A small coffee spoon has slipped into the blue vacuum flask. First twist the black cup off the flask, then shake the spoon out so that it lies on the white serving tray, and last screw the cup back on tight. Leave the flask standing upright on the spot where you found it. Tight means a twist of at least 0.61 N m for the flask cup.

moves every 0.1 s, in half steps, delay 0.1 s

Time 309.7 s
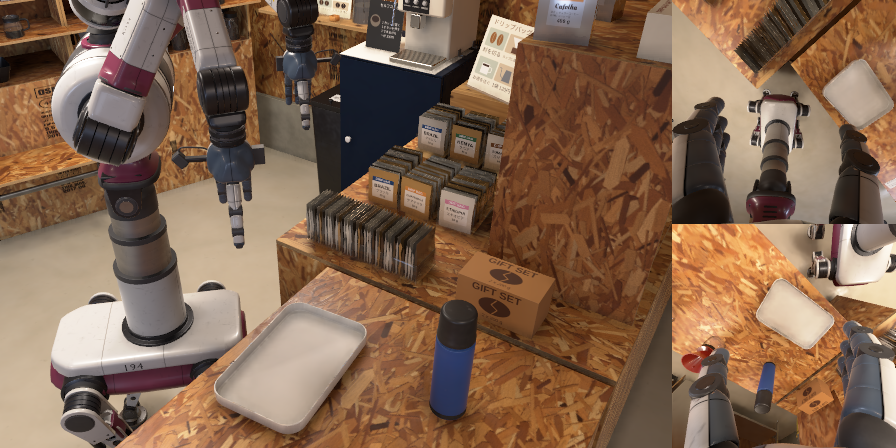C533 R456652491500600500484500599126t500425645i523574647m500574647r477574647e429559557 L481651604500600500516500401126t500576645i523426647m500426647r477426647e436578668

hold
R500506500 L500506500e505512504
R502518501e504518501 L500520500e512532510
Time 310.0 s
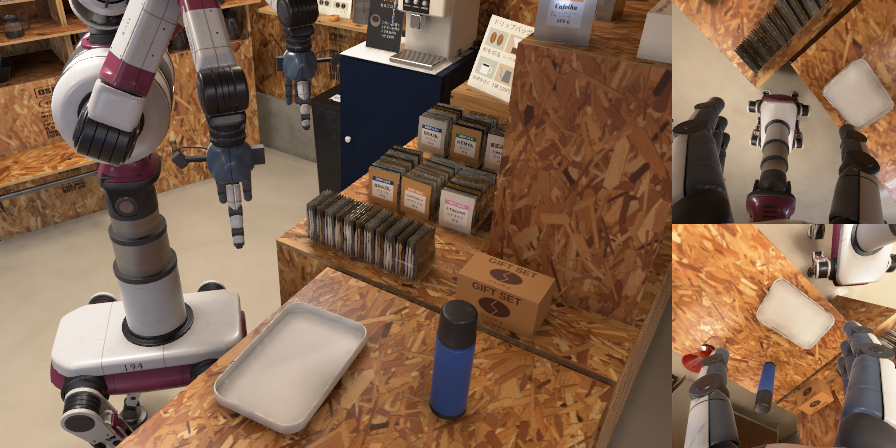C533 R456653491500600500484500599126t500425645i523574647m500574647r477574647e429559557 L481651604500600500516500401126t500576645i523426647m500426647r477426647e436579668

R502536501e509534502 L503538500e520554514
R503548500499500502500e513544503 L504550501499500502500e524564515
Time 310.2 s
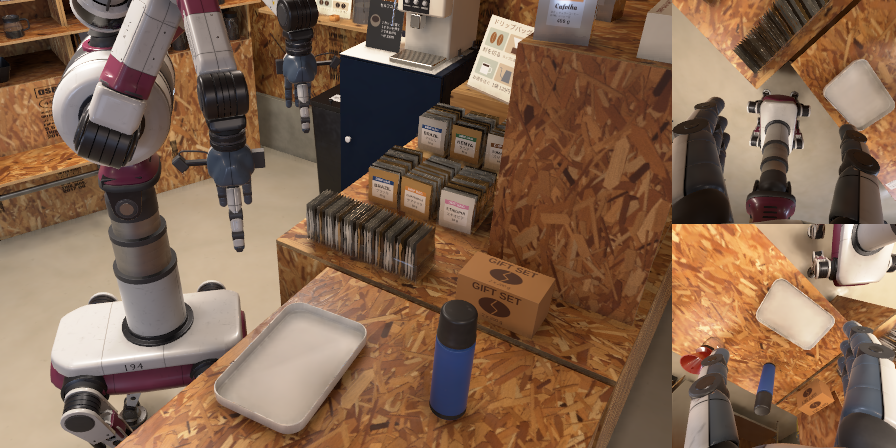C533 R456655491500600500484500599126t500425645i523574647m500574647r477574647e429560557 L481654604500600500516500401126t500576645i523426647m500426647r477426647e437581669

R503554500e517546501 L502556501e524566515
R502548501e509538495 L502550501e521558512
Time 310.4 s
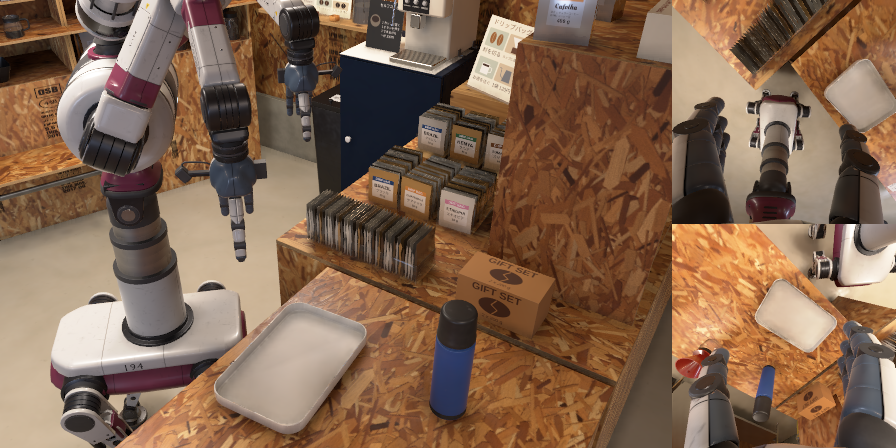C533 R456661491499600499484501599126t500425645i523574647m500574647r477574647e431565557 L481660604499600500516500401126t500576645i523426647m500426647r477426647e440588671

R500544500e504532493 L500544500e520552511
R498536499e503534497 L498534499e518546510
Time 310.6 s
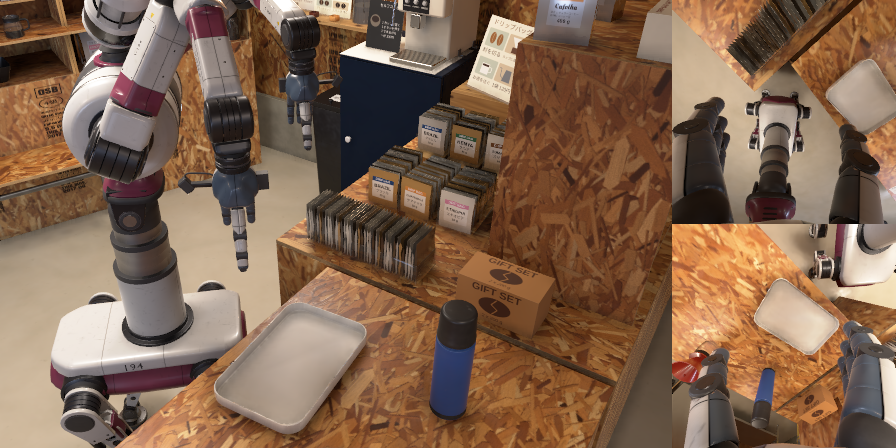C533 R456666491499600499484501599126t500425645i523574647m500574647r477574647e432569557 L481665604499600499516500401126t500576645i523426647m500426647r477426647e442594672

R498524499e502536507 L497522500e515540510
R497508500501500498500e498520506 L497506500501500498500e508522506
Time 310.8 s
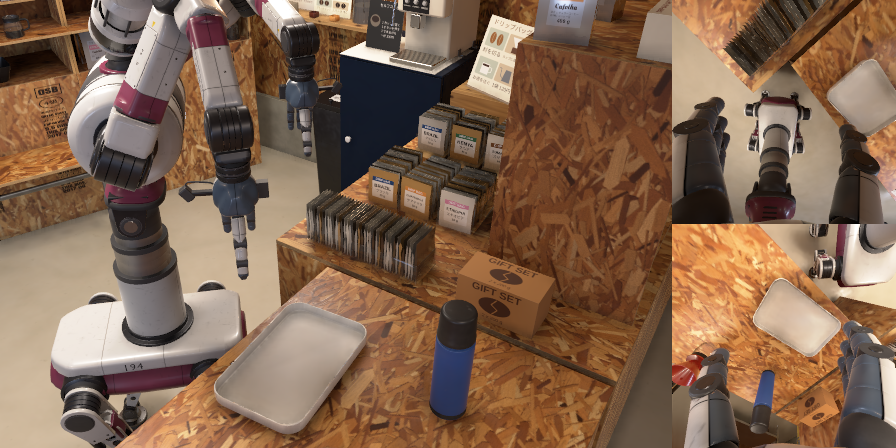C533 R456670491499600499484501599126t500425645i523574647m500574647r477574647e432573557 L481668604499600499516500401126t500576645i523426647m500426647r477426647e444599674

hold
hold
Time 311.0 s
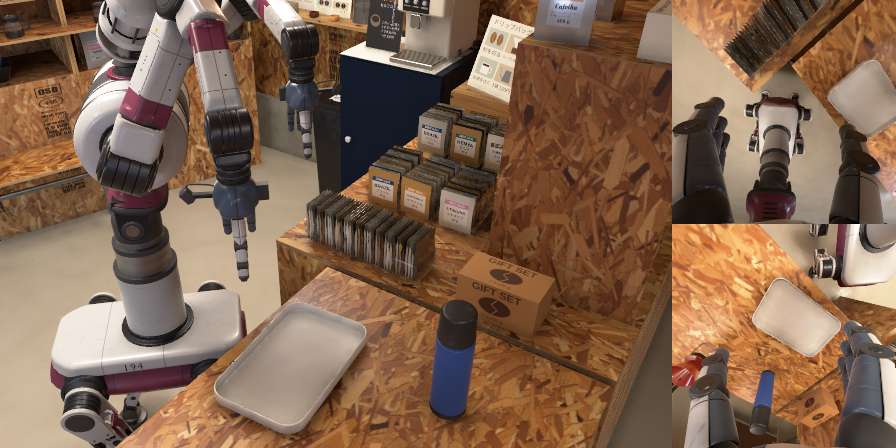C533 R456670491500600500484500599126t500425645i523574647m500574647r477574647e432575558 L481668604500600500516500401126t500576645i523426647m500426647r477426647e445602675

hold
hold
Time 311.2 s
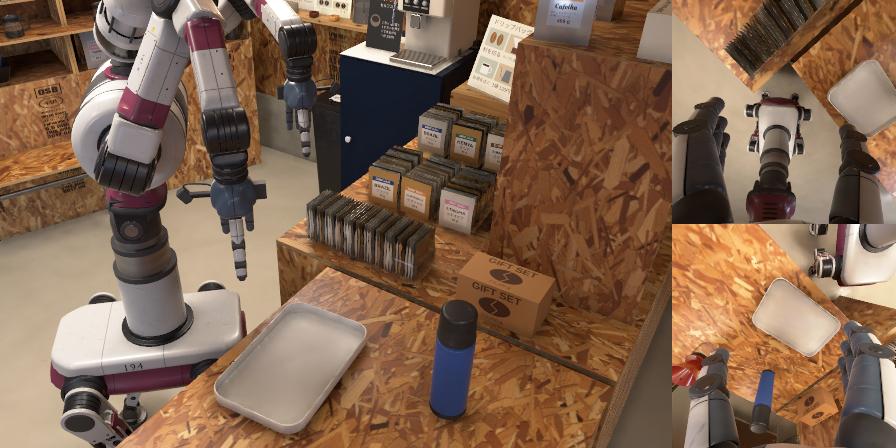C533 R455670491500600500484500599126t500425645i523574647m500574647r477574647e431575557 L480668604501600500516500401126t500576645i523426647m500426647r477426647e445602674

R504504501500502500500t500501500i500499500m500499500r500499500 Lt500499500i500501500m500501500r500501500
R510510500504514498500t500505500i500495500m500495500r500495500e525512497 L505500497497508500500t500491500i500509500m500509500r500509500
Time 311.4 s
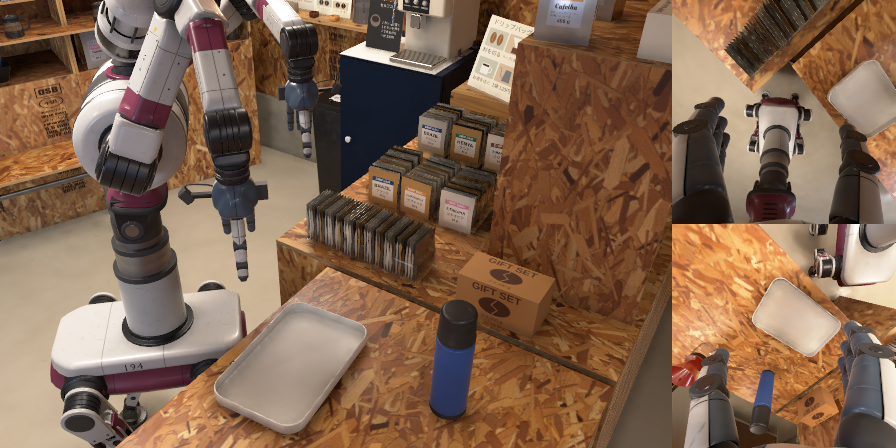C533 R456670491500600500484500599126t500425645i523574647m500574647r477574647e432575557 L481669604500600500516500401126t500576645i523426647m500426647r477426647e445602674

R521520499511530496500e547522490 L515500491494518498500t500488500i500512500m500512500r500512500
R540534499519548495500t500504500i500496500m500496500r500496500e561526470 L530504488490530497500t500489500i500511500m500511500r500511500
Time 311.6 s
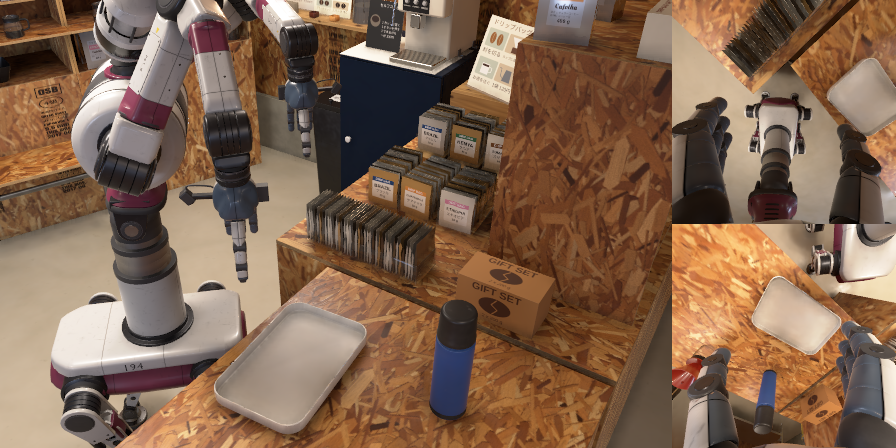C533 R457671491501600502491498600125t500428645i523570647m500570647r477570647e434576557 L481668603500600499512499401122t500571645i523431647m500431647r477431647e445602674

R551542498524562496500t500503500i500496500m500496500r500496500e560526451 L538504485487536494500t500491500i500509500m500509500r500509500
R553544495527570496500t500503500i500496500m500496500r500496500 L538502482486540491500t500493500i500504500m500504500r500504500
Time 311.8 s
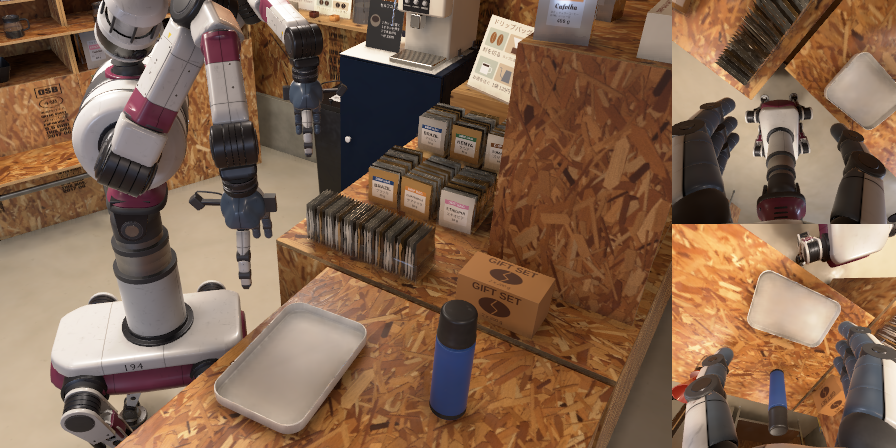C533 R462675491504600509510490599121t500430645i523568647m500568647r477568647e440579555 L485669602501600495500495400108t500564645i523438647m500438647r477438647e446604675

R553546495528572497500t500503500 L538502482488542490500t500498500i500499500m500499500r500499500
R556546494530570498500i500499500m500499500r500499500 L538502482488542490500t500498501i500503500m500503500r500503500
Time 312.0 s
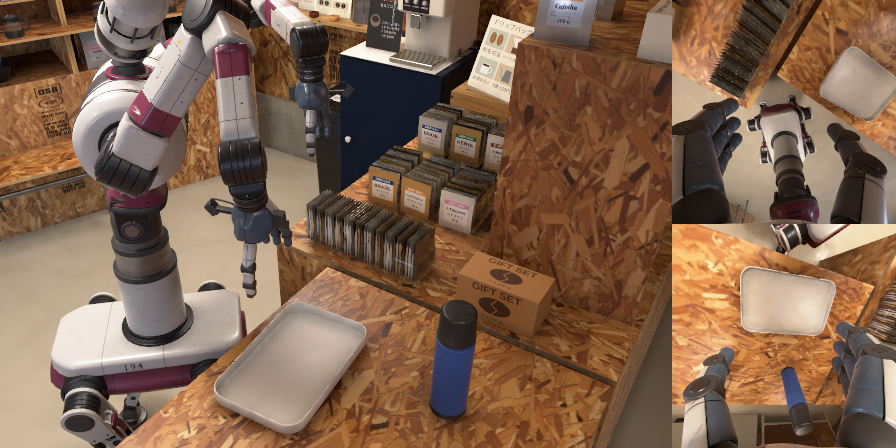C533 R469681491509598519541479589115t500432646i523565647m500565647r477565647e449583546 L490669599504599488481489402101t500560646i523441647m500441647r477441647e449609676

R559546494531570500500t500509502i500496501m500496501r500496501 L540502483488540490500t500502500i500502500m500502500r500502500
R558544493530570501500t500501500i500499500m500499500r500499500 L538500482486540489500t500499500i500501500m500501500r500501500
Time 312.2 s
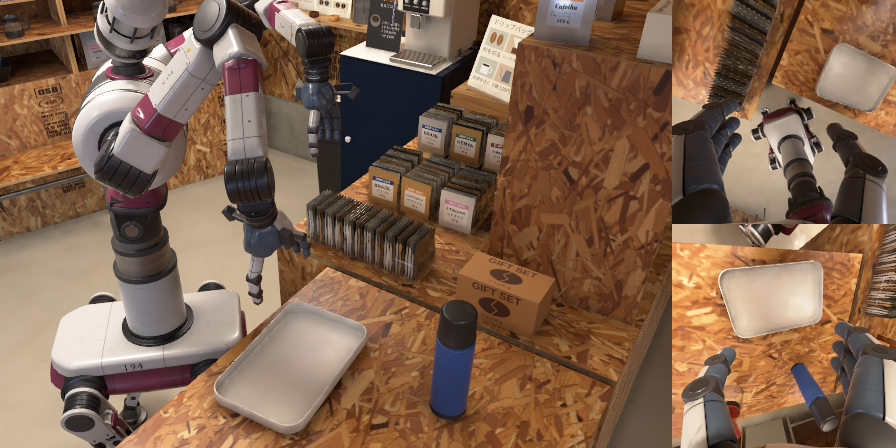C533 R474685490513596525556472578114t500433646i523564647m500564647r477564647e452585543 L493669598505599485470487406101t500561646i523442647m500442647r477442647e450610676

R556542492532570503500t500507501i500496500m500496500r500496500 L538500482487540487500t500486501i500506501m500506501r500506501
R556544492533570504500t500497498i500502499m500502499r500502499e522522432 L540500483489540486500t500498499i500501500m500501500r500501500
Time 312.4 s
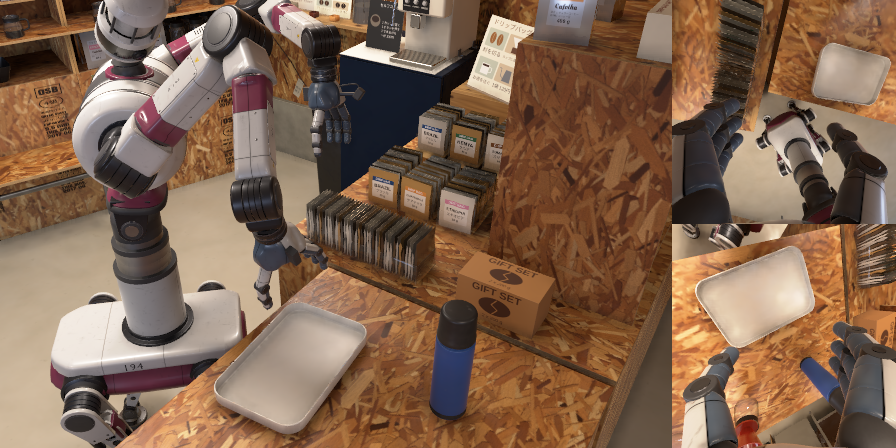C533 R480689490519593531574465557109t500436646i523563647m500563647r477563647e457589537 L497669596506598479456484412100t500560646i523442647m500442647r477442647e451613676

R557546490532570505500e516522433 L540500483490540484500t500495500i500503500m500503500r500503500
R557544487532570505500 L538500482488538483500t500505498i500498499m500498499r500498499
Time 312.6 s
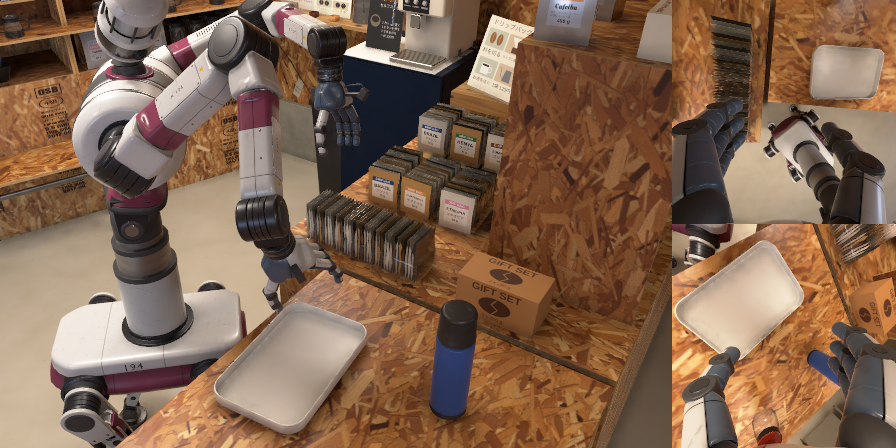C533 R486694489526589537586462533108t500437646i523562647m500562647r477562647e460592531 L502669594508596474442483420092t500555646i523445647m500445647r477445647e453616675

R557542487533568507500 L538500485488538483500t500503499
R558544486533568507500t500499500 L540498486490538481500
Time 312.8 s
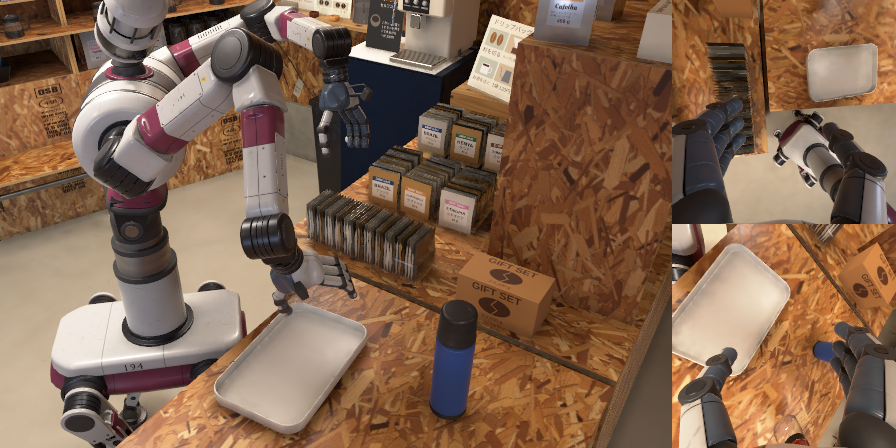C533 R492698488533586539592462506112t500434645i523564647m500564647r477564647e462595525 L505669592510595469431484430094t500556646i523445647m500445647r477445647e454619675

R558546483533570507500 L538498482490538481500
R558548480533570504500 L538498482491538480500
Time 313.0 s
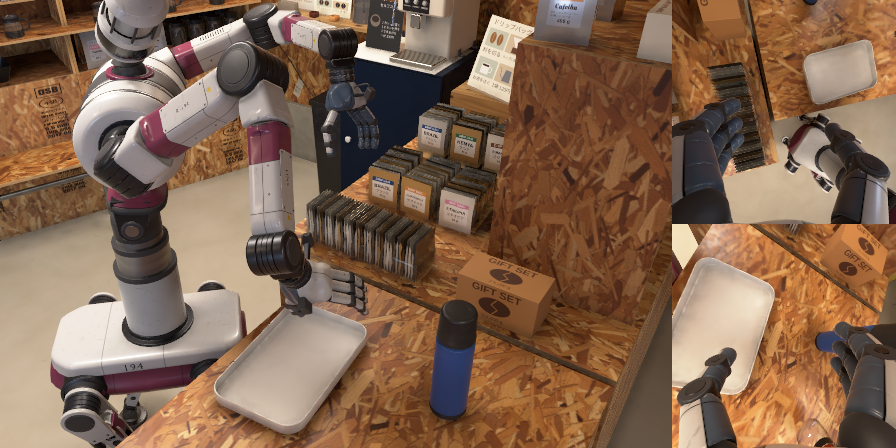C533 R498703486540582541591466478113t500434645i523564647m500564647r477564647e464599520 L510668591511593464421487441097t500558645i523443647m500443647r477443647e455622675

R558548480533570504500 L538498485489538478500
R557550477533570501500 L538496485491536477500
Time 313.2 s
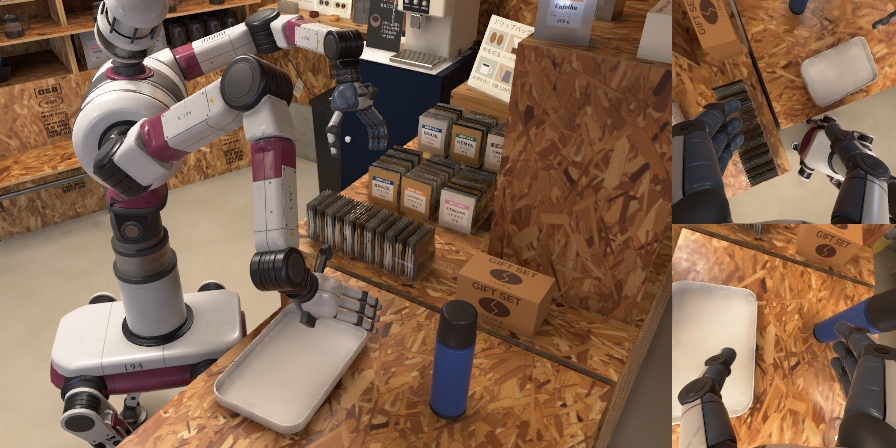C533 R506709483551577538580474446113t500433645i523564647m500564647r477564647e467605513 L515668588513590458410492456097t500558645i523443646m500443646r477443646e457626673

R559550476531570497500 L538496485491536477500
R560552474530570491500 L537496484492536475500
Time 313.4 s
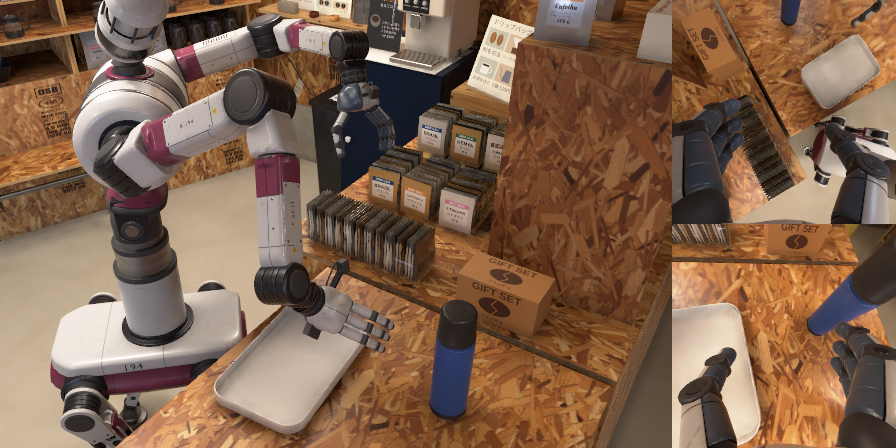C533 R511713481558574535569479430113t500433645i523564647m500564647r477564647e468607511 L518668587514588455406497465097t500558645i523443646m500443646r477443646e458628673

R563554474530568486500 L538496485492536475500
R561554475529566474500 L538496485493534474500
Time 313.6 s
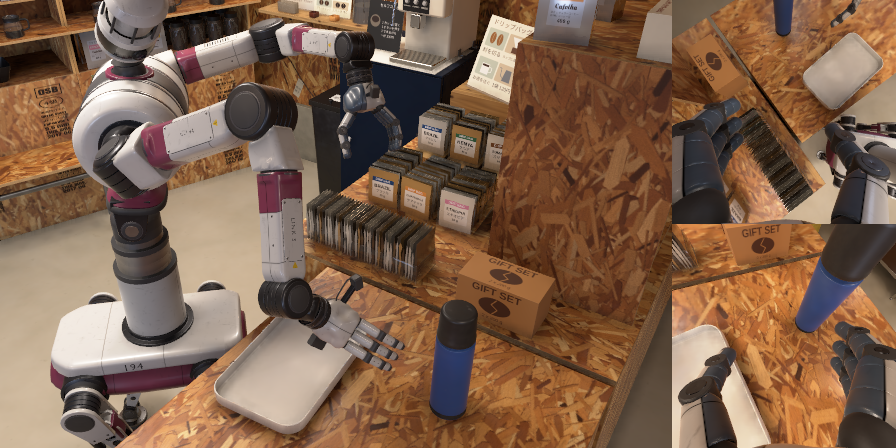C533 R517718478568568527549486414113t500433645i523564647m500564647r477564647e468611507 L522667585515585450403505478097t500558645i523443646m500443646r477443646e459630671

R563552477526560465500 L538496485492532472500
R560546484523546457500 L535496485493530474500
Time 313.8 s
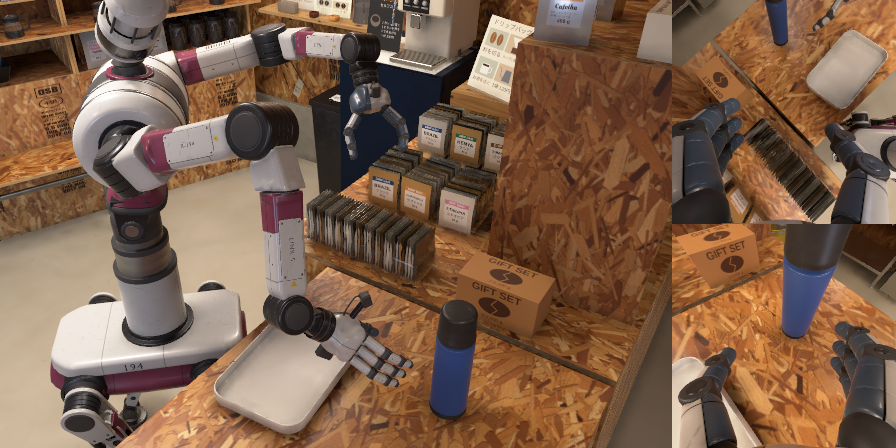C533 R526725475582556514521494403113t500433645i523565647m500564647r477564647e469620498 L527666583517581445402516493097t500558645i523443646m500443646r477443646e460634669

R555538493516530451500 L533496488493526477500
R542528499511516455500e505592465 L526496490495520481500
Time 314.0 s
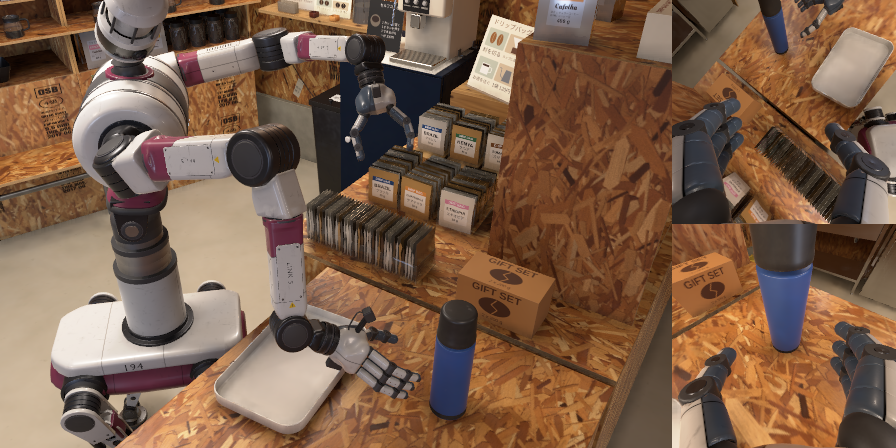C533 R531728474589545509511497401113t500433645i523565647m500564647r477564647e469625495 L530666582518580442403523501097t500558645i523443646m500443646r477443646e460635668

R529518503506506464500 L518498494496514486500
R513508506504502480500 L508498496498508493500
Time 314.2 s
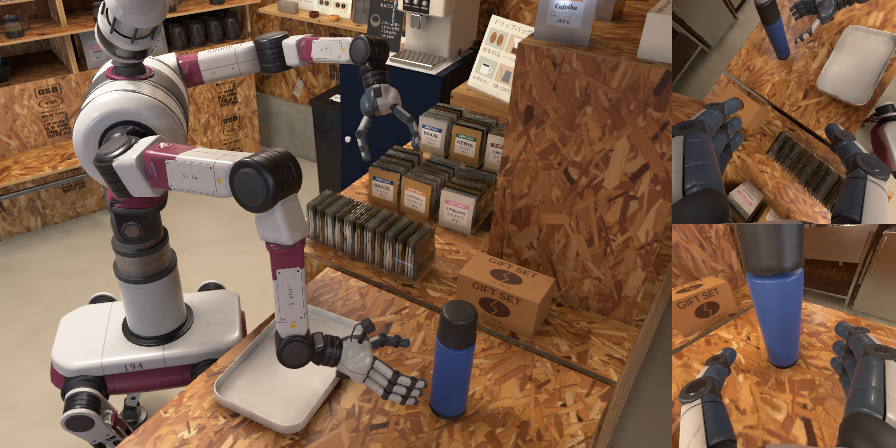C533 R535731474595531506507499400113t500433645i523565647m500564647r477564647e470635491 L532666581519577440405529507097t500558645i523443646m500443646r477443646e461637666

R503502503502500491500
hold
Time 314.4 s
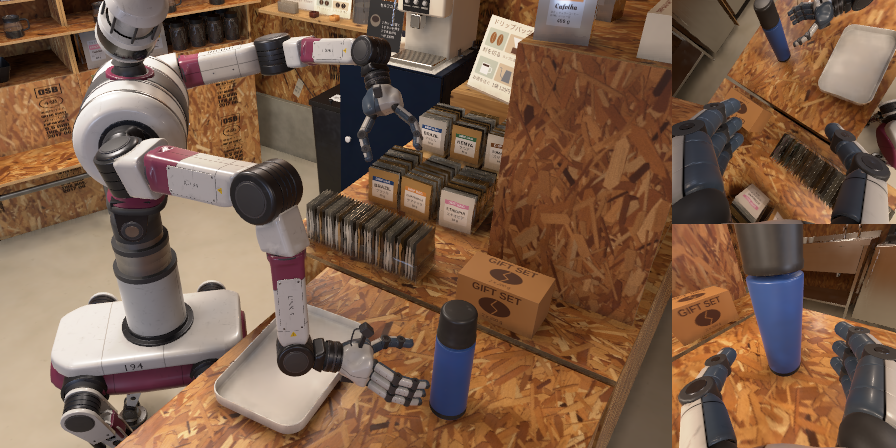C533 R536731474597525506506500400113t500433645i523565647m500564647r477564647e470640490 L533665581519577439405531509097t500558645i523443646m500443646r477443646e461637665

L499502502
R502500501
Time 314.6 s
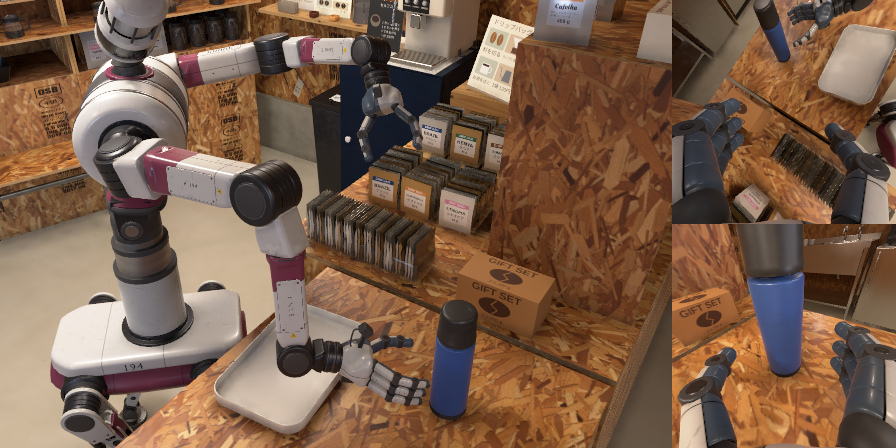C533 R536731474597524506506500400113t500433645i523565647m500564647r477564647e470640489 L533665581519577439405531509097t500558645i523443646m500443646r477443646e461637665

hold
R516504503499500494500t500506500i500495500m500495500r500495500
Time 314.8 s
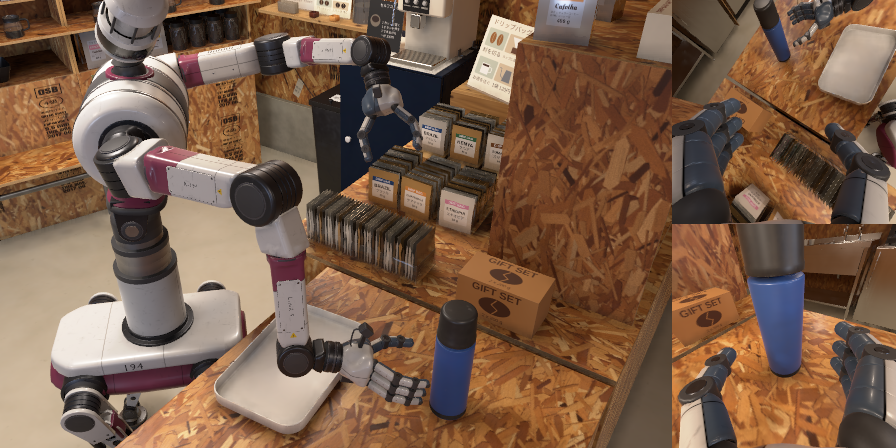C533 R536731474597524506506500400113t500433645i523565647m500564647r477564647e470640489 L533666581519577439405531509097t500558645i523443646m500443646r477443646e461637665

R546514507501500486500
R575522507502500478500i500495500m500495500r500495500
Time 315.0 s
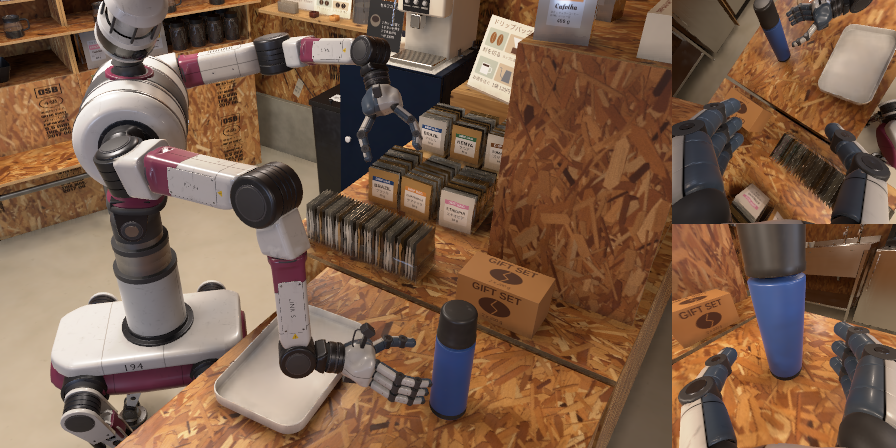C533 R538732475597521506506500400109t500436645i523562647m500562647r477562647e470641490 L533665581519577439405531509097t500558645i523443646m500443646r477443646e461637665

R590522507502500476500i500496500m500496500r500496500
R590516507499500479500t500501500
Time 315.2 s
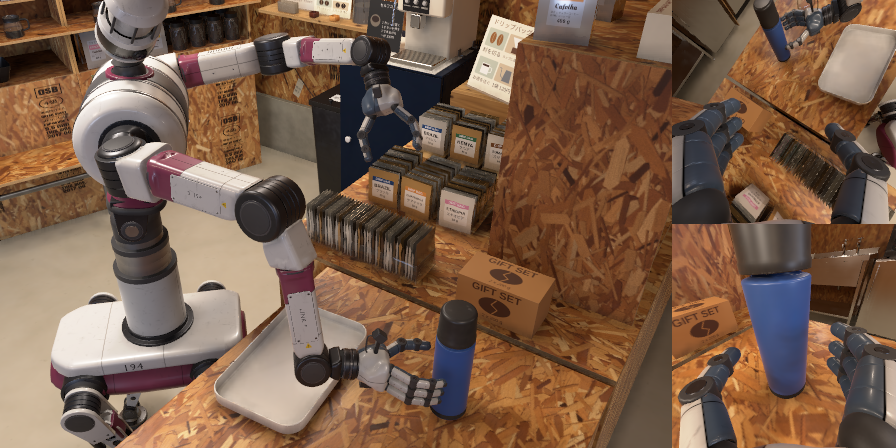C533 R547734476599513507507500400103t500439645i523560647m500560647r477560647e471649490 L533666581519577439405531509097t500558645i523443646m500443646r477443646e461637666

R585512507500502484500t500502500
R570508506502502488500t500500501i500498500m500498500r500498500
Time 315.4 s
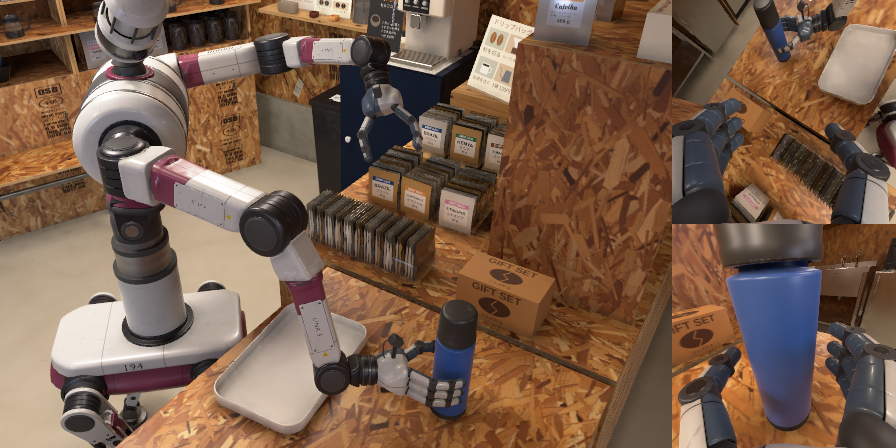C533 R557735476600506507507499400101t500439645i523558646m500558646r477558646e472658493 L533666581519577439405531509097t500558645i523443646m500443646r477443646e461637666

R554506503502500491500t500506501i500495501m500495501r500495501
R534504502499500494500t500501500i500498500m500498500r500499500
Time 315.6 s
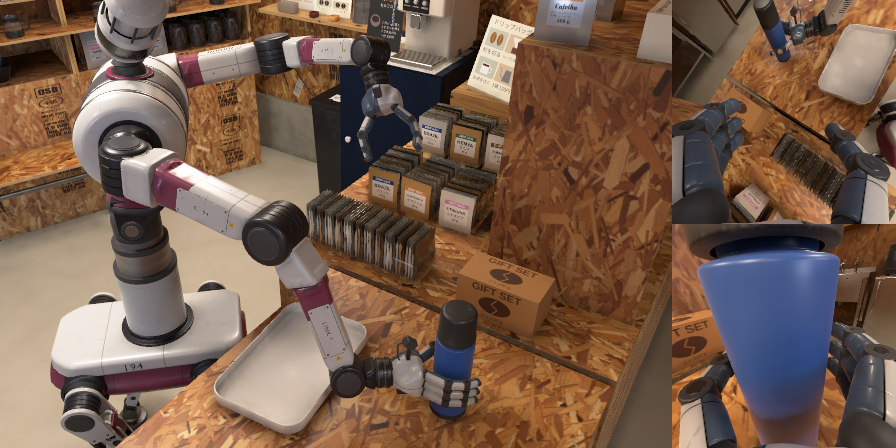C533 R565736477600501507507500400098t500440646i523556647m500556647r477556647e472668496 L533666581519577439405531509097t500558645i523443646m500443646r477443646e461637666

Rt500501499i500501500m500501500r500501500
R504500501500502500500
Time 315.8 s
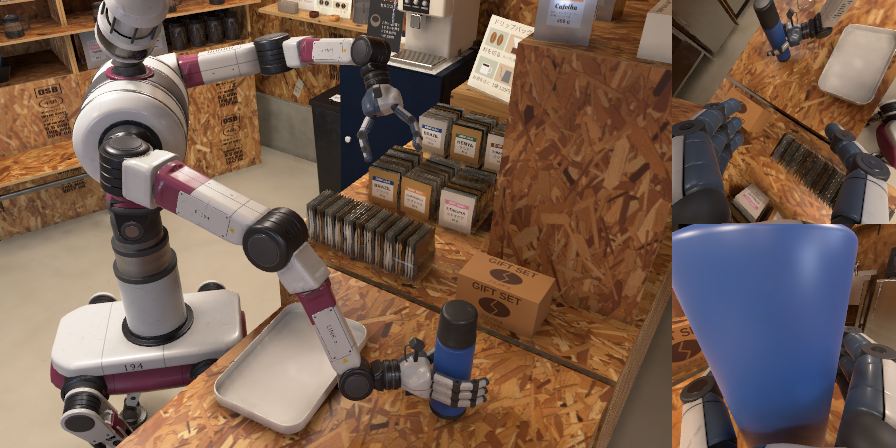C533 R567736477600500507507499400095t500442646i523555647m500555647r477555647e472669496 L533666581519577439405531509097t500558645i523443646m500443646r477443646e461637666

hold
hold
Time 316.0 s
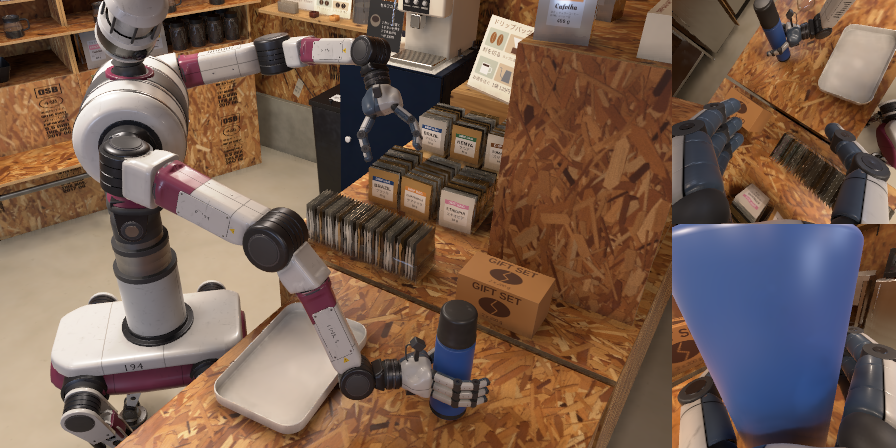C533 R567736477600500506506500400097t500442645i523556647m500556647r477557647e472670497 L533666581519577439405531509097t500558645i523443646m500443646r477443646e461637666

Rt500509500i500491500m500491500r500491500
Rt500525501i500484501m500484501r500484501
Rt500522502i500487502m500487502r500487502
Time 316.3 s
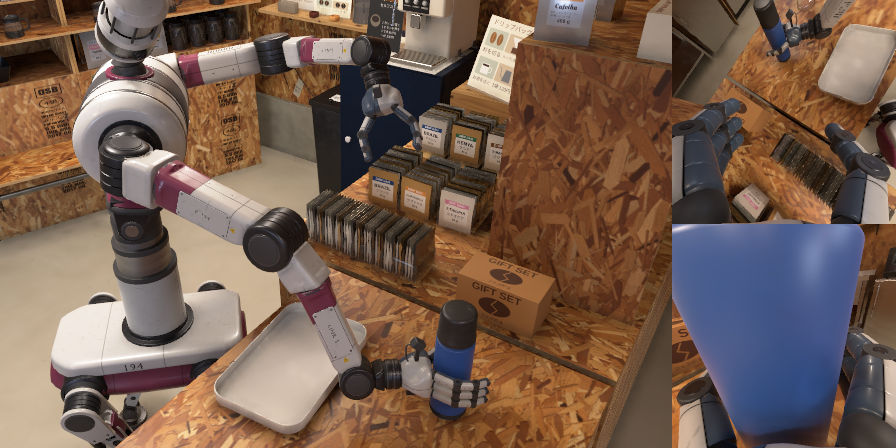C533 R567736477600500506506500400095t500442645i523555647m500555647r477555647e472670497 L533666581519577439405531509097t500558645i523443646m500443646r477443646e461637665

Rt500527498i500484500m500484500r500484500
Rt500526496i500484499m500484499r500484499
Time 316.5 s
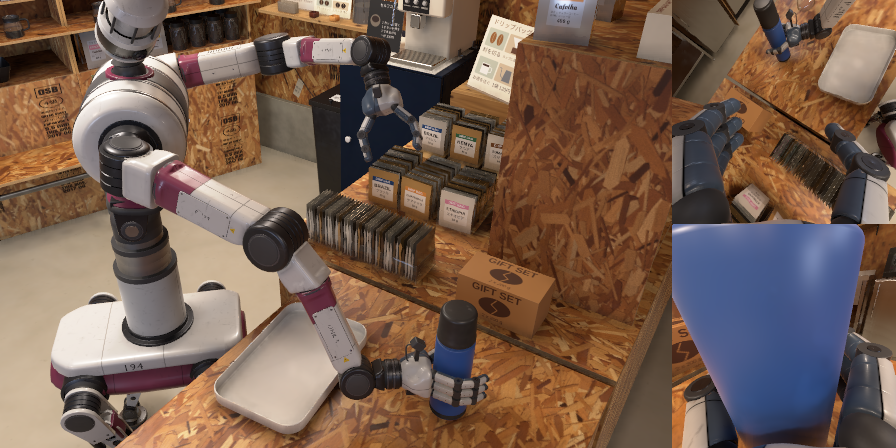C533 R567736477600500506506500400070t500457646i523545648m500545648r477545648e472670497 L533666581519577439405531509097t500558645i523443646m500443646r477443646e461637665

Rt500526493i500484498m500484498r500484498
Rt500526490i500484497m500484497r500484497
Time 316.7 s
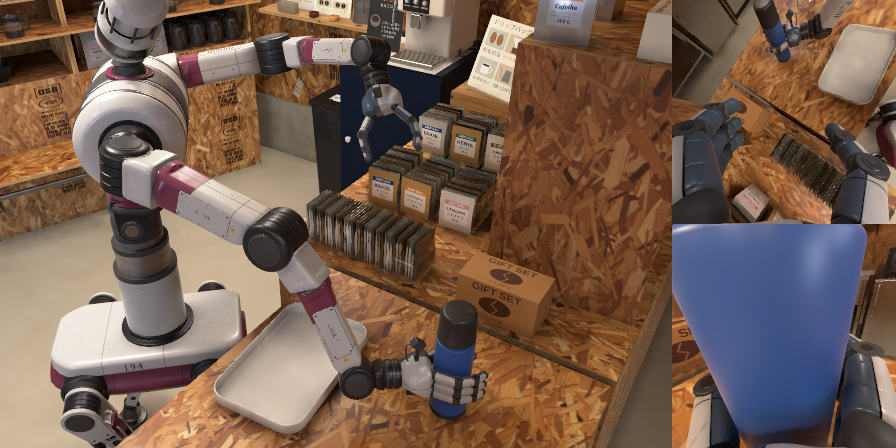C533 R567736477600500506506500400049t500470645i523536647m500536647r477536647e472670497 L533666581519577439405531509097t500558645i523443646m500443646r477443646e461637665

Rt500527486i500485496m500485496r500485496
Ri500485496m500485496r500485496
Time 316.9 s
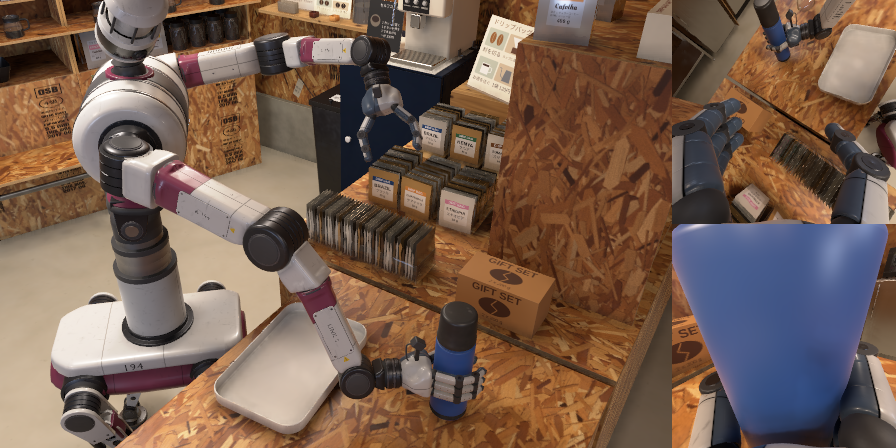C533 R567736477600500506506500400033t500478643i523529646m500528646r477528646e472670497 L533666581519577439405531509097t500558645i523443646m500443646r477443646e461637665

Ri500485495m500485495r500485495
Ri500486495m500486495r500486495
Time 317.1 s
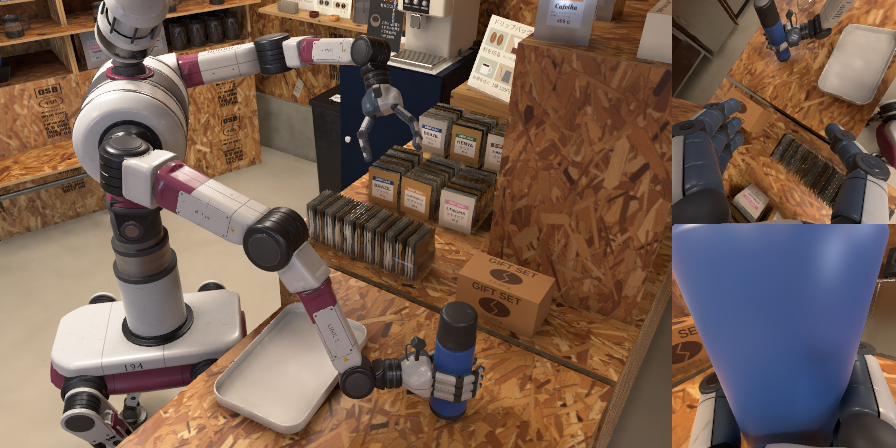C533 R567736477600500506506500400026t500480641i523523644m500523644r477522644e472670497 L533666581519577439405531509097t500558645i523443646m500443646r477443646e461637665

Ri500486494m500486494r500486494
Ri500486494m500486494r500486494
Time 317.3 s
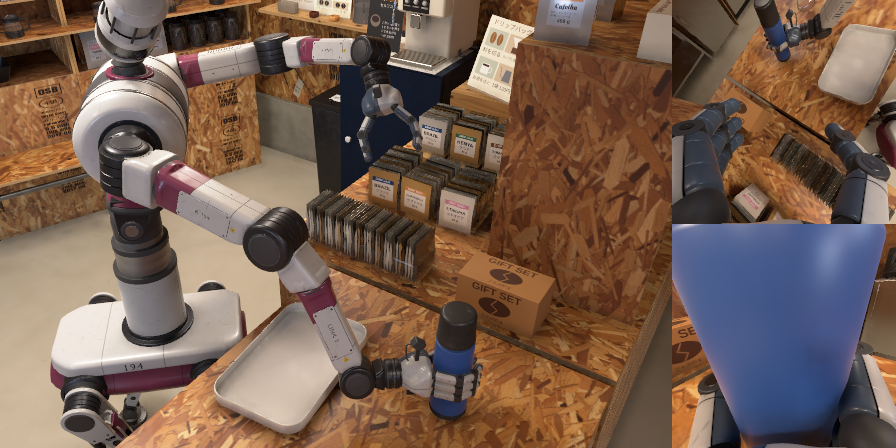C533 R567736477600500506506500400022t500478642i523518642m500518642r477517642e472670497 L533666581519577439405531509097t500558645i523443646m500443646r477443646e461637665

hold
hold
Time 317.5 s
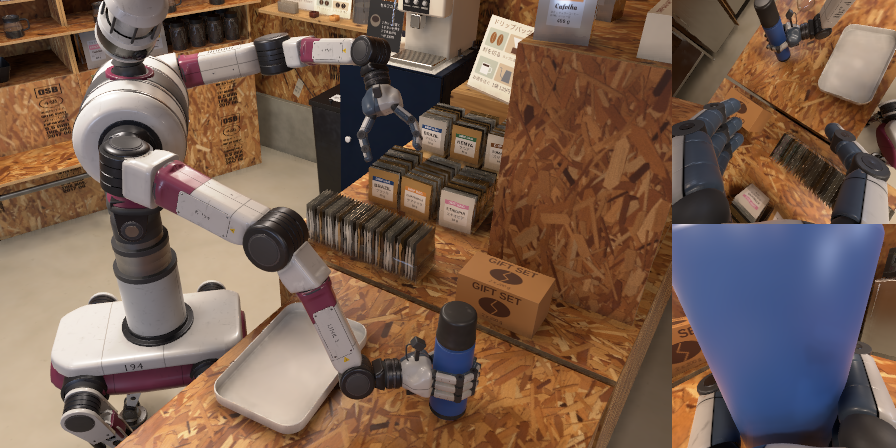C533 R567736477600500506506500400019t500478641i523514639m500514639r477514639e472670497 L533666581519577439405531509097t500558645i523443646m500443646r477443646e461637665

R500498500
hold
R500488500
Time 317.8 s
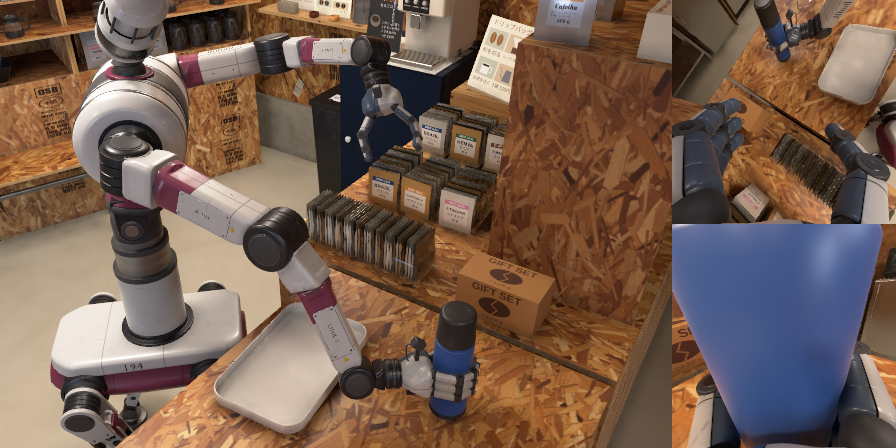C533 R567736477600500506506500400018t500477641i523513638m500513639r477513639e472670497 L533666581519577439405531509097t500558645i523443646m500443646r477443646e461637665

R500472500
R496450520494494501500
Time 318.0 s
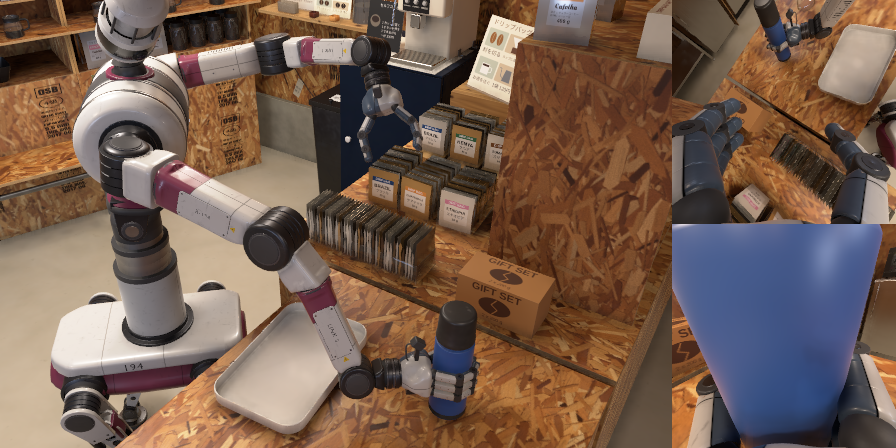C533 R567734477600500506506500400018t500477641i523513638m500513639r477513639e472667496 L533666581519577439405531509097t500558645i523443646m500443646r477443646e461637665

R488434555485482503500
R482432589476472504500e521404525
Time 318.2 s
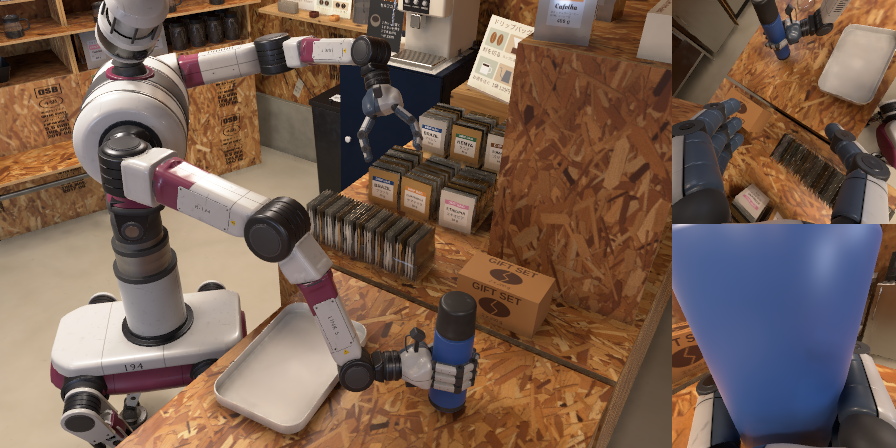C533 R566730480600501509509497400018t500477641i523513638m500513639r477513639e473663496 L533666581519577439405531509097t500558645i523443646m500443646r477443646e461637666

R478446609471466504500
R476462618468464505500
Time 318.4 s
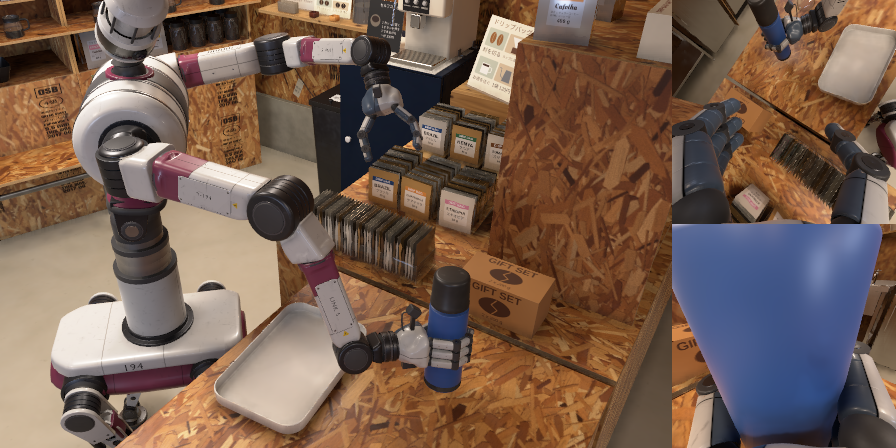C533 R564723490598503519520488403018t500477641i523513638m500513639r477513639e475653498 L533665581519577439405531509097t500558645i523443646m500443646r477443646e461637665

R477468620468462505500
R475470622468460505500
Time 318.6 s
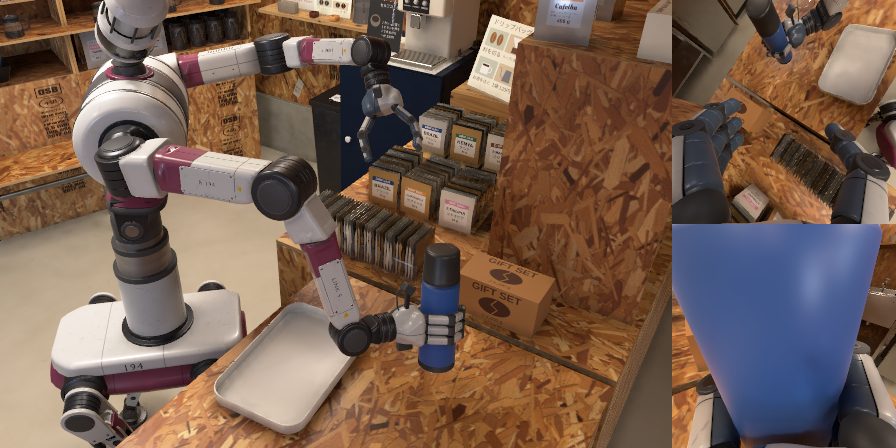C533 R561720503595508531532477408018t500477641i523513638m500513639r477513639e477645503 L533666581519577439405531509097t500558645i523443646m500443646r477443646e461637665

R476472625466460503500
R476474625466460503500
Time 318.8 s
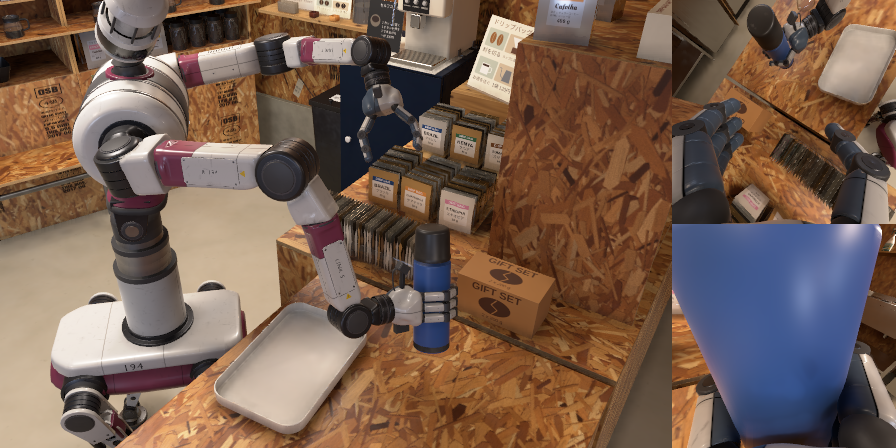C533 R558717515590513542544467416018t500477641i523513638m500513639r477513639e478639509 L533666581519577439405531509097t500558645i523443646m500443646r477443646e461637665

R476474625466462503500e504444586
R475474619468462505500e499444590
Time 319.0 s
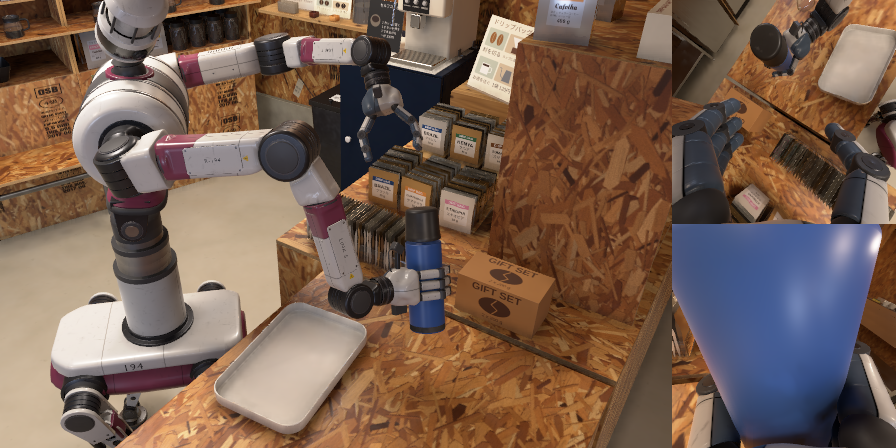C533 R555715528583519552555458428018t500477641i523513638m500513639r477513639e479633516 L533666581519577439405531509097t500558645i523443646m500443646r477443646e461637665

R477476610471466504500e494450583
R482482589475472505500e491460571
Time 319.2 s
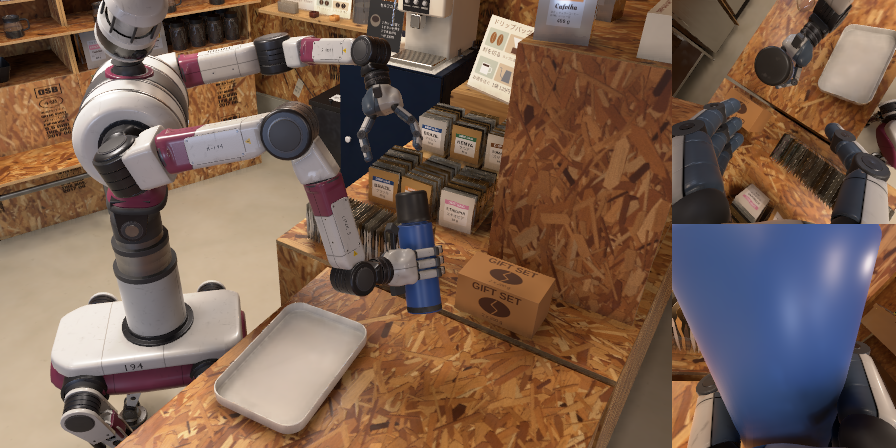C533 R552713541576527560564451441018t500477641i523513638m500513639r477513639e479628525 L533666581519577439405531509097t500558645i523443646m500443646r477443646e461637665

R487486570482478503500
R490490544487486503500
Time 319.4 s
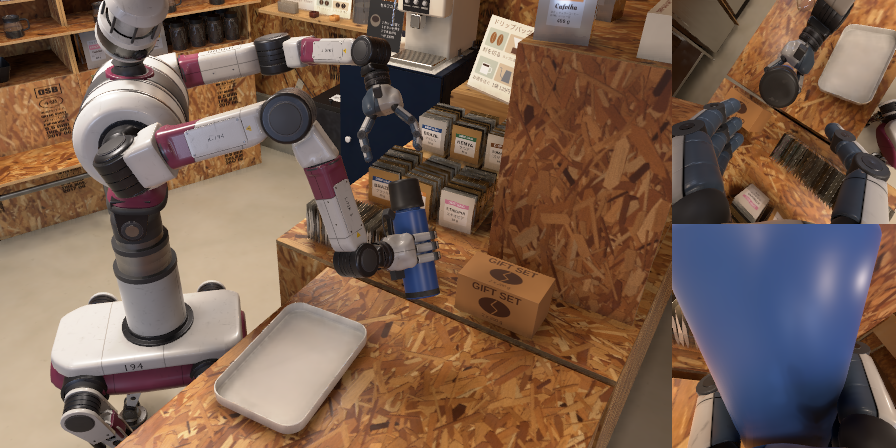C533 R551711549570533564570448451018t500477641i523513638m500513639r477513639e478623533 L533666581519577439405531509097t500558645i523443646m500443646r477443646e461637665

hold
R500498503499498502500
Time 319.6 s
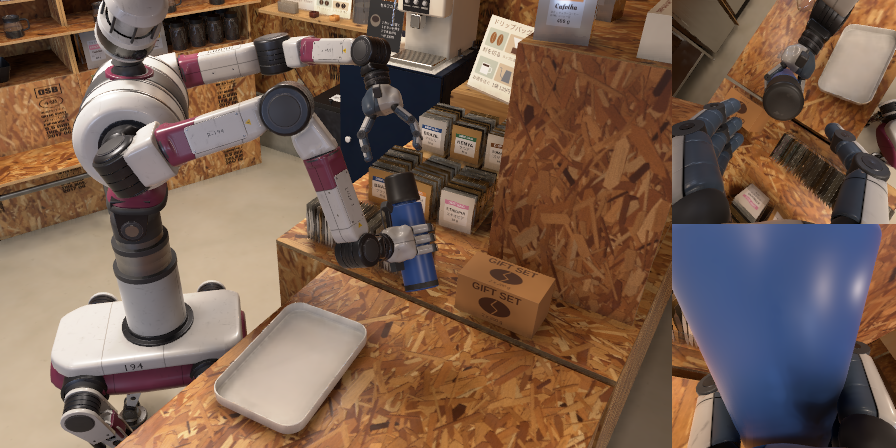C533 R550711554567535565572446456018t500477641i523513638m500513639r477513639e477621537 L533666581519577439405531509097t500558645i523443646m500443646r477443646e461637665

hold
R500498500
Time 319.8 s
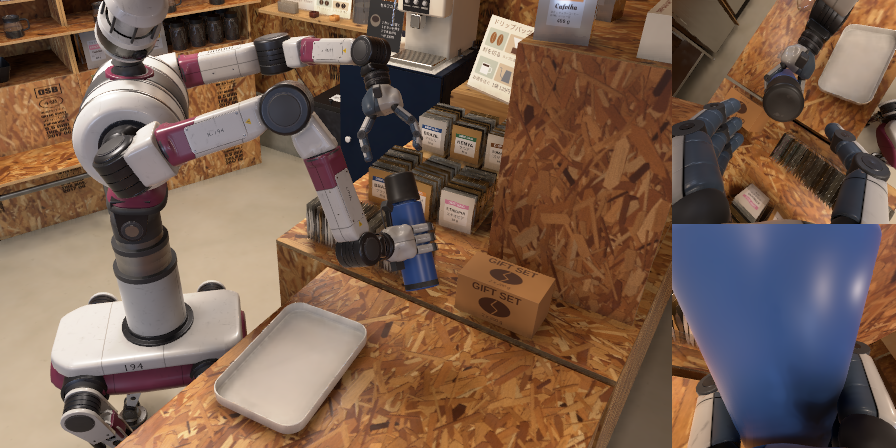C533 R550711553567536566572446456018t500477641i523513638m500513639r477513639e477621537 L533666581519577439405531509097t500558645i523443646m500443646r477443646e461637665

L500502497t500495500i500505500m500505500r500505500
R497498500499500502500 L506520477502502501500t500488500i500512500m500512500r500512500
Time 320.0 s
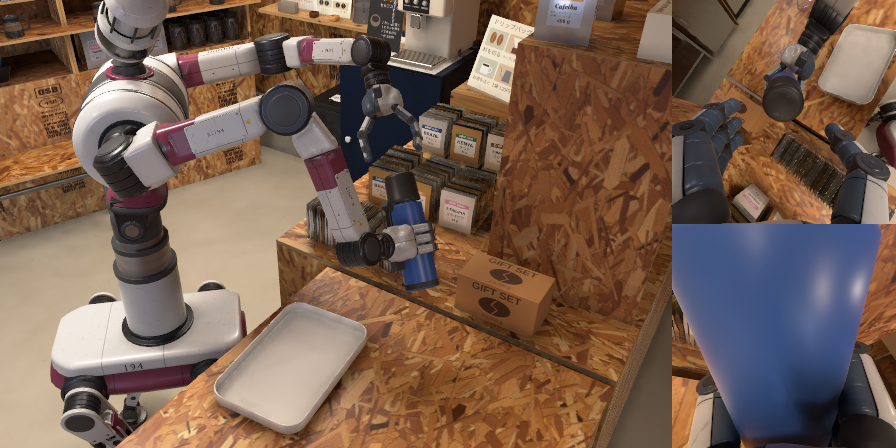C533 R550711554567535566572446456018t500477641i523513638m500513639r477513639e477621537 L533666581519577439405531509096t500558645i523444646m500444646r477444646e461637665

R498498499 L512544453t500492501i500504501m500504501r500504501
L514558442502500501500t500499500i500502500m500502500r500502500
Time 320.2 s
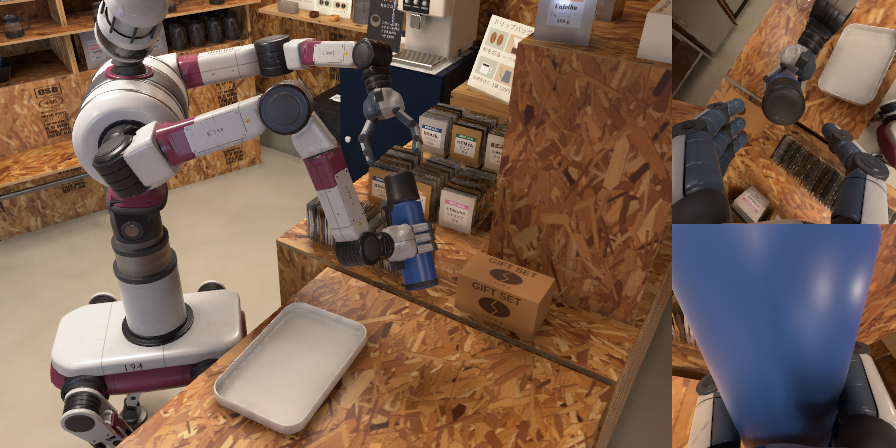C533 R550711554567536565572446456018t500477641i523513638m500513639r477513639e477621537 L534668578518577439405530510084t500552645i523450646m500450646r477450646e461638663

L513558446t500496500i500504500m500504500r500504500
L510548459t500495500i500507500m500507500r500507500
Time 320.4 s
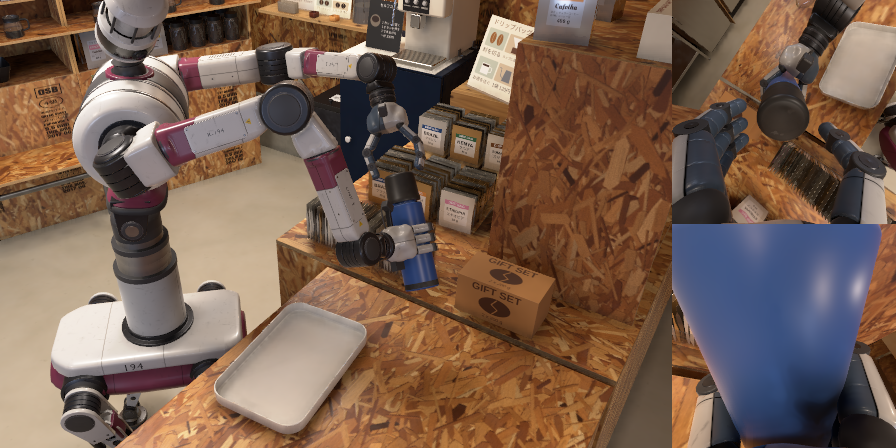C533 R550711553566536565572446456018t500477641i523513638m500513639r477513639e477621537 L535675572518578439405529510084t500551646i523450647m500450647r477450647e462641657

L507536472t500500499i500502500m500502500r500502500
L504518485t500498500i500502500m500502500r500502500
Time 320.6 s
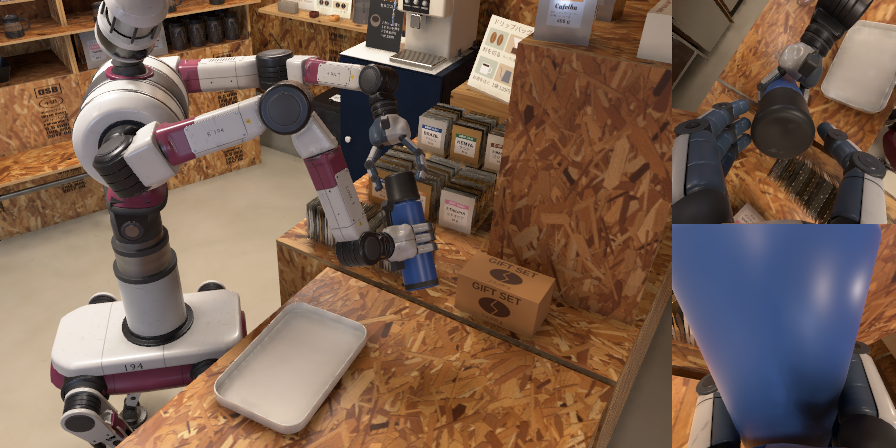C533 R550711553566536565572446456018t500477641i523513638m500513639r477513639e477621537 L536680568518577439405529510076t500548645i523454647m500454647r477454647e463643651

L501506496t500496500i500503500m500503500r500503500
Lt500485499i500509499m500509499r500509499
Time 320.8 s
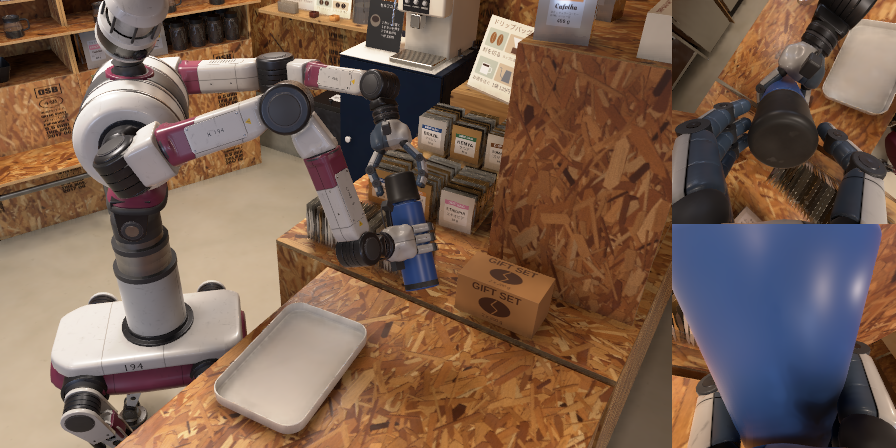C533 R550711553566536565572446456018t500477641i523513638m500513639r477513639e477621537 L537681566518577439405530510077t500549645i523454647m500454647r477454647e463645649

Lt500499500i500501500m500501500r500501500
L500500500i500498500m500499500r500498500
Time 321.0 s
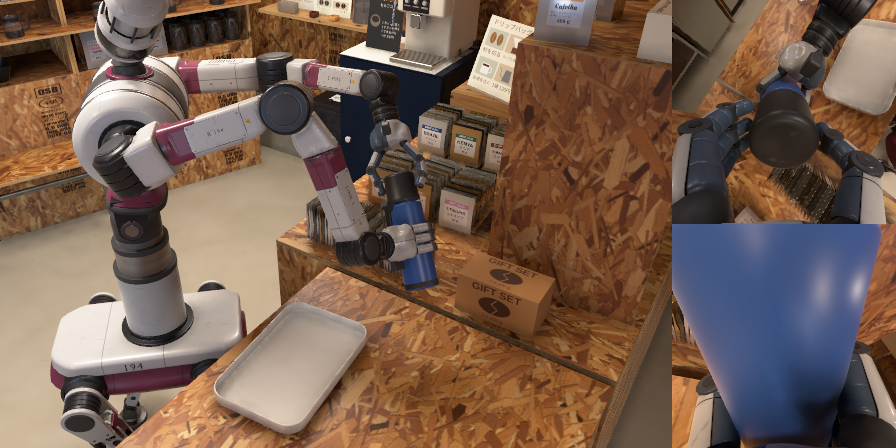C533 R550711553567536565572446456018t500477641i523513638m500513639r477513639e477621537 L537681566518577439405530509070t500544645i523459646m500456647r477459646e463645649

Lt500503500i500505500m500501500r500505500
Li500505500m500501500r500505500
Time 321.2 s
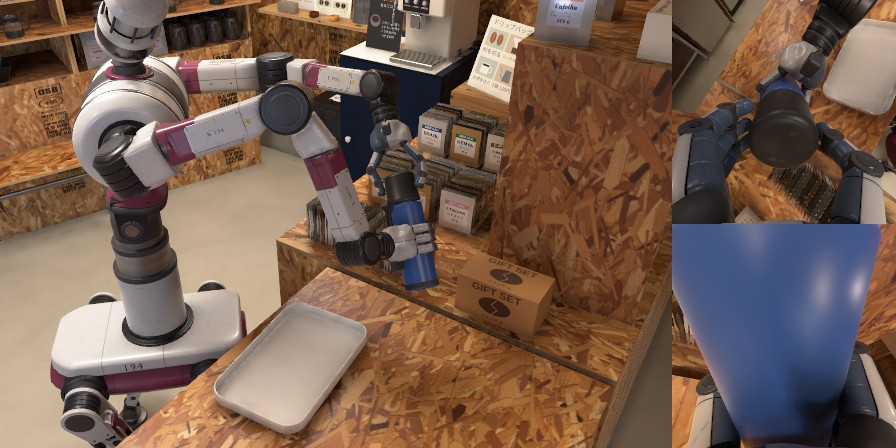C533 R550711553567536565572446456018t500477641i523513638m500513639r477513639e477621537 L537681566518577439405530509073t500546645i523457647m500455647r477457647e463645649

hold
Li500505500m500499500r500505500
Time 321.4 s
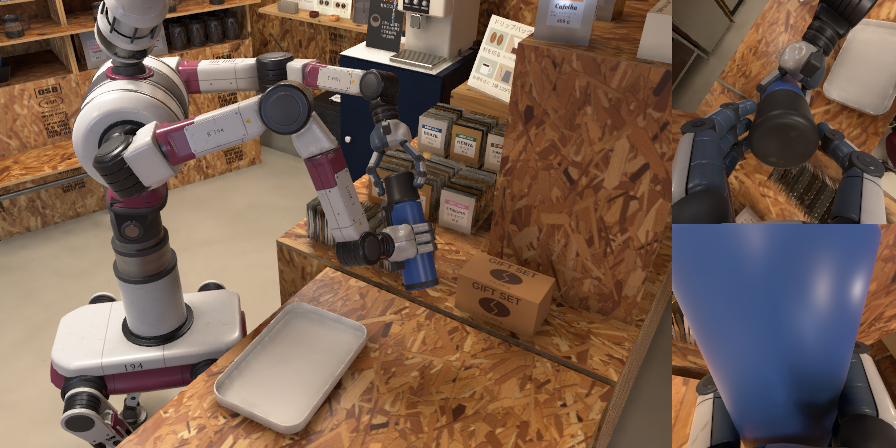C533 R550711553566536566572446456018t500477641i523513638m500513639r477513639e477621537 L537681566518577439405530509073t500546645i523463647m500455647r477463647e463645649

Li500505500m500499500r500505500
Li500505500m500500501r500505500
Lt500495500i500502500m500503500r500502500
Lt500483498i500507499m500509499r500507499
Lt500472495i500512497m500515498r500512497
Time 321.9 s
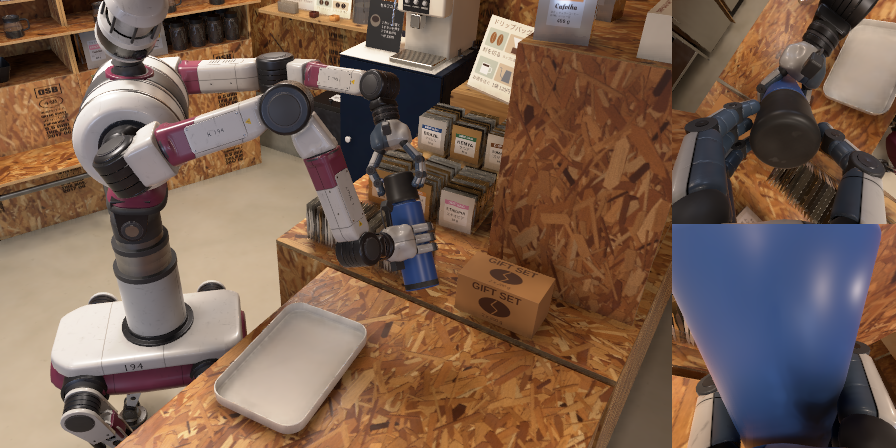C533 R550711553567536566572446456018t500477641i523513638m500513639r477513639e477621537 L537681566518577439405530509072t500546645i523464647m500456647r477465647e463645649

Lt500471494i500515497m500515499r500515497
Lt500470493i500517496m500517498r500518496
Li500517497
hold
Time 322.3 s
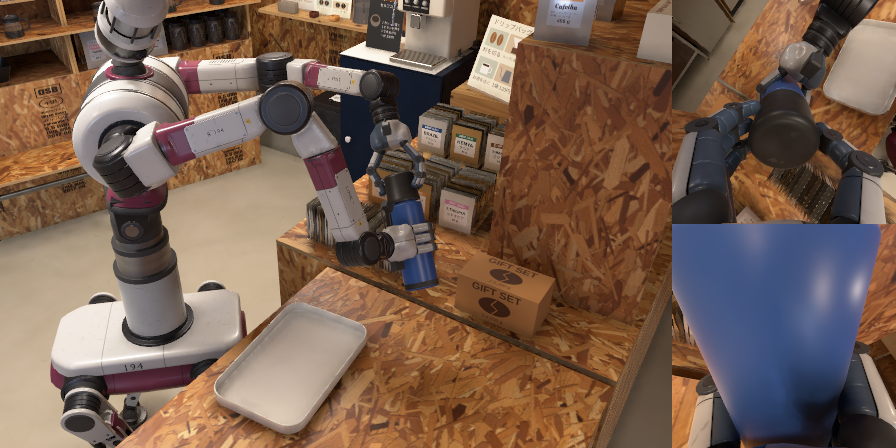C533 R550711553567536565572446456018t500477641i523513638m500513639r477513639e477621537 L537681566518577439405530509067t500543645i523465646m500458647r477465646e463645649

hold
R500498500500502500500 L499498502497486513500
R501498498501504498500 L499498502493468528500
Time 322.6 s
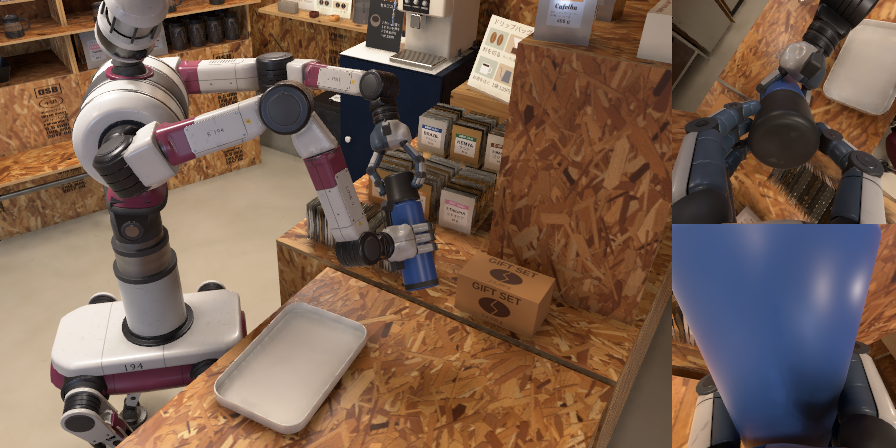C533 R550711553567536565572446456018t500477641i523513638m500513639r477513639e477621537 L537681566518577439405529508067t500543645i523465646m500458647r477465646e463645649

R503496497502510494500 L500498500487444544500
R504494495504514488500 L500500500483424559500
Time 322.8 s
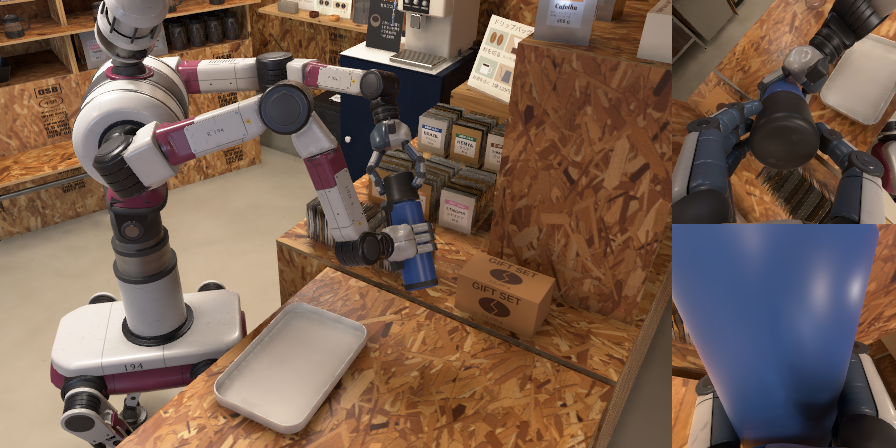C533 R550711554567536565571446456017t500477641i523512638m500512638r477512639e477621537 L537681566518577439402518495066t500542645i523468646m500459646r477464646e463644649

R505494497504518485500 L500500503480412569500
R505494497506520487500 L500500503480410572500
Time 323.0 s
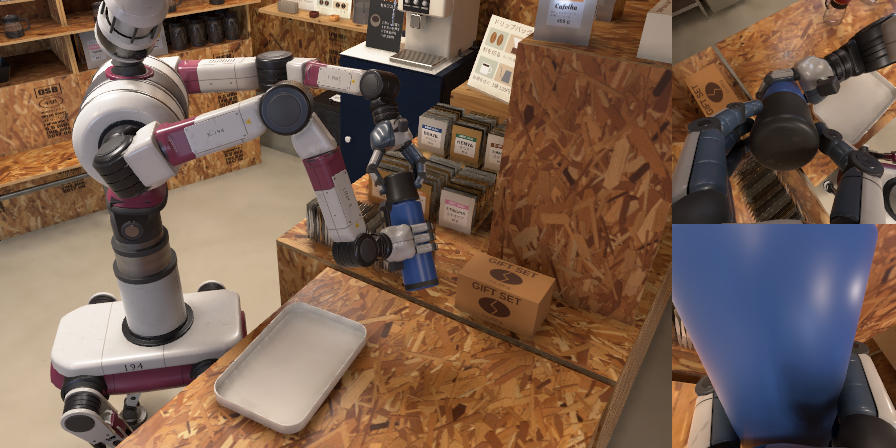C533 R550710553572532562567443452017t500477641i523512638m500512638r477512639e477621537 L537681566518577439406496467066t500542645i523468646m500458646r477464646e463644649

R504494495506518487500 L499500502481412570500
R504496495506516489500 L497500500480412569500
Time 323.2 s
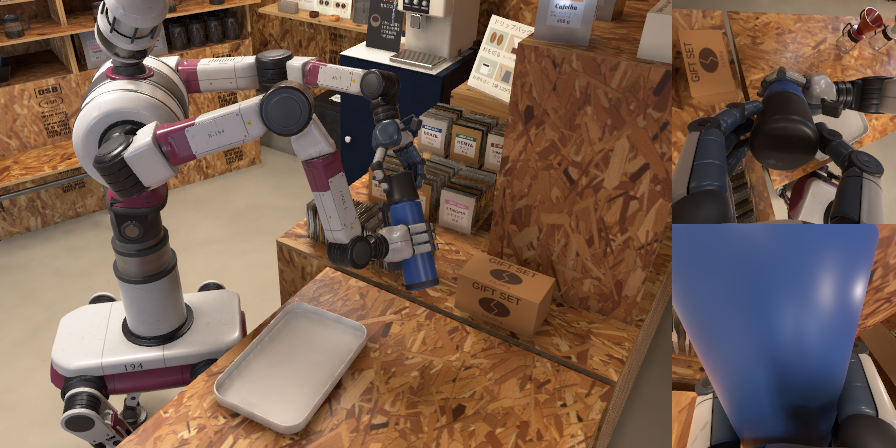C533 R551710553577527558561441447017t500477641i523512638m500512638r477512639e477622538 L537681566518577439425471441066t500542645i523468646m500458646r477464647e463643649

R504496495506516489500 L497500500480412569500
R503496497506516489500 L499500502481414567500
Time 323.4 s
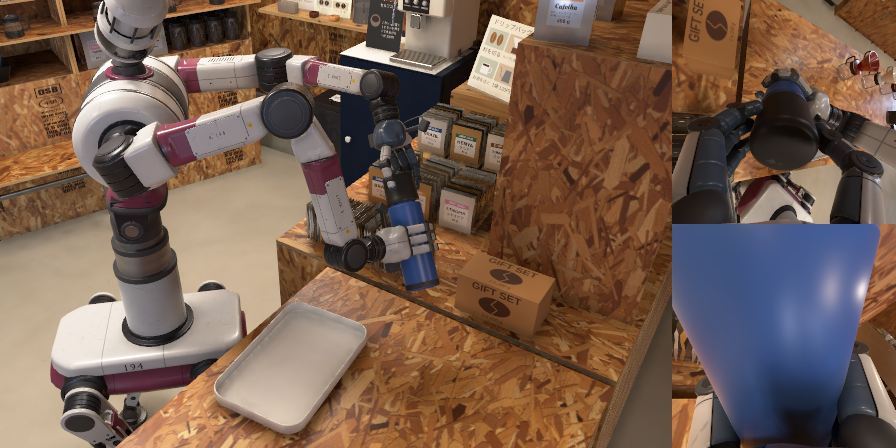C533 R552709552581522554555439443017t500477641i523512638m500512638r477512639e478623537 L537681566518577439457451424066t500542645i523468646m500459646r477464647e463642649

R503496497505514491500 L497500500481416567500
R504496495505514491500 L498498499481416567500
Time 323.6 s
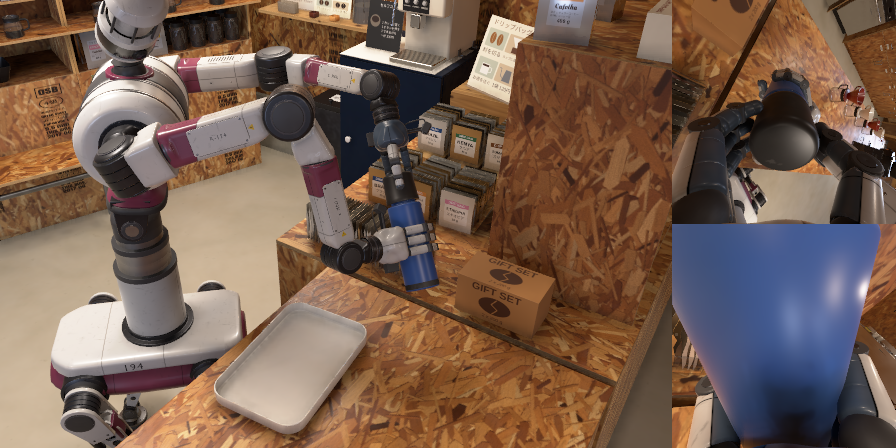C533 R552709551586517549547437438017t500477641i523512638m500512638r477512639e478624537 L537681566518577439504438422066t500542645i523468646m500459646r477464647e463641649

R504496498505516491500 L500498500481414567500e498482496
R503498497503516490500 L498500499481414567500
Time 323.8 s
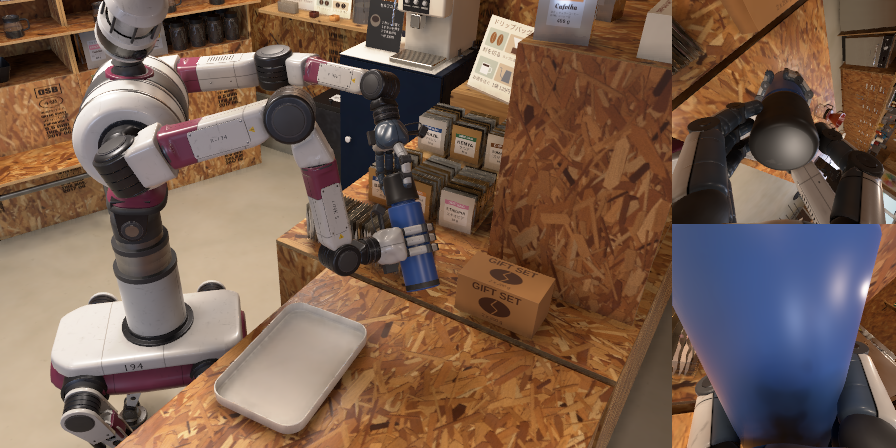C533 R552708551588513546543437435017t500477641i523512638m500512638r477512639e478625537 L537681566518577439533437429066t500542645i523468646m500459646r477464647e463641649

R501496498502516491500 L497498500481416567500
R501496498502516491500 L497498500481416567500
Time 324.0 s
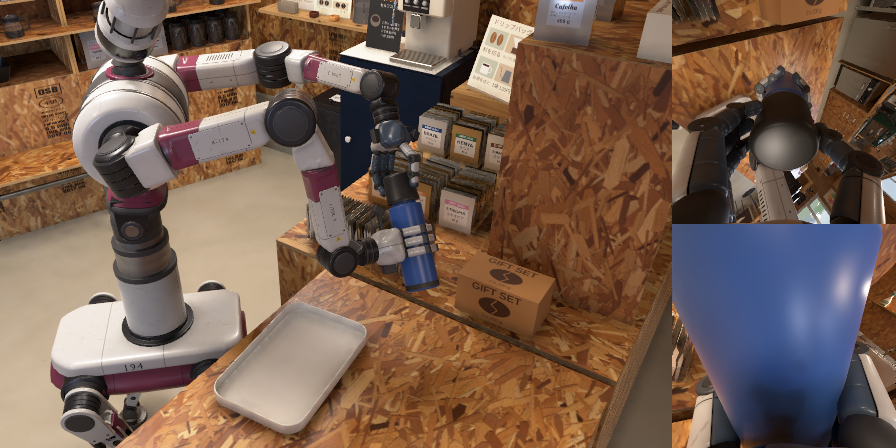C533 R553708550591509541537437432017t500477641i523512638m500512638r477512639e479626537 L537681566518577439566445449066t500542645i523468646m500458646r477464647e462639649

R503498500502516491500 L497498500481416567500
R501498498502516488500 L498498499481416567500
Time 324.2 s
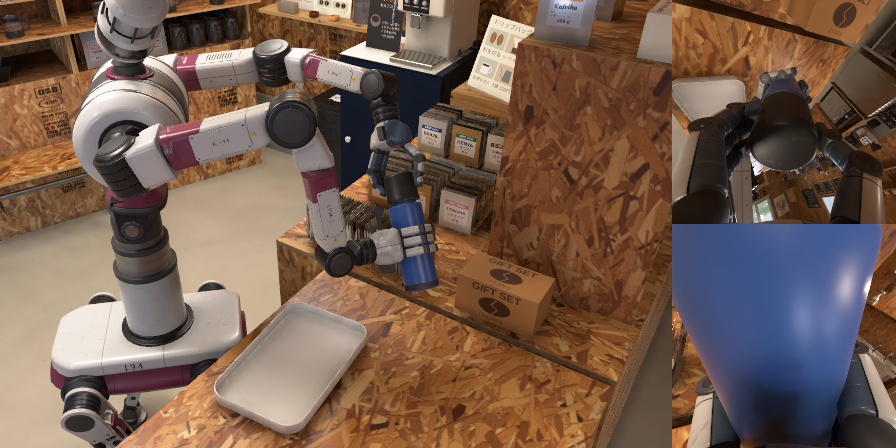C533 R553708550593506536531437429017t500477641i523512638m500512638r477512639e479627538 L537681567518578439589461477066t500542645i523468646m500459646r477464647e462638649

R501498498502516488500 L498498499481416567500
R501498498500514490500 L498498499481414567500
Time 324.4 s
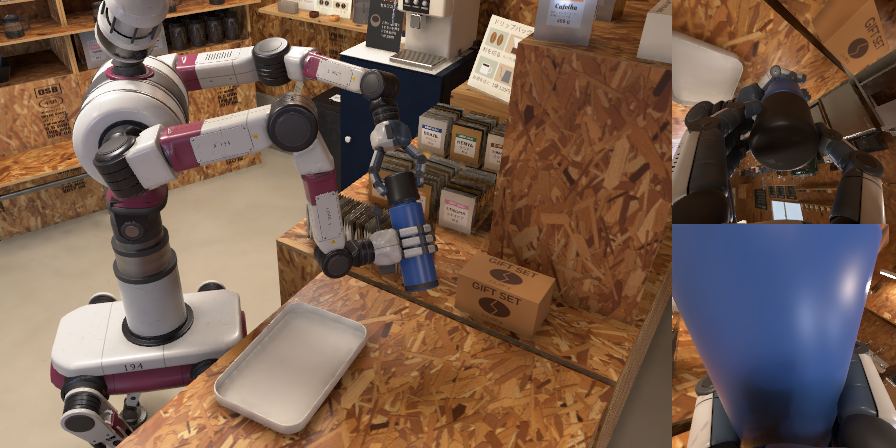C533 R553707549595501530524437427017t500477641i523512638m500512638r477511638e480629538 L537681567518578440598483508066t500542645i523468646m500459646r477464647e462637649

R501498498500514490500 L498498499481414567500
R498496499500516487500 L498496499480416566500
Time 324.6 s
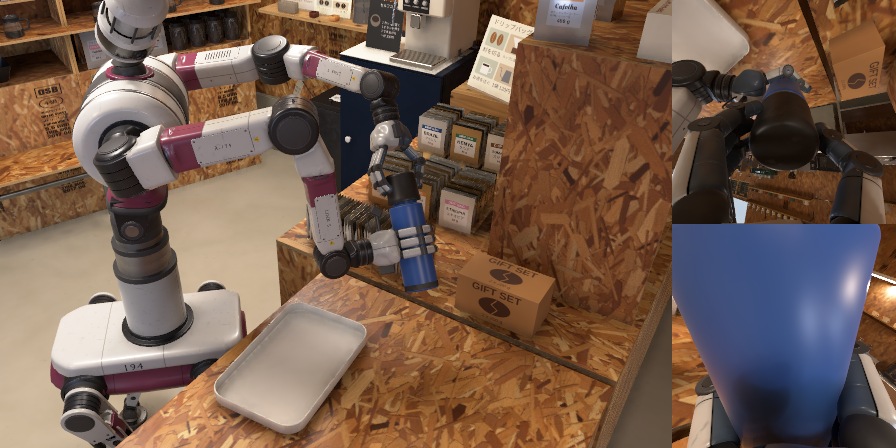C533 R553707549597498526518437425017t500477641i523512638m500512638r477511638e480630538 L537681566518578440592508539066t500542645i523468646m500459646r477464647e462636648

R498496499500516487500 L500498500480416566500
R498498499502516488500 L499498502480414566500
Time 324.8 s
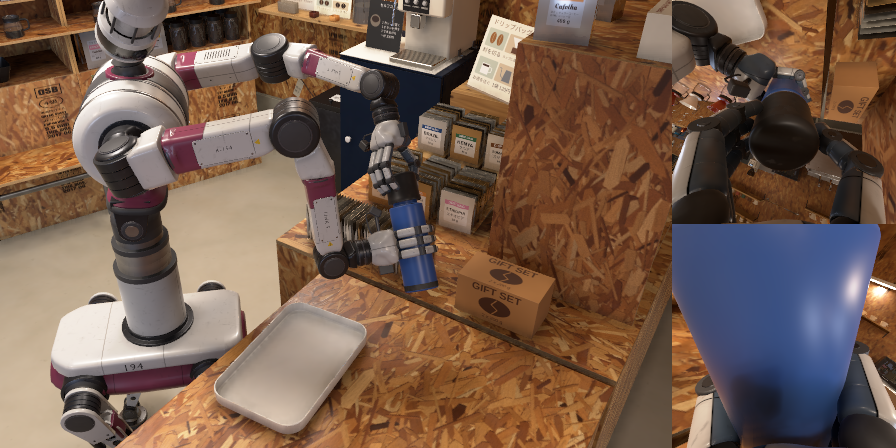C533 R553707548598493520511437423017t500477641i523512638m500512638r477511638e480632538 L537681566518578440572532562066t500542645i523468646m500459646r477464647e462634648

R498498499502516488500 L500498500480414566500
R498496496500514487500 L500498500480416566500
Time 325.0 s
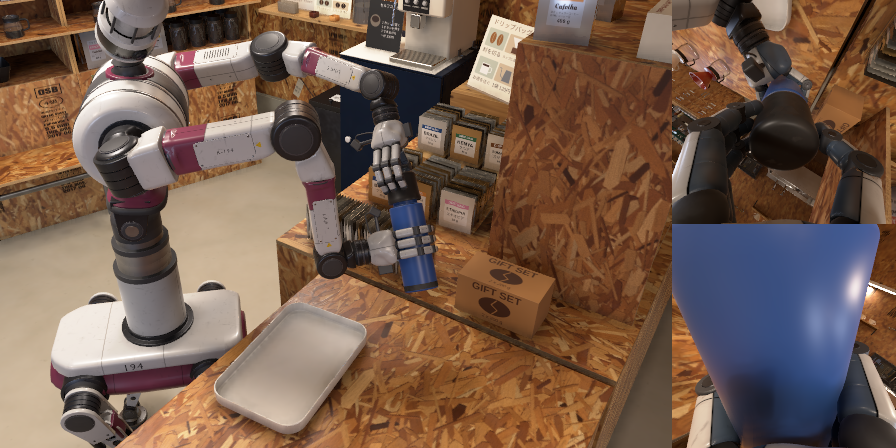C533 R553706548598490514504437422017t500477641i523512638m500512638r477511638e481634539 L537681566518578440540550577066t500542645i523468646m500459646r477464647e461633648

R498498496500514487500 L500498500478416568500e501504498
R497498497502514488500 L502498501481418564500
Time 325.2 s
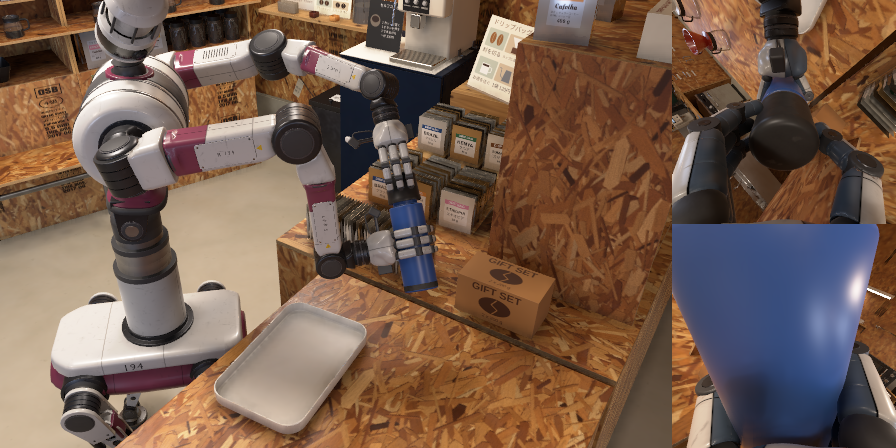C533 R553706547599485509498437422017t500477641i523512638m500512638r477511638e481636539 L537681566518578440502561579066t500542645i523468646m500459646r477464647e461632647

R498498499502512488500 L500498503484432554500
R497498497502508491500 L500498500488450540500
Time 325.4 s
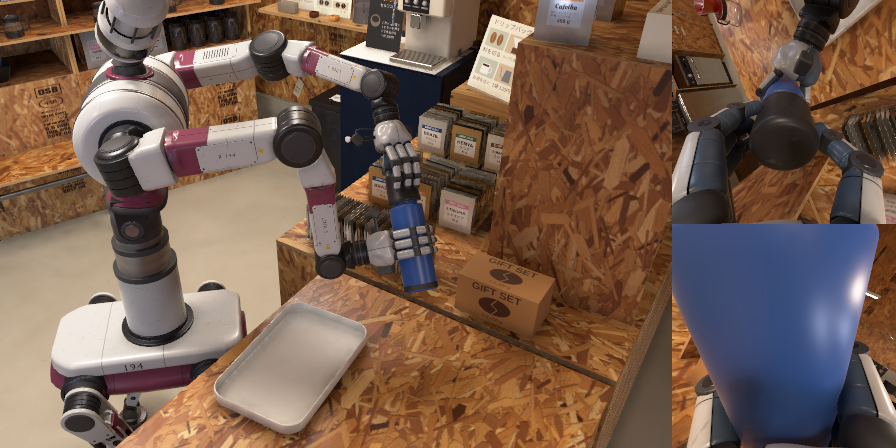C533 R553706547598482504492438422017t500477641i523512638m500512638r477511638e481638540 L537681566517578440466562571066t500542645i523468646m500459646r477464647e461633647

R499502494501504496500 L500498500494472521500
R501506493
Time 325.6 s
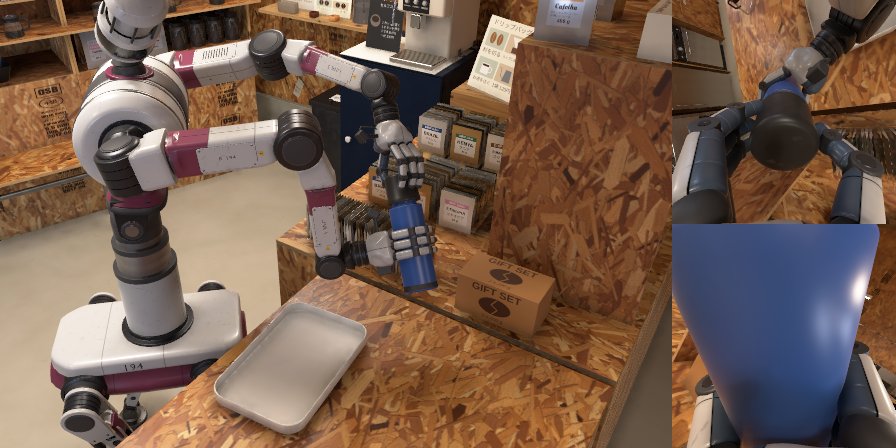C533 R553706546598479501488439422017t500477641i523512638m500512638r477511638e481640540 L537681566517578440448559562066t500542645i523468646m500459646r477464647e461632646

hold
hold
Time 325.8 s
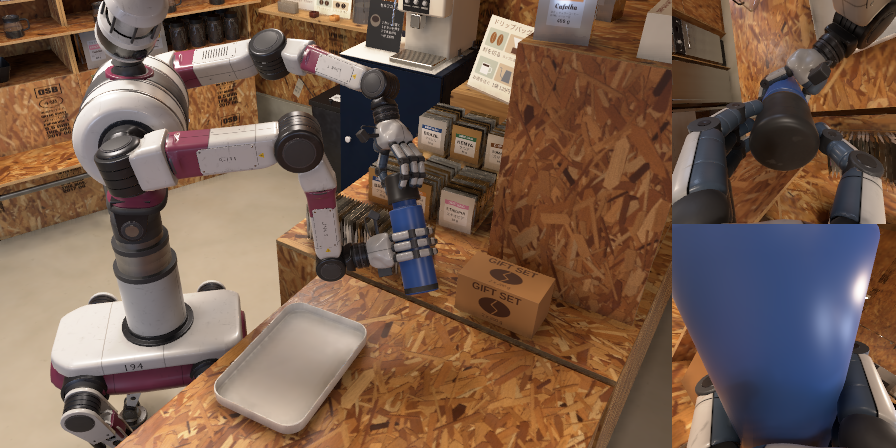C533 R553707545598479501487439422017t500477641i523512638m500512638r477511638e481641540 L537681566518578440446559561066t500542645i523468646m500459646r477464647e461631646

R500498500
hold
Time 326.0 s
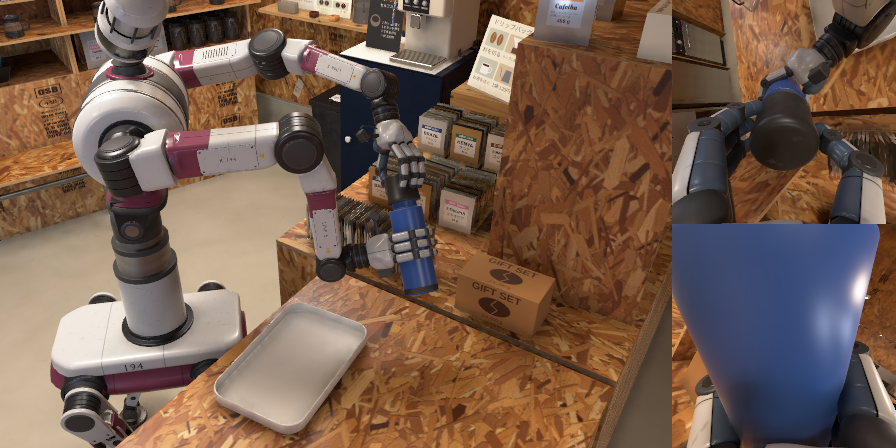C533 R553707545598479501487439422017t500477641i523512638m500512638r477511638e482641540 L537681566517578440447559561066t500542645i523468646m500459646r477464647e461631646

hold
R501506493 L496484512
R503514487 L490466525
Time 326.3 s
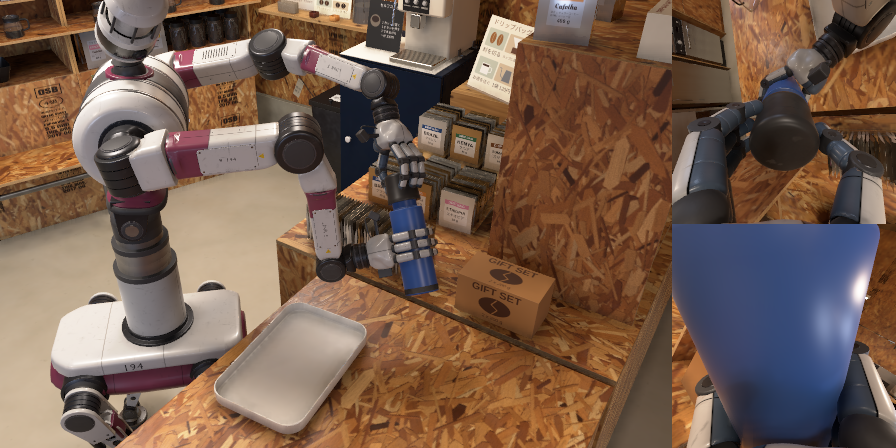C533 R554707545598479501487439422017t500477641i523512638m500512638r477511638e482641540 L537681566518578440447559561066t500542645i523468646m500459646r477464647e461632646

R504520483 L487452535
R500520482499502502500 L486448540500502500500
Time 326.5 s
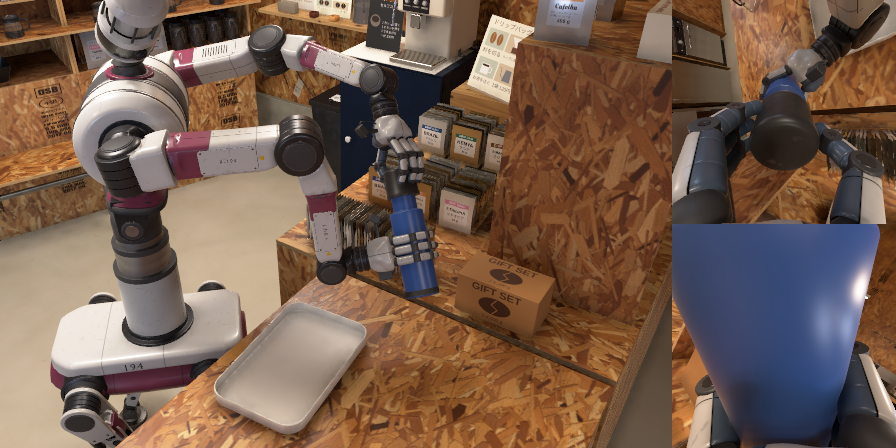C533 R554708544598479501487439422017t500477641i523512638m500512638r477511638e482643539 L536678569518578440447559561066t500542645i523468646m500459646r477464647e460629650

R478512477494508508500 L492456538497514497500
R452502471489518514500 L499468533494528495500
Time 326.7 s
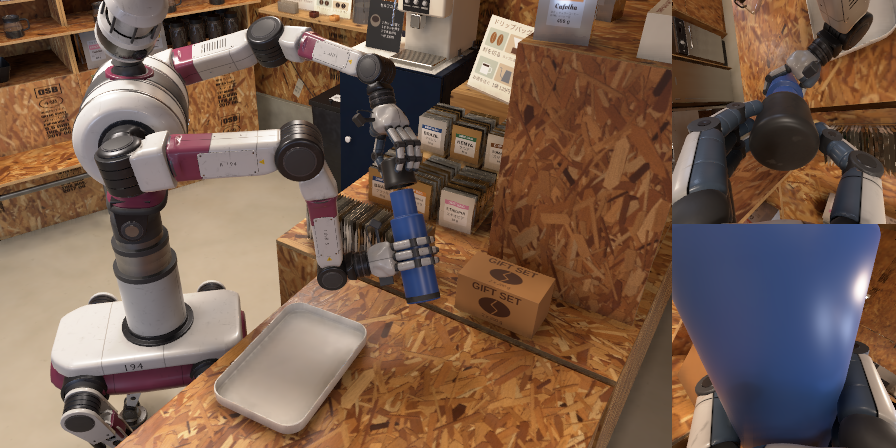C533 R554711542598479500487439422017t500477641i523512638m500512638r477511638e482645538 L534673573518578440447559561066t500542645i523468646m500459646r477464647e459625654

R422496460485528521500 L508482525491542492500
R403496452480536528500 L513488519488552490500e514566445
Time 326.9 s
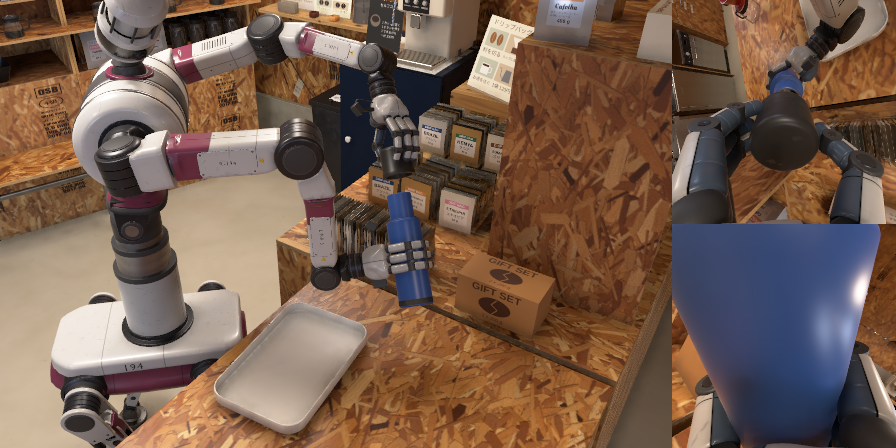C533 R549711539598483496485435425017t500477641i523512638m500512638r477511638e482642538 L534669576514576437454561564066t500542645i523468646m500459646r477464647e459626657

R389498443476540532500 L507498511489540491500e513552446
R383498441475544534500
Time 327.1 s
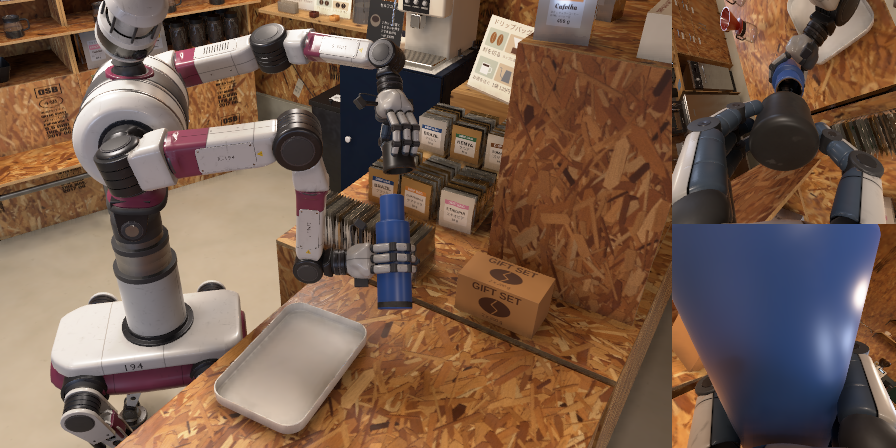C533 R539711534598491484483429432017t500477641i523512638m500512638r477511638e481637537 L535667578504573432469566569066t500542645i523468646m500459646r477464647e461632652

R380498441475546534500
R382500442475544534500e491478526 L500498500
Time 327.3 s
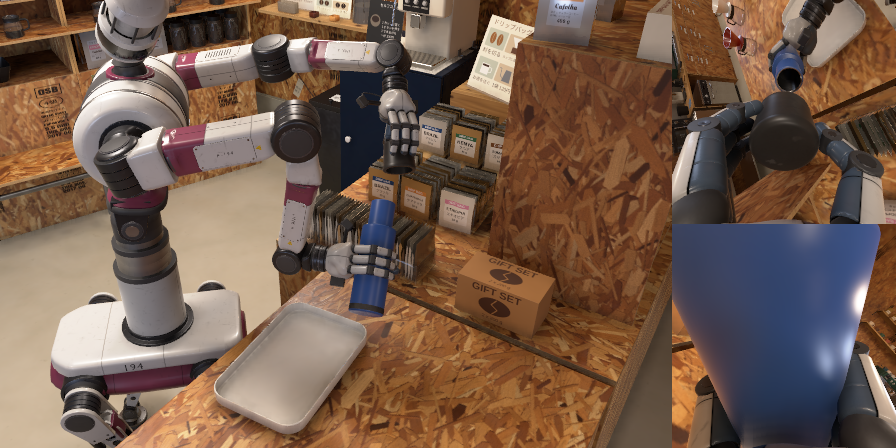C533 R527712527595501470483421441017t500477641i523512638m500512638r477511638e480632536 L536668579500571430475568569066t500542645i523468646m500459646r477464647e462635649

R383506441475544534500e489484571 Lt500471494i500513497r500520496
R383506441473546533500e487496582
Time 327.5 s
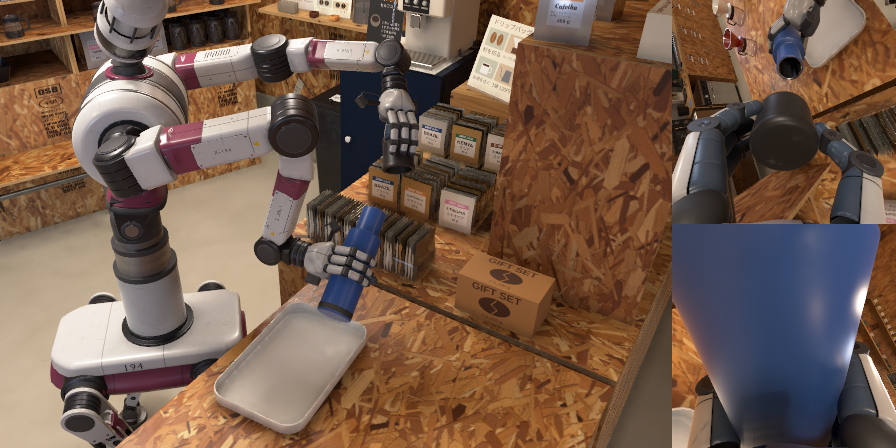C533 R512712519587510452485412454017t500477641i523512638m500512638r477511638e479629542 L536667579500571430475568569066t500542645i523468646m500459646r477464647e462635648

R380506441473548533500e493504546
R380510438475548534500
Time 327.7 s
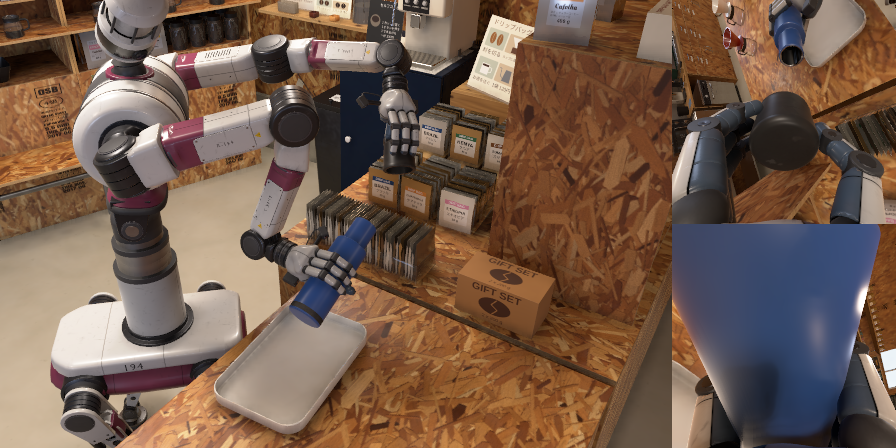C533 R503713514580513442488408462017t500477641i523512638m500512638r477511638e479629547 L536667579500571430475568569066t500542645i523468646m500459646r477464647e462635648

R381516437475546534500e505526507
R383516438475546534500e503536515 L500500500
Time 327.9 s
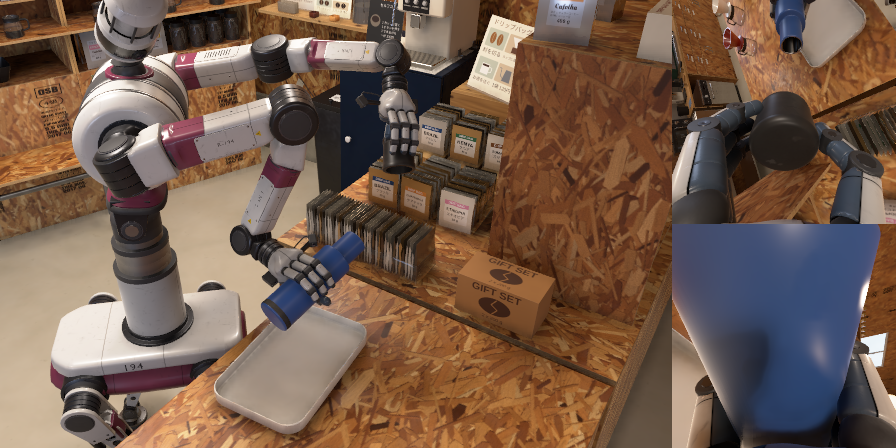C533 R490714507568516428493404473017t500477641i523512638m500512638r477511638e479630548 L536667579500571430475568569066t500542645i523468646m500459646r477464647e462635648

R383516441472546537500
R384518439473544540500
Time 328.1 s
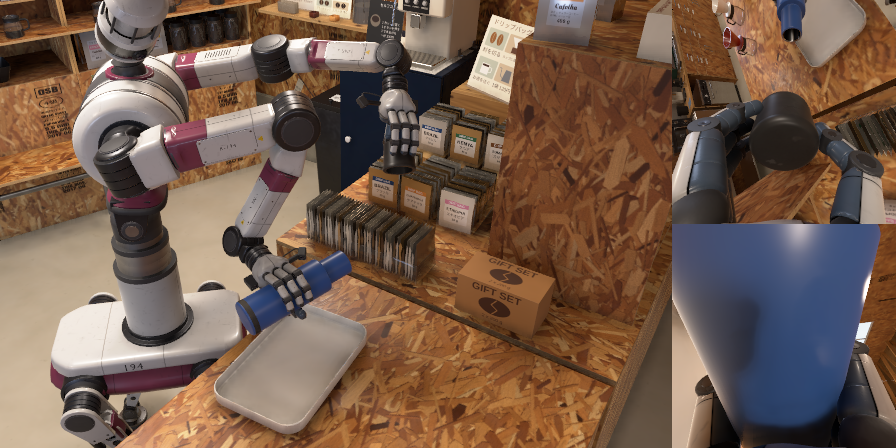C533 R478716500554515417501402482017t500477641i523512638m500512638r477511638e479635550 L536668579500571430475568569066t500542645i523468646m500459646r477464647e462635648

R396518444472536547500
R413514452474528554500
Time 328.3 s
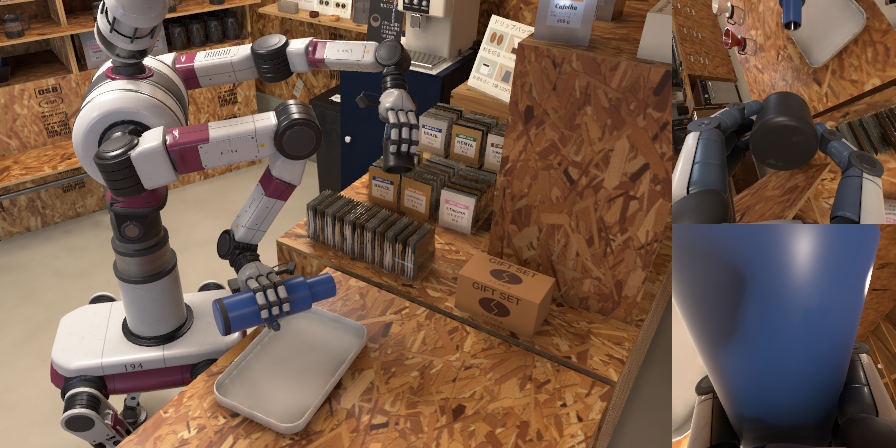C533 R466718494539513409512401492017t500477641i523512638m500512638r477511638e480640548 L536667579500571430475568569066t500542645i523468646m500459646r477464647e462635648

R444506467476514558500
R477498481481502562500
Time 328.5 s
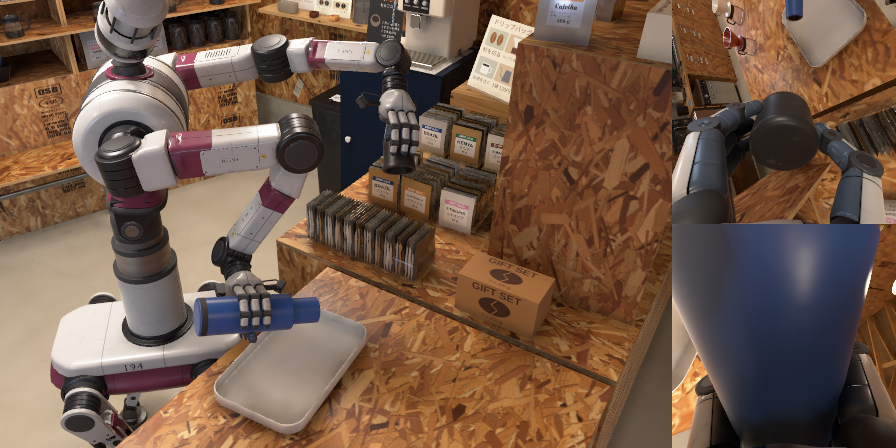C533 R456719488528510404530405499017t500477641i523512638m500512638r477511638e481646546 L536668579500571430475568569066t500542645i523468646m500459646r477464647e462635648

R509488492484494564500
R531482497485488563500
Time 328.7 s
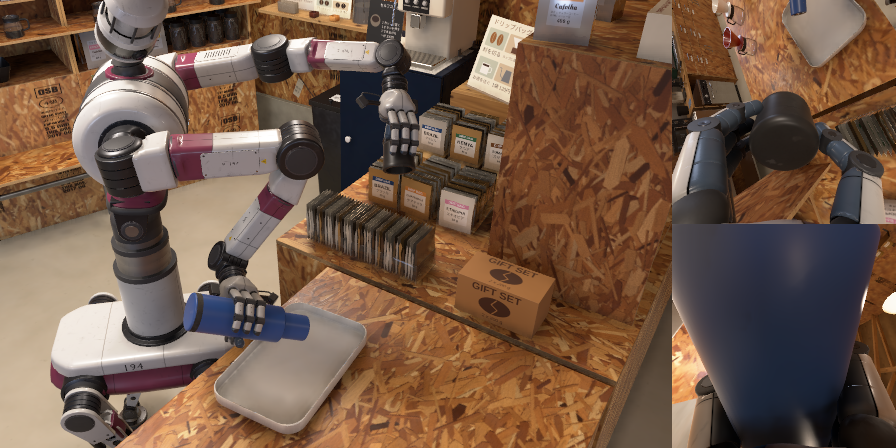C533 R453719486525508404550414506017t500477641i523512638m500512638r477511638e481648546 L536667579500571430475568569066t500542645i523468646m500459646r477464647e462635648

R548476501483484561500
R562472507482484560500
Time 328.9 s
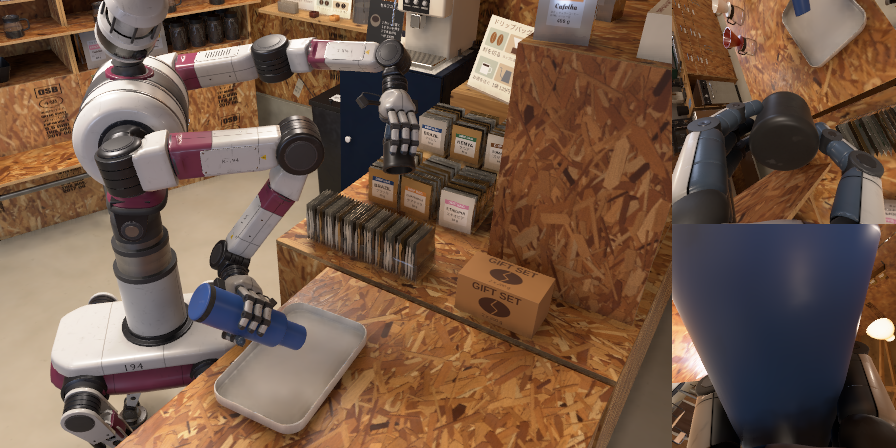C533 R456718486527508404568428514017t500477641i523512638m500512638r477511638e481645546 L536667579500571430475568569066t500542645i523468646m500459646r477464647e462635648

R573472515482482560500
R580472522480482559500
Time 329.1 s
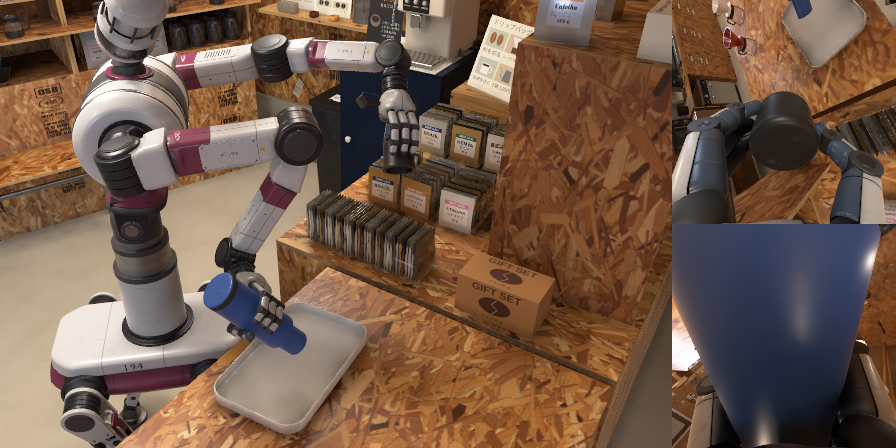C533 R463715486531508405581446522017t500477641i523512638m500512638r477511638e480640548 L536667579500571430475568569066t500542645i523468646m500459646r477464647e462635648

R585478528478480559500
R587484532478480559500e487464510
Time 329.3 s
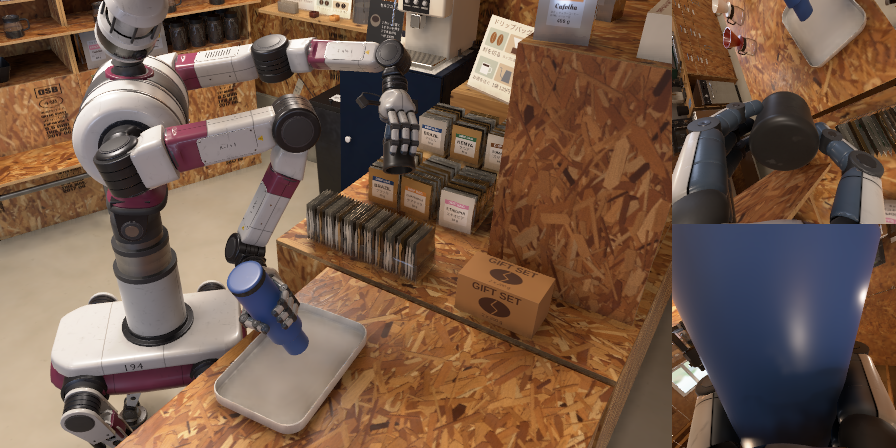C533 R471712488536508407589467531017t500477641i523512638m500512638r477511638e479634551 L536668579500571430475568569066t500542645i523468646m500459646r477464647e462635648

R589494539476480558500e491472508
R591500546474480557500e489486520
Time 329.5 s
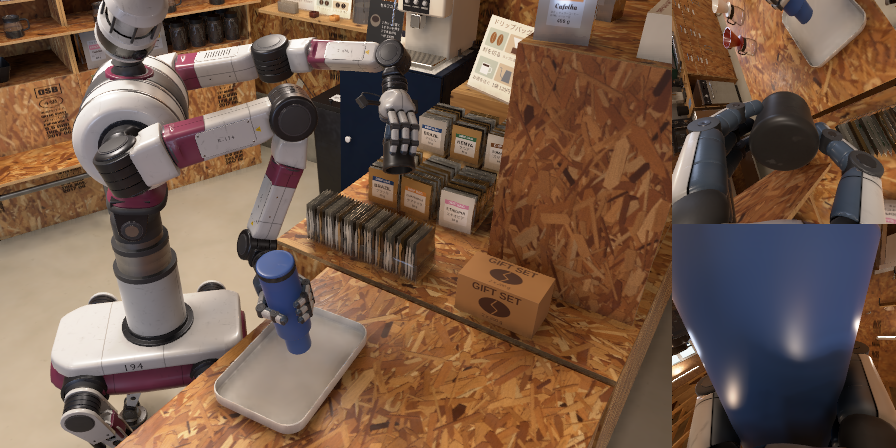C533 R481711492540508409591489540017t500477641i523512638m500512638r477511638e477630553 L536668579500571430475568569066t500542645i523468646m500459646r477464647e462635648

R591510553473480555500
R588518559472480557500
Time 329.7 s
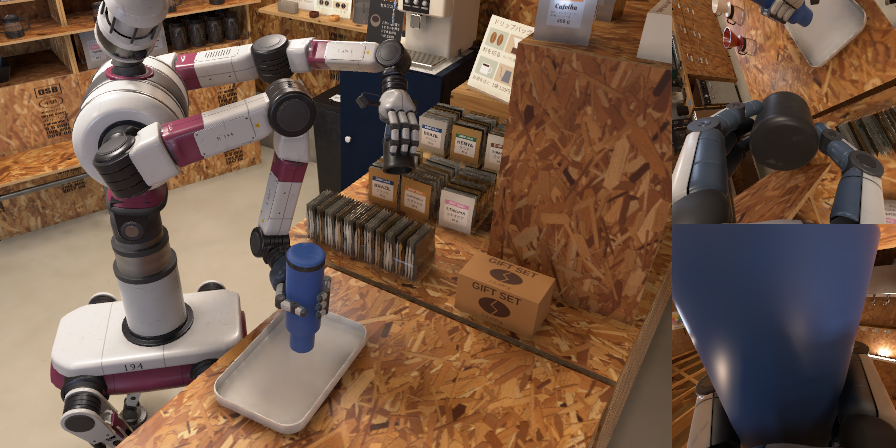C533 R490711496545508411588512546017t500477641i523512638m500512638r477511638e477628555 L536668579500571430475568569066t500542645i523468646m500459646r477464647e462635648

R582528561470480556500
R573536562470480556500e503532513
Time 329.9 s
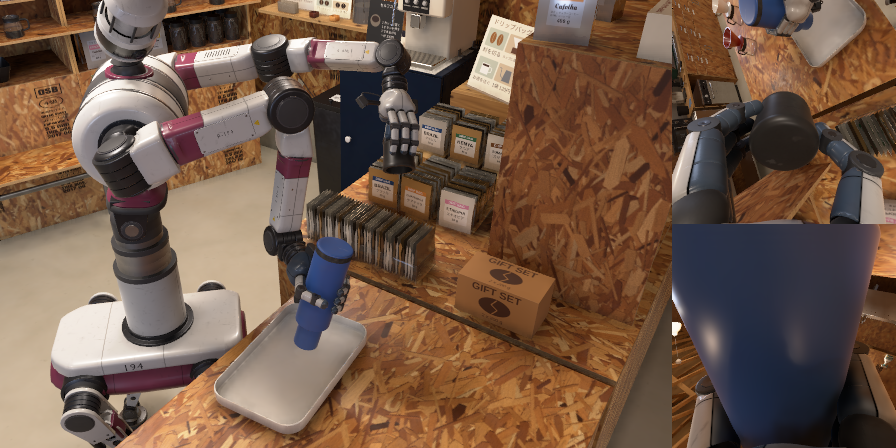C533 R500713503549508413580534549017t500477641i523512638m500512638r477512638e476629559 L536667579500571430475568569066t500542645i523468646m500459646r477464647e462635648

R557534554473482545500e508530496
R541526539481486533500
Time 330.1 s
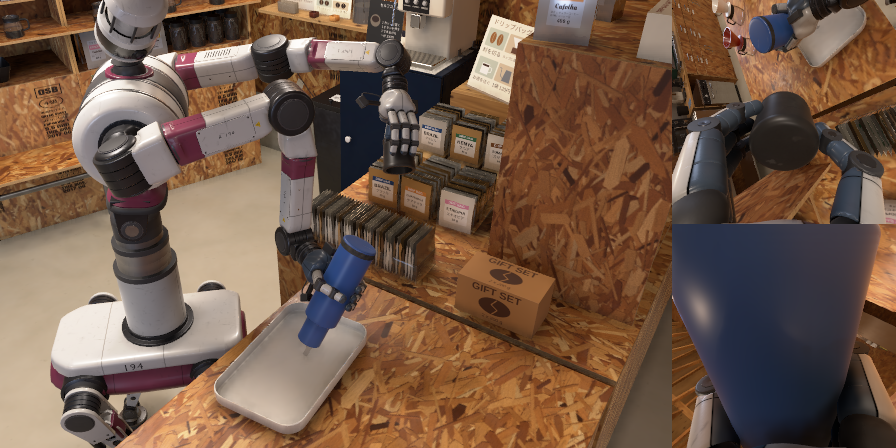C533 R509717511554508416565559548017t500477641i523512638m500512638r477512638e476634561 L536668579500571430475568569066t500542645i523468646m500459646r477464647e462635648

R524516522489492520500
hold
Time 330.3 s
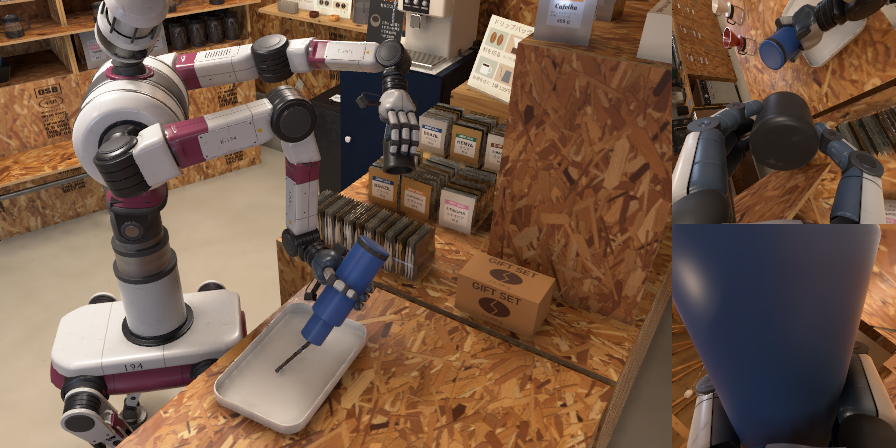C533 R513719514556508418558567546017t500477641i523512638m500512638r477512638e476635561 L536668579500571430475568569066t500542645i523468646m500459646r477464647e462635648

R499500502
hold
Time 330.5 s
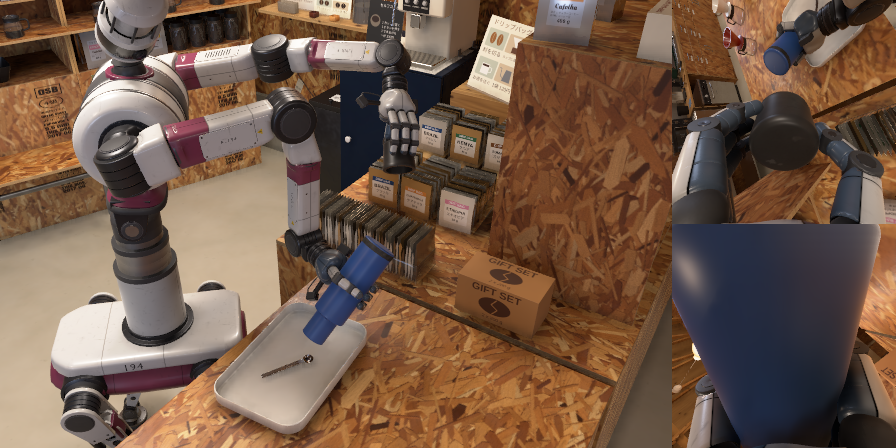C533 R514720515557508418555570546017t500477641i523512638m500512638r477512638e476636562 L536667579501571430475568569066t500542645i523468646m500459646r477464647e462635648

hold
R505476504510500488500
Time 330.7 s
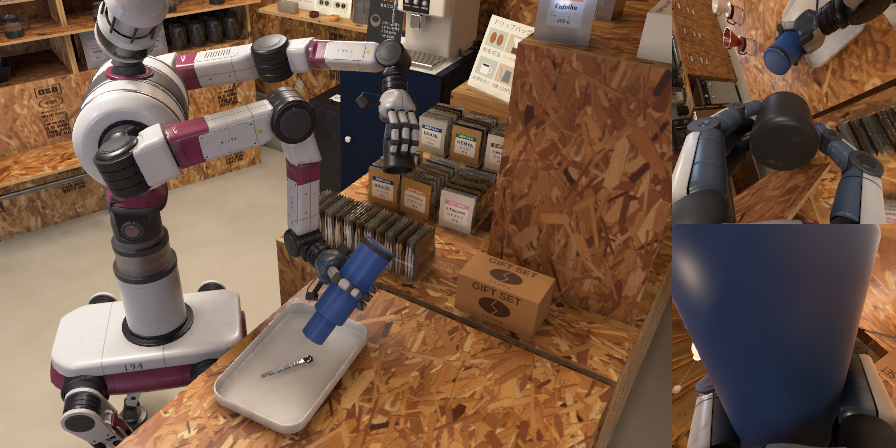C533 R514720515557508419555570546017t500477641i523512638m500512638r477512638e476636562 L536667579500571430475568569066t500542645i523468646m500459646r477464647e462635648

R511452506521500471500
R517432511535502454500
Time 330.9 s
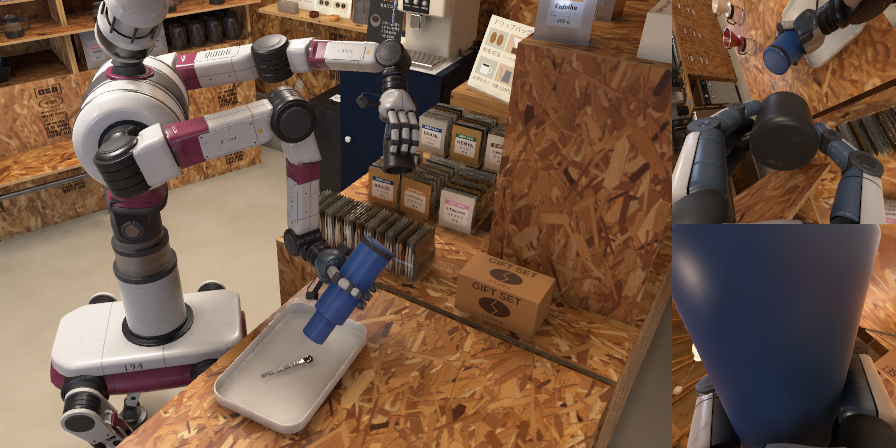C533 R514719515558508419557567548017t500477641i523512638m500512638r477512638e476634562 L536668579500571430475568569066t500542645i523468646m500459646r477464647e462635648

R521428512544502440500
R525434513547500433500
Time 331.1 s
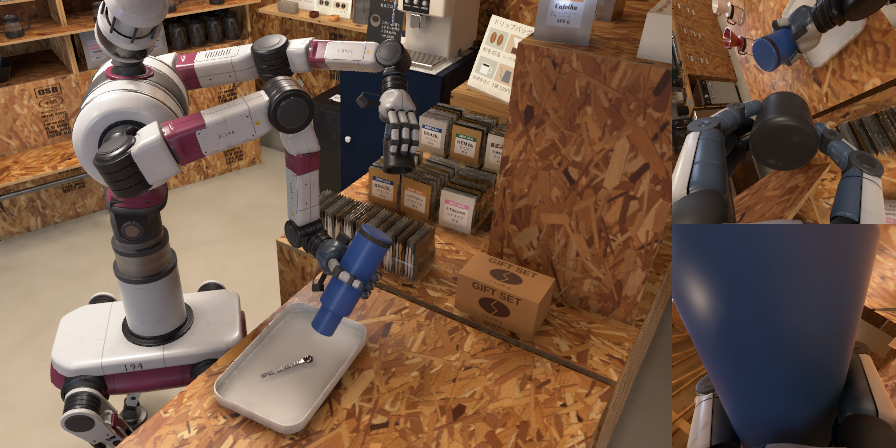C533 R516712516559508420567551554017t500477641i523512638m500512638r477511638e475628560 L536667579500571430475568569066t500542645i523468646m500459646r477464647e462635648

R524450515547498433500
R524468515549498434500
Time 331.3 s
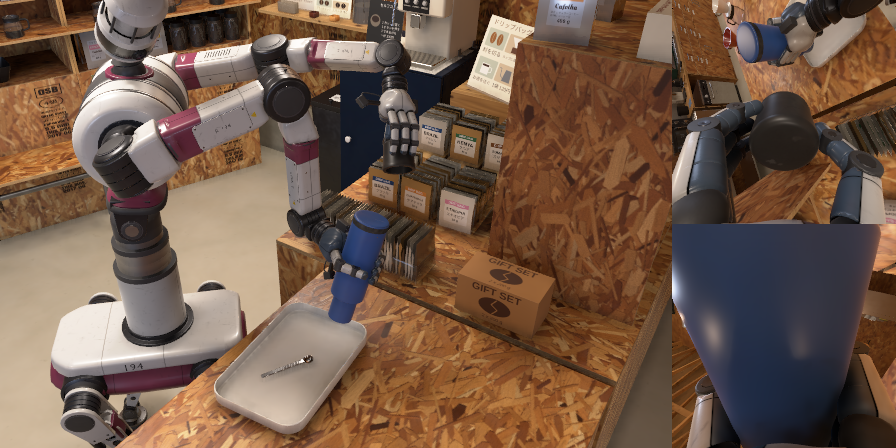C533 R518705518561508421576523561017t500477641i523512638m500512638r477511638e473621558 L536667579500571430475568569066t500542645i523468646m500459646r477464647e462635648

R527482517550496435500
R529494516550494435500
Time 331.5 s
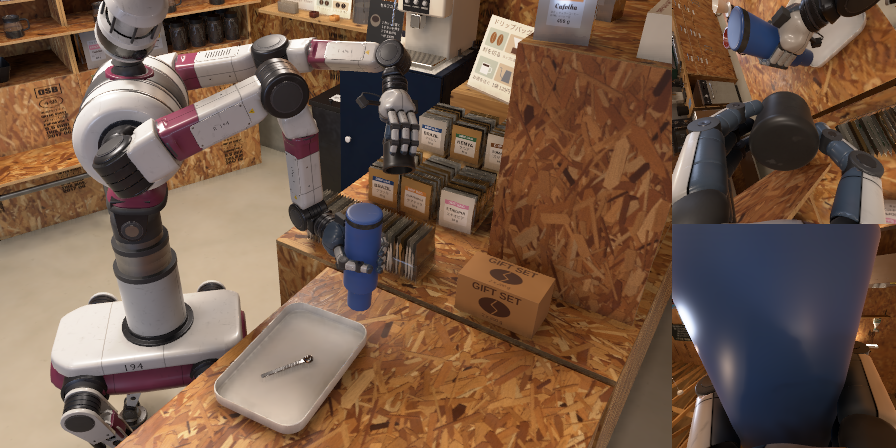C533 R521701519563507422578493562017t500477641i523512638m500512638r477511638e473619556 L536668579500571430475568569066t500542645i523468646m500459646r477464647e462635648

R529502516549492437500e512514476
R529512518551488438500e516526474
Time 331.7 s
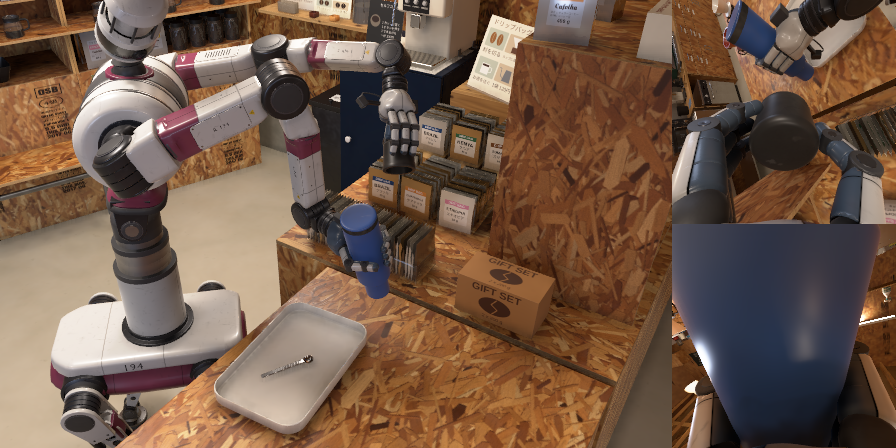C533 R525700522566505425569457558017t500477641i523512638m500512638r477511638e474620553 L536668579500571430475568569066t500542645i523468646m500459646r477464647e462635648

R529518518553486438500
R530522520554484441500
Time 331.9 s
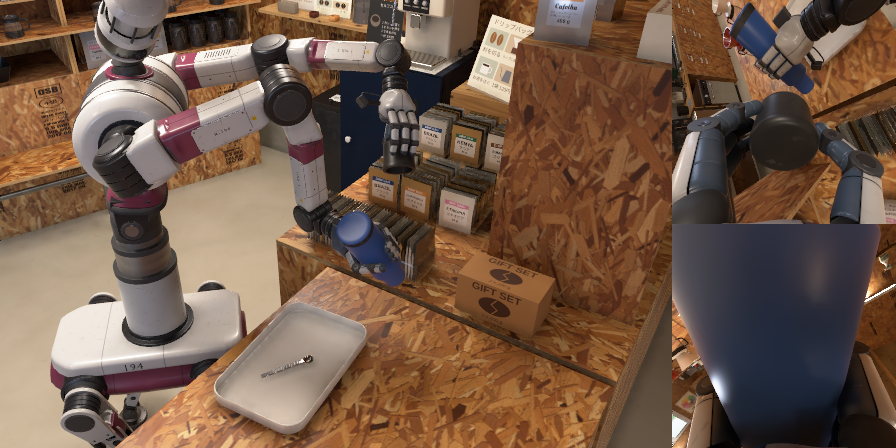C533 R527701523569504428558438553017t500477641i523512638m500512638r477511638e475622552 L536667579500571430475568569066t500542645i523468646m500459646r477464647e462635648

R532522521555480442500
R532524521557476446500
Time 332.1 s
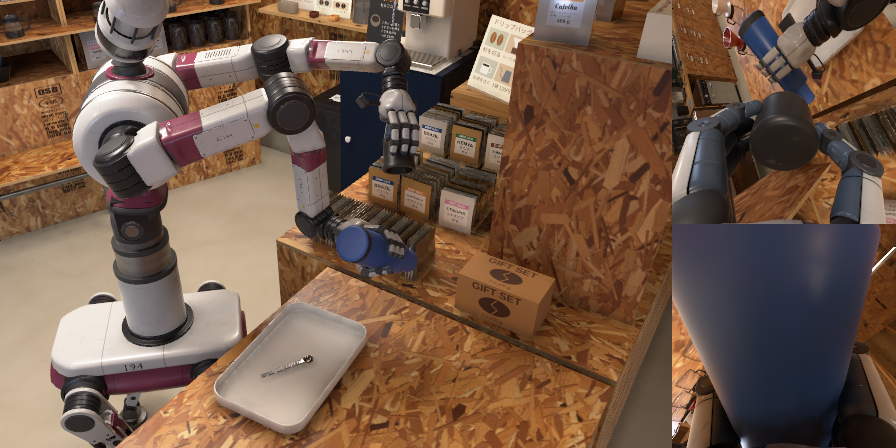C533 R531704525574501432539418541017t500477641i523512638m500512638r477511638e477625550 L536668579501571430475568569066t500542645i523468646m500459646r477464647e462635648

R532524521559474447500
R535520523559470450500
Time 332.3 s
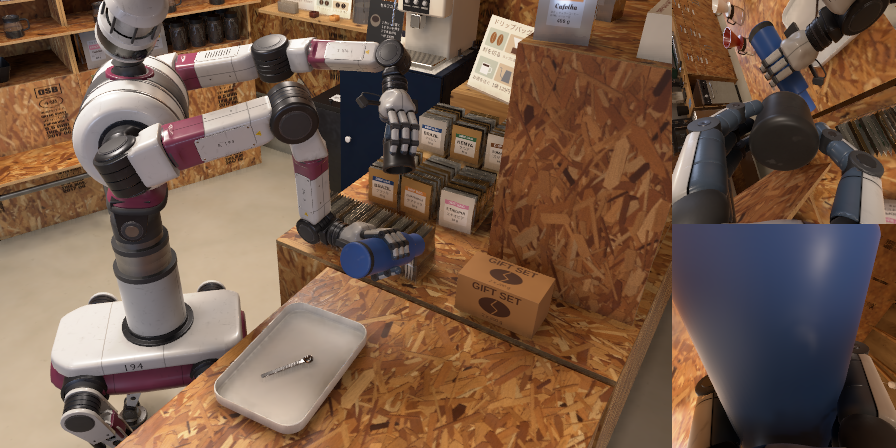C533 R534706528579499439518405525017t500477641i523512638m500512638r477511638e479629547 L536667579501571430475568569066t500542645i523468646m500459646r477464647e462635648

R535516526558468452500
R535510526558464457500
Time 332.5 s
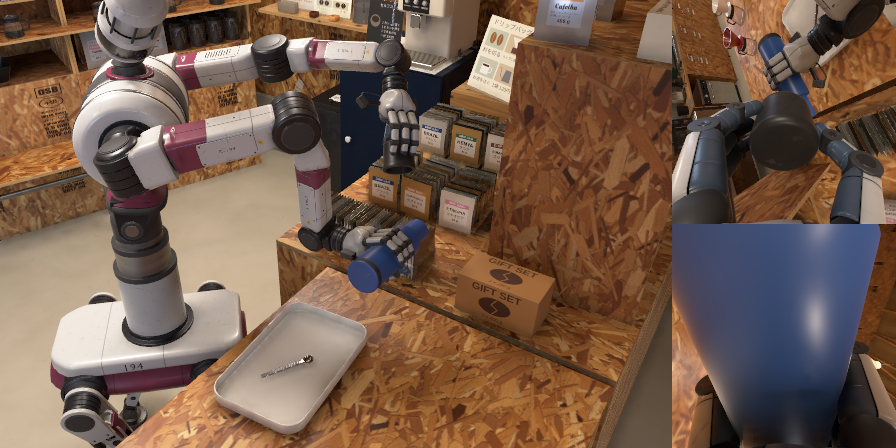C533 R538708530584496446498400505017t500477641i523512638m500512638r477511638e480634544 L536668579501571430475568569066t500542645i523468646m500459646r477464647e462635648

R535506526560458461500
R536500529559452466500
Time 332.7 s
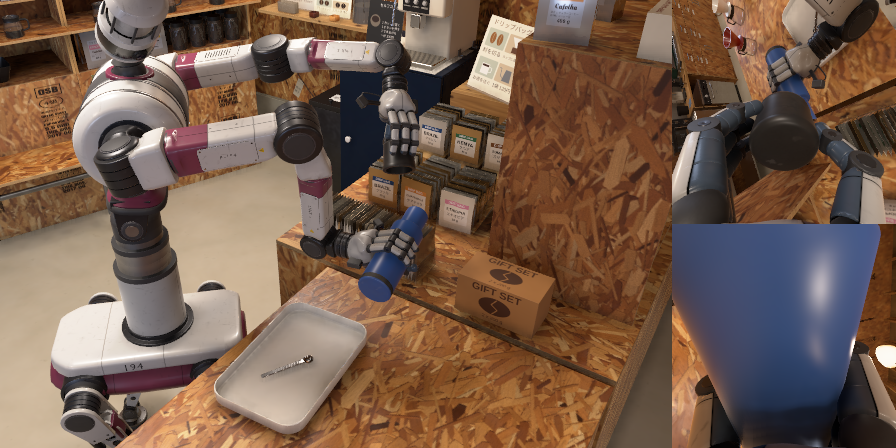C533 R542710533589492455483403483017t500477641i523512638m500512638r477511638e481637542 L536668579501571430475568569066t500542645i523468646m500459646r477464647e462635648

R537496530557450469500
R536492529551450475500
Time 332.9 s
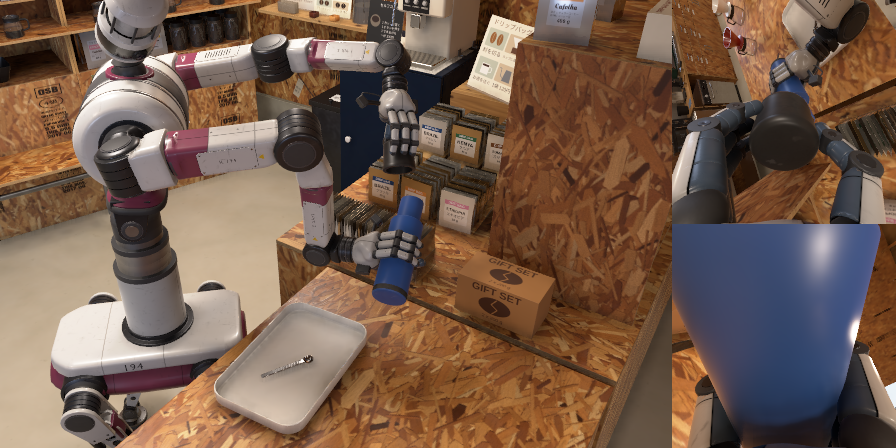C533 R547710538595487472474415453017t500477641i523512638m500512638r477511638e482641536 L536667579501571430475568569066t500542645i523468646m500459646r477464647e462635648

R531492528545452483500
R524492522533460488500
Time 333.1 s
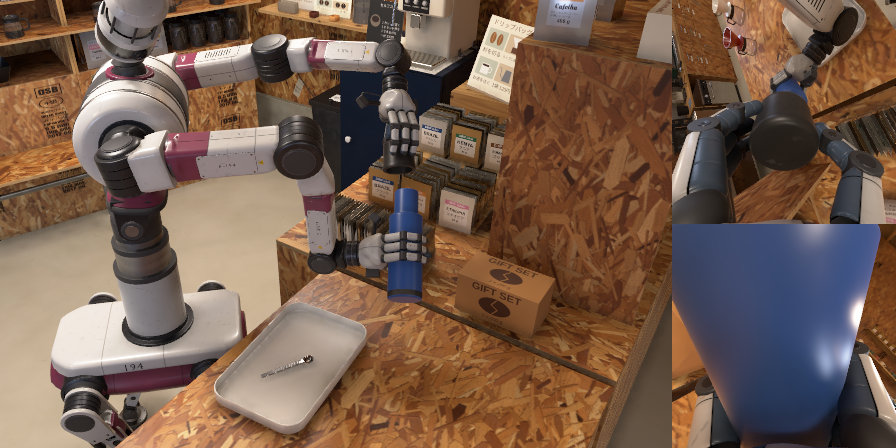C533 R550709540597483482476425439017t500477641i523512638m500512638r477511638e482642534 L536668579501571430475568569066t500542645i523468646m500459646r477464647e462635648

R517492517523470493500
R508496509513482497500
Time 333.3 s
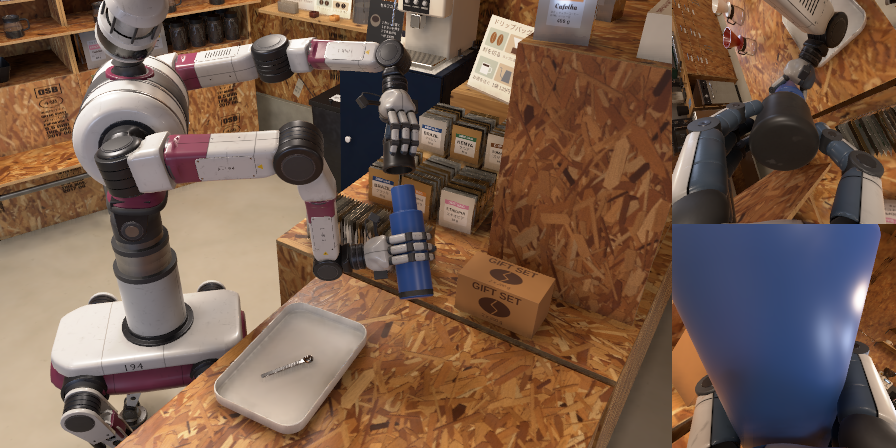C533 R553708543598479494482435426017t500477641i523512638m500512638r477511638e482643532 L536667579501571430475568569066t500542645i523468646m500459646r477464647e462635648

hold
hold
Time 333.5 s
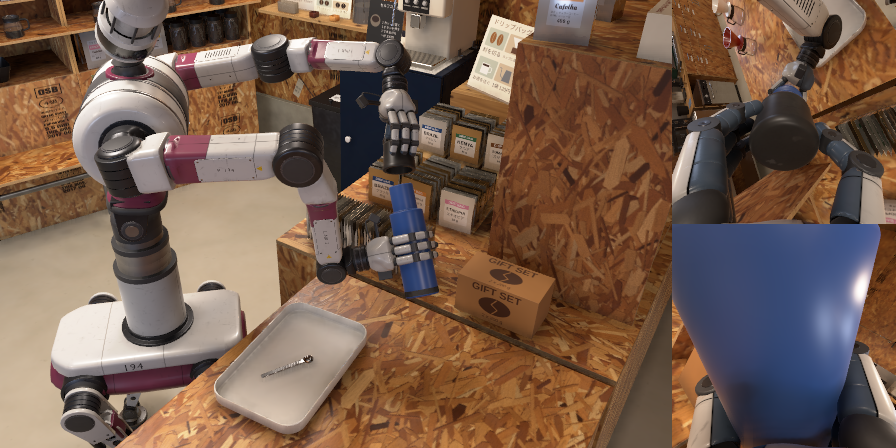C533 R554708544598478500487440421017t500477641i523512638m500512638r477511638e482643530 L536667579500571430475568569066t500542645i523468646m500459646r477464647e462635648

hold
R498490509 L501508493
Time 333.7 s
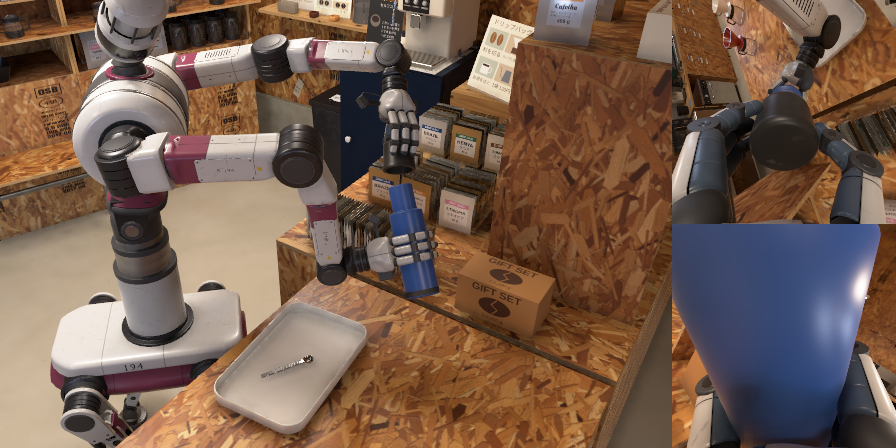C533 R554708544598478501487440421017t500477641i523512638m500512638r477511638e482644530 L536667579500571430475568569066t500542645i523468646m500459646r477464647e462635648

R496482515499500502500 L503516487
R498484512 L503520484
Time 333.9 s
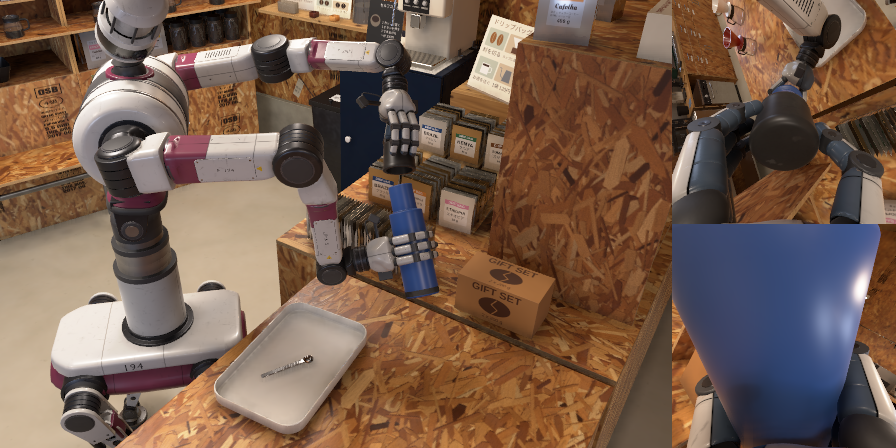C533 R553707545598478501487440421017t500477641i523512638m500512638r477511638e482642531 L536669578500571430475568569066t500542645i523468646m500459646r477464647e462636647

L503518487
L502514488
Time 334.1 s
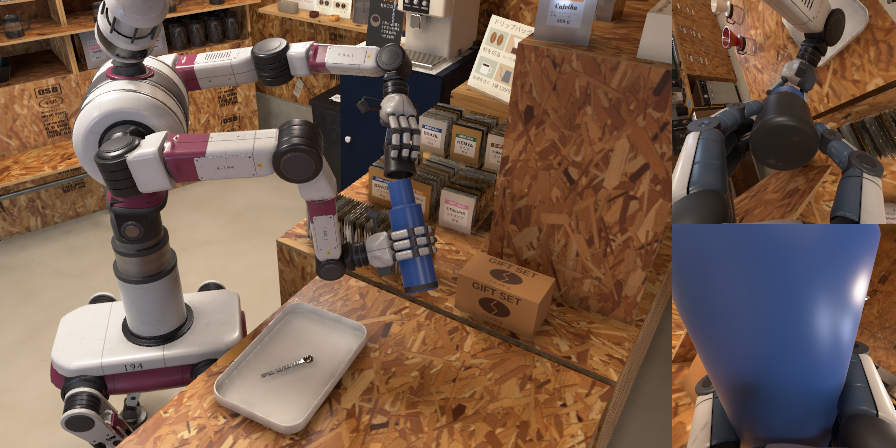C533 R553706546598478501487439422017t500477641i523512638m500512638r477511638e482641531 L536670577500571430475568569066t500542645i523468646m500459646r477464647e462637645

L499508489
L496504492
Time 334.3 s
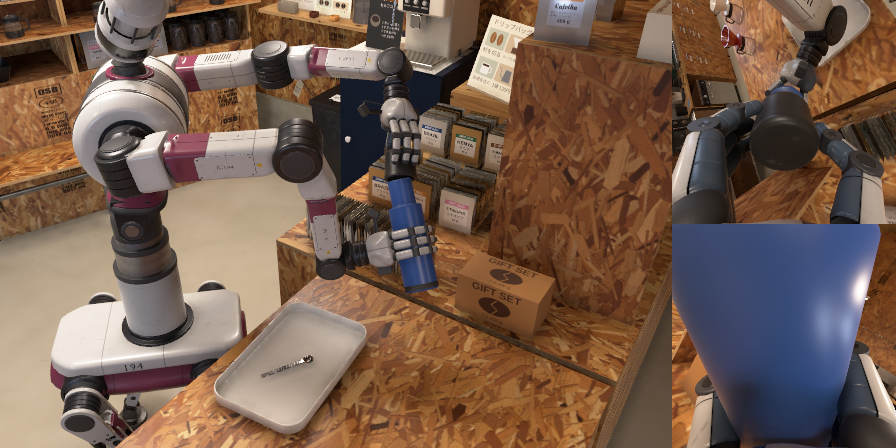C533 R553706546598478501487439422017t500477641i523512638m500512638r477511638e482641531 L536672576500571430475568569066t500542645i523468646m500459646r477464647e462638644

L494502492
L492500494
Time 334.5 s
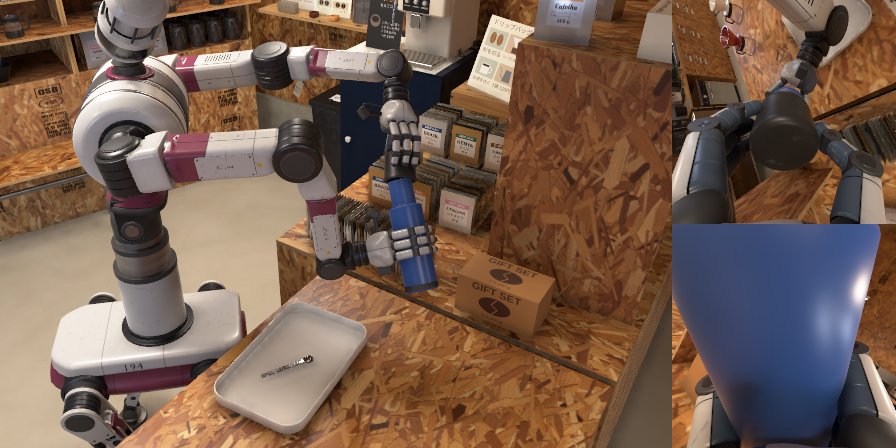C533 R553705546598478501487439422017t500477641i523512638m500512638r477511638e482641531 L536672575500571430475568569066t500542645i523468646m500459646r477464647e462638644

L492498494500498500500
L494500492503488503500
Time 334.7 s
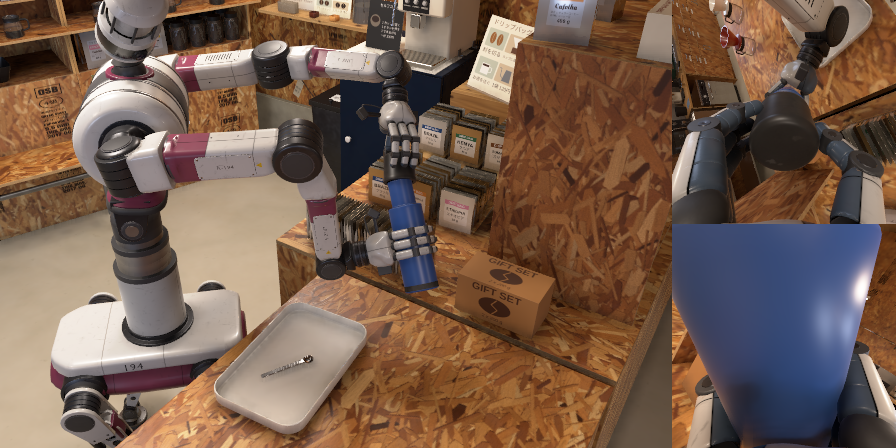C533 R553705546598478501487439421017t500477641i523512638m500512638r477511638e482641531 L535673574501572430475568569066t500542645i523468646m500459646r477464646e462637645

L496502492508476506500
L496504492506470508500
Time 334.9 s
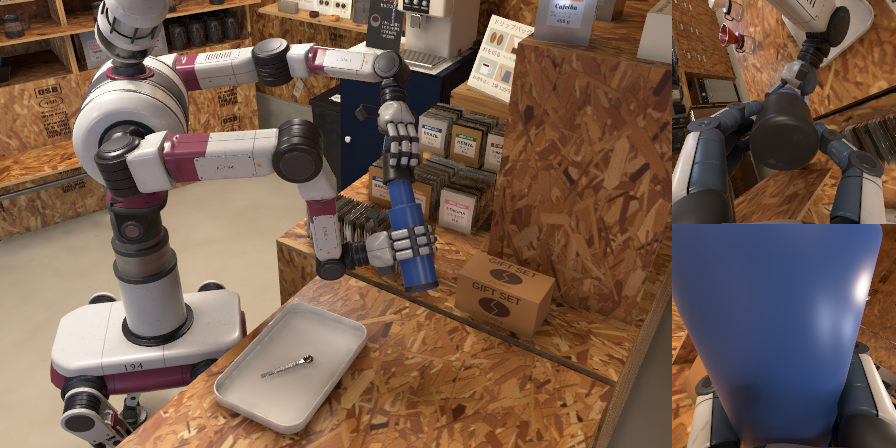C533 R553705546598478502488440421017t500477641i523512638m500512638r477511638e482641531 L535673573504573432470566569066t500542645i523468646m500459646r477464646e462635649

L498504493505470507500
L498504496503480505500
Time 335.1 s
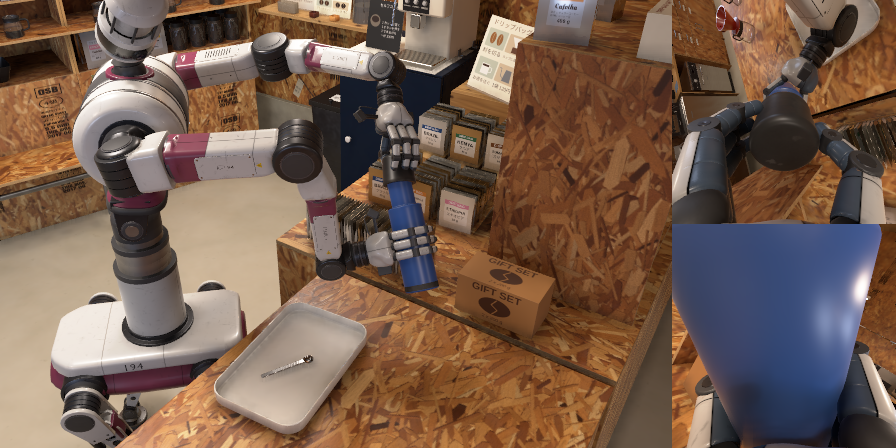C533 R553705546598478501488440421017t500477641i523512638m500512638r477511638e482641531 L535673572508575434463564567066t500542645i523468646m500459646r477464647e461634651

hold
hold
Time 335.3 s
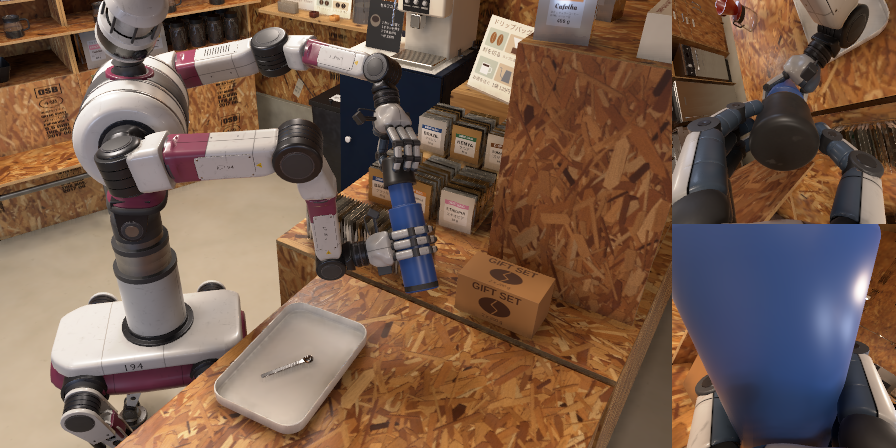C533 R553705546598478501487440421017t500477641i523512638m500512638r477511638e482641531 L535674572512576436456562565066t500542645i523468646m500459646r477464647e461632653

hold
L500510490502488501500
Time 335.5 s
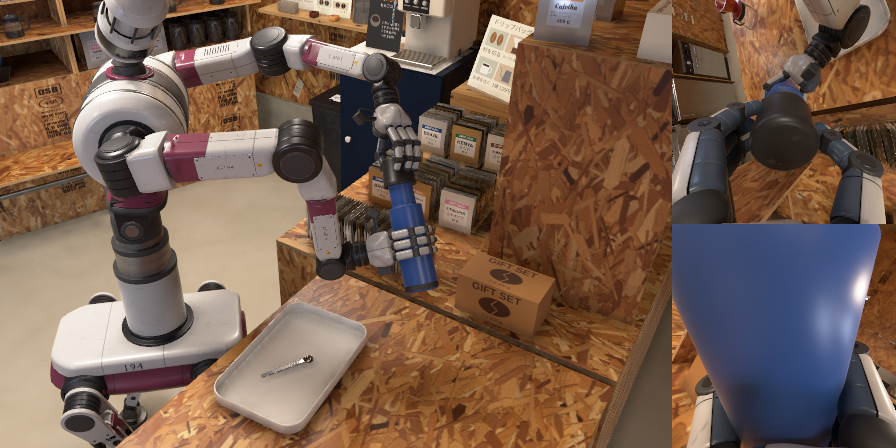C533 R553706546598478501487439421017t500477641i523512638m500512638r477511638e482641531 L535674572512576436455562565066t500542645i523468646m500459646r477464647e461632653

L501522480505476504500
L504530473505480504500
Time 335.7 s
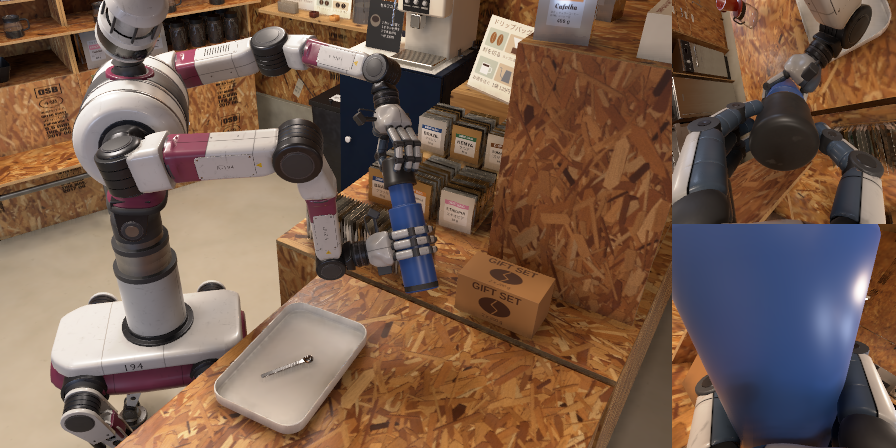C533 R553705546598478501487439422017t500477641i523512638m500512638r477511638e482641531 L535675571514576437453561564066t500542645i523468646m500459646r477464647e461631653

L506532474
L505526481
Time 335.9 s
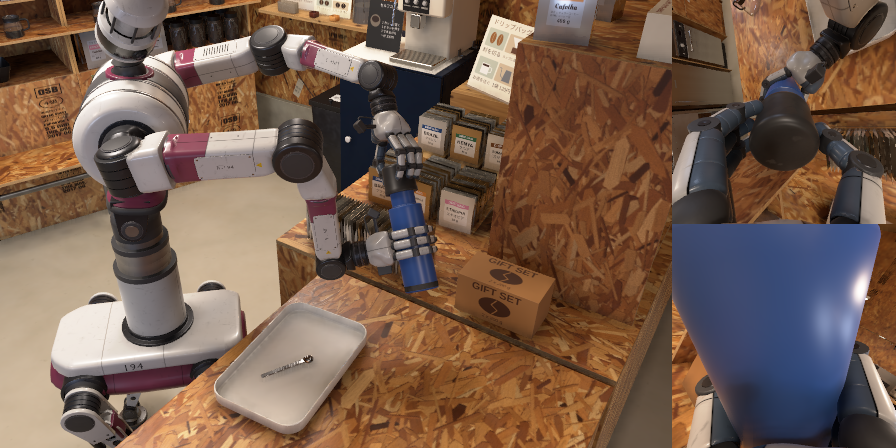C533 R553705546598478501487439422017t500477641i523512638m500512638r477511638e482641531 L535678568517578439447559561066t500542645i523468646m500459646r477464647e461631650

L503514490500504497500
R499498502500496503500 L503502497504520483500
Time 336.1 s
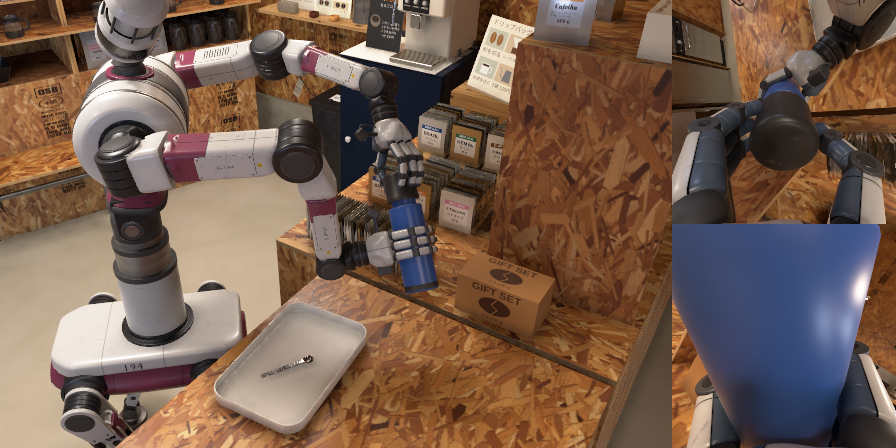C533 R553706546598478501487439422017t500477641i523512638m500512638r477511638e482641531 L536681566517578440446559560066t500542645i523468646m500459646r477464647e461633648

R499500502498492506500 L498500499509540466500
R500500503498490509500 L500500500515562450500
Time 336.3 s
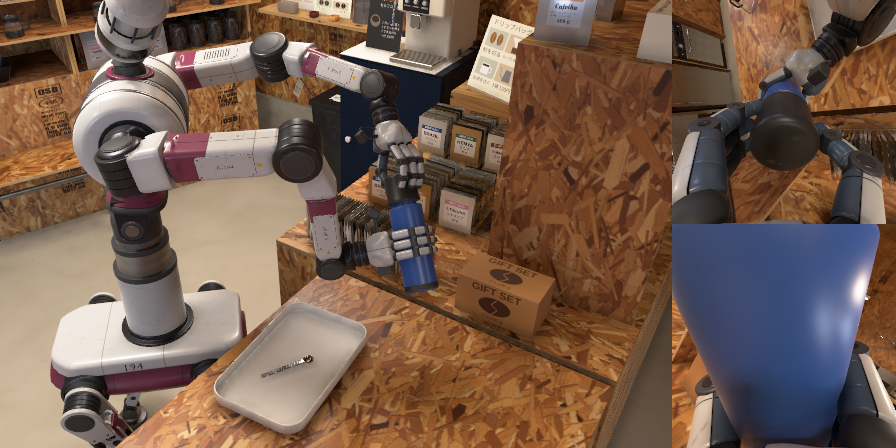C533 R553706546598479503489439421017t500477641i523512638m500512638r477511638e482640531 L536681566518578440457561566066t500542645i523468646m500459646r477464647e461634648

R499500504497488510500 L500500500517578439500
R500498503497486510500 L500498500518584434500
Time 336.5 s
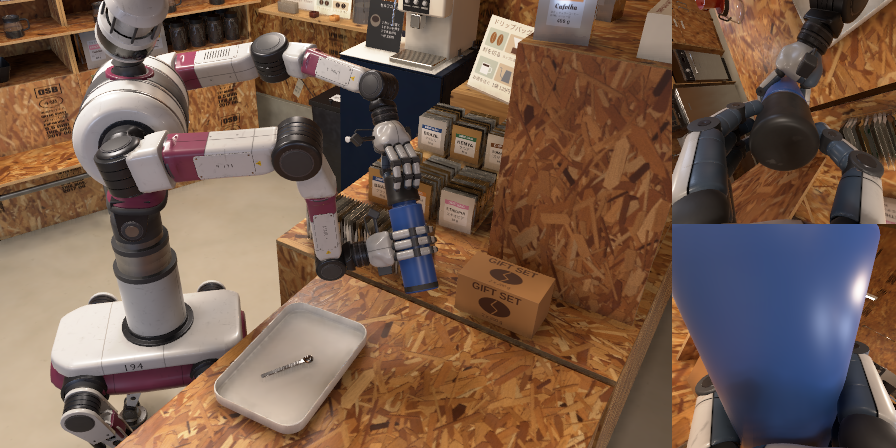C533 R553706546598482505493438422017t500477641i523512638m500512638r477511638e482639530 L536682566518578440478563575066t500542645i523468646m500459646r477464647e462634648

R499500504497486510500 L498498499518586434500
R499500504498486512500 L501498498519586433500
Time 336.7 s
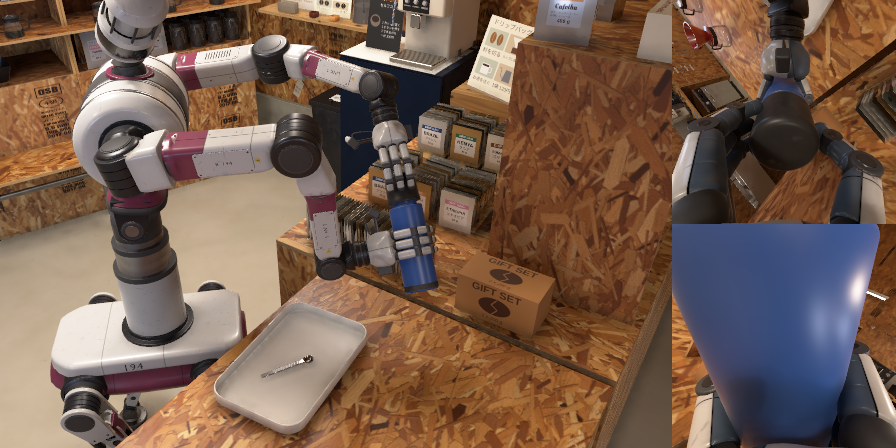C533 R553706547598485510499437422017t500477641i523512638m500512638r477511638e481637530 L536682566518578440516558580066t500542645i523468646m500459646r477464647e462636649

R497500503497486513500 L501500498519586433500
R497500503496486512500 L498500499518586434500
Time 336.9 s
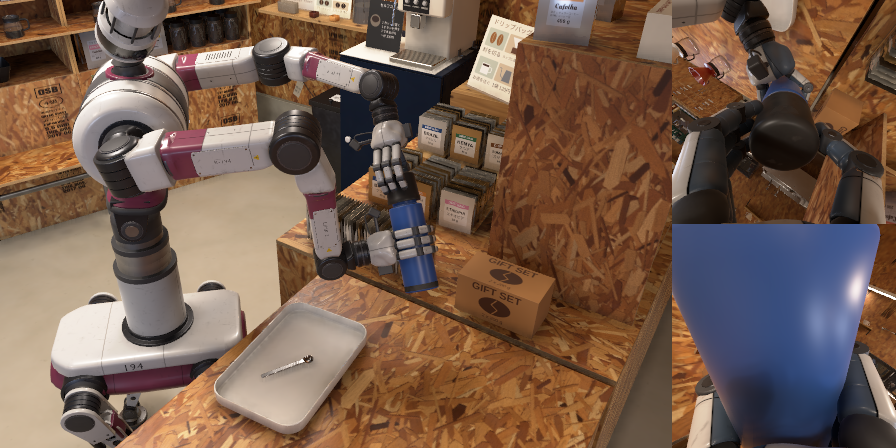C533 R553706547598489515505437422017t500477641i523512638m500512638r477511638e481635529 L536681566518578440552544573066t500542645i523468646m500459647r477464647e462637649

R497500503495486509500 L498500499518586434500
R498502506497486510500 L498500499519586433500
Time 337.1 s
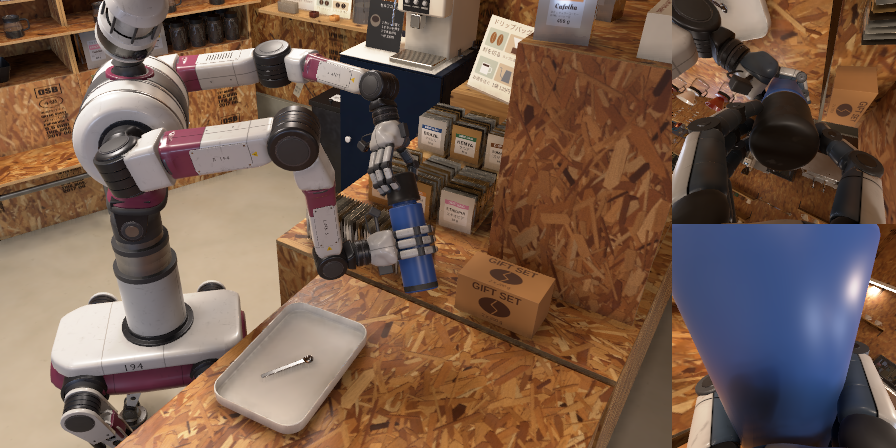C533 R553706548598493520511436424017t500477641i523512638m500512638r477511638e480633528 L536681566518578440580524555066t500542645i523468646m500459646r477464647e462639649

R498500506497486510500 L498498499519584433500
R496500505496484512500 L498498499519584436500
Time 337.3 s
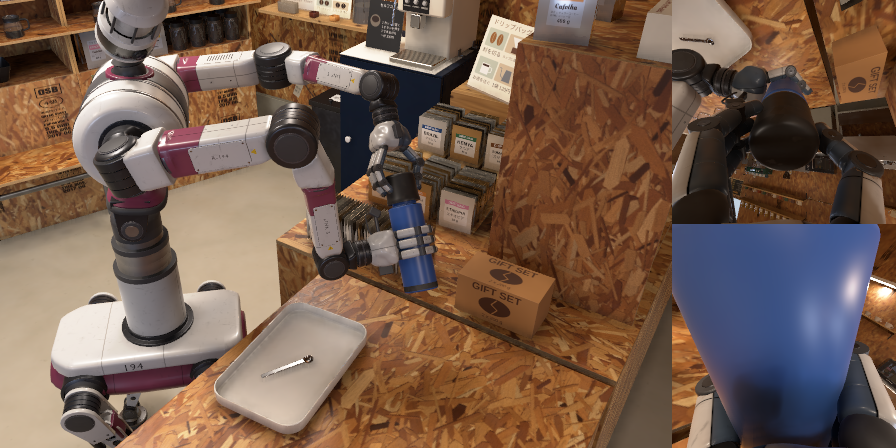C533 R553707548597497525517436425017t500477641i523512638m500512638r477511638e480631528 L536682566518578440596499528066t500542645i523468646m500459646r477464647e462640649

R496502505496486512500 L498500499519586436500
R497502503494486511500 L500500497520586434500
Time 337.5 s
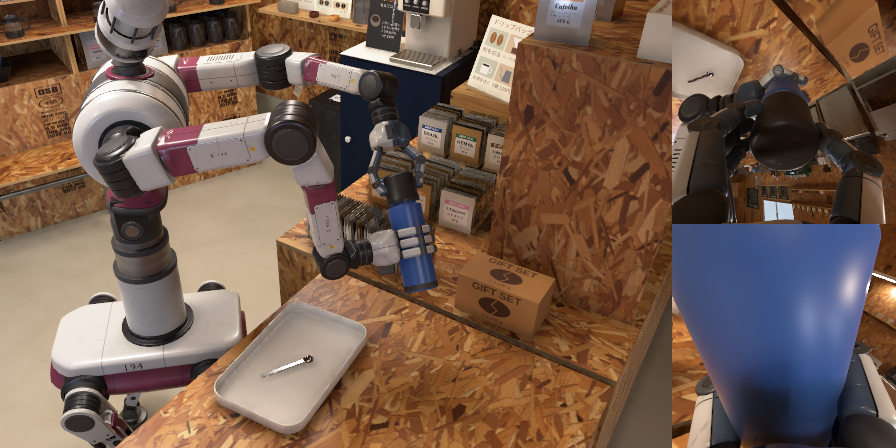C533 R552707549595502532526436427017t500477641i523512638m500512638r477511638e479628527 L536681566518578440595470489066t500542645i523468646m500459646r477464647e463641649

R496502505495486509500 L500500500519586433500
R496500505494486511500 L498498499518586434500
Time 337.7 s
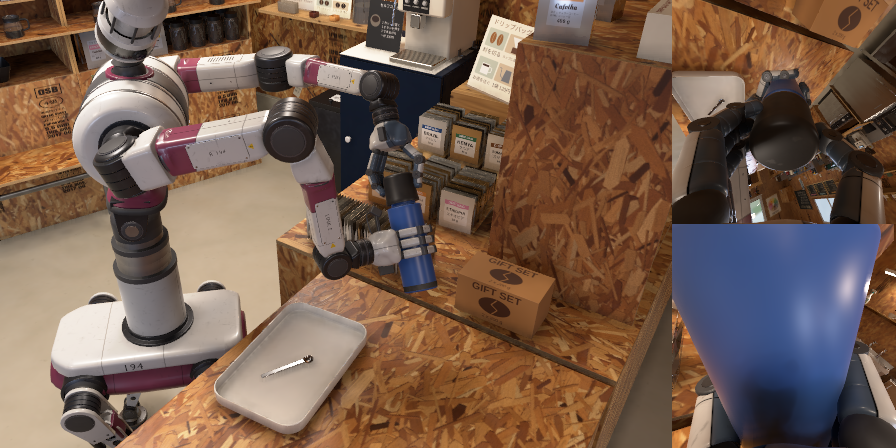C533 R552708549594505535530436429017t500477641i523512638m500512638r477511638e479628527 L537682566518578440583455466066t500542645i523468646m500459646r477464647e463642649

R496502505494486511500 L499500502518584434500
R498502506494486511500 L500498500519584433500
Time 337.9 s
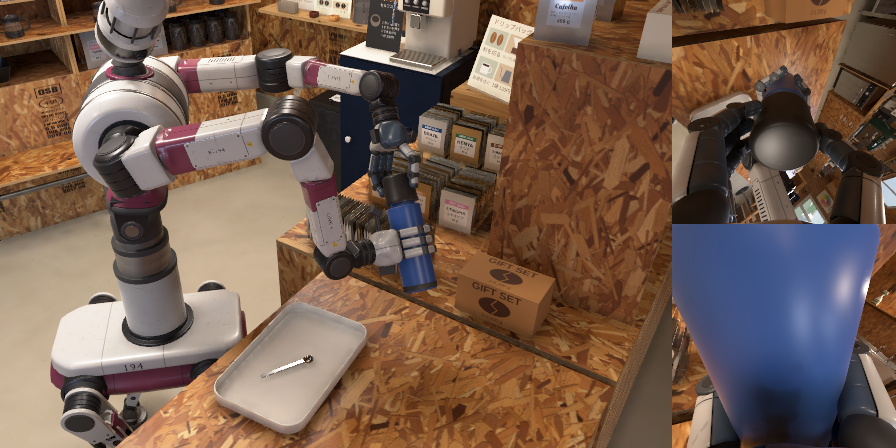C533 R552708550591508540536437431017t500477641i523512638m500512638r477511638e479626526 L536681566518578439555441441066t500542645i523468646m500459646r477464647e463643649

R498502506496486512500 L500500500520586434500
R498502506496486512500 L500498500520586434500
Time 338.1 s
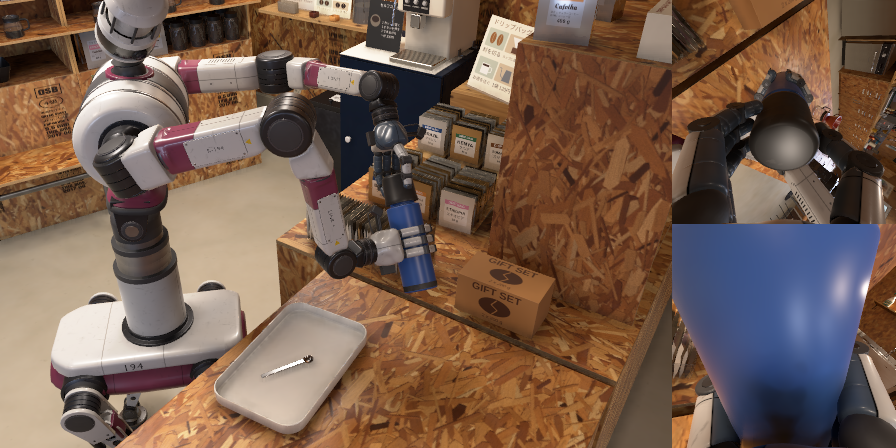C533 R551709550589512544541437434017t500477641i523512638m500512638r477511638e478625526 L536682566518577439520437425066t500542645i523468646m500459646r477464647e463644649

R497502503494488511500 L498500499518584434500
R497502503496488512500 L498500499518584434500
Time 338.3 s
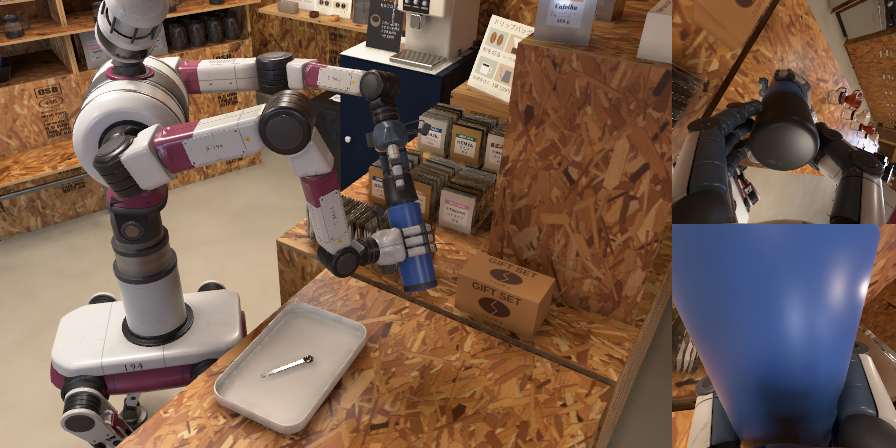C533 R551709551586516548547438437017t500477641i523512638m500512638r477511638e478623526 L536681566518578440481443420066t500542645i523468646m500459646r477464647e463644648

R498502506496486512500 L499500502519586433500
R497502503496486512500 L498500499519586433500
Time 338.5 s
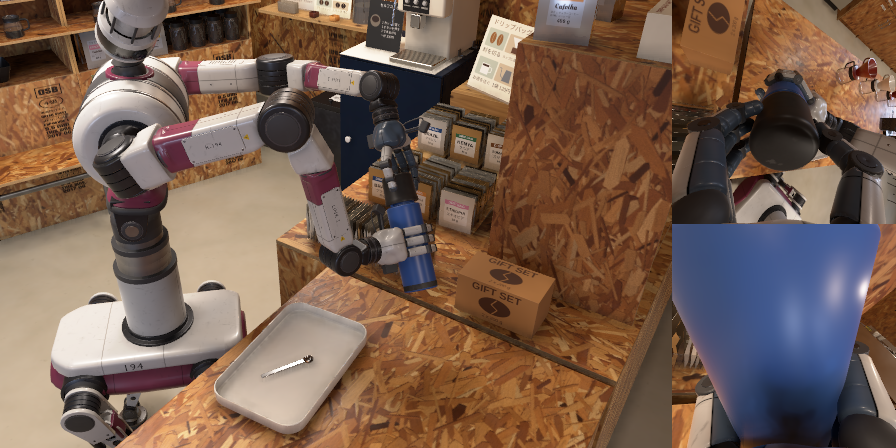C533 R551710552583520552552439440017t500477641i523512638m500512638r477511638e477622526 L536681566518578439446456428066t500542645i523468646m500459646r477464647e463645649

R497500503496486512500 L500498500518584434500
R499500504497486513500 L499498502519584436500
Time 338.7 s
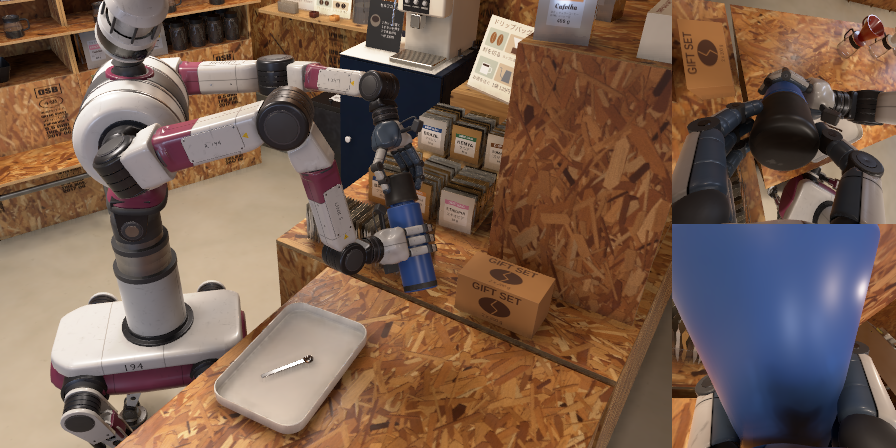C533 R551710552580524555557440444017t500477641i523512638m500512638r477511638e477621526 L536682566518578439418478447066t500542645i523468646m500459646r477464647e463646649

R499500504497486513500 L499500502518582437500
R499502502497490510500 L500500500515566450500
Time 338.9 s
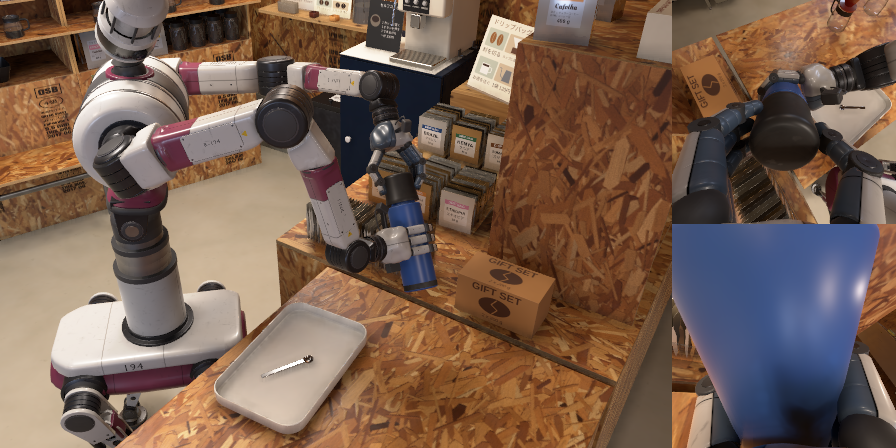C533 R550710553576528559562442448017t500477641i523512638m500512638r477511638e477620525 L536681566518578439404502474066t500542645i523468646m500459646r477464647e463647649

R497502500496492507500 L500500500511546465500
R497500500 L497500500506526479500
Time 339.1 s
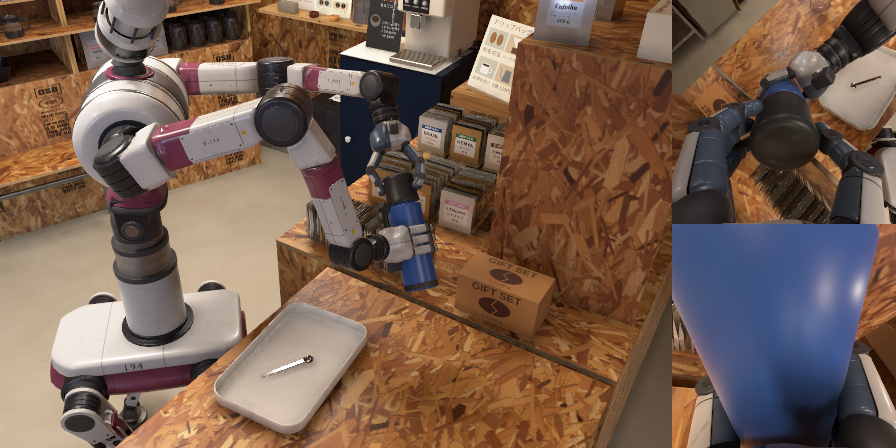C533 R550711553574530560565443450017t500477641i523512638m500512638r477511638e477620526 L537681566518578439402521498066t500542645i523468646m500458646r477465647e463647648

L497498500
hold
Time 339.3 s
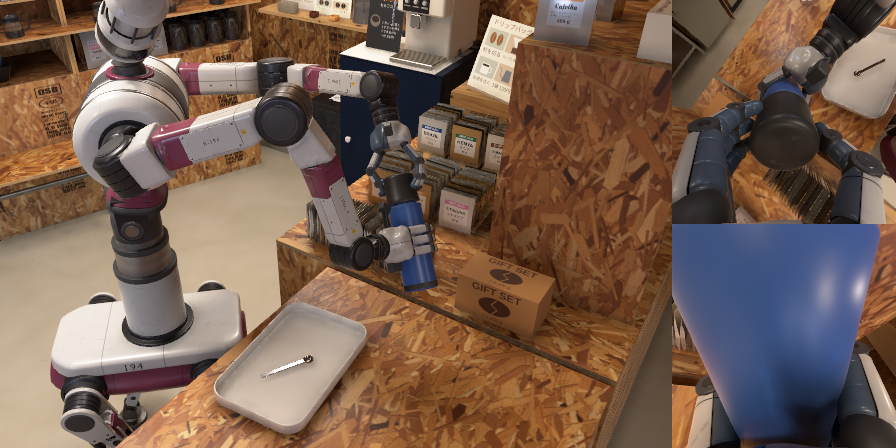C533 R550711553574531560565442450017t500477641i523512638m500512638r477511638e477620526 L536682566518578440404527507066t500542645i523468646m500458646r477465647e463647648

hold
hold
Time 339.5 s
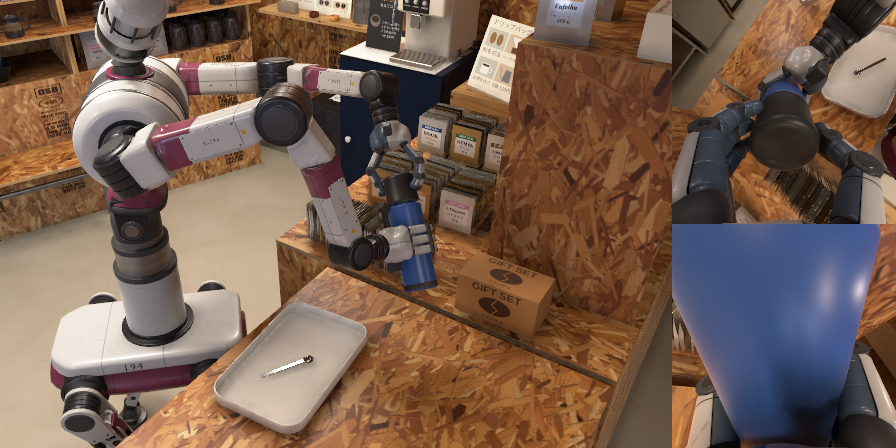C533 R550711553574531560565443450017t500477641i523512638m500512638r477511638e477620526 L536682566518578440404527507066t500542645i523468646m500458646r477465647e463647648

Lt500495500i500490500m500490500r500492500
Lt500518499i500484501m500484499r500484500
Lt500524497i500484501m500484499r500484500
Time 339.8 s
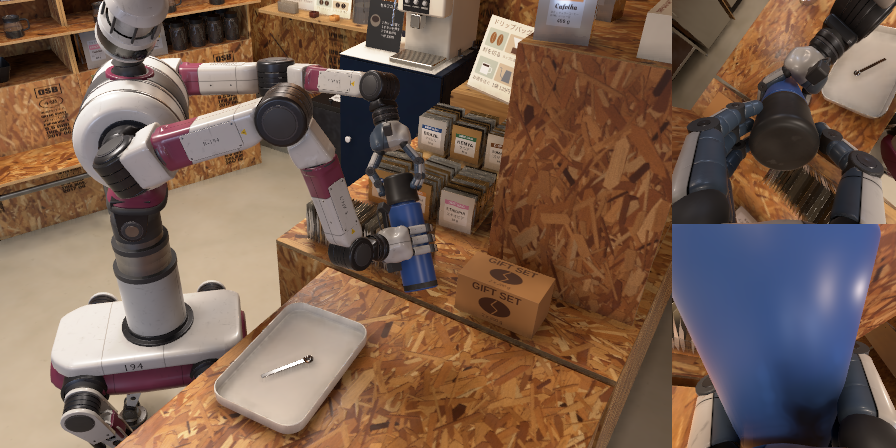C533 R550711553574531560565443450017t500477641i523512638m500512638r477511638e477620526 L536682566518578440404527507067t500542645i523467646m500457647r477464647e463647648

Lt500525496i500484499m500485498r500484499
R500496500500496503500 Lt500515498i500485499m500493500r500487499
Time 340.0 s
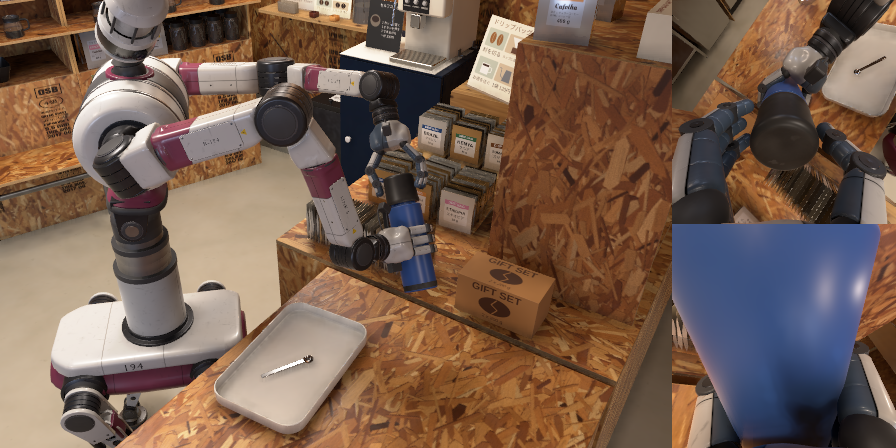C533 R550711553572532562567444451017t500477641i523512638m500512638r477511638e477620526 L536681566518578440405529509095t500557644i523453647m500444646r477450647e463647648

Lt500505501
Li500493500m500500501r500494500
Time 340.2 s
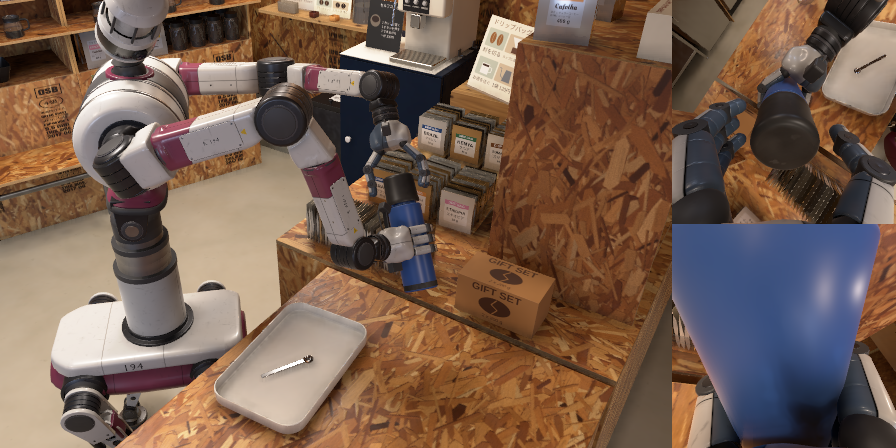C533 R550711553571532562567444452017t500477641i523512638m500512638r477511638e476620525 L536681566518578440405529509108t500565642i523447647m500439645r477444646e463647648

Lt500498502i500496500r500498500
Lt500497501i500498500
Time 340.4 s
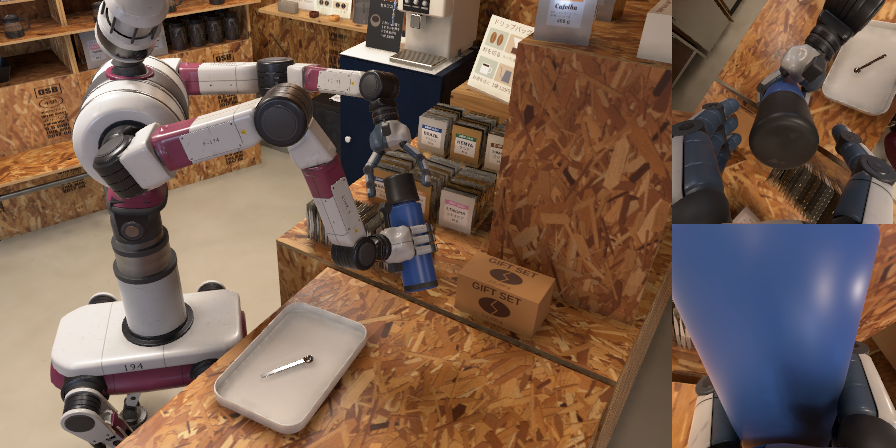C533 R550711553571532563568444452017t500477641i523512638m500512638r477511638e476620525 L536681566518578440405529510109t500566643i523441646m500439646r477440646e463647648

Lt500497501
Lt500498501
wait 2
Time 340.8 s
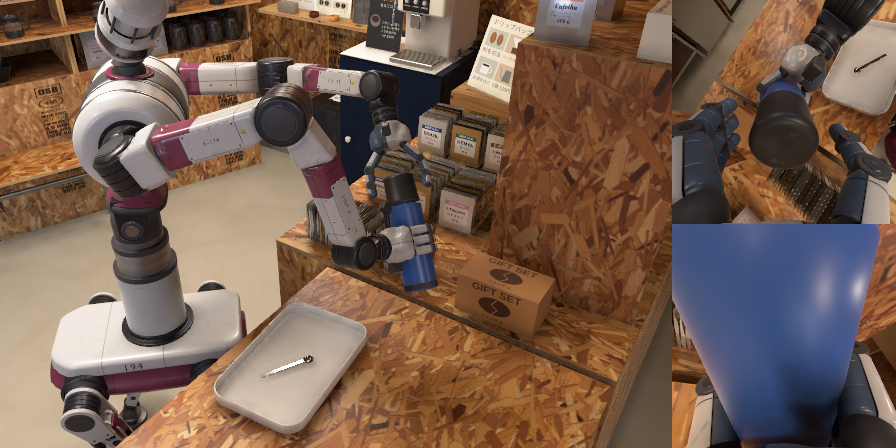C533 R550711553571532563568444452017t500477641i523512638m500512638r477511638e476620525 L536681566518578440405529510106t500563645i523439647m500439646r477439646e463647648

R500502497 L496482515
R501506496 L490460531
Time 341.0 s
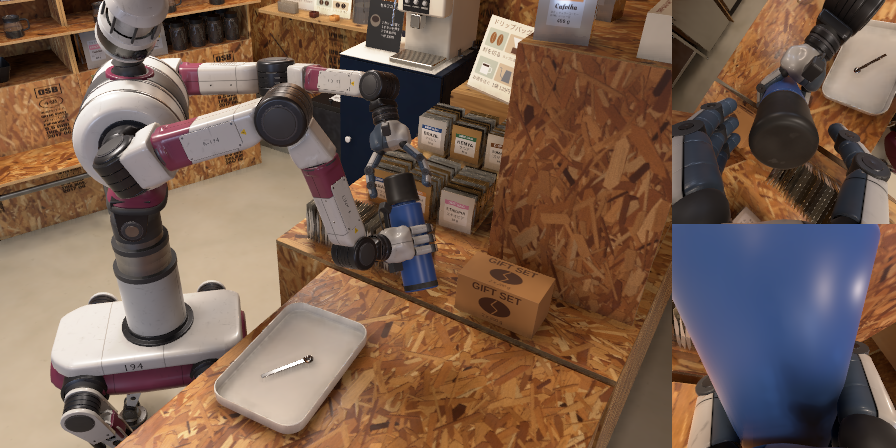C533 R550711553571532563568444452017t500477641i523512638m500512638r477511638e477620525 L536680567518578440405529510105t500562645i523439647m500439646r477439646e463647649

R501508493 L488440547
R501510486502502501500 L484432554
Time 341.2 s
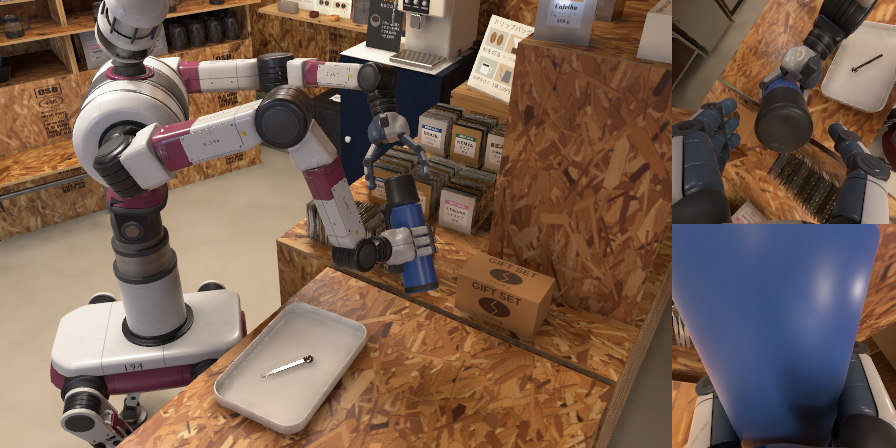C533 R550712552571532563568444452017t500477641i523512638m500512638r477511638e477620525 L535676570518578440405529510105t500562645i523439647m500439646r477439646e463645652

R507512459508510499500 L484432554
R514512432517520498500 L485436550
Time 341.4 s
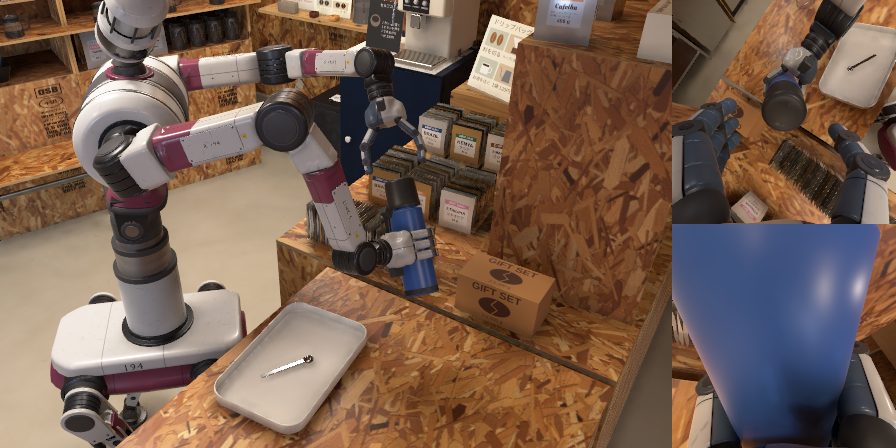C533 R551713550572532562567445451017t500477641i523512638m500512638r477511638e477622524 L533669576518578440405530509105t500562645i523439647m500439646r477439646e462642658

R519514407524526499500 L487446541
R522514394528530497500 L490458531
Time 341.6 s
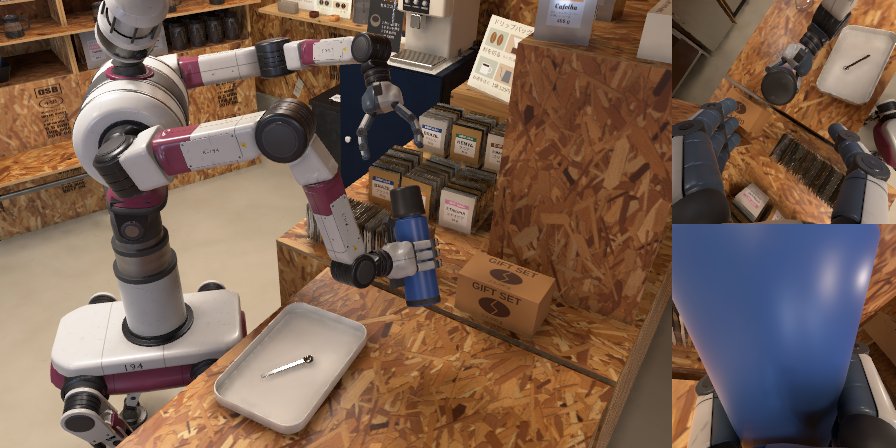C533 R553714542577527558562448441017t500477641i523512638m500512638r477511638e477625519 L532662581518578440405530509105t500562645i523439647m500439646r477439646e462639663

R523514387531532497500 L493478518
R524514385530534498500e493552440 L498492506
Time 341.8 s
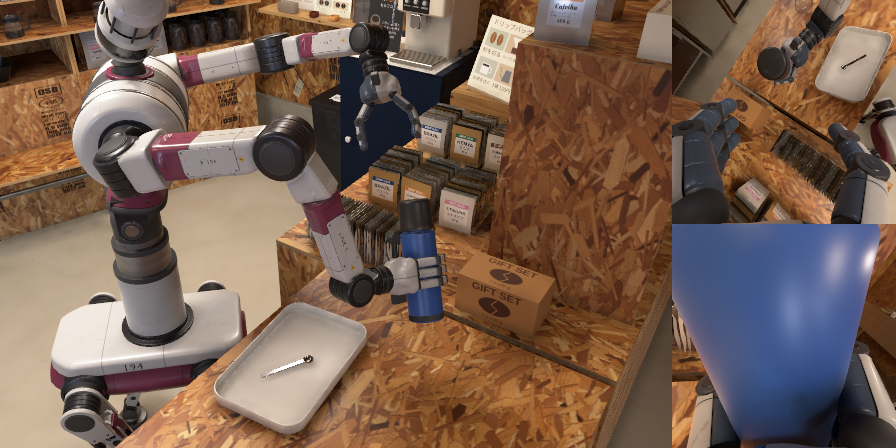C533 R556716531583520552555455430017t500477641i523512638m500512638r477511638e477630512 L531659584518578440405529509105t500562645i523439647m500439646r477439646e461637666

R524514385530534498500e492552450
R524516388530534498500e490552453
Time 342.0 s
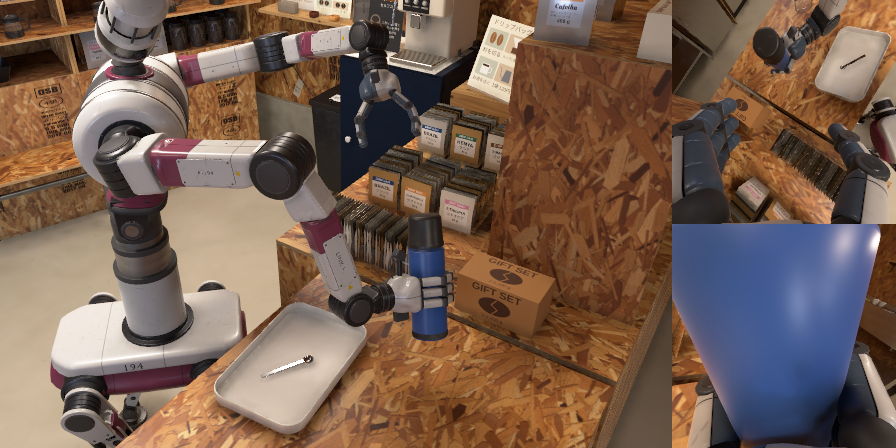C533 R558717518589514544545463419017t500477641i523512638m500512638r477511638e476635505 L531658584518578440405529510105t500562645i523439647m500439646r477439646e461636666

R524518388531534497500 L500500500
R524518388531534497500
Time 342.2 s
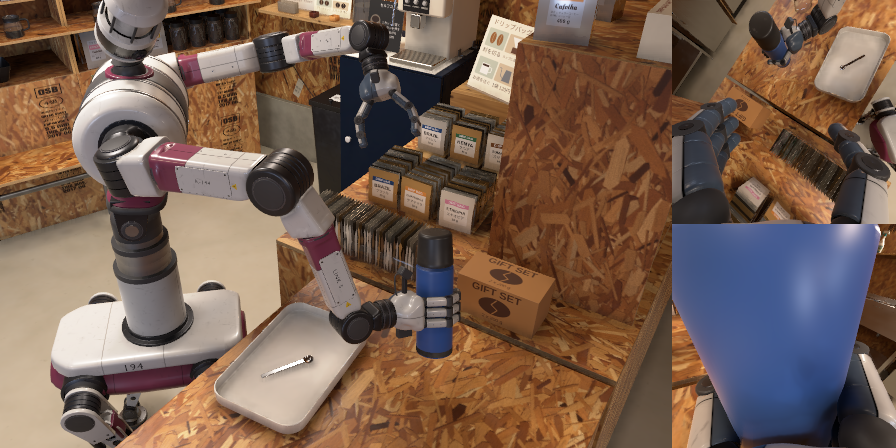C533 R562720503595507531532475409017t500477641i523512638m500512638r477511638e474644497 L531658584518578440405529510105t500562645i523439647m500439646r477439646e461636666

R523522390530534498500
R524528395527532499500
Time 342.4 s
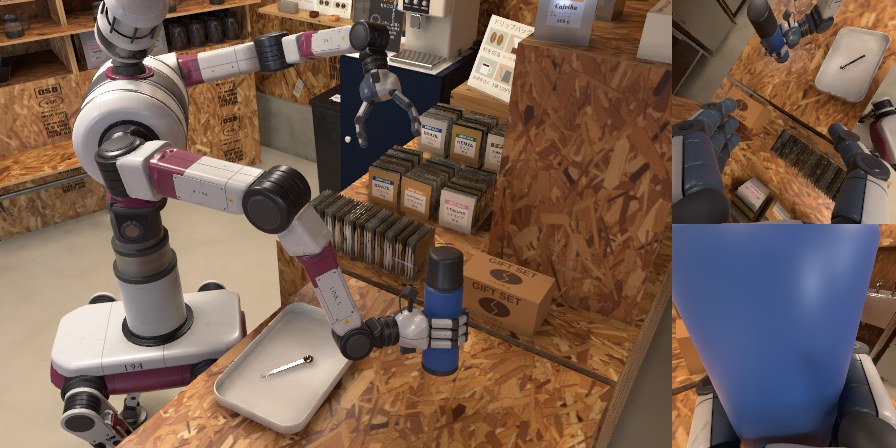C533 R565722491598503521521485403017t500477641i523512638m500512638r477511638e473650493 L531658584518578440405529510105t500562645i523439647m500439646r477439646e461636666

R520538416523526498500
R514548439517520498500
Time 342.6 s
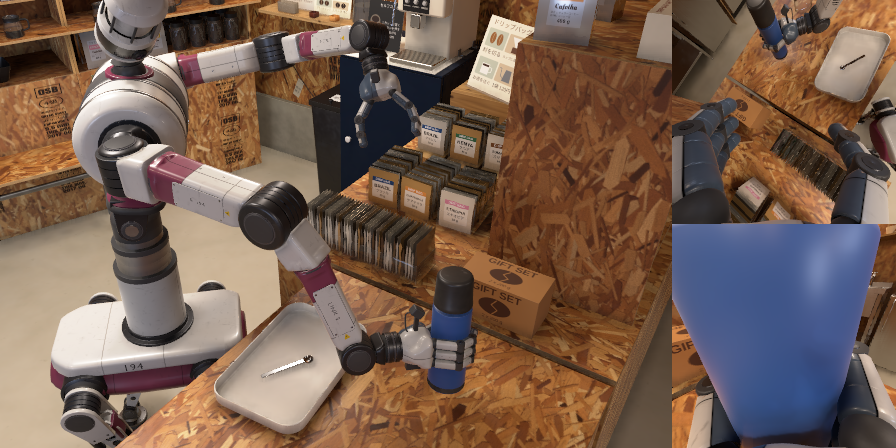C533 R567725483599501513513492401017t500477641i523512638m500512638r477511638e472654492 L531658584518578440405529510105t500562645i523439647m500439646r477439646e461636666

R507548469
R502542491503504503500
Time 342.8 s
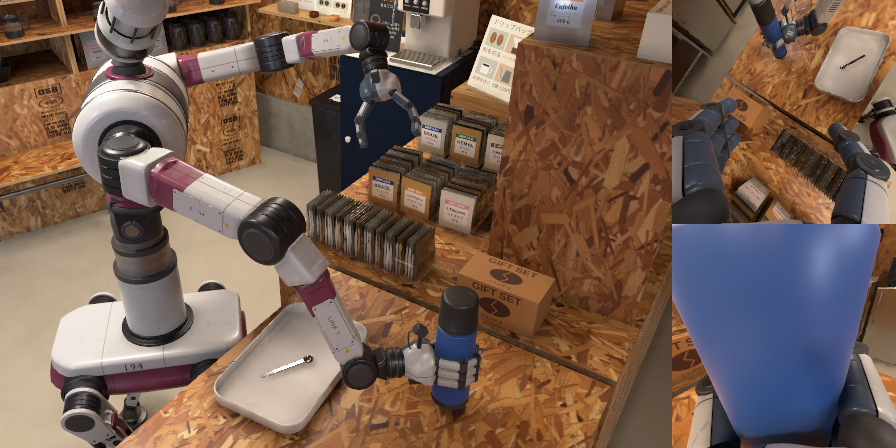C533 R568730477600500507507497400017t500477641i523512638m500512638r477511638e471661492 L531658584518578440405529510105t500562645i523439647m500439646r477439646e461636666

R500532503
R499524504
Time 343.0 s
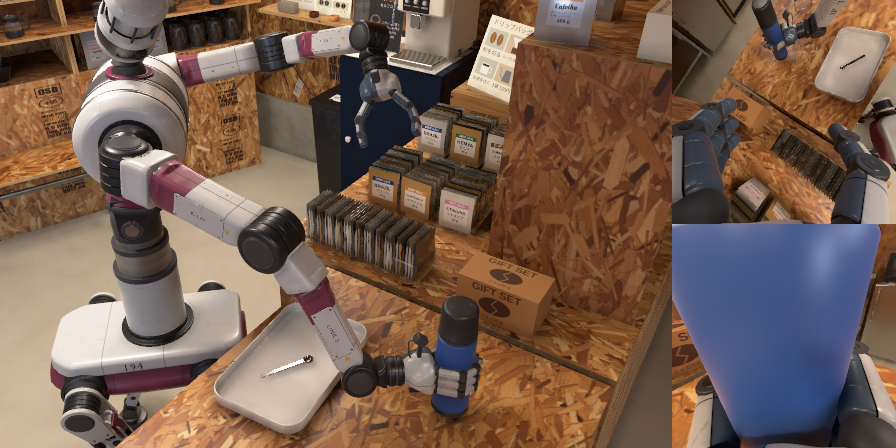C533 R568734477600500507507498400017t500477641i523512638m500512638r477511638e470667492 L531658584518578440405529510105t500562645i523439647m500439646r477439646e461636666

R500512503
hold
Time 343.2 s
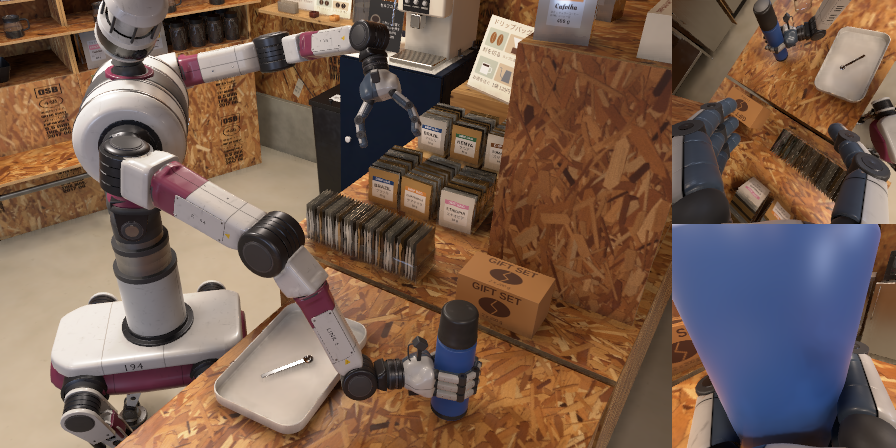C533 R568736477600500507507498400017t500477641i523512638m500512638r477511638e470671494 L531658584518578440405529510105t500562645i523439647m500439646r477439646e461636666

hold
hold
Rt500486502i500506498m500506498r500506498
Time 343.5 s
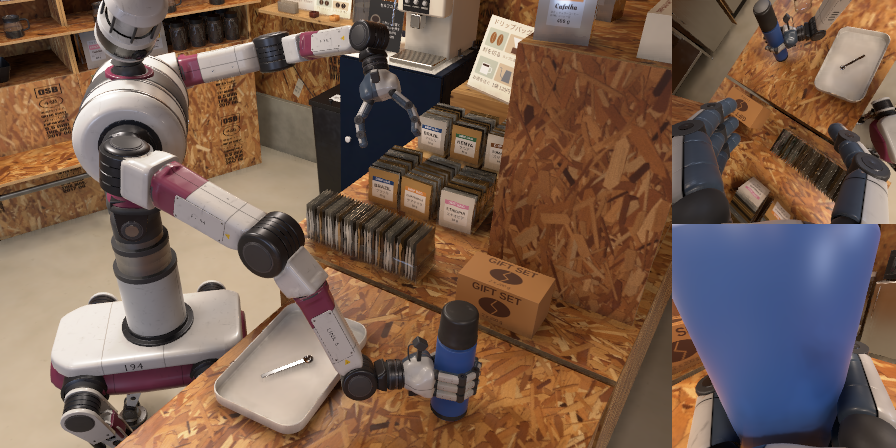C533 R568736477600500507507498400017t500477641i523512638m500512638r477511638e470670494 L531658584518578440405529510105t500562645i523439647m500439646r477439646e461636666

Rt500479502i500509500m500509500r500509500
Rt500476502i500514505m500514505r500514505
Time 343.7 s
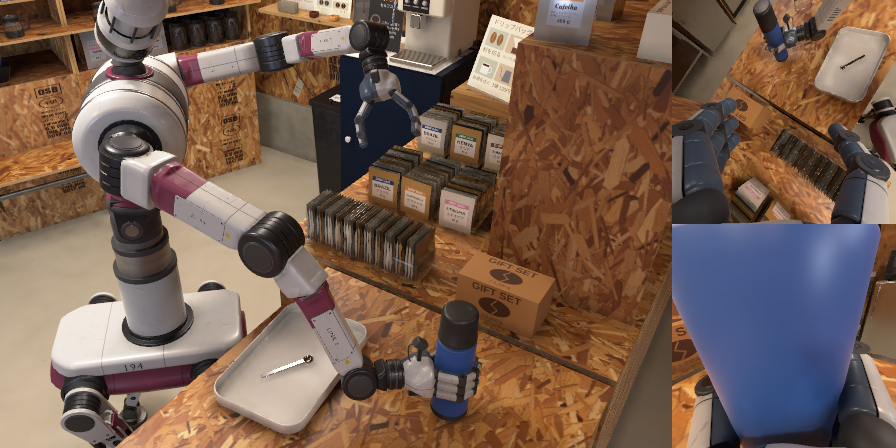C533 R568736477600500507507498400023t500473642i523514637m500514637r477514637e470670494 L531658584518578440405529510105t500562645i523439647m500439646r477439646e461636666

Rt500476500i500514504m500514504r500514504
R500502500t500483500i500514503m500514503r500514503
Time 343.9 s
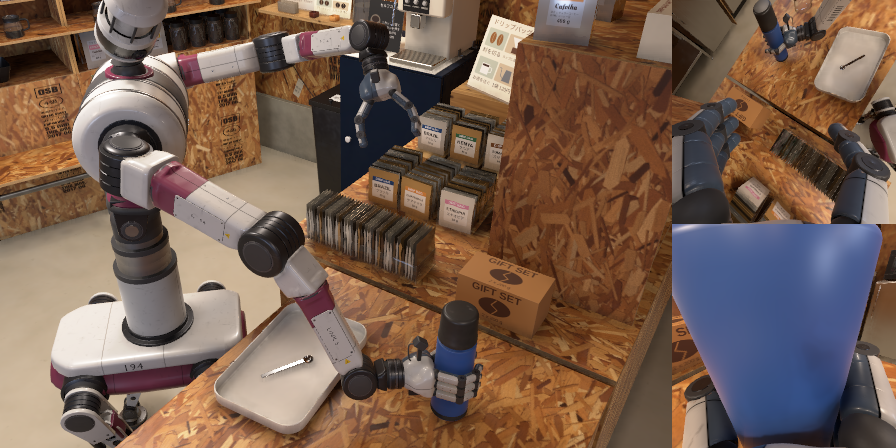C533 R568736477600501507507498400046t500459643i523523640m500522640r477522641e470670494 L531658584518578440405529510105t500562645i523439647m500439646r477439646e461636666

Rt500492501i500515502m500515502r500515502
Rt500497502i500515502m500515502r500515502
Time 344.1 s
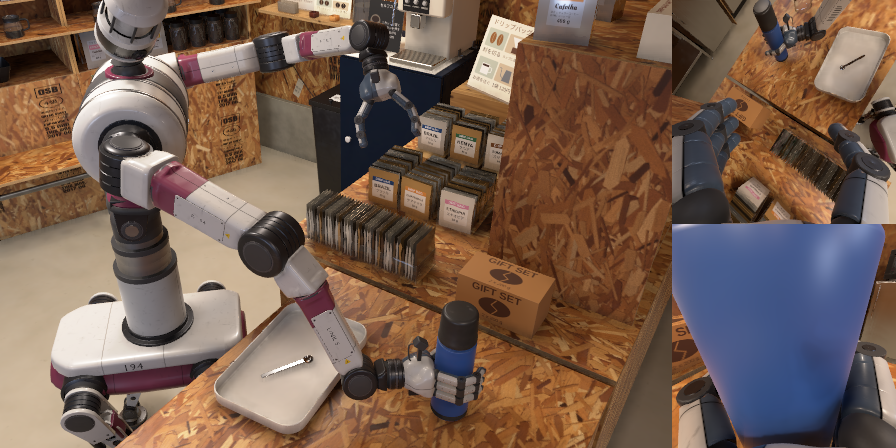C533 R568736477600501507507498400064t500449643i523530641m500530642r477530642e470670494 L531658584518578440405529510105t500562645i523439647m500439646r477439646e461636666

Rt500498502i500515501m500515501r500515501
Rt500497502i500511501m500512501r500512501
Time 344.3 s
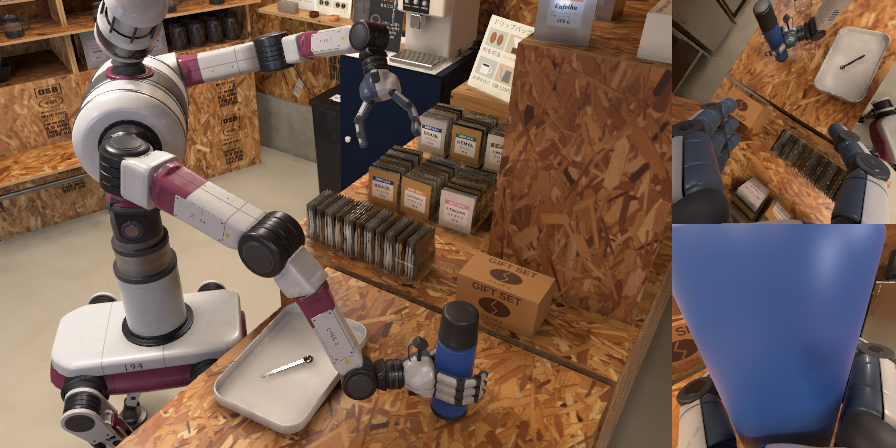C533 R568736477600501507507498400075t500447644i523540643m500539643r477539643e470670494 L531658584518578440405529510105t500562645i523439647m500439646r477439646e461636666

Rt500495501i500508501m500508501r500509501
Rt500494501i500505502m500505502
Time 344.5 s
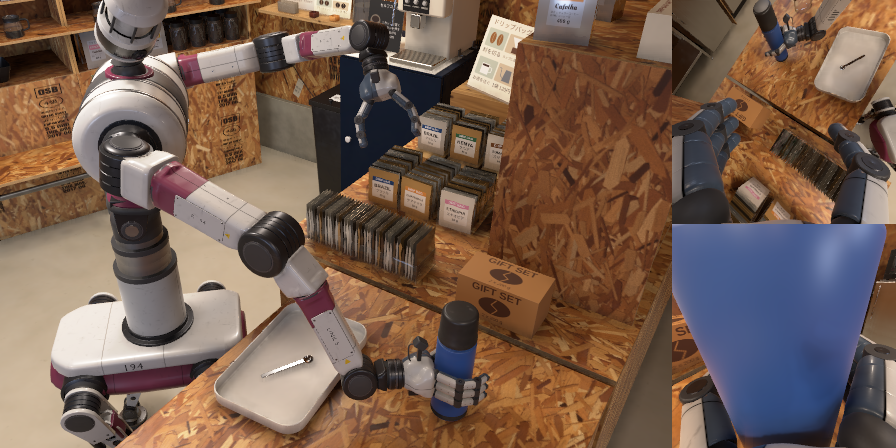C533 R568737477600501507507498400084t500445645i523547643m500547644r477546644e470670494 L531658584518578440405529510105t500562645i523439647m500439646r477439646e461636666

Rt500494501i500504502m500504502r500504502
Rt500494500i500504501m500504501r500504501
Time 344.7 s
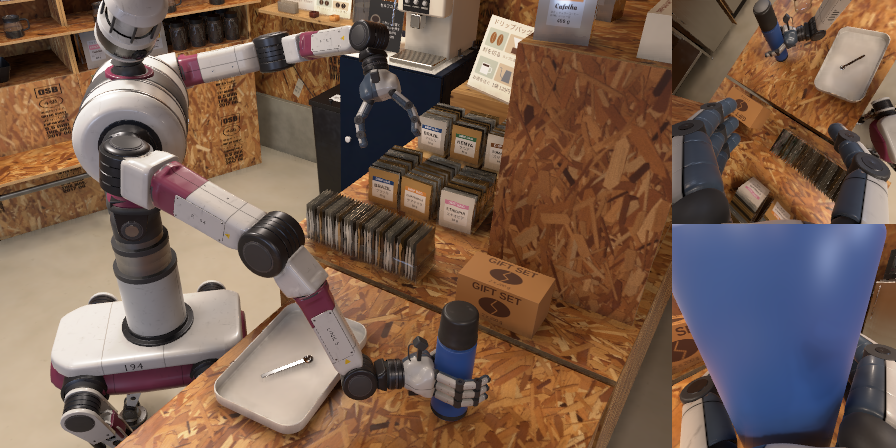C533 R568737477600501507507498400091t500442646i523550645m500550645r477550645e470670494 L531658584518578440405529510105t500562645i523439647m500439646r477439646e461636666

R490500500t500493500i500504501m500505501r500504501
R473498498t500493499i500505501m500505501r500505501
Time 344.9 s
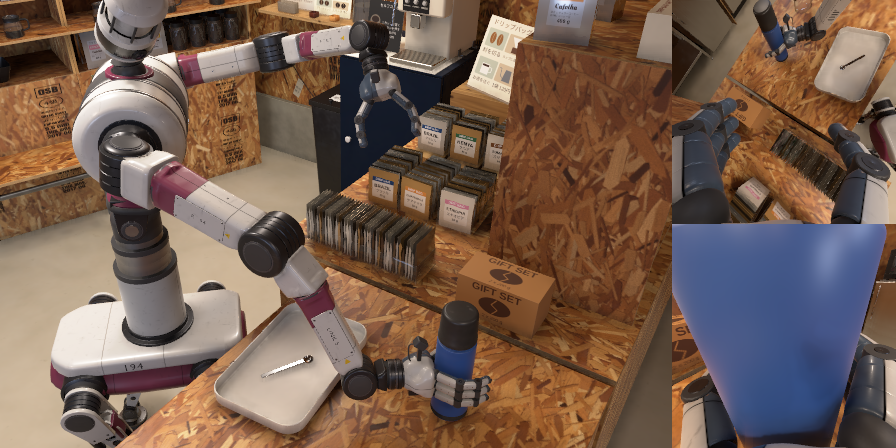C533 R568736477600501507507498400096t500439646i523552645m500552646r477552646e470670494 L531658584518578440405529510105t500562645i523439647m500439646r477439646e461636666

R450496495t500493499m500505501r500505501
R429494496t500493499i500504501m500505501r500505501
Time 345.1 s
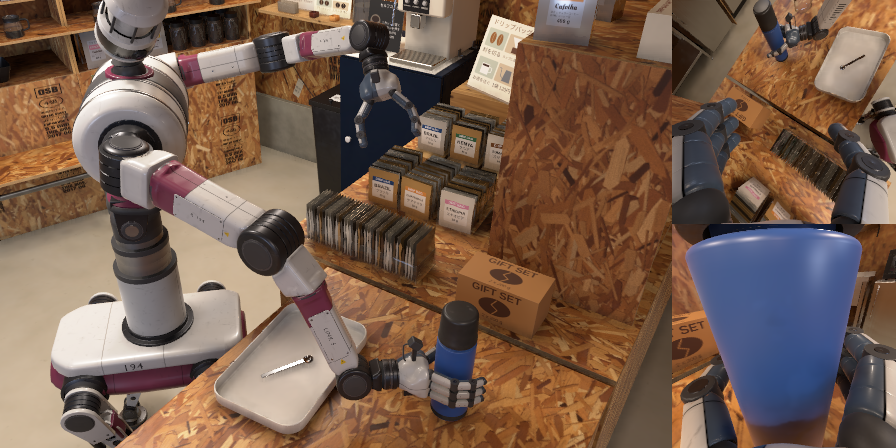C533 R564736477600501506506498400104t500435646i523555646m500556646r477555646e470668492 L531658584518578440405529510105t500562645i523439647m500439646r477439646e461636666

R416490496501500506500i500505501m500505501r500505501
R413484496500500513500t500497499m500505500r500505500
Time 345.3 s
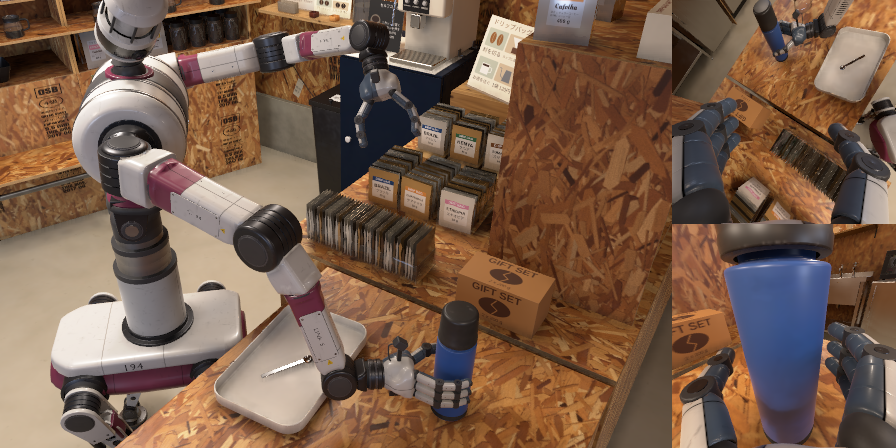C533 R556736476600501506506498400111t500431645i523558646m500559647r477558647e469664489 L531658584518578440405529510105t500562645i523439647m500439646r477439646e461636666

R419478495500500518500t500499500i500505500m500506500r500505500
R426476496501498521500t500501500i500506500m500506500r500506500
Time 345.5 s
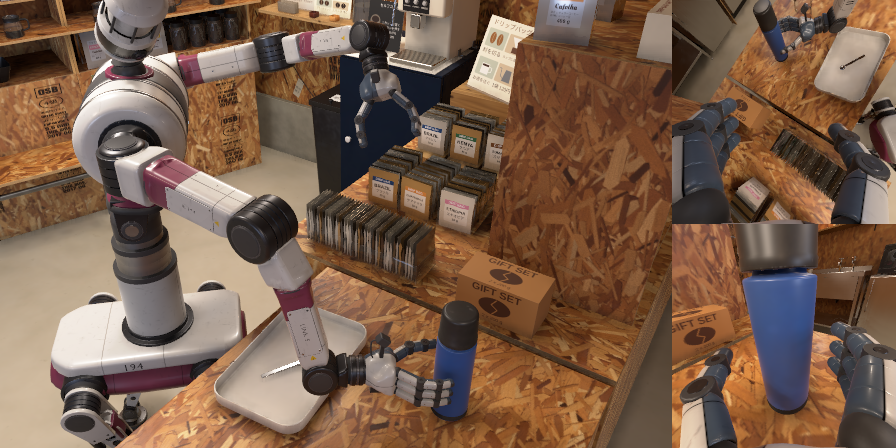C533 R547734476600507505506498400115t500429645i523561647m500562647r477561647e467656485 L531658584518578440405529510105t500562645i523439647m500439646r477439646e461636666

R439478496502498520500i500506500r500505500
R453482498502498517500t500502500
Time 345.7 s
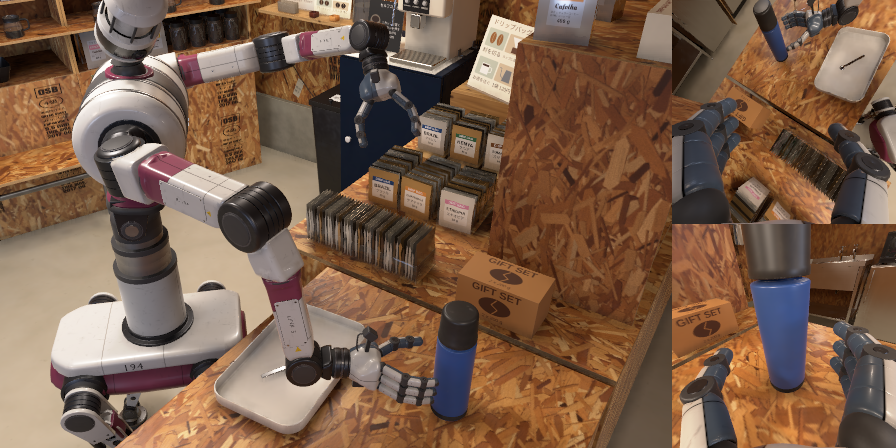C533 R539731475599515506506499400119t500430645i523565647m500566647r477565647e465648481 L531658584518578440405529510105t500562645i523439647m500439646r477439646e461636666

R470490499501500511500t500501500r500501500
R487496500
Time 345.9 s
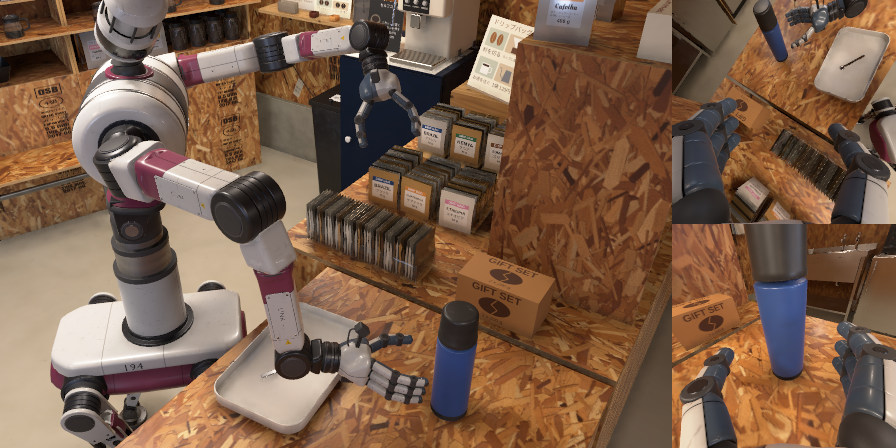C533 R535730475598520506506500400119t500431645i523567647m500567647r477567647e463641480 L531658584518578440405529510105t500562645i523439647m500439646r477439646e461636666

hold
hold
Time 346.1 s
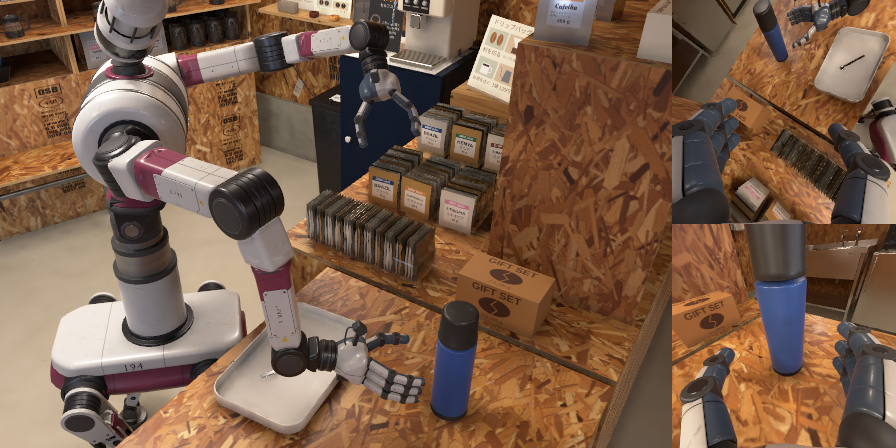C533 R534730475598521506506500400119t500431645i523568647m500567647r477567647e463639479 L531658584518578440405529510105t500562645i523439647m500439646r477439646e461636666

hold
hold
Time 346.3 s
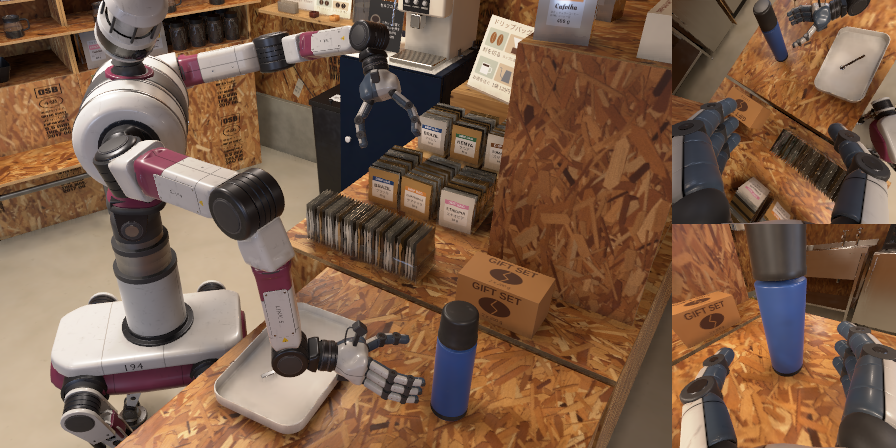C533 R534730475598521506506500400119t500431645i523568647m500567647r477567647e463639479 L531658584518578440405529510105t500562645i523439647m500439646r477439646e461636666

hold
hold
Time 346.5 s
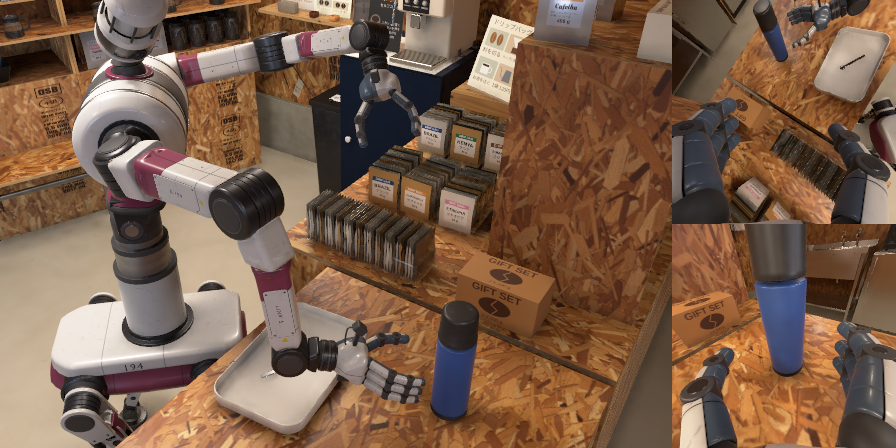C533 R534730475598521506506500400119t500431645i523568647m500567647r477567647e463639479 L531658584518578440405529510105t500562645i523439647m500439646r477439646e461636666

hold
hold
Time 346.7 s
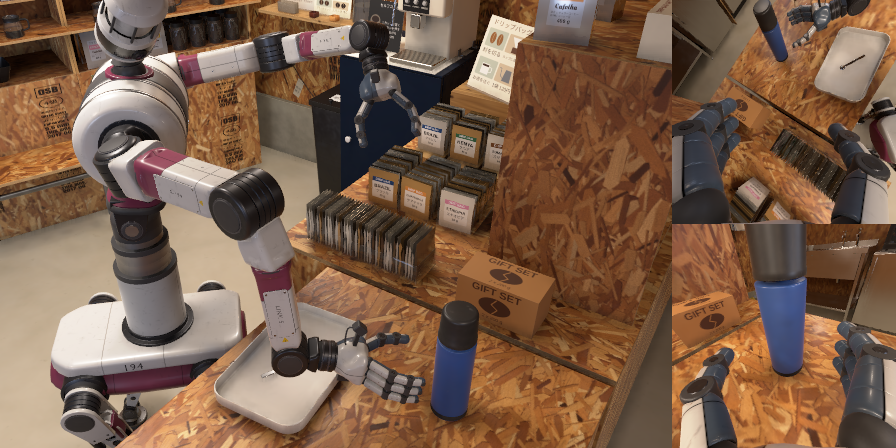C533 R534730475598521506506500400119t500431645i523568647m500567647r477567647e463639479 L531658584518578440405529510105t500562645i523439647m500439646r477439646e461636666

done
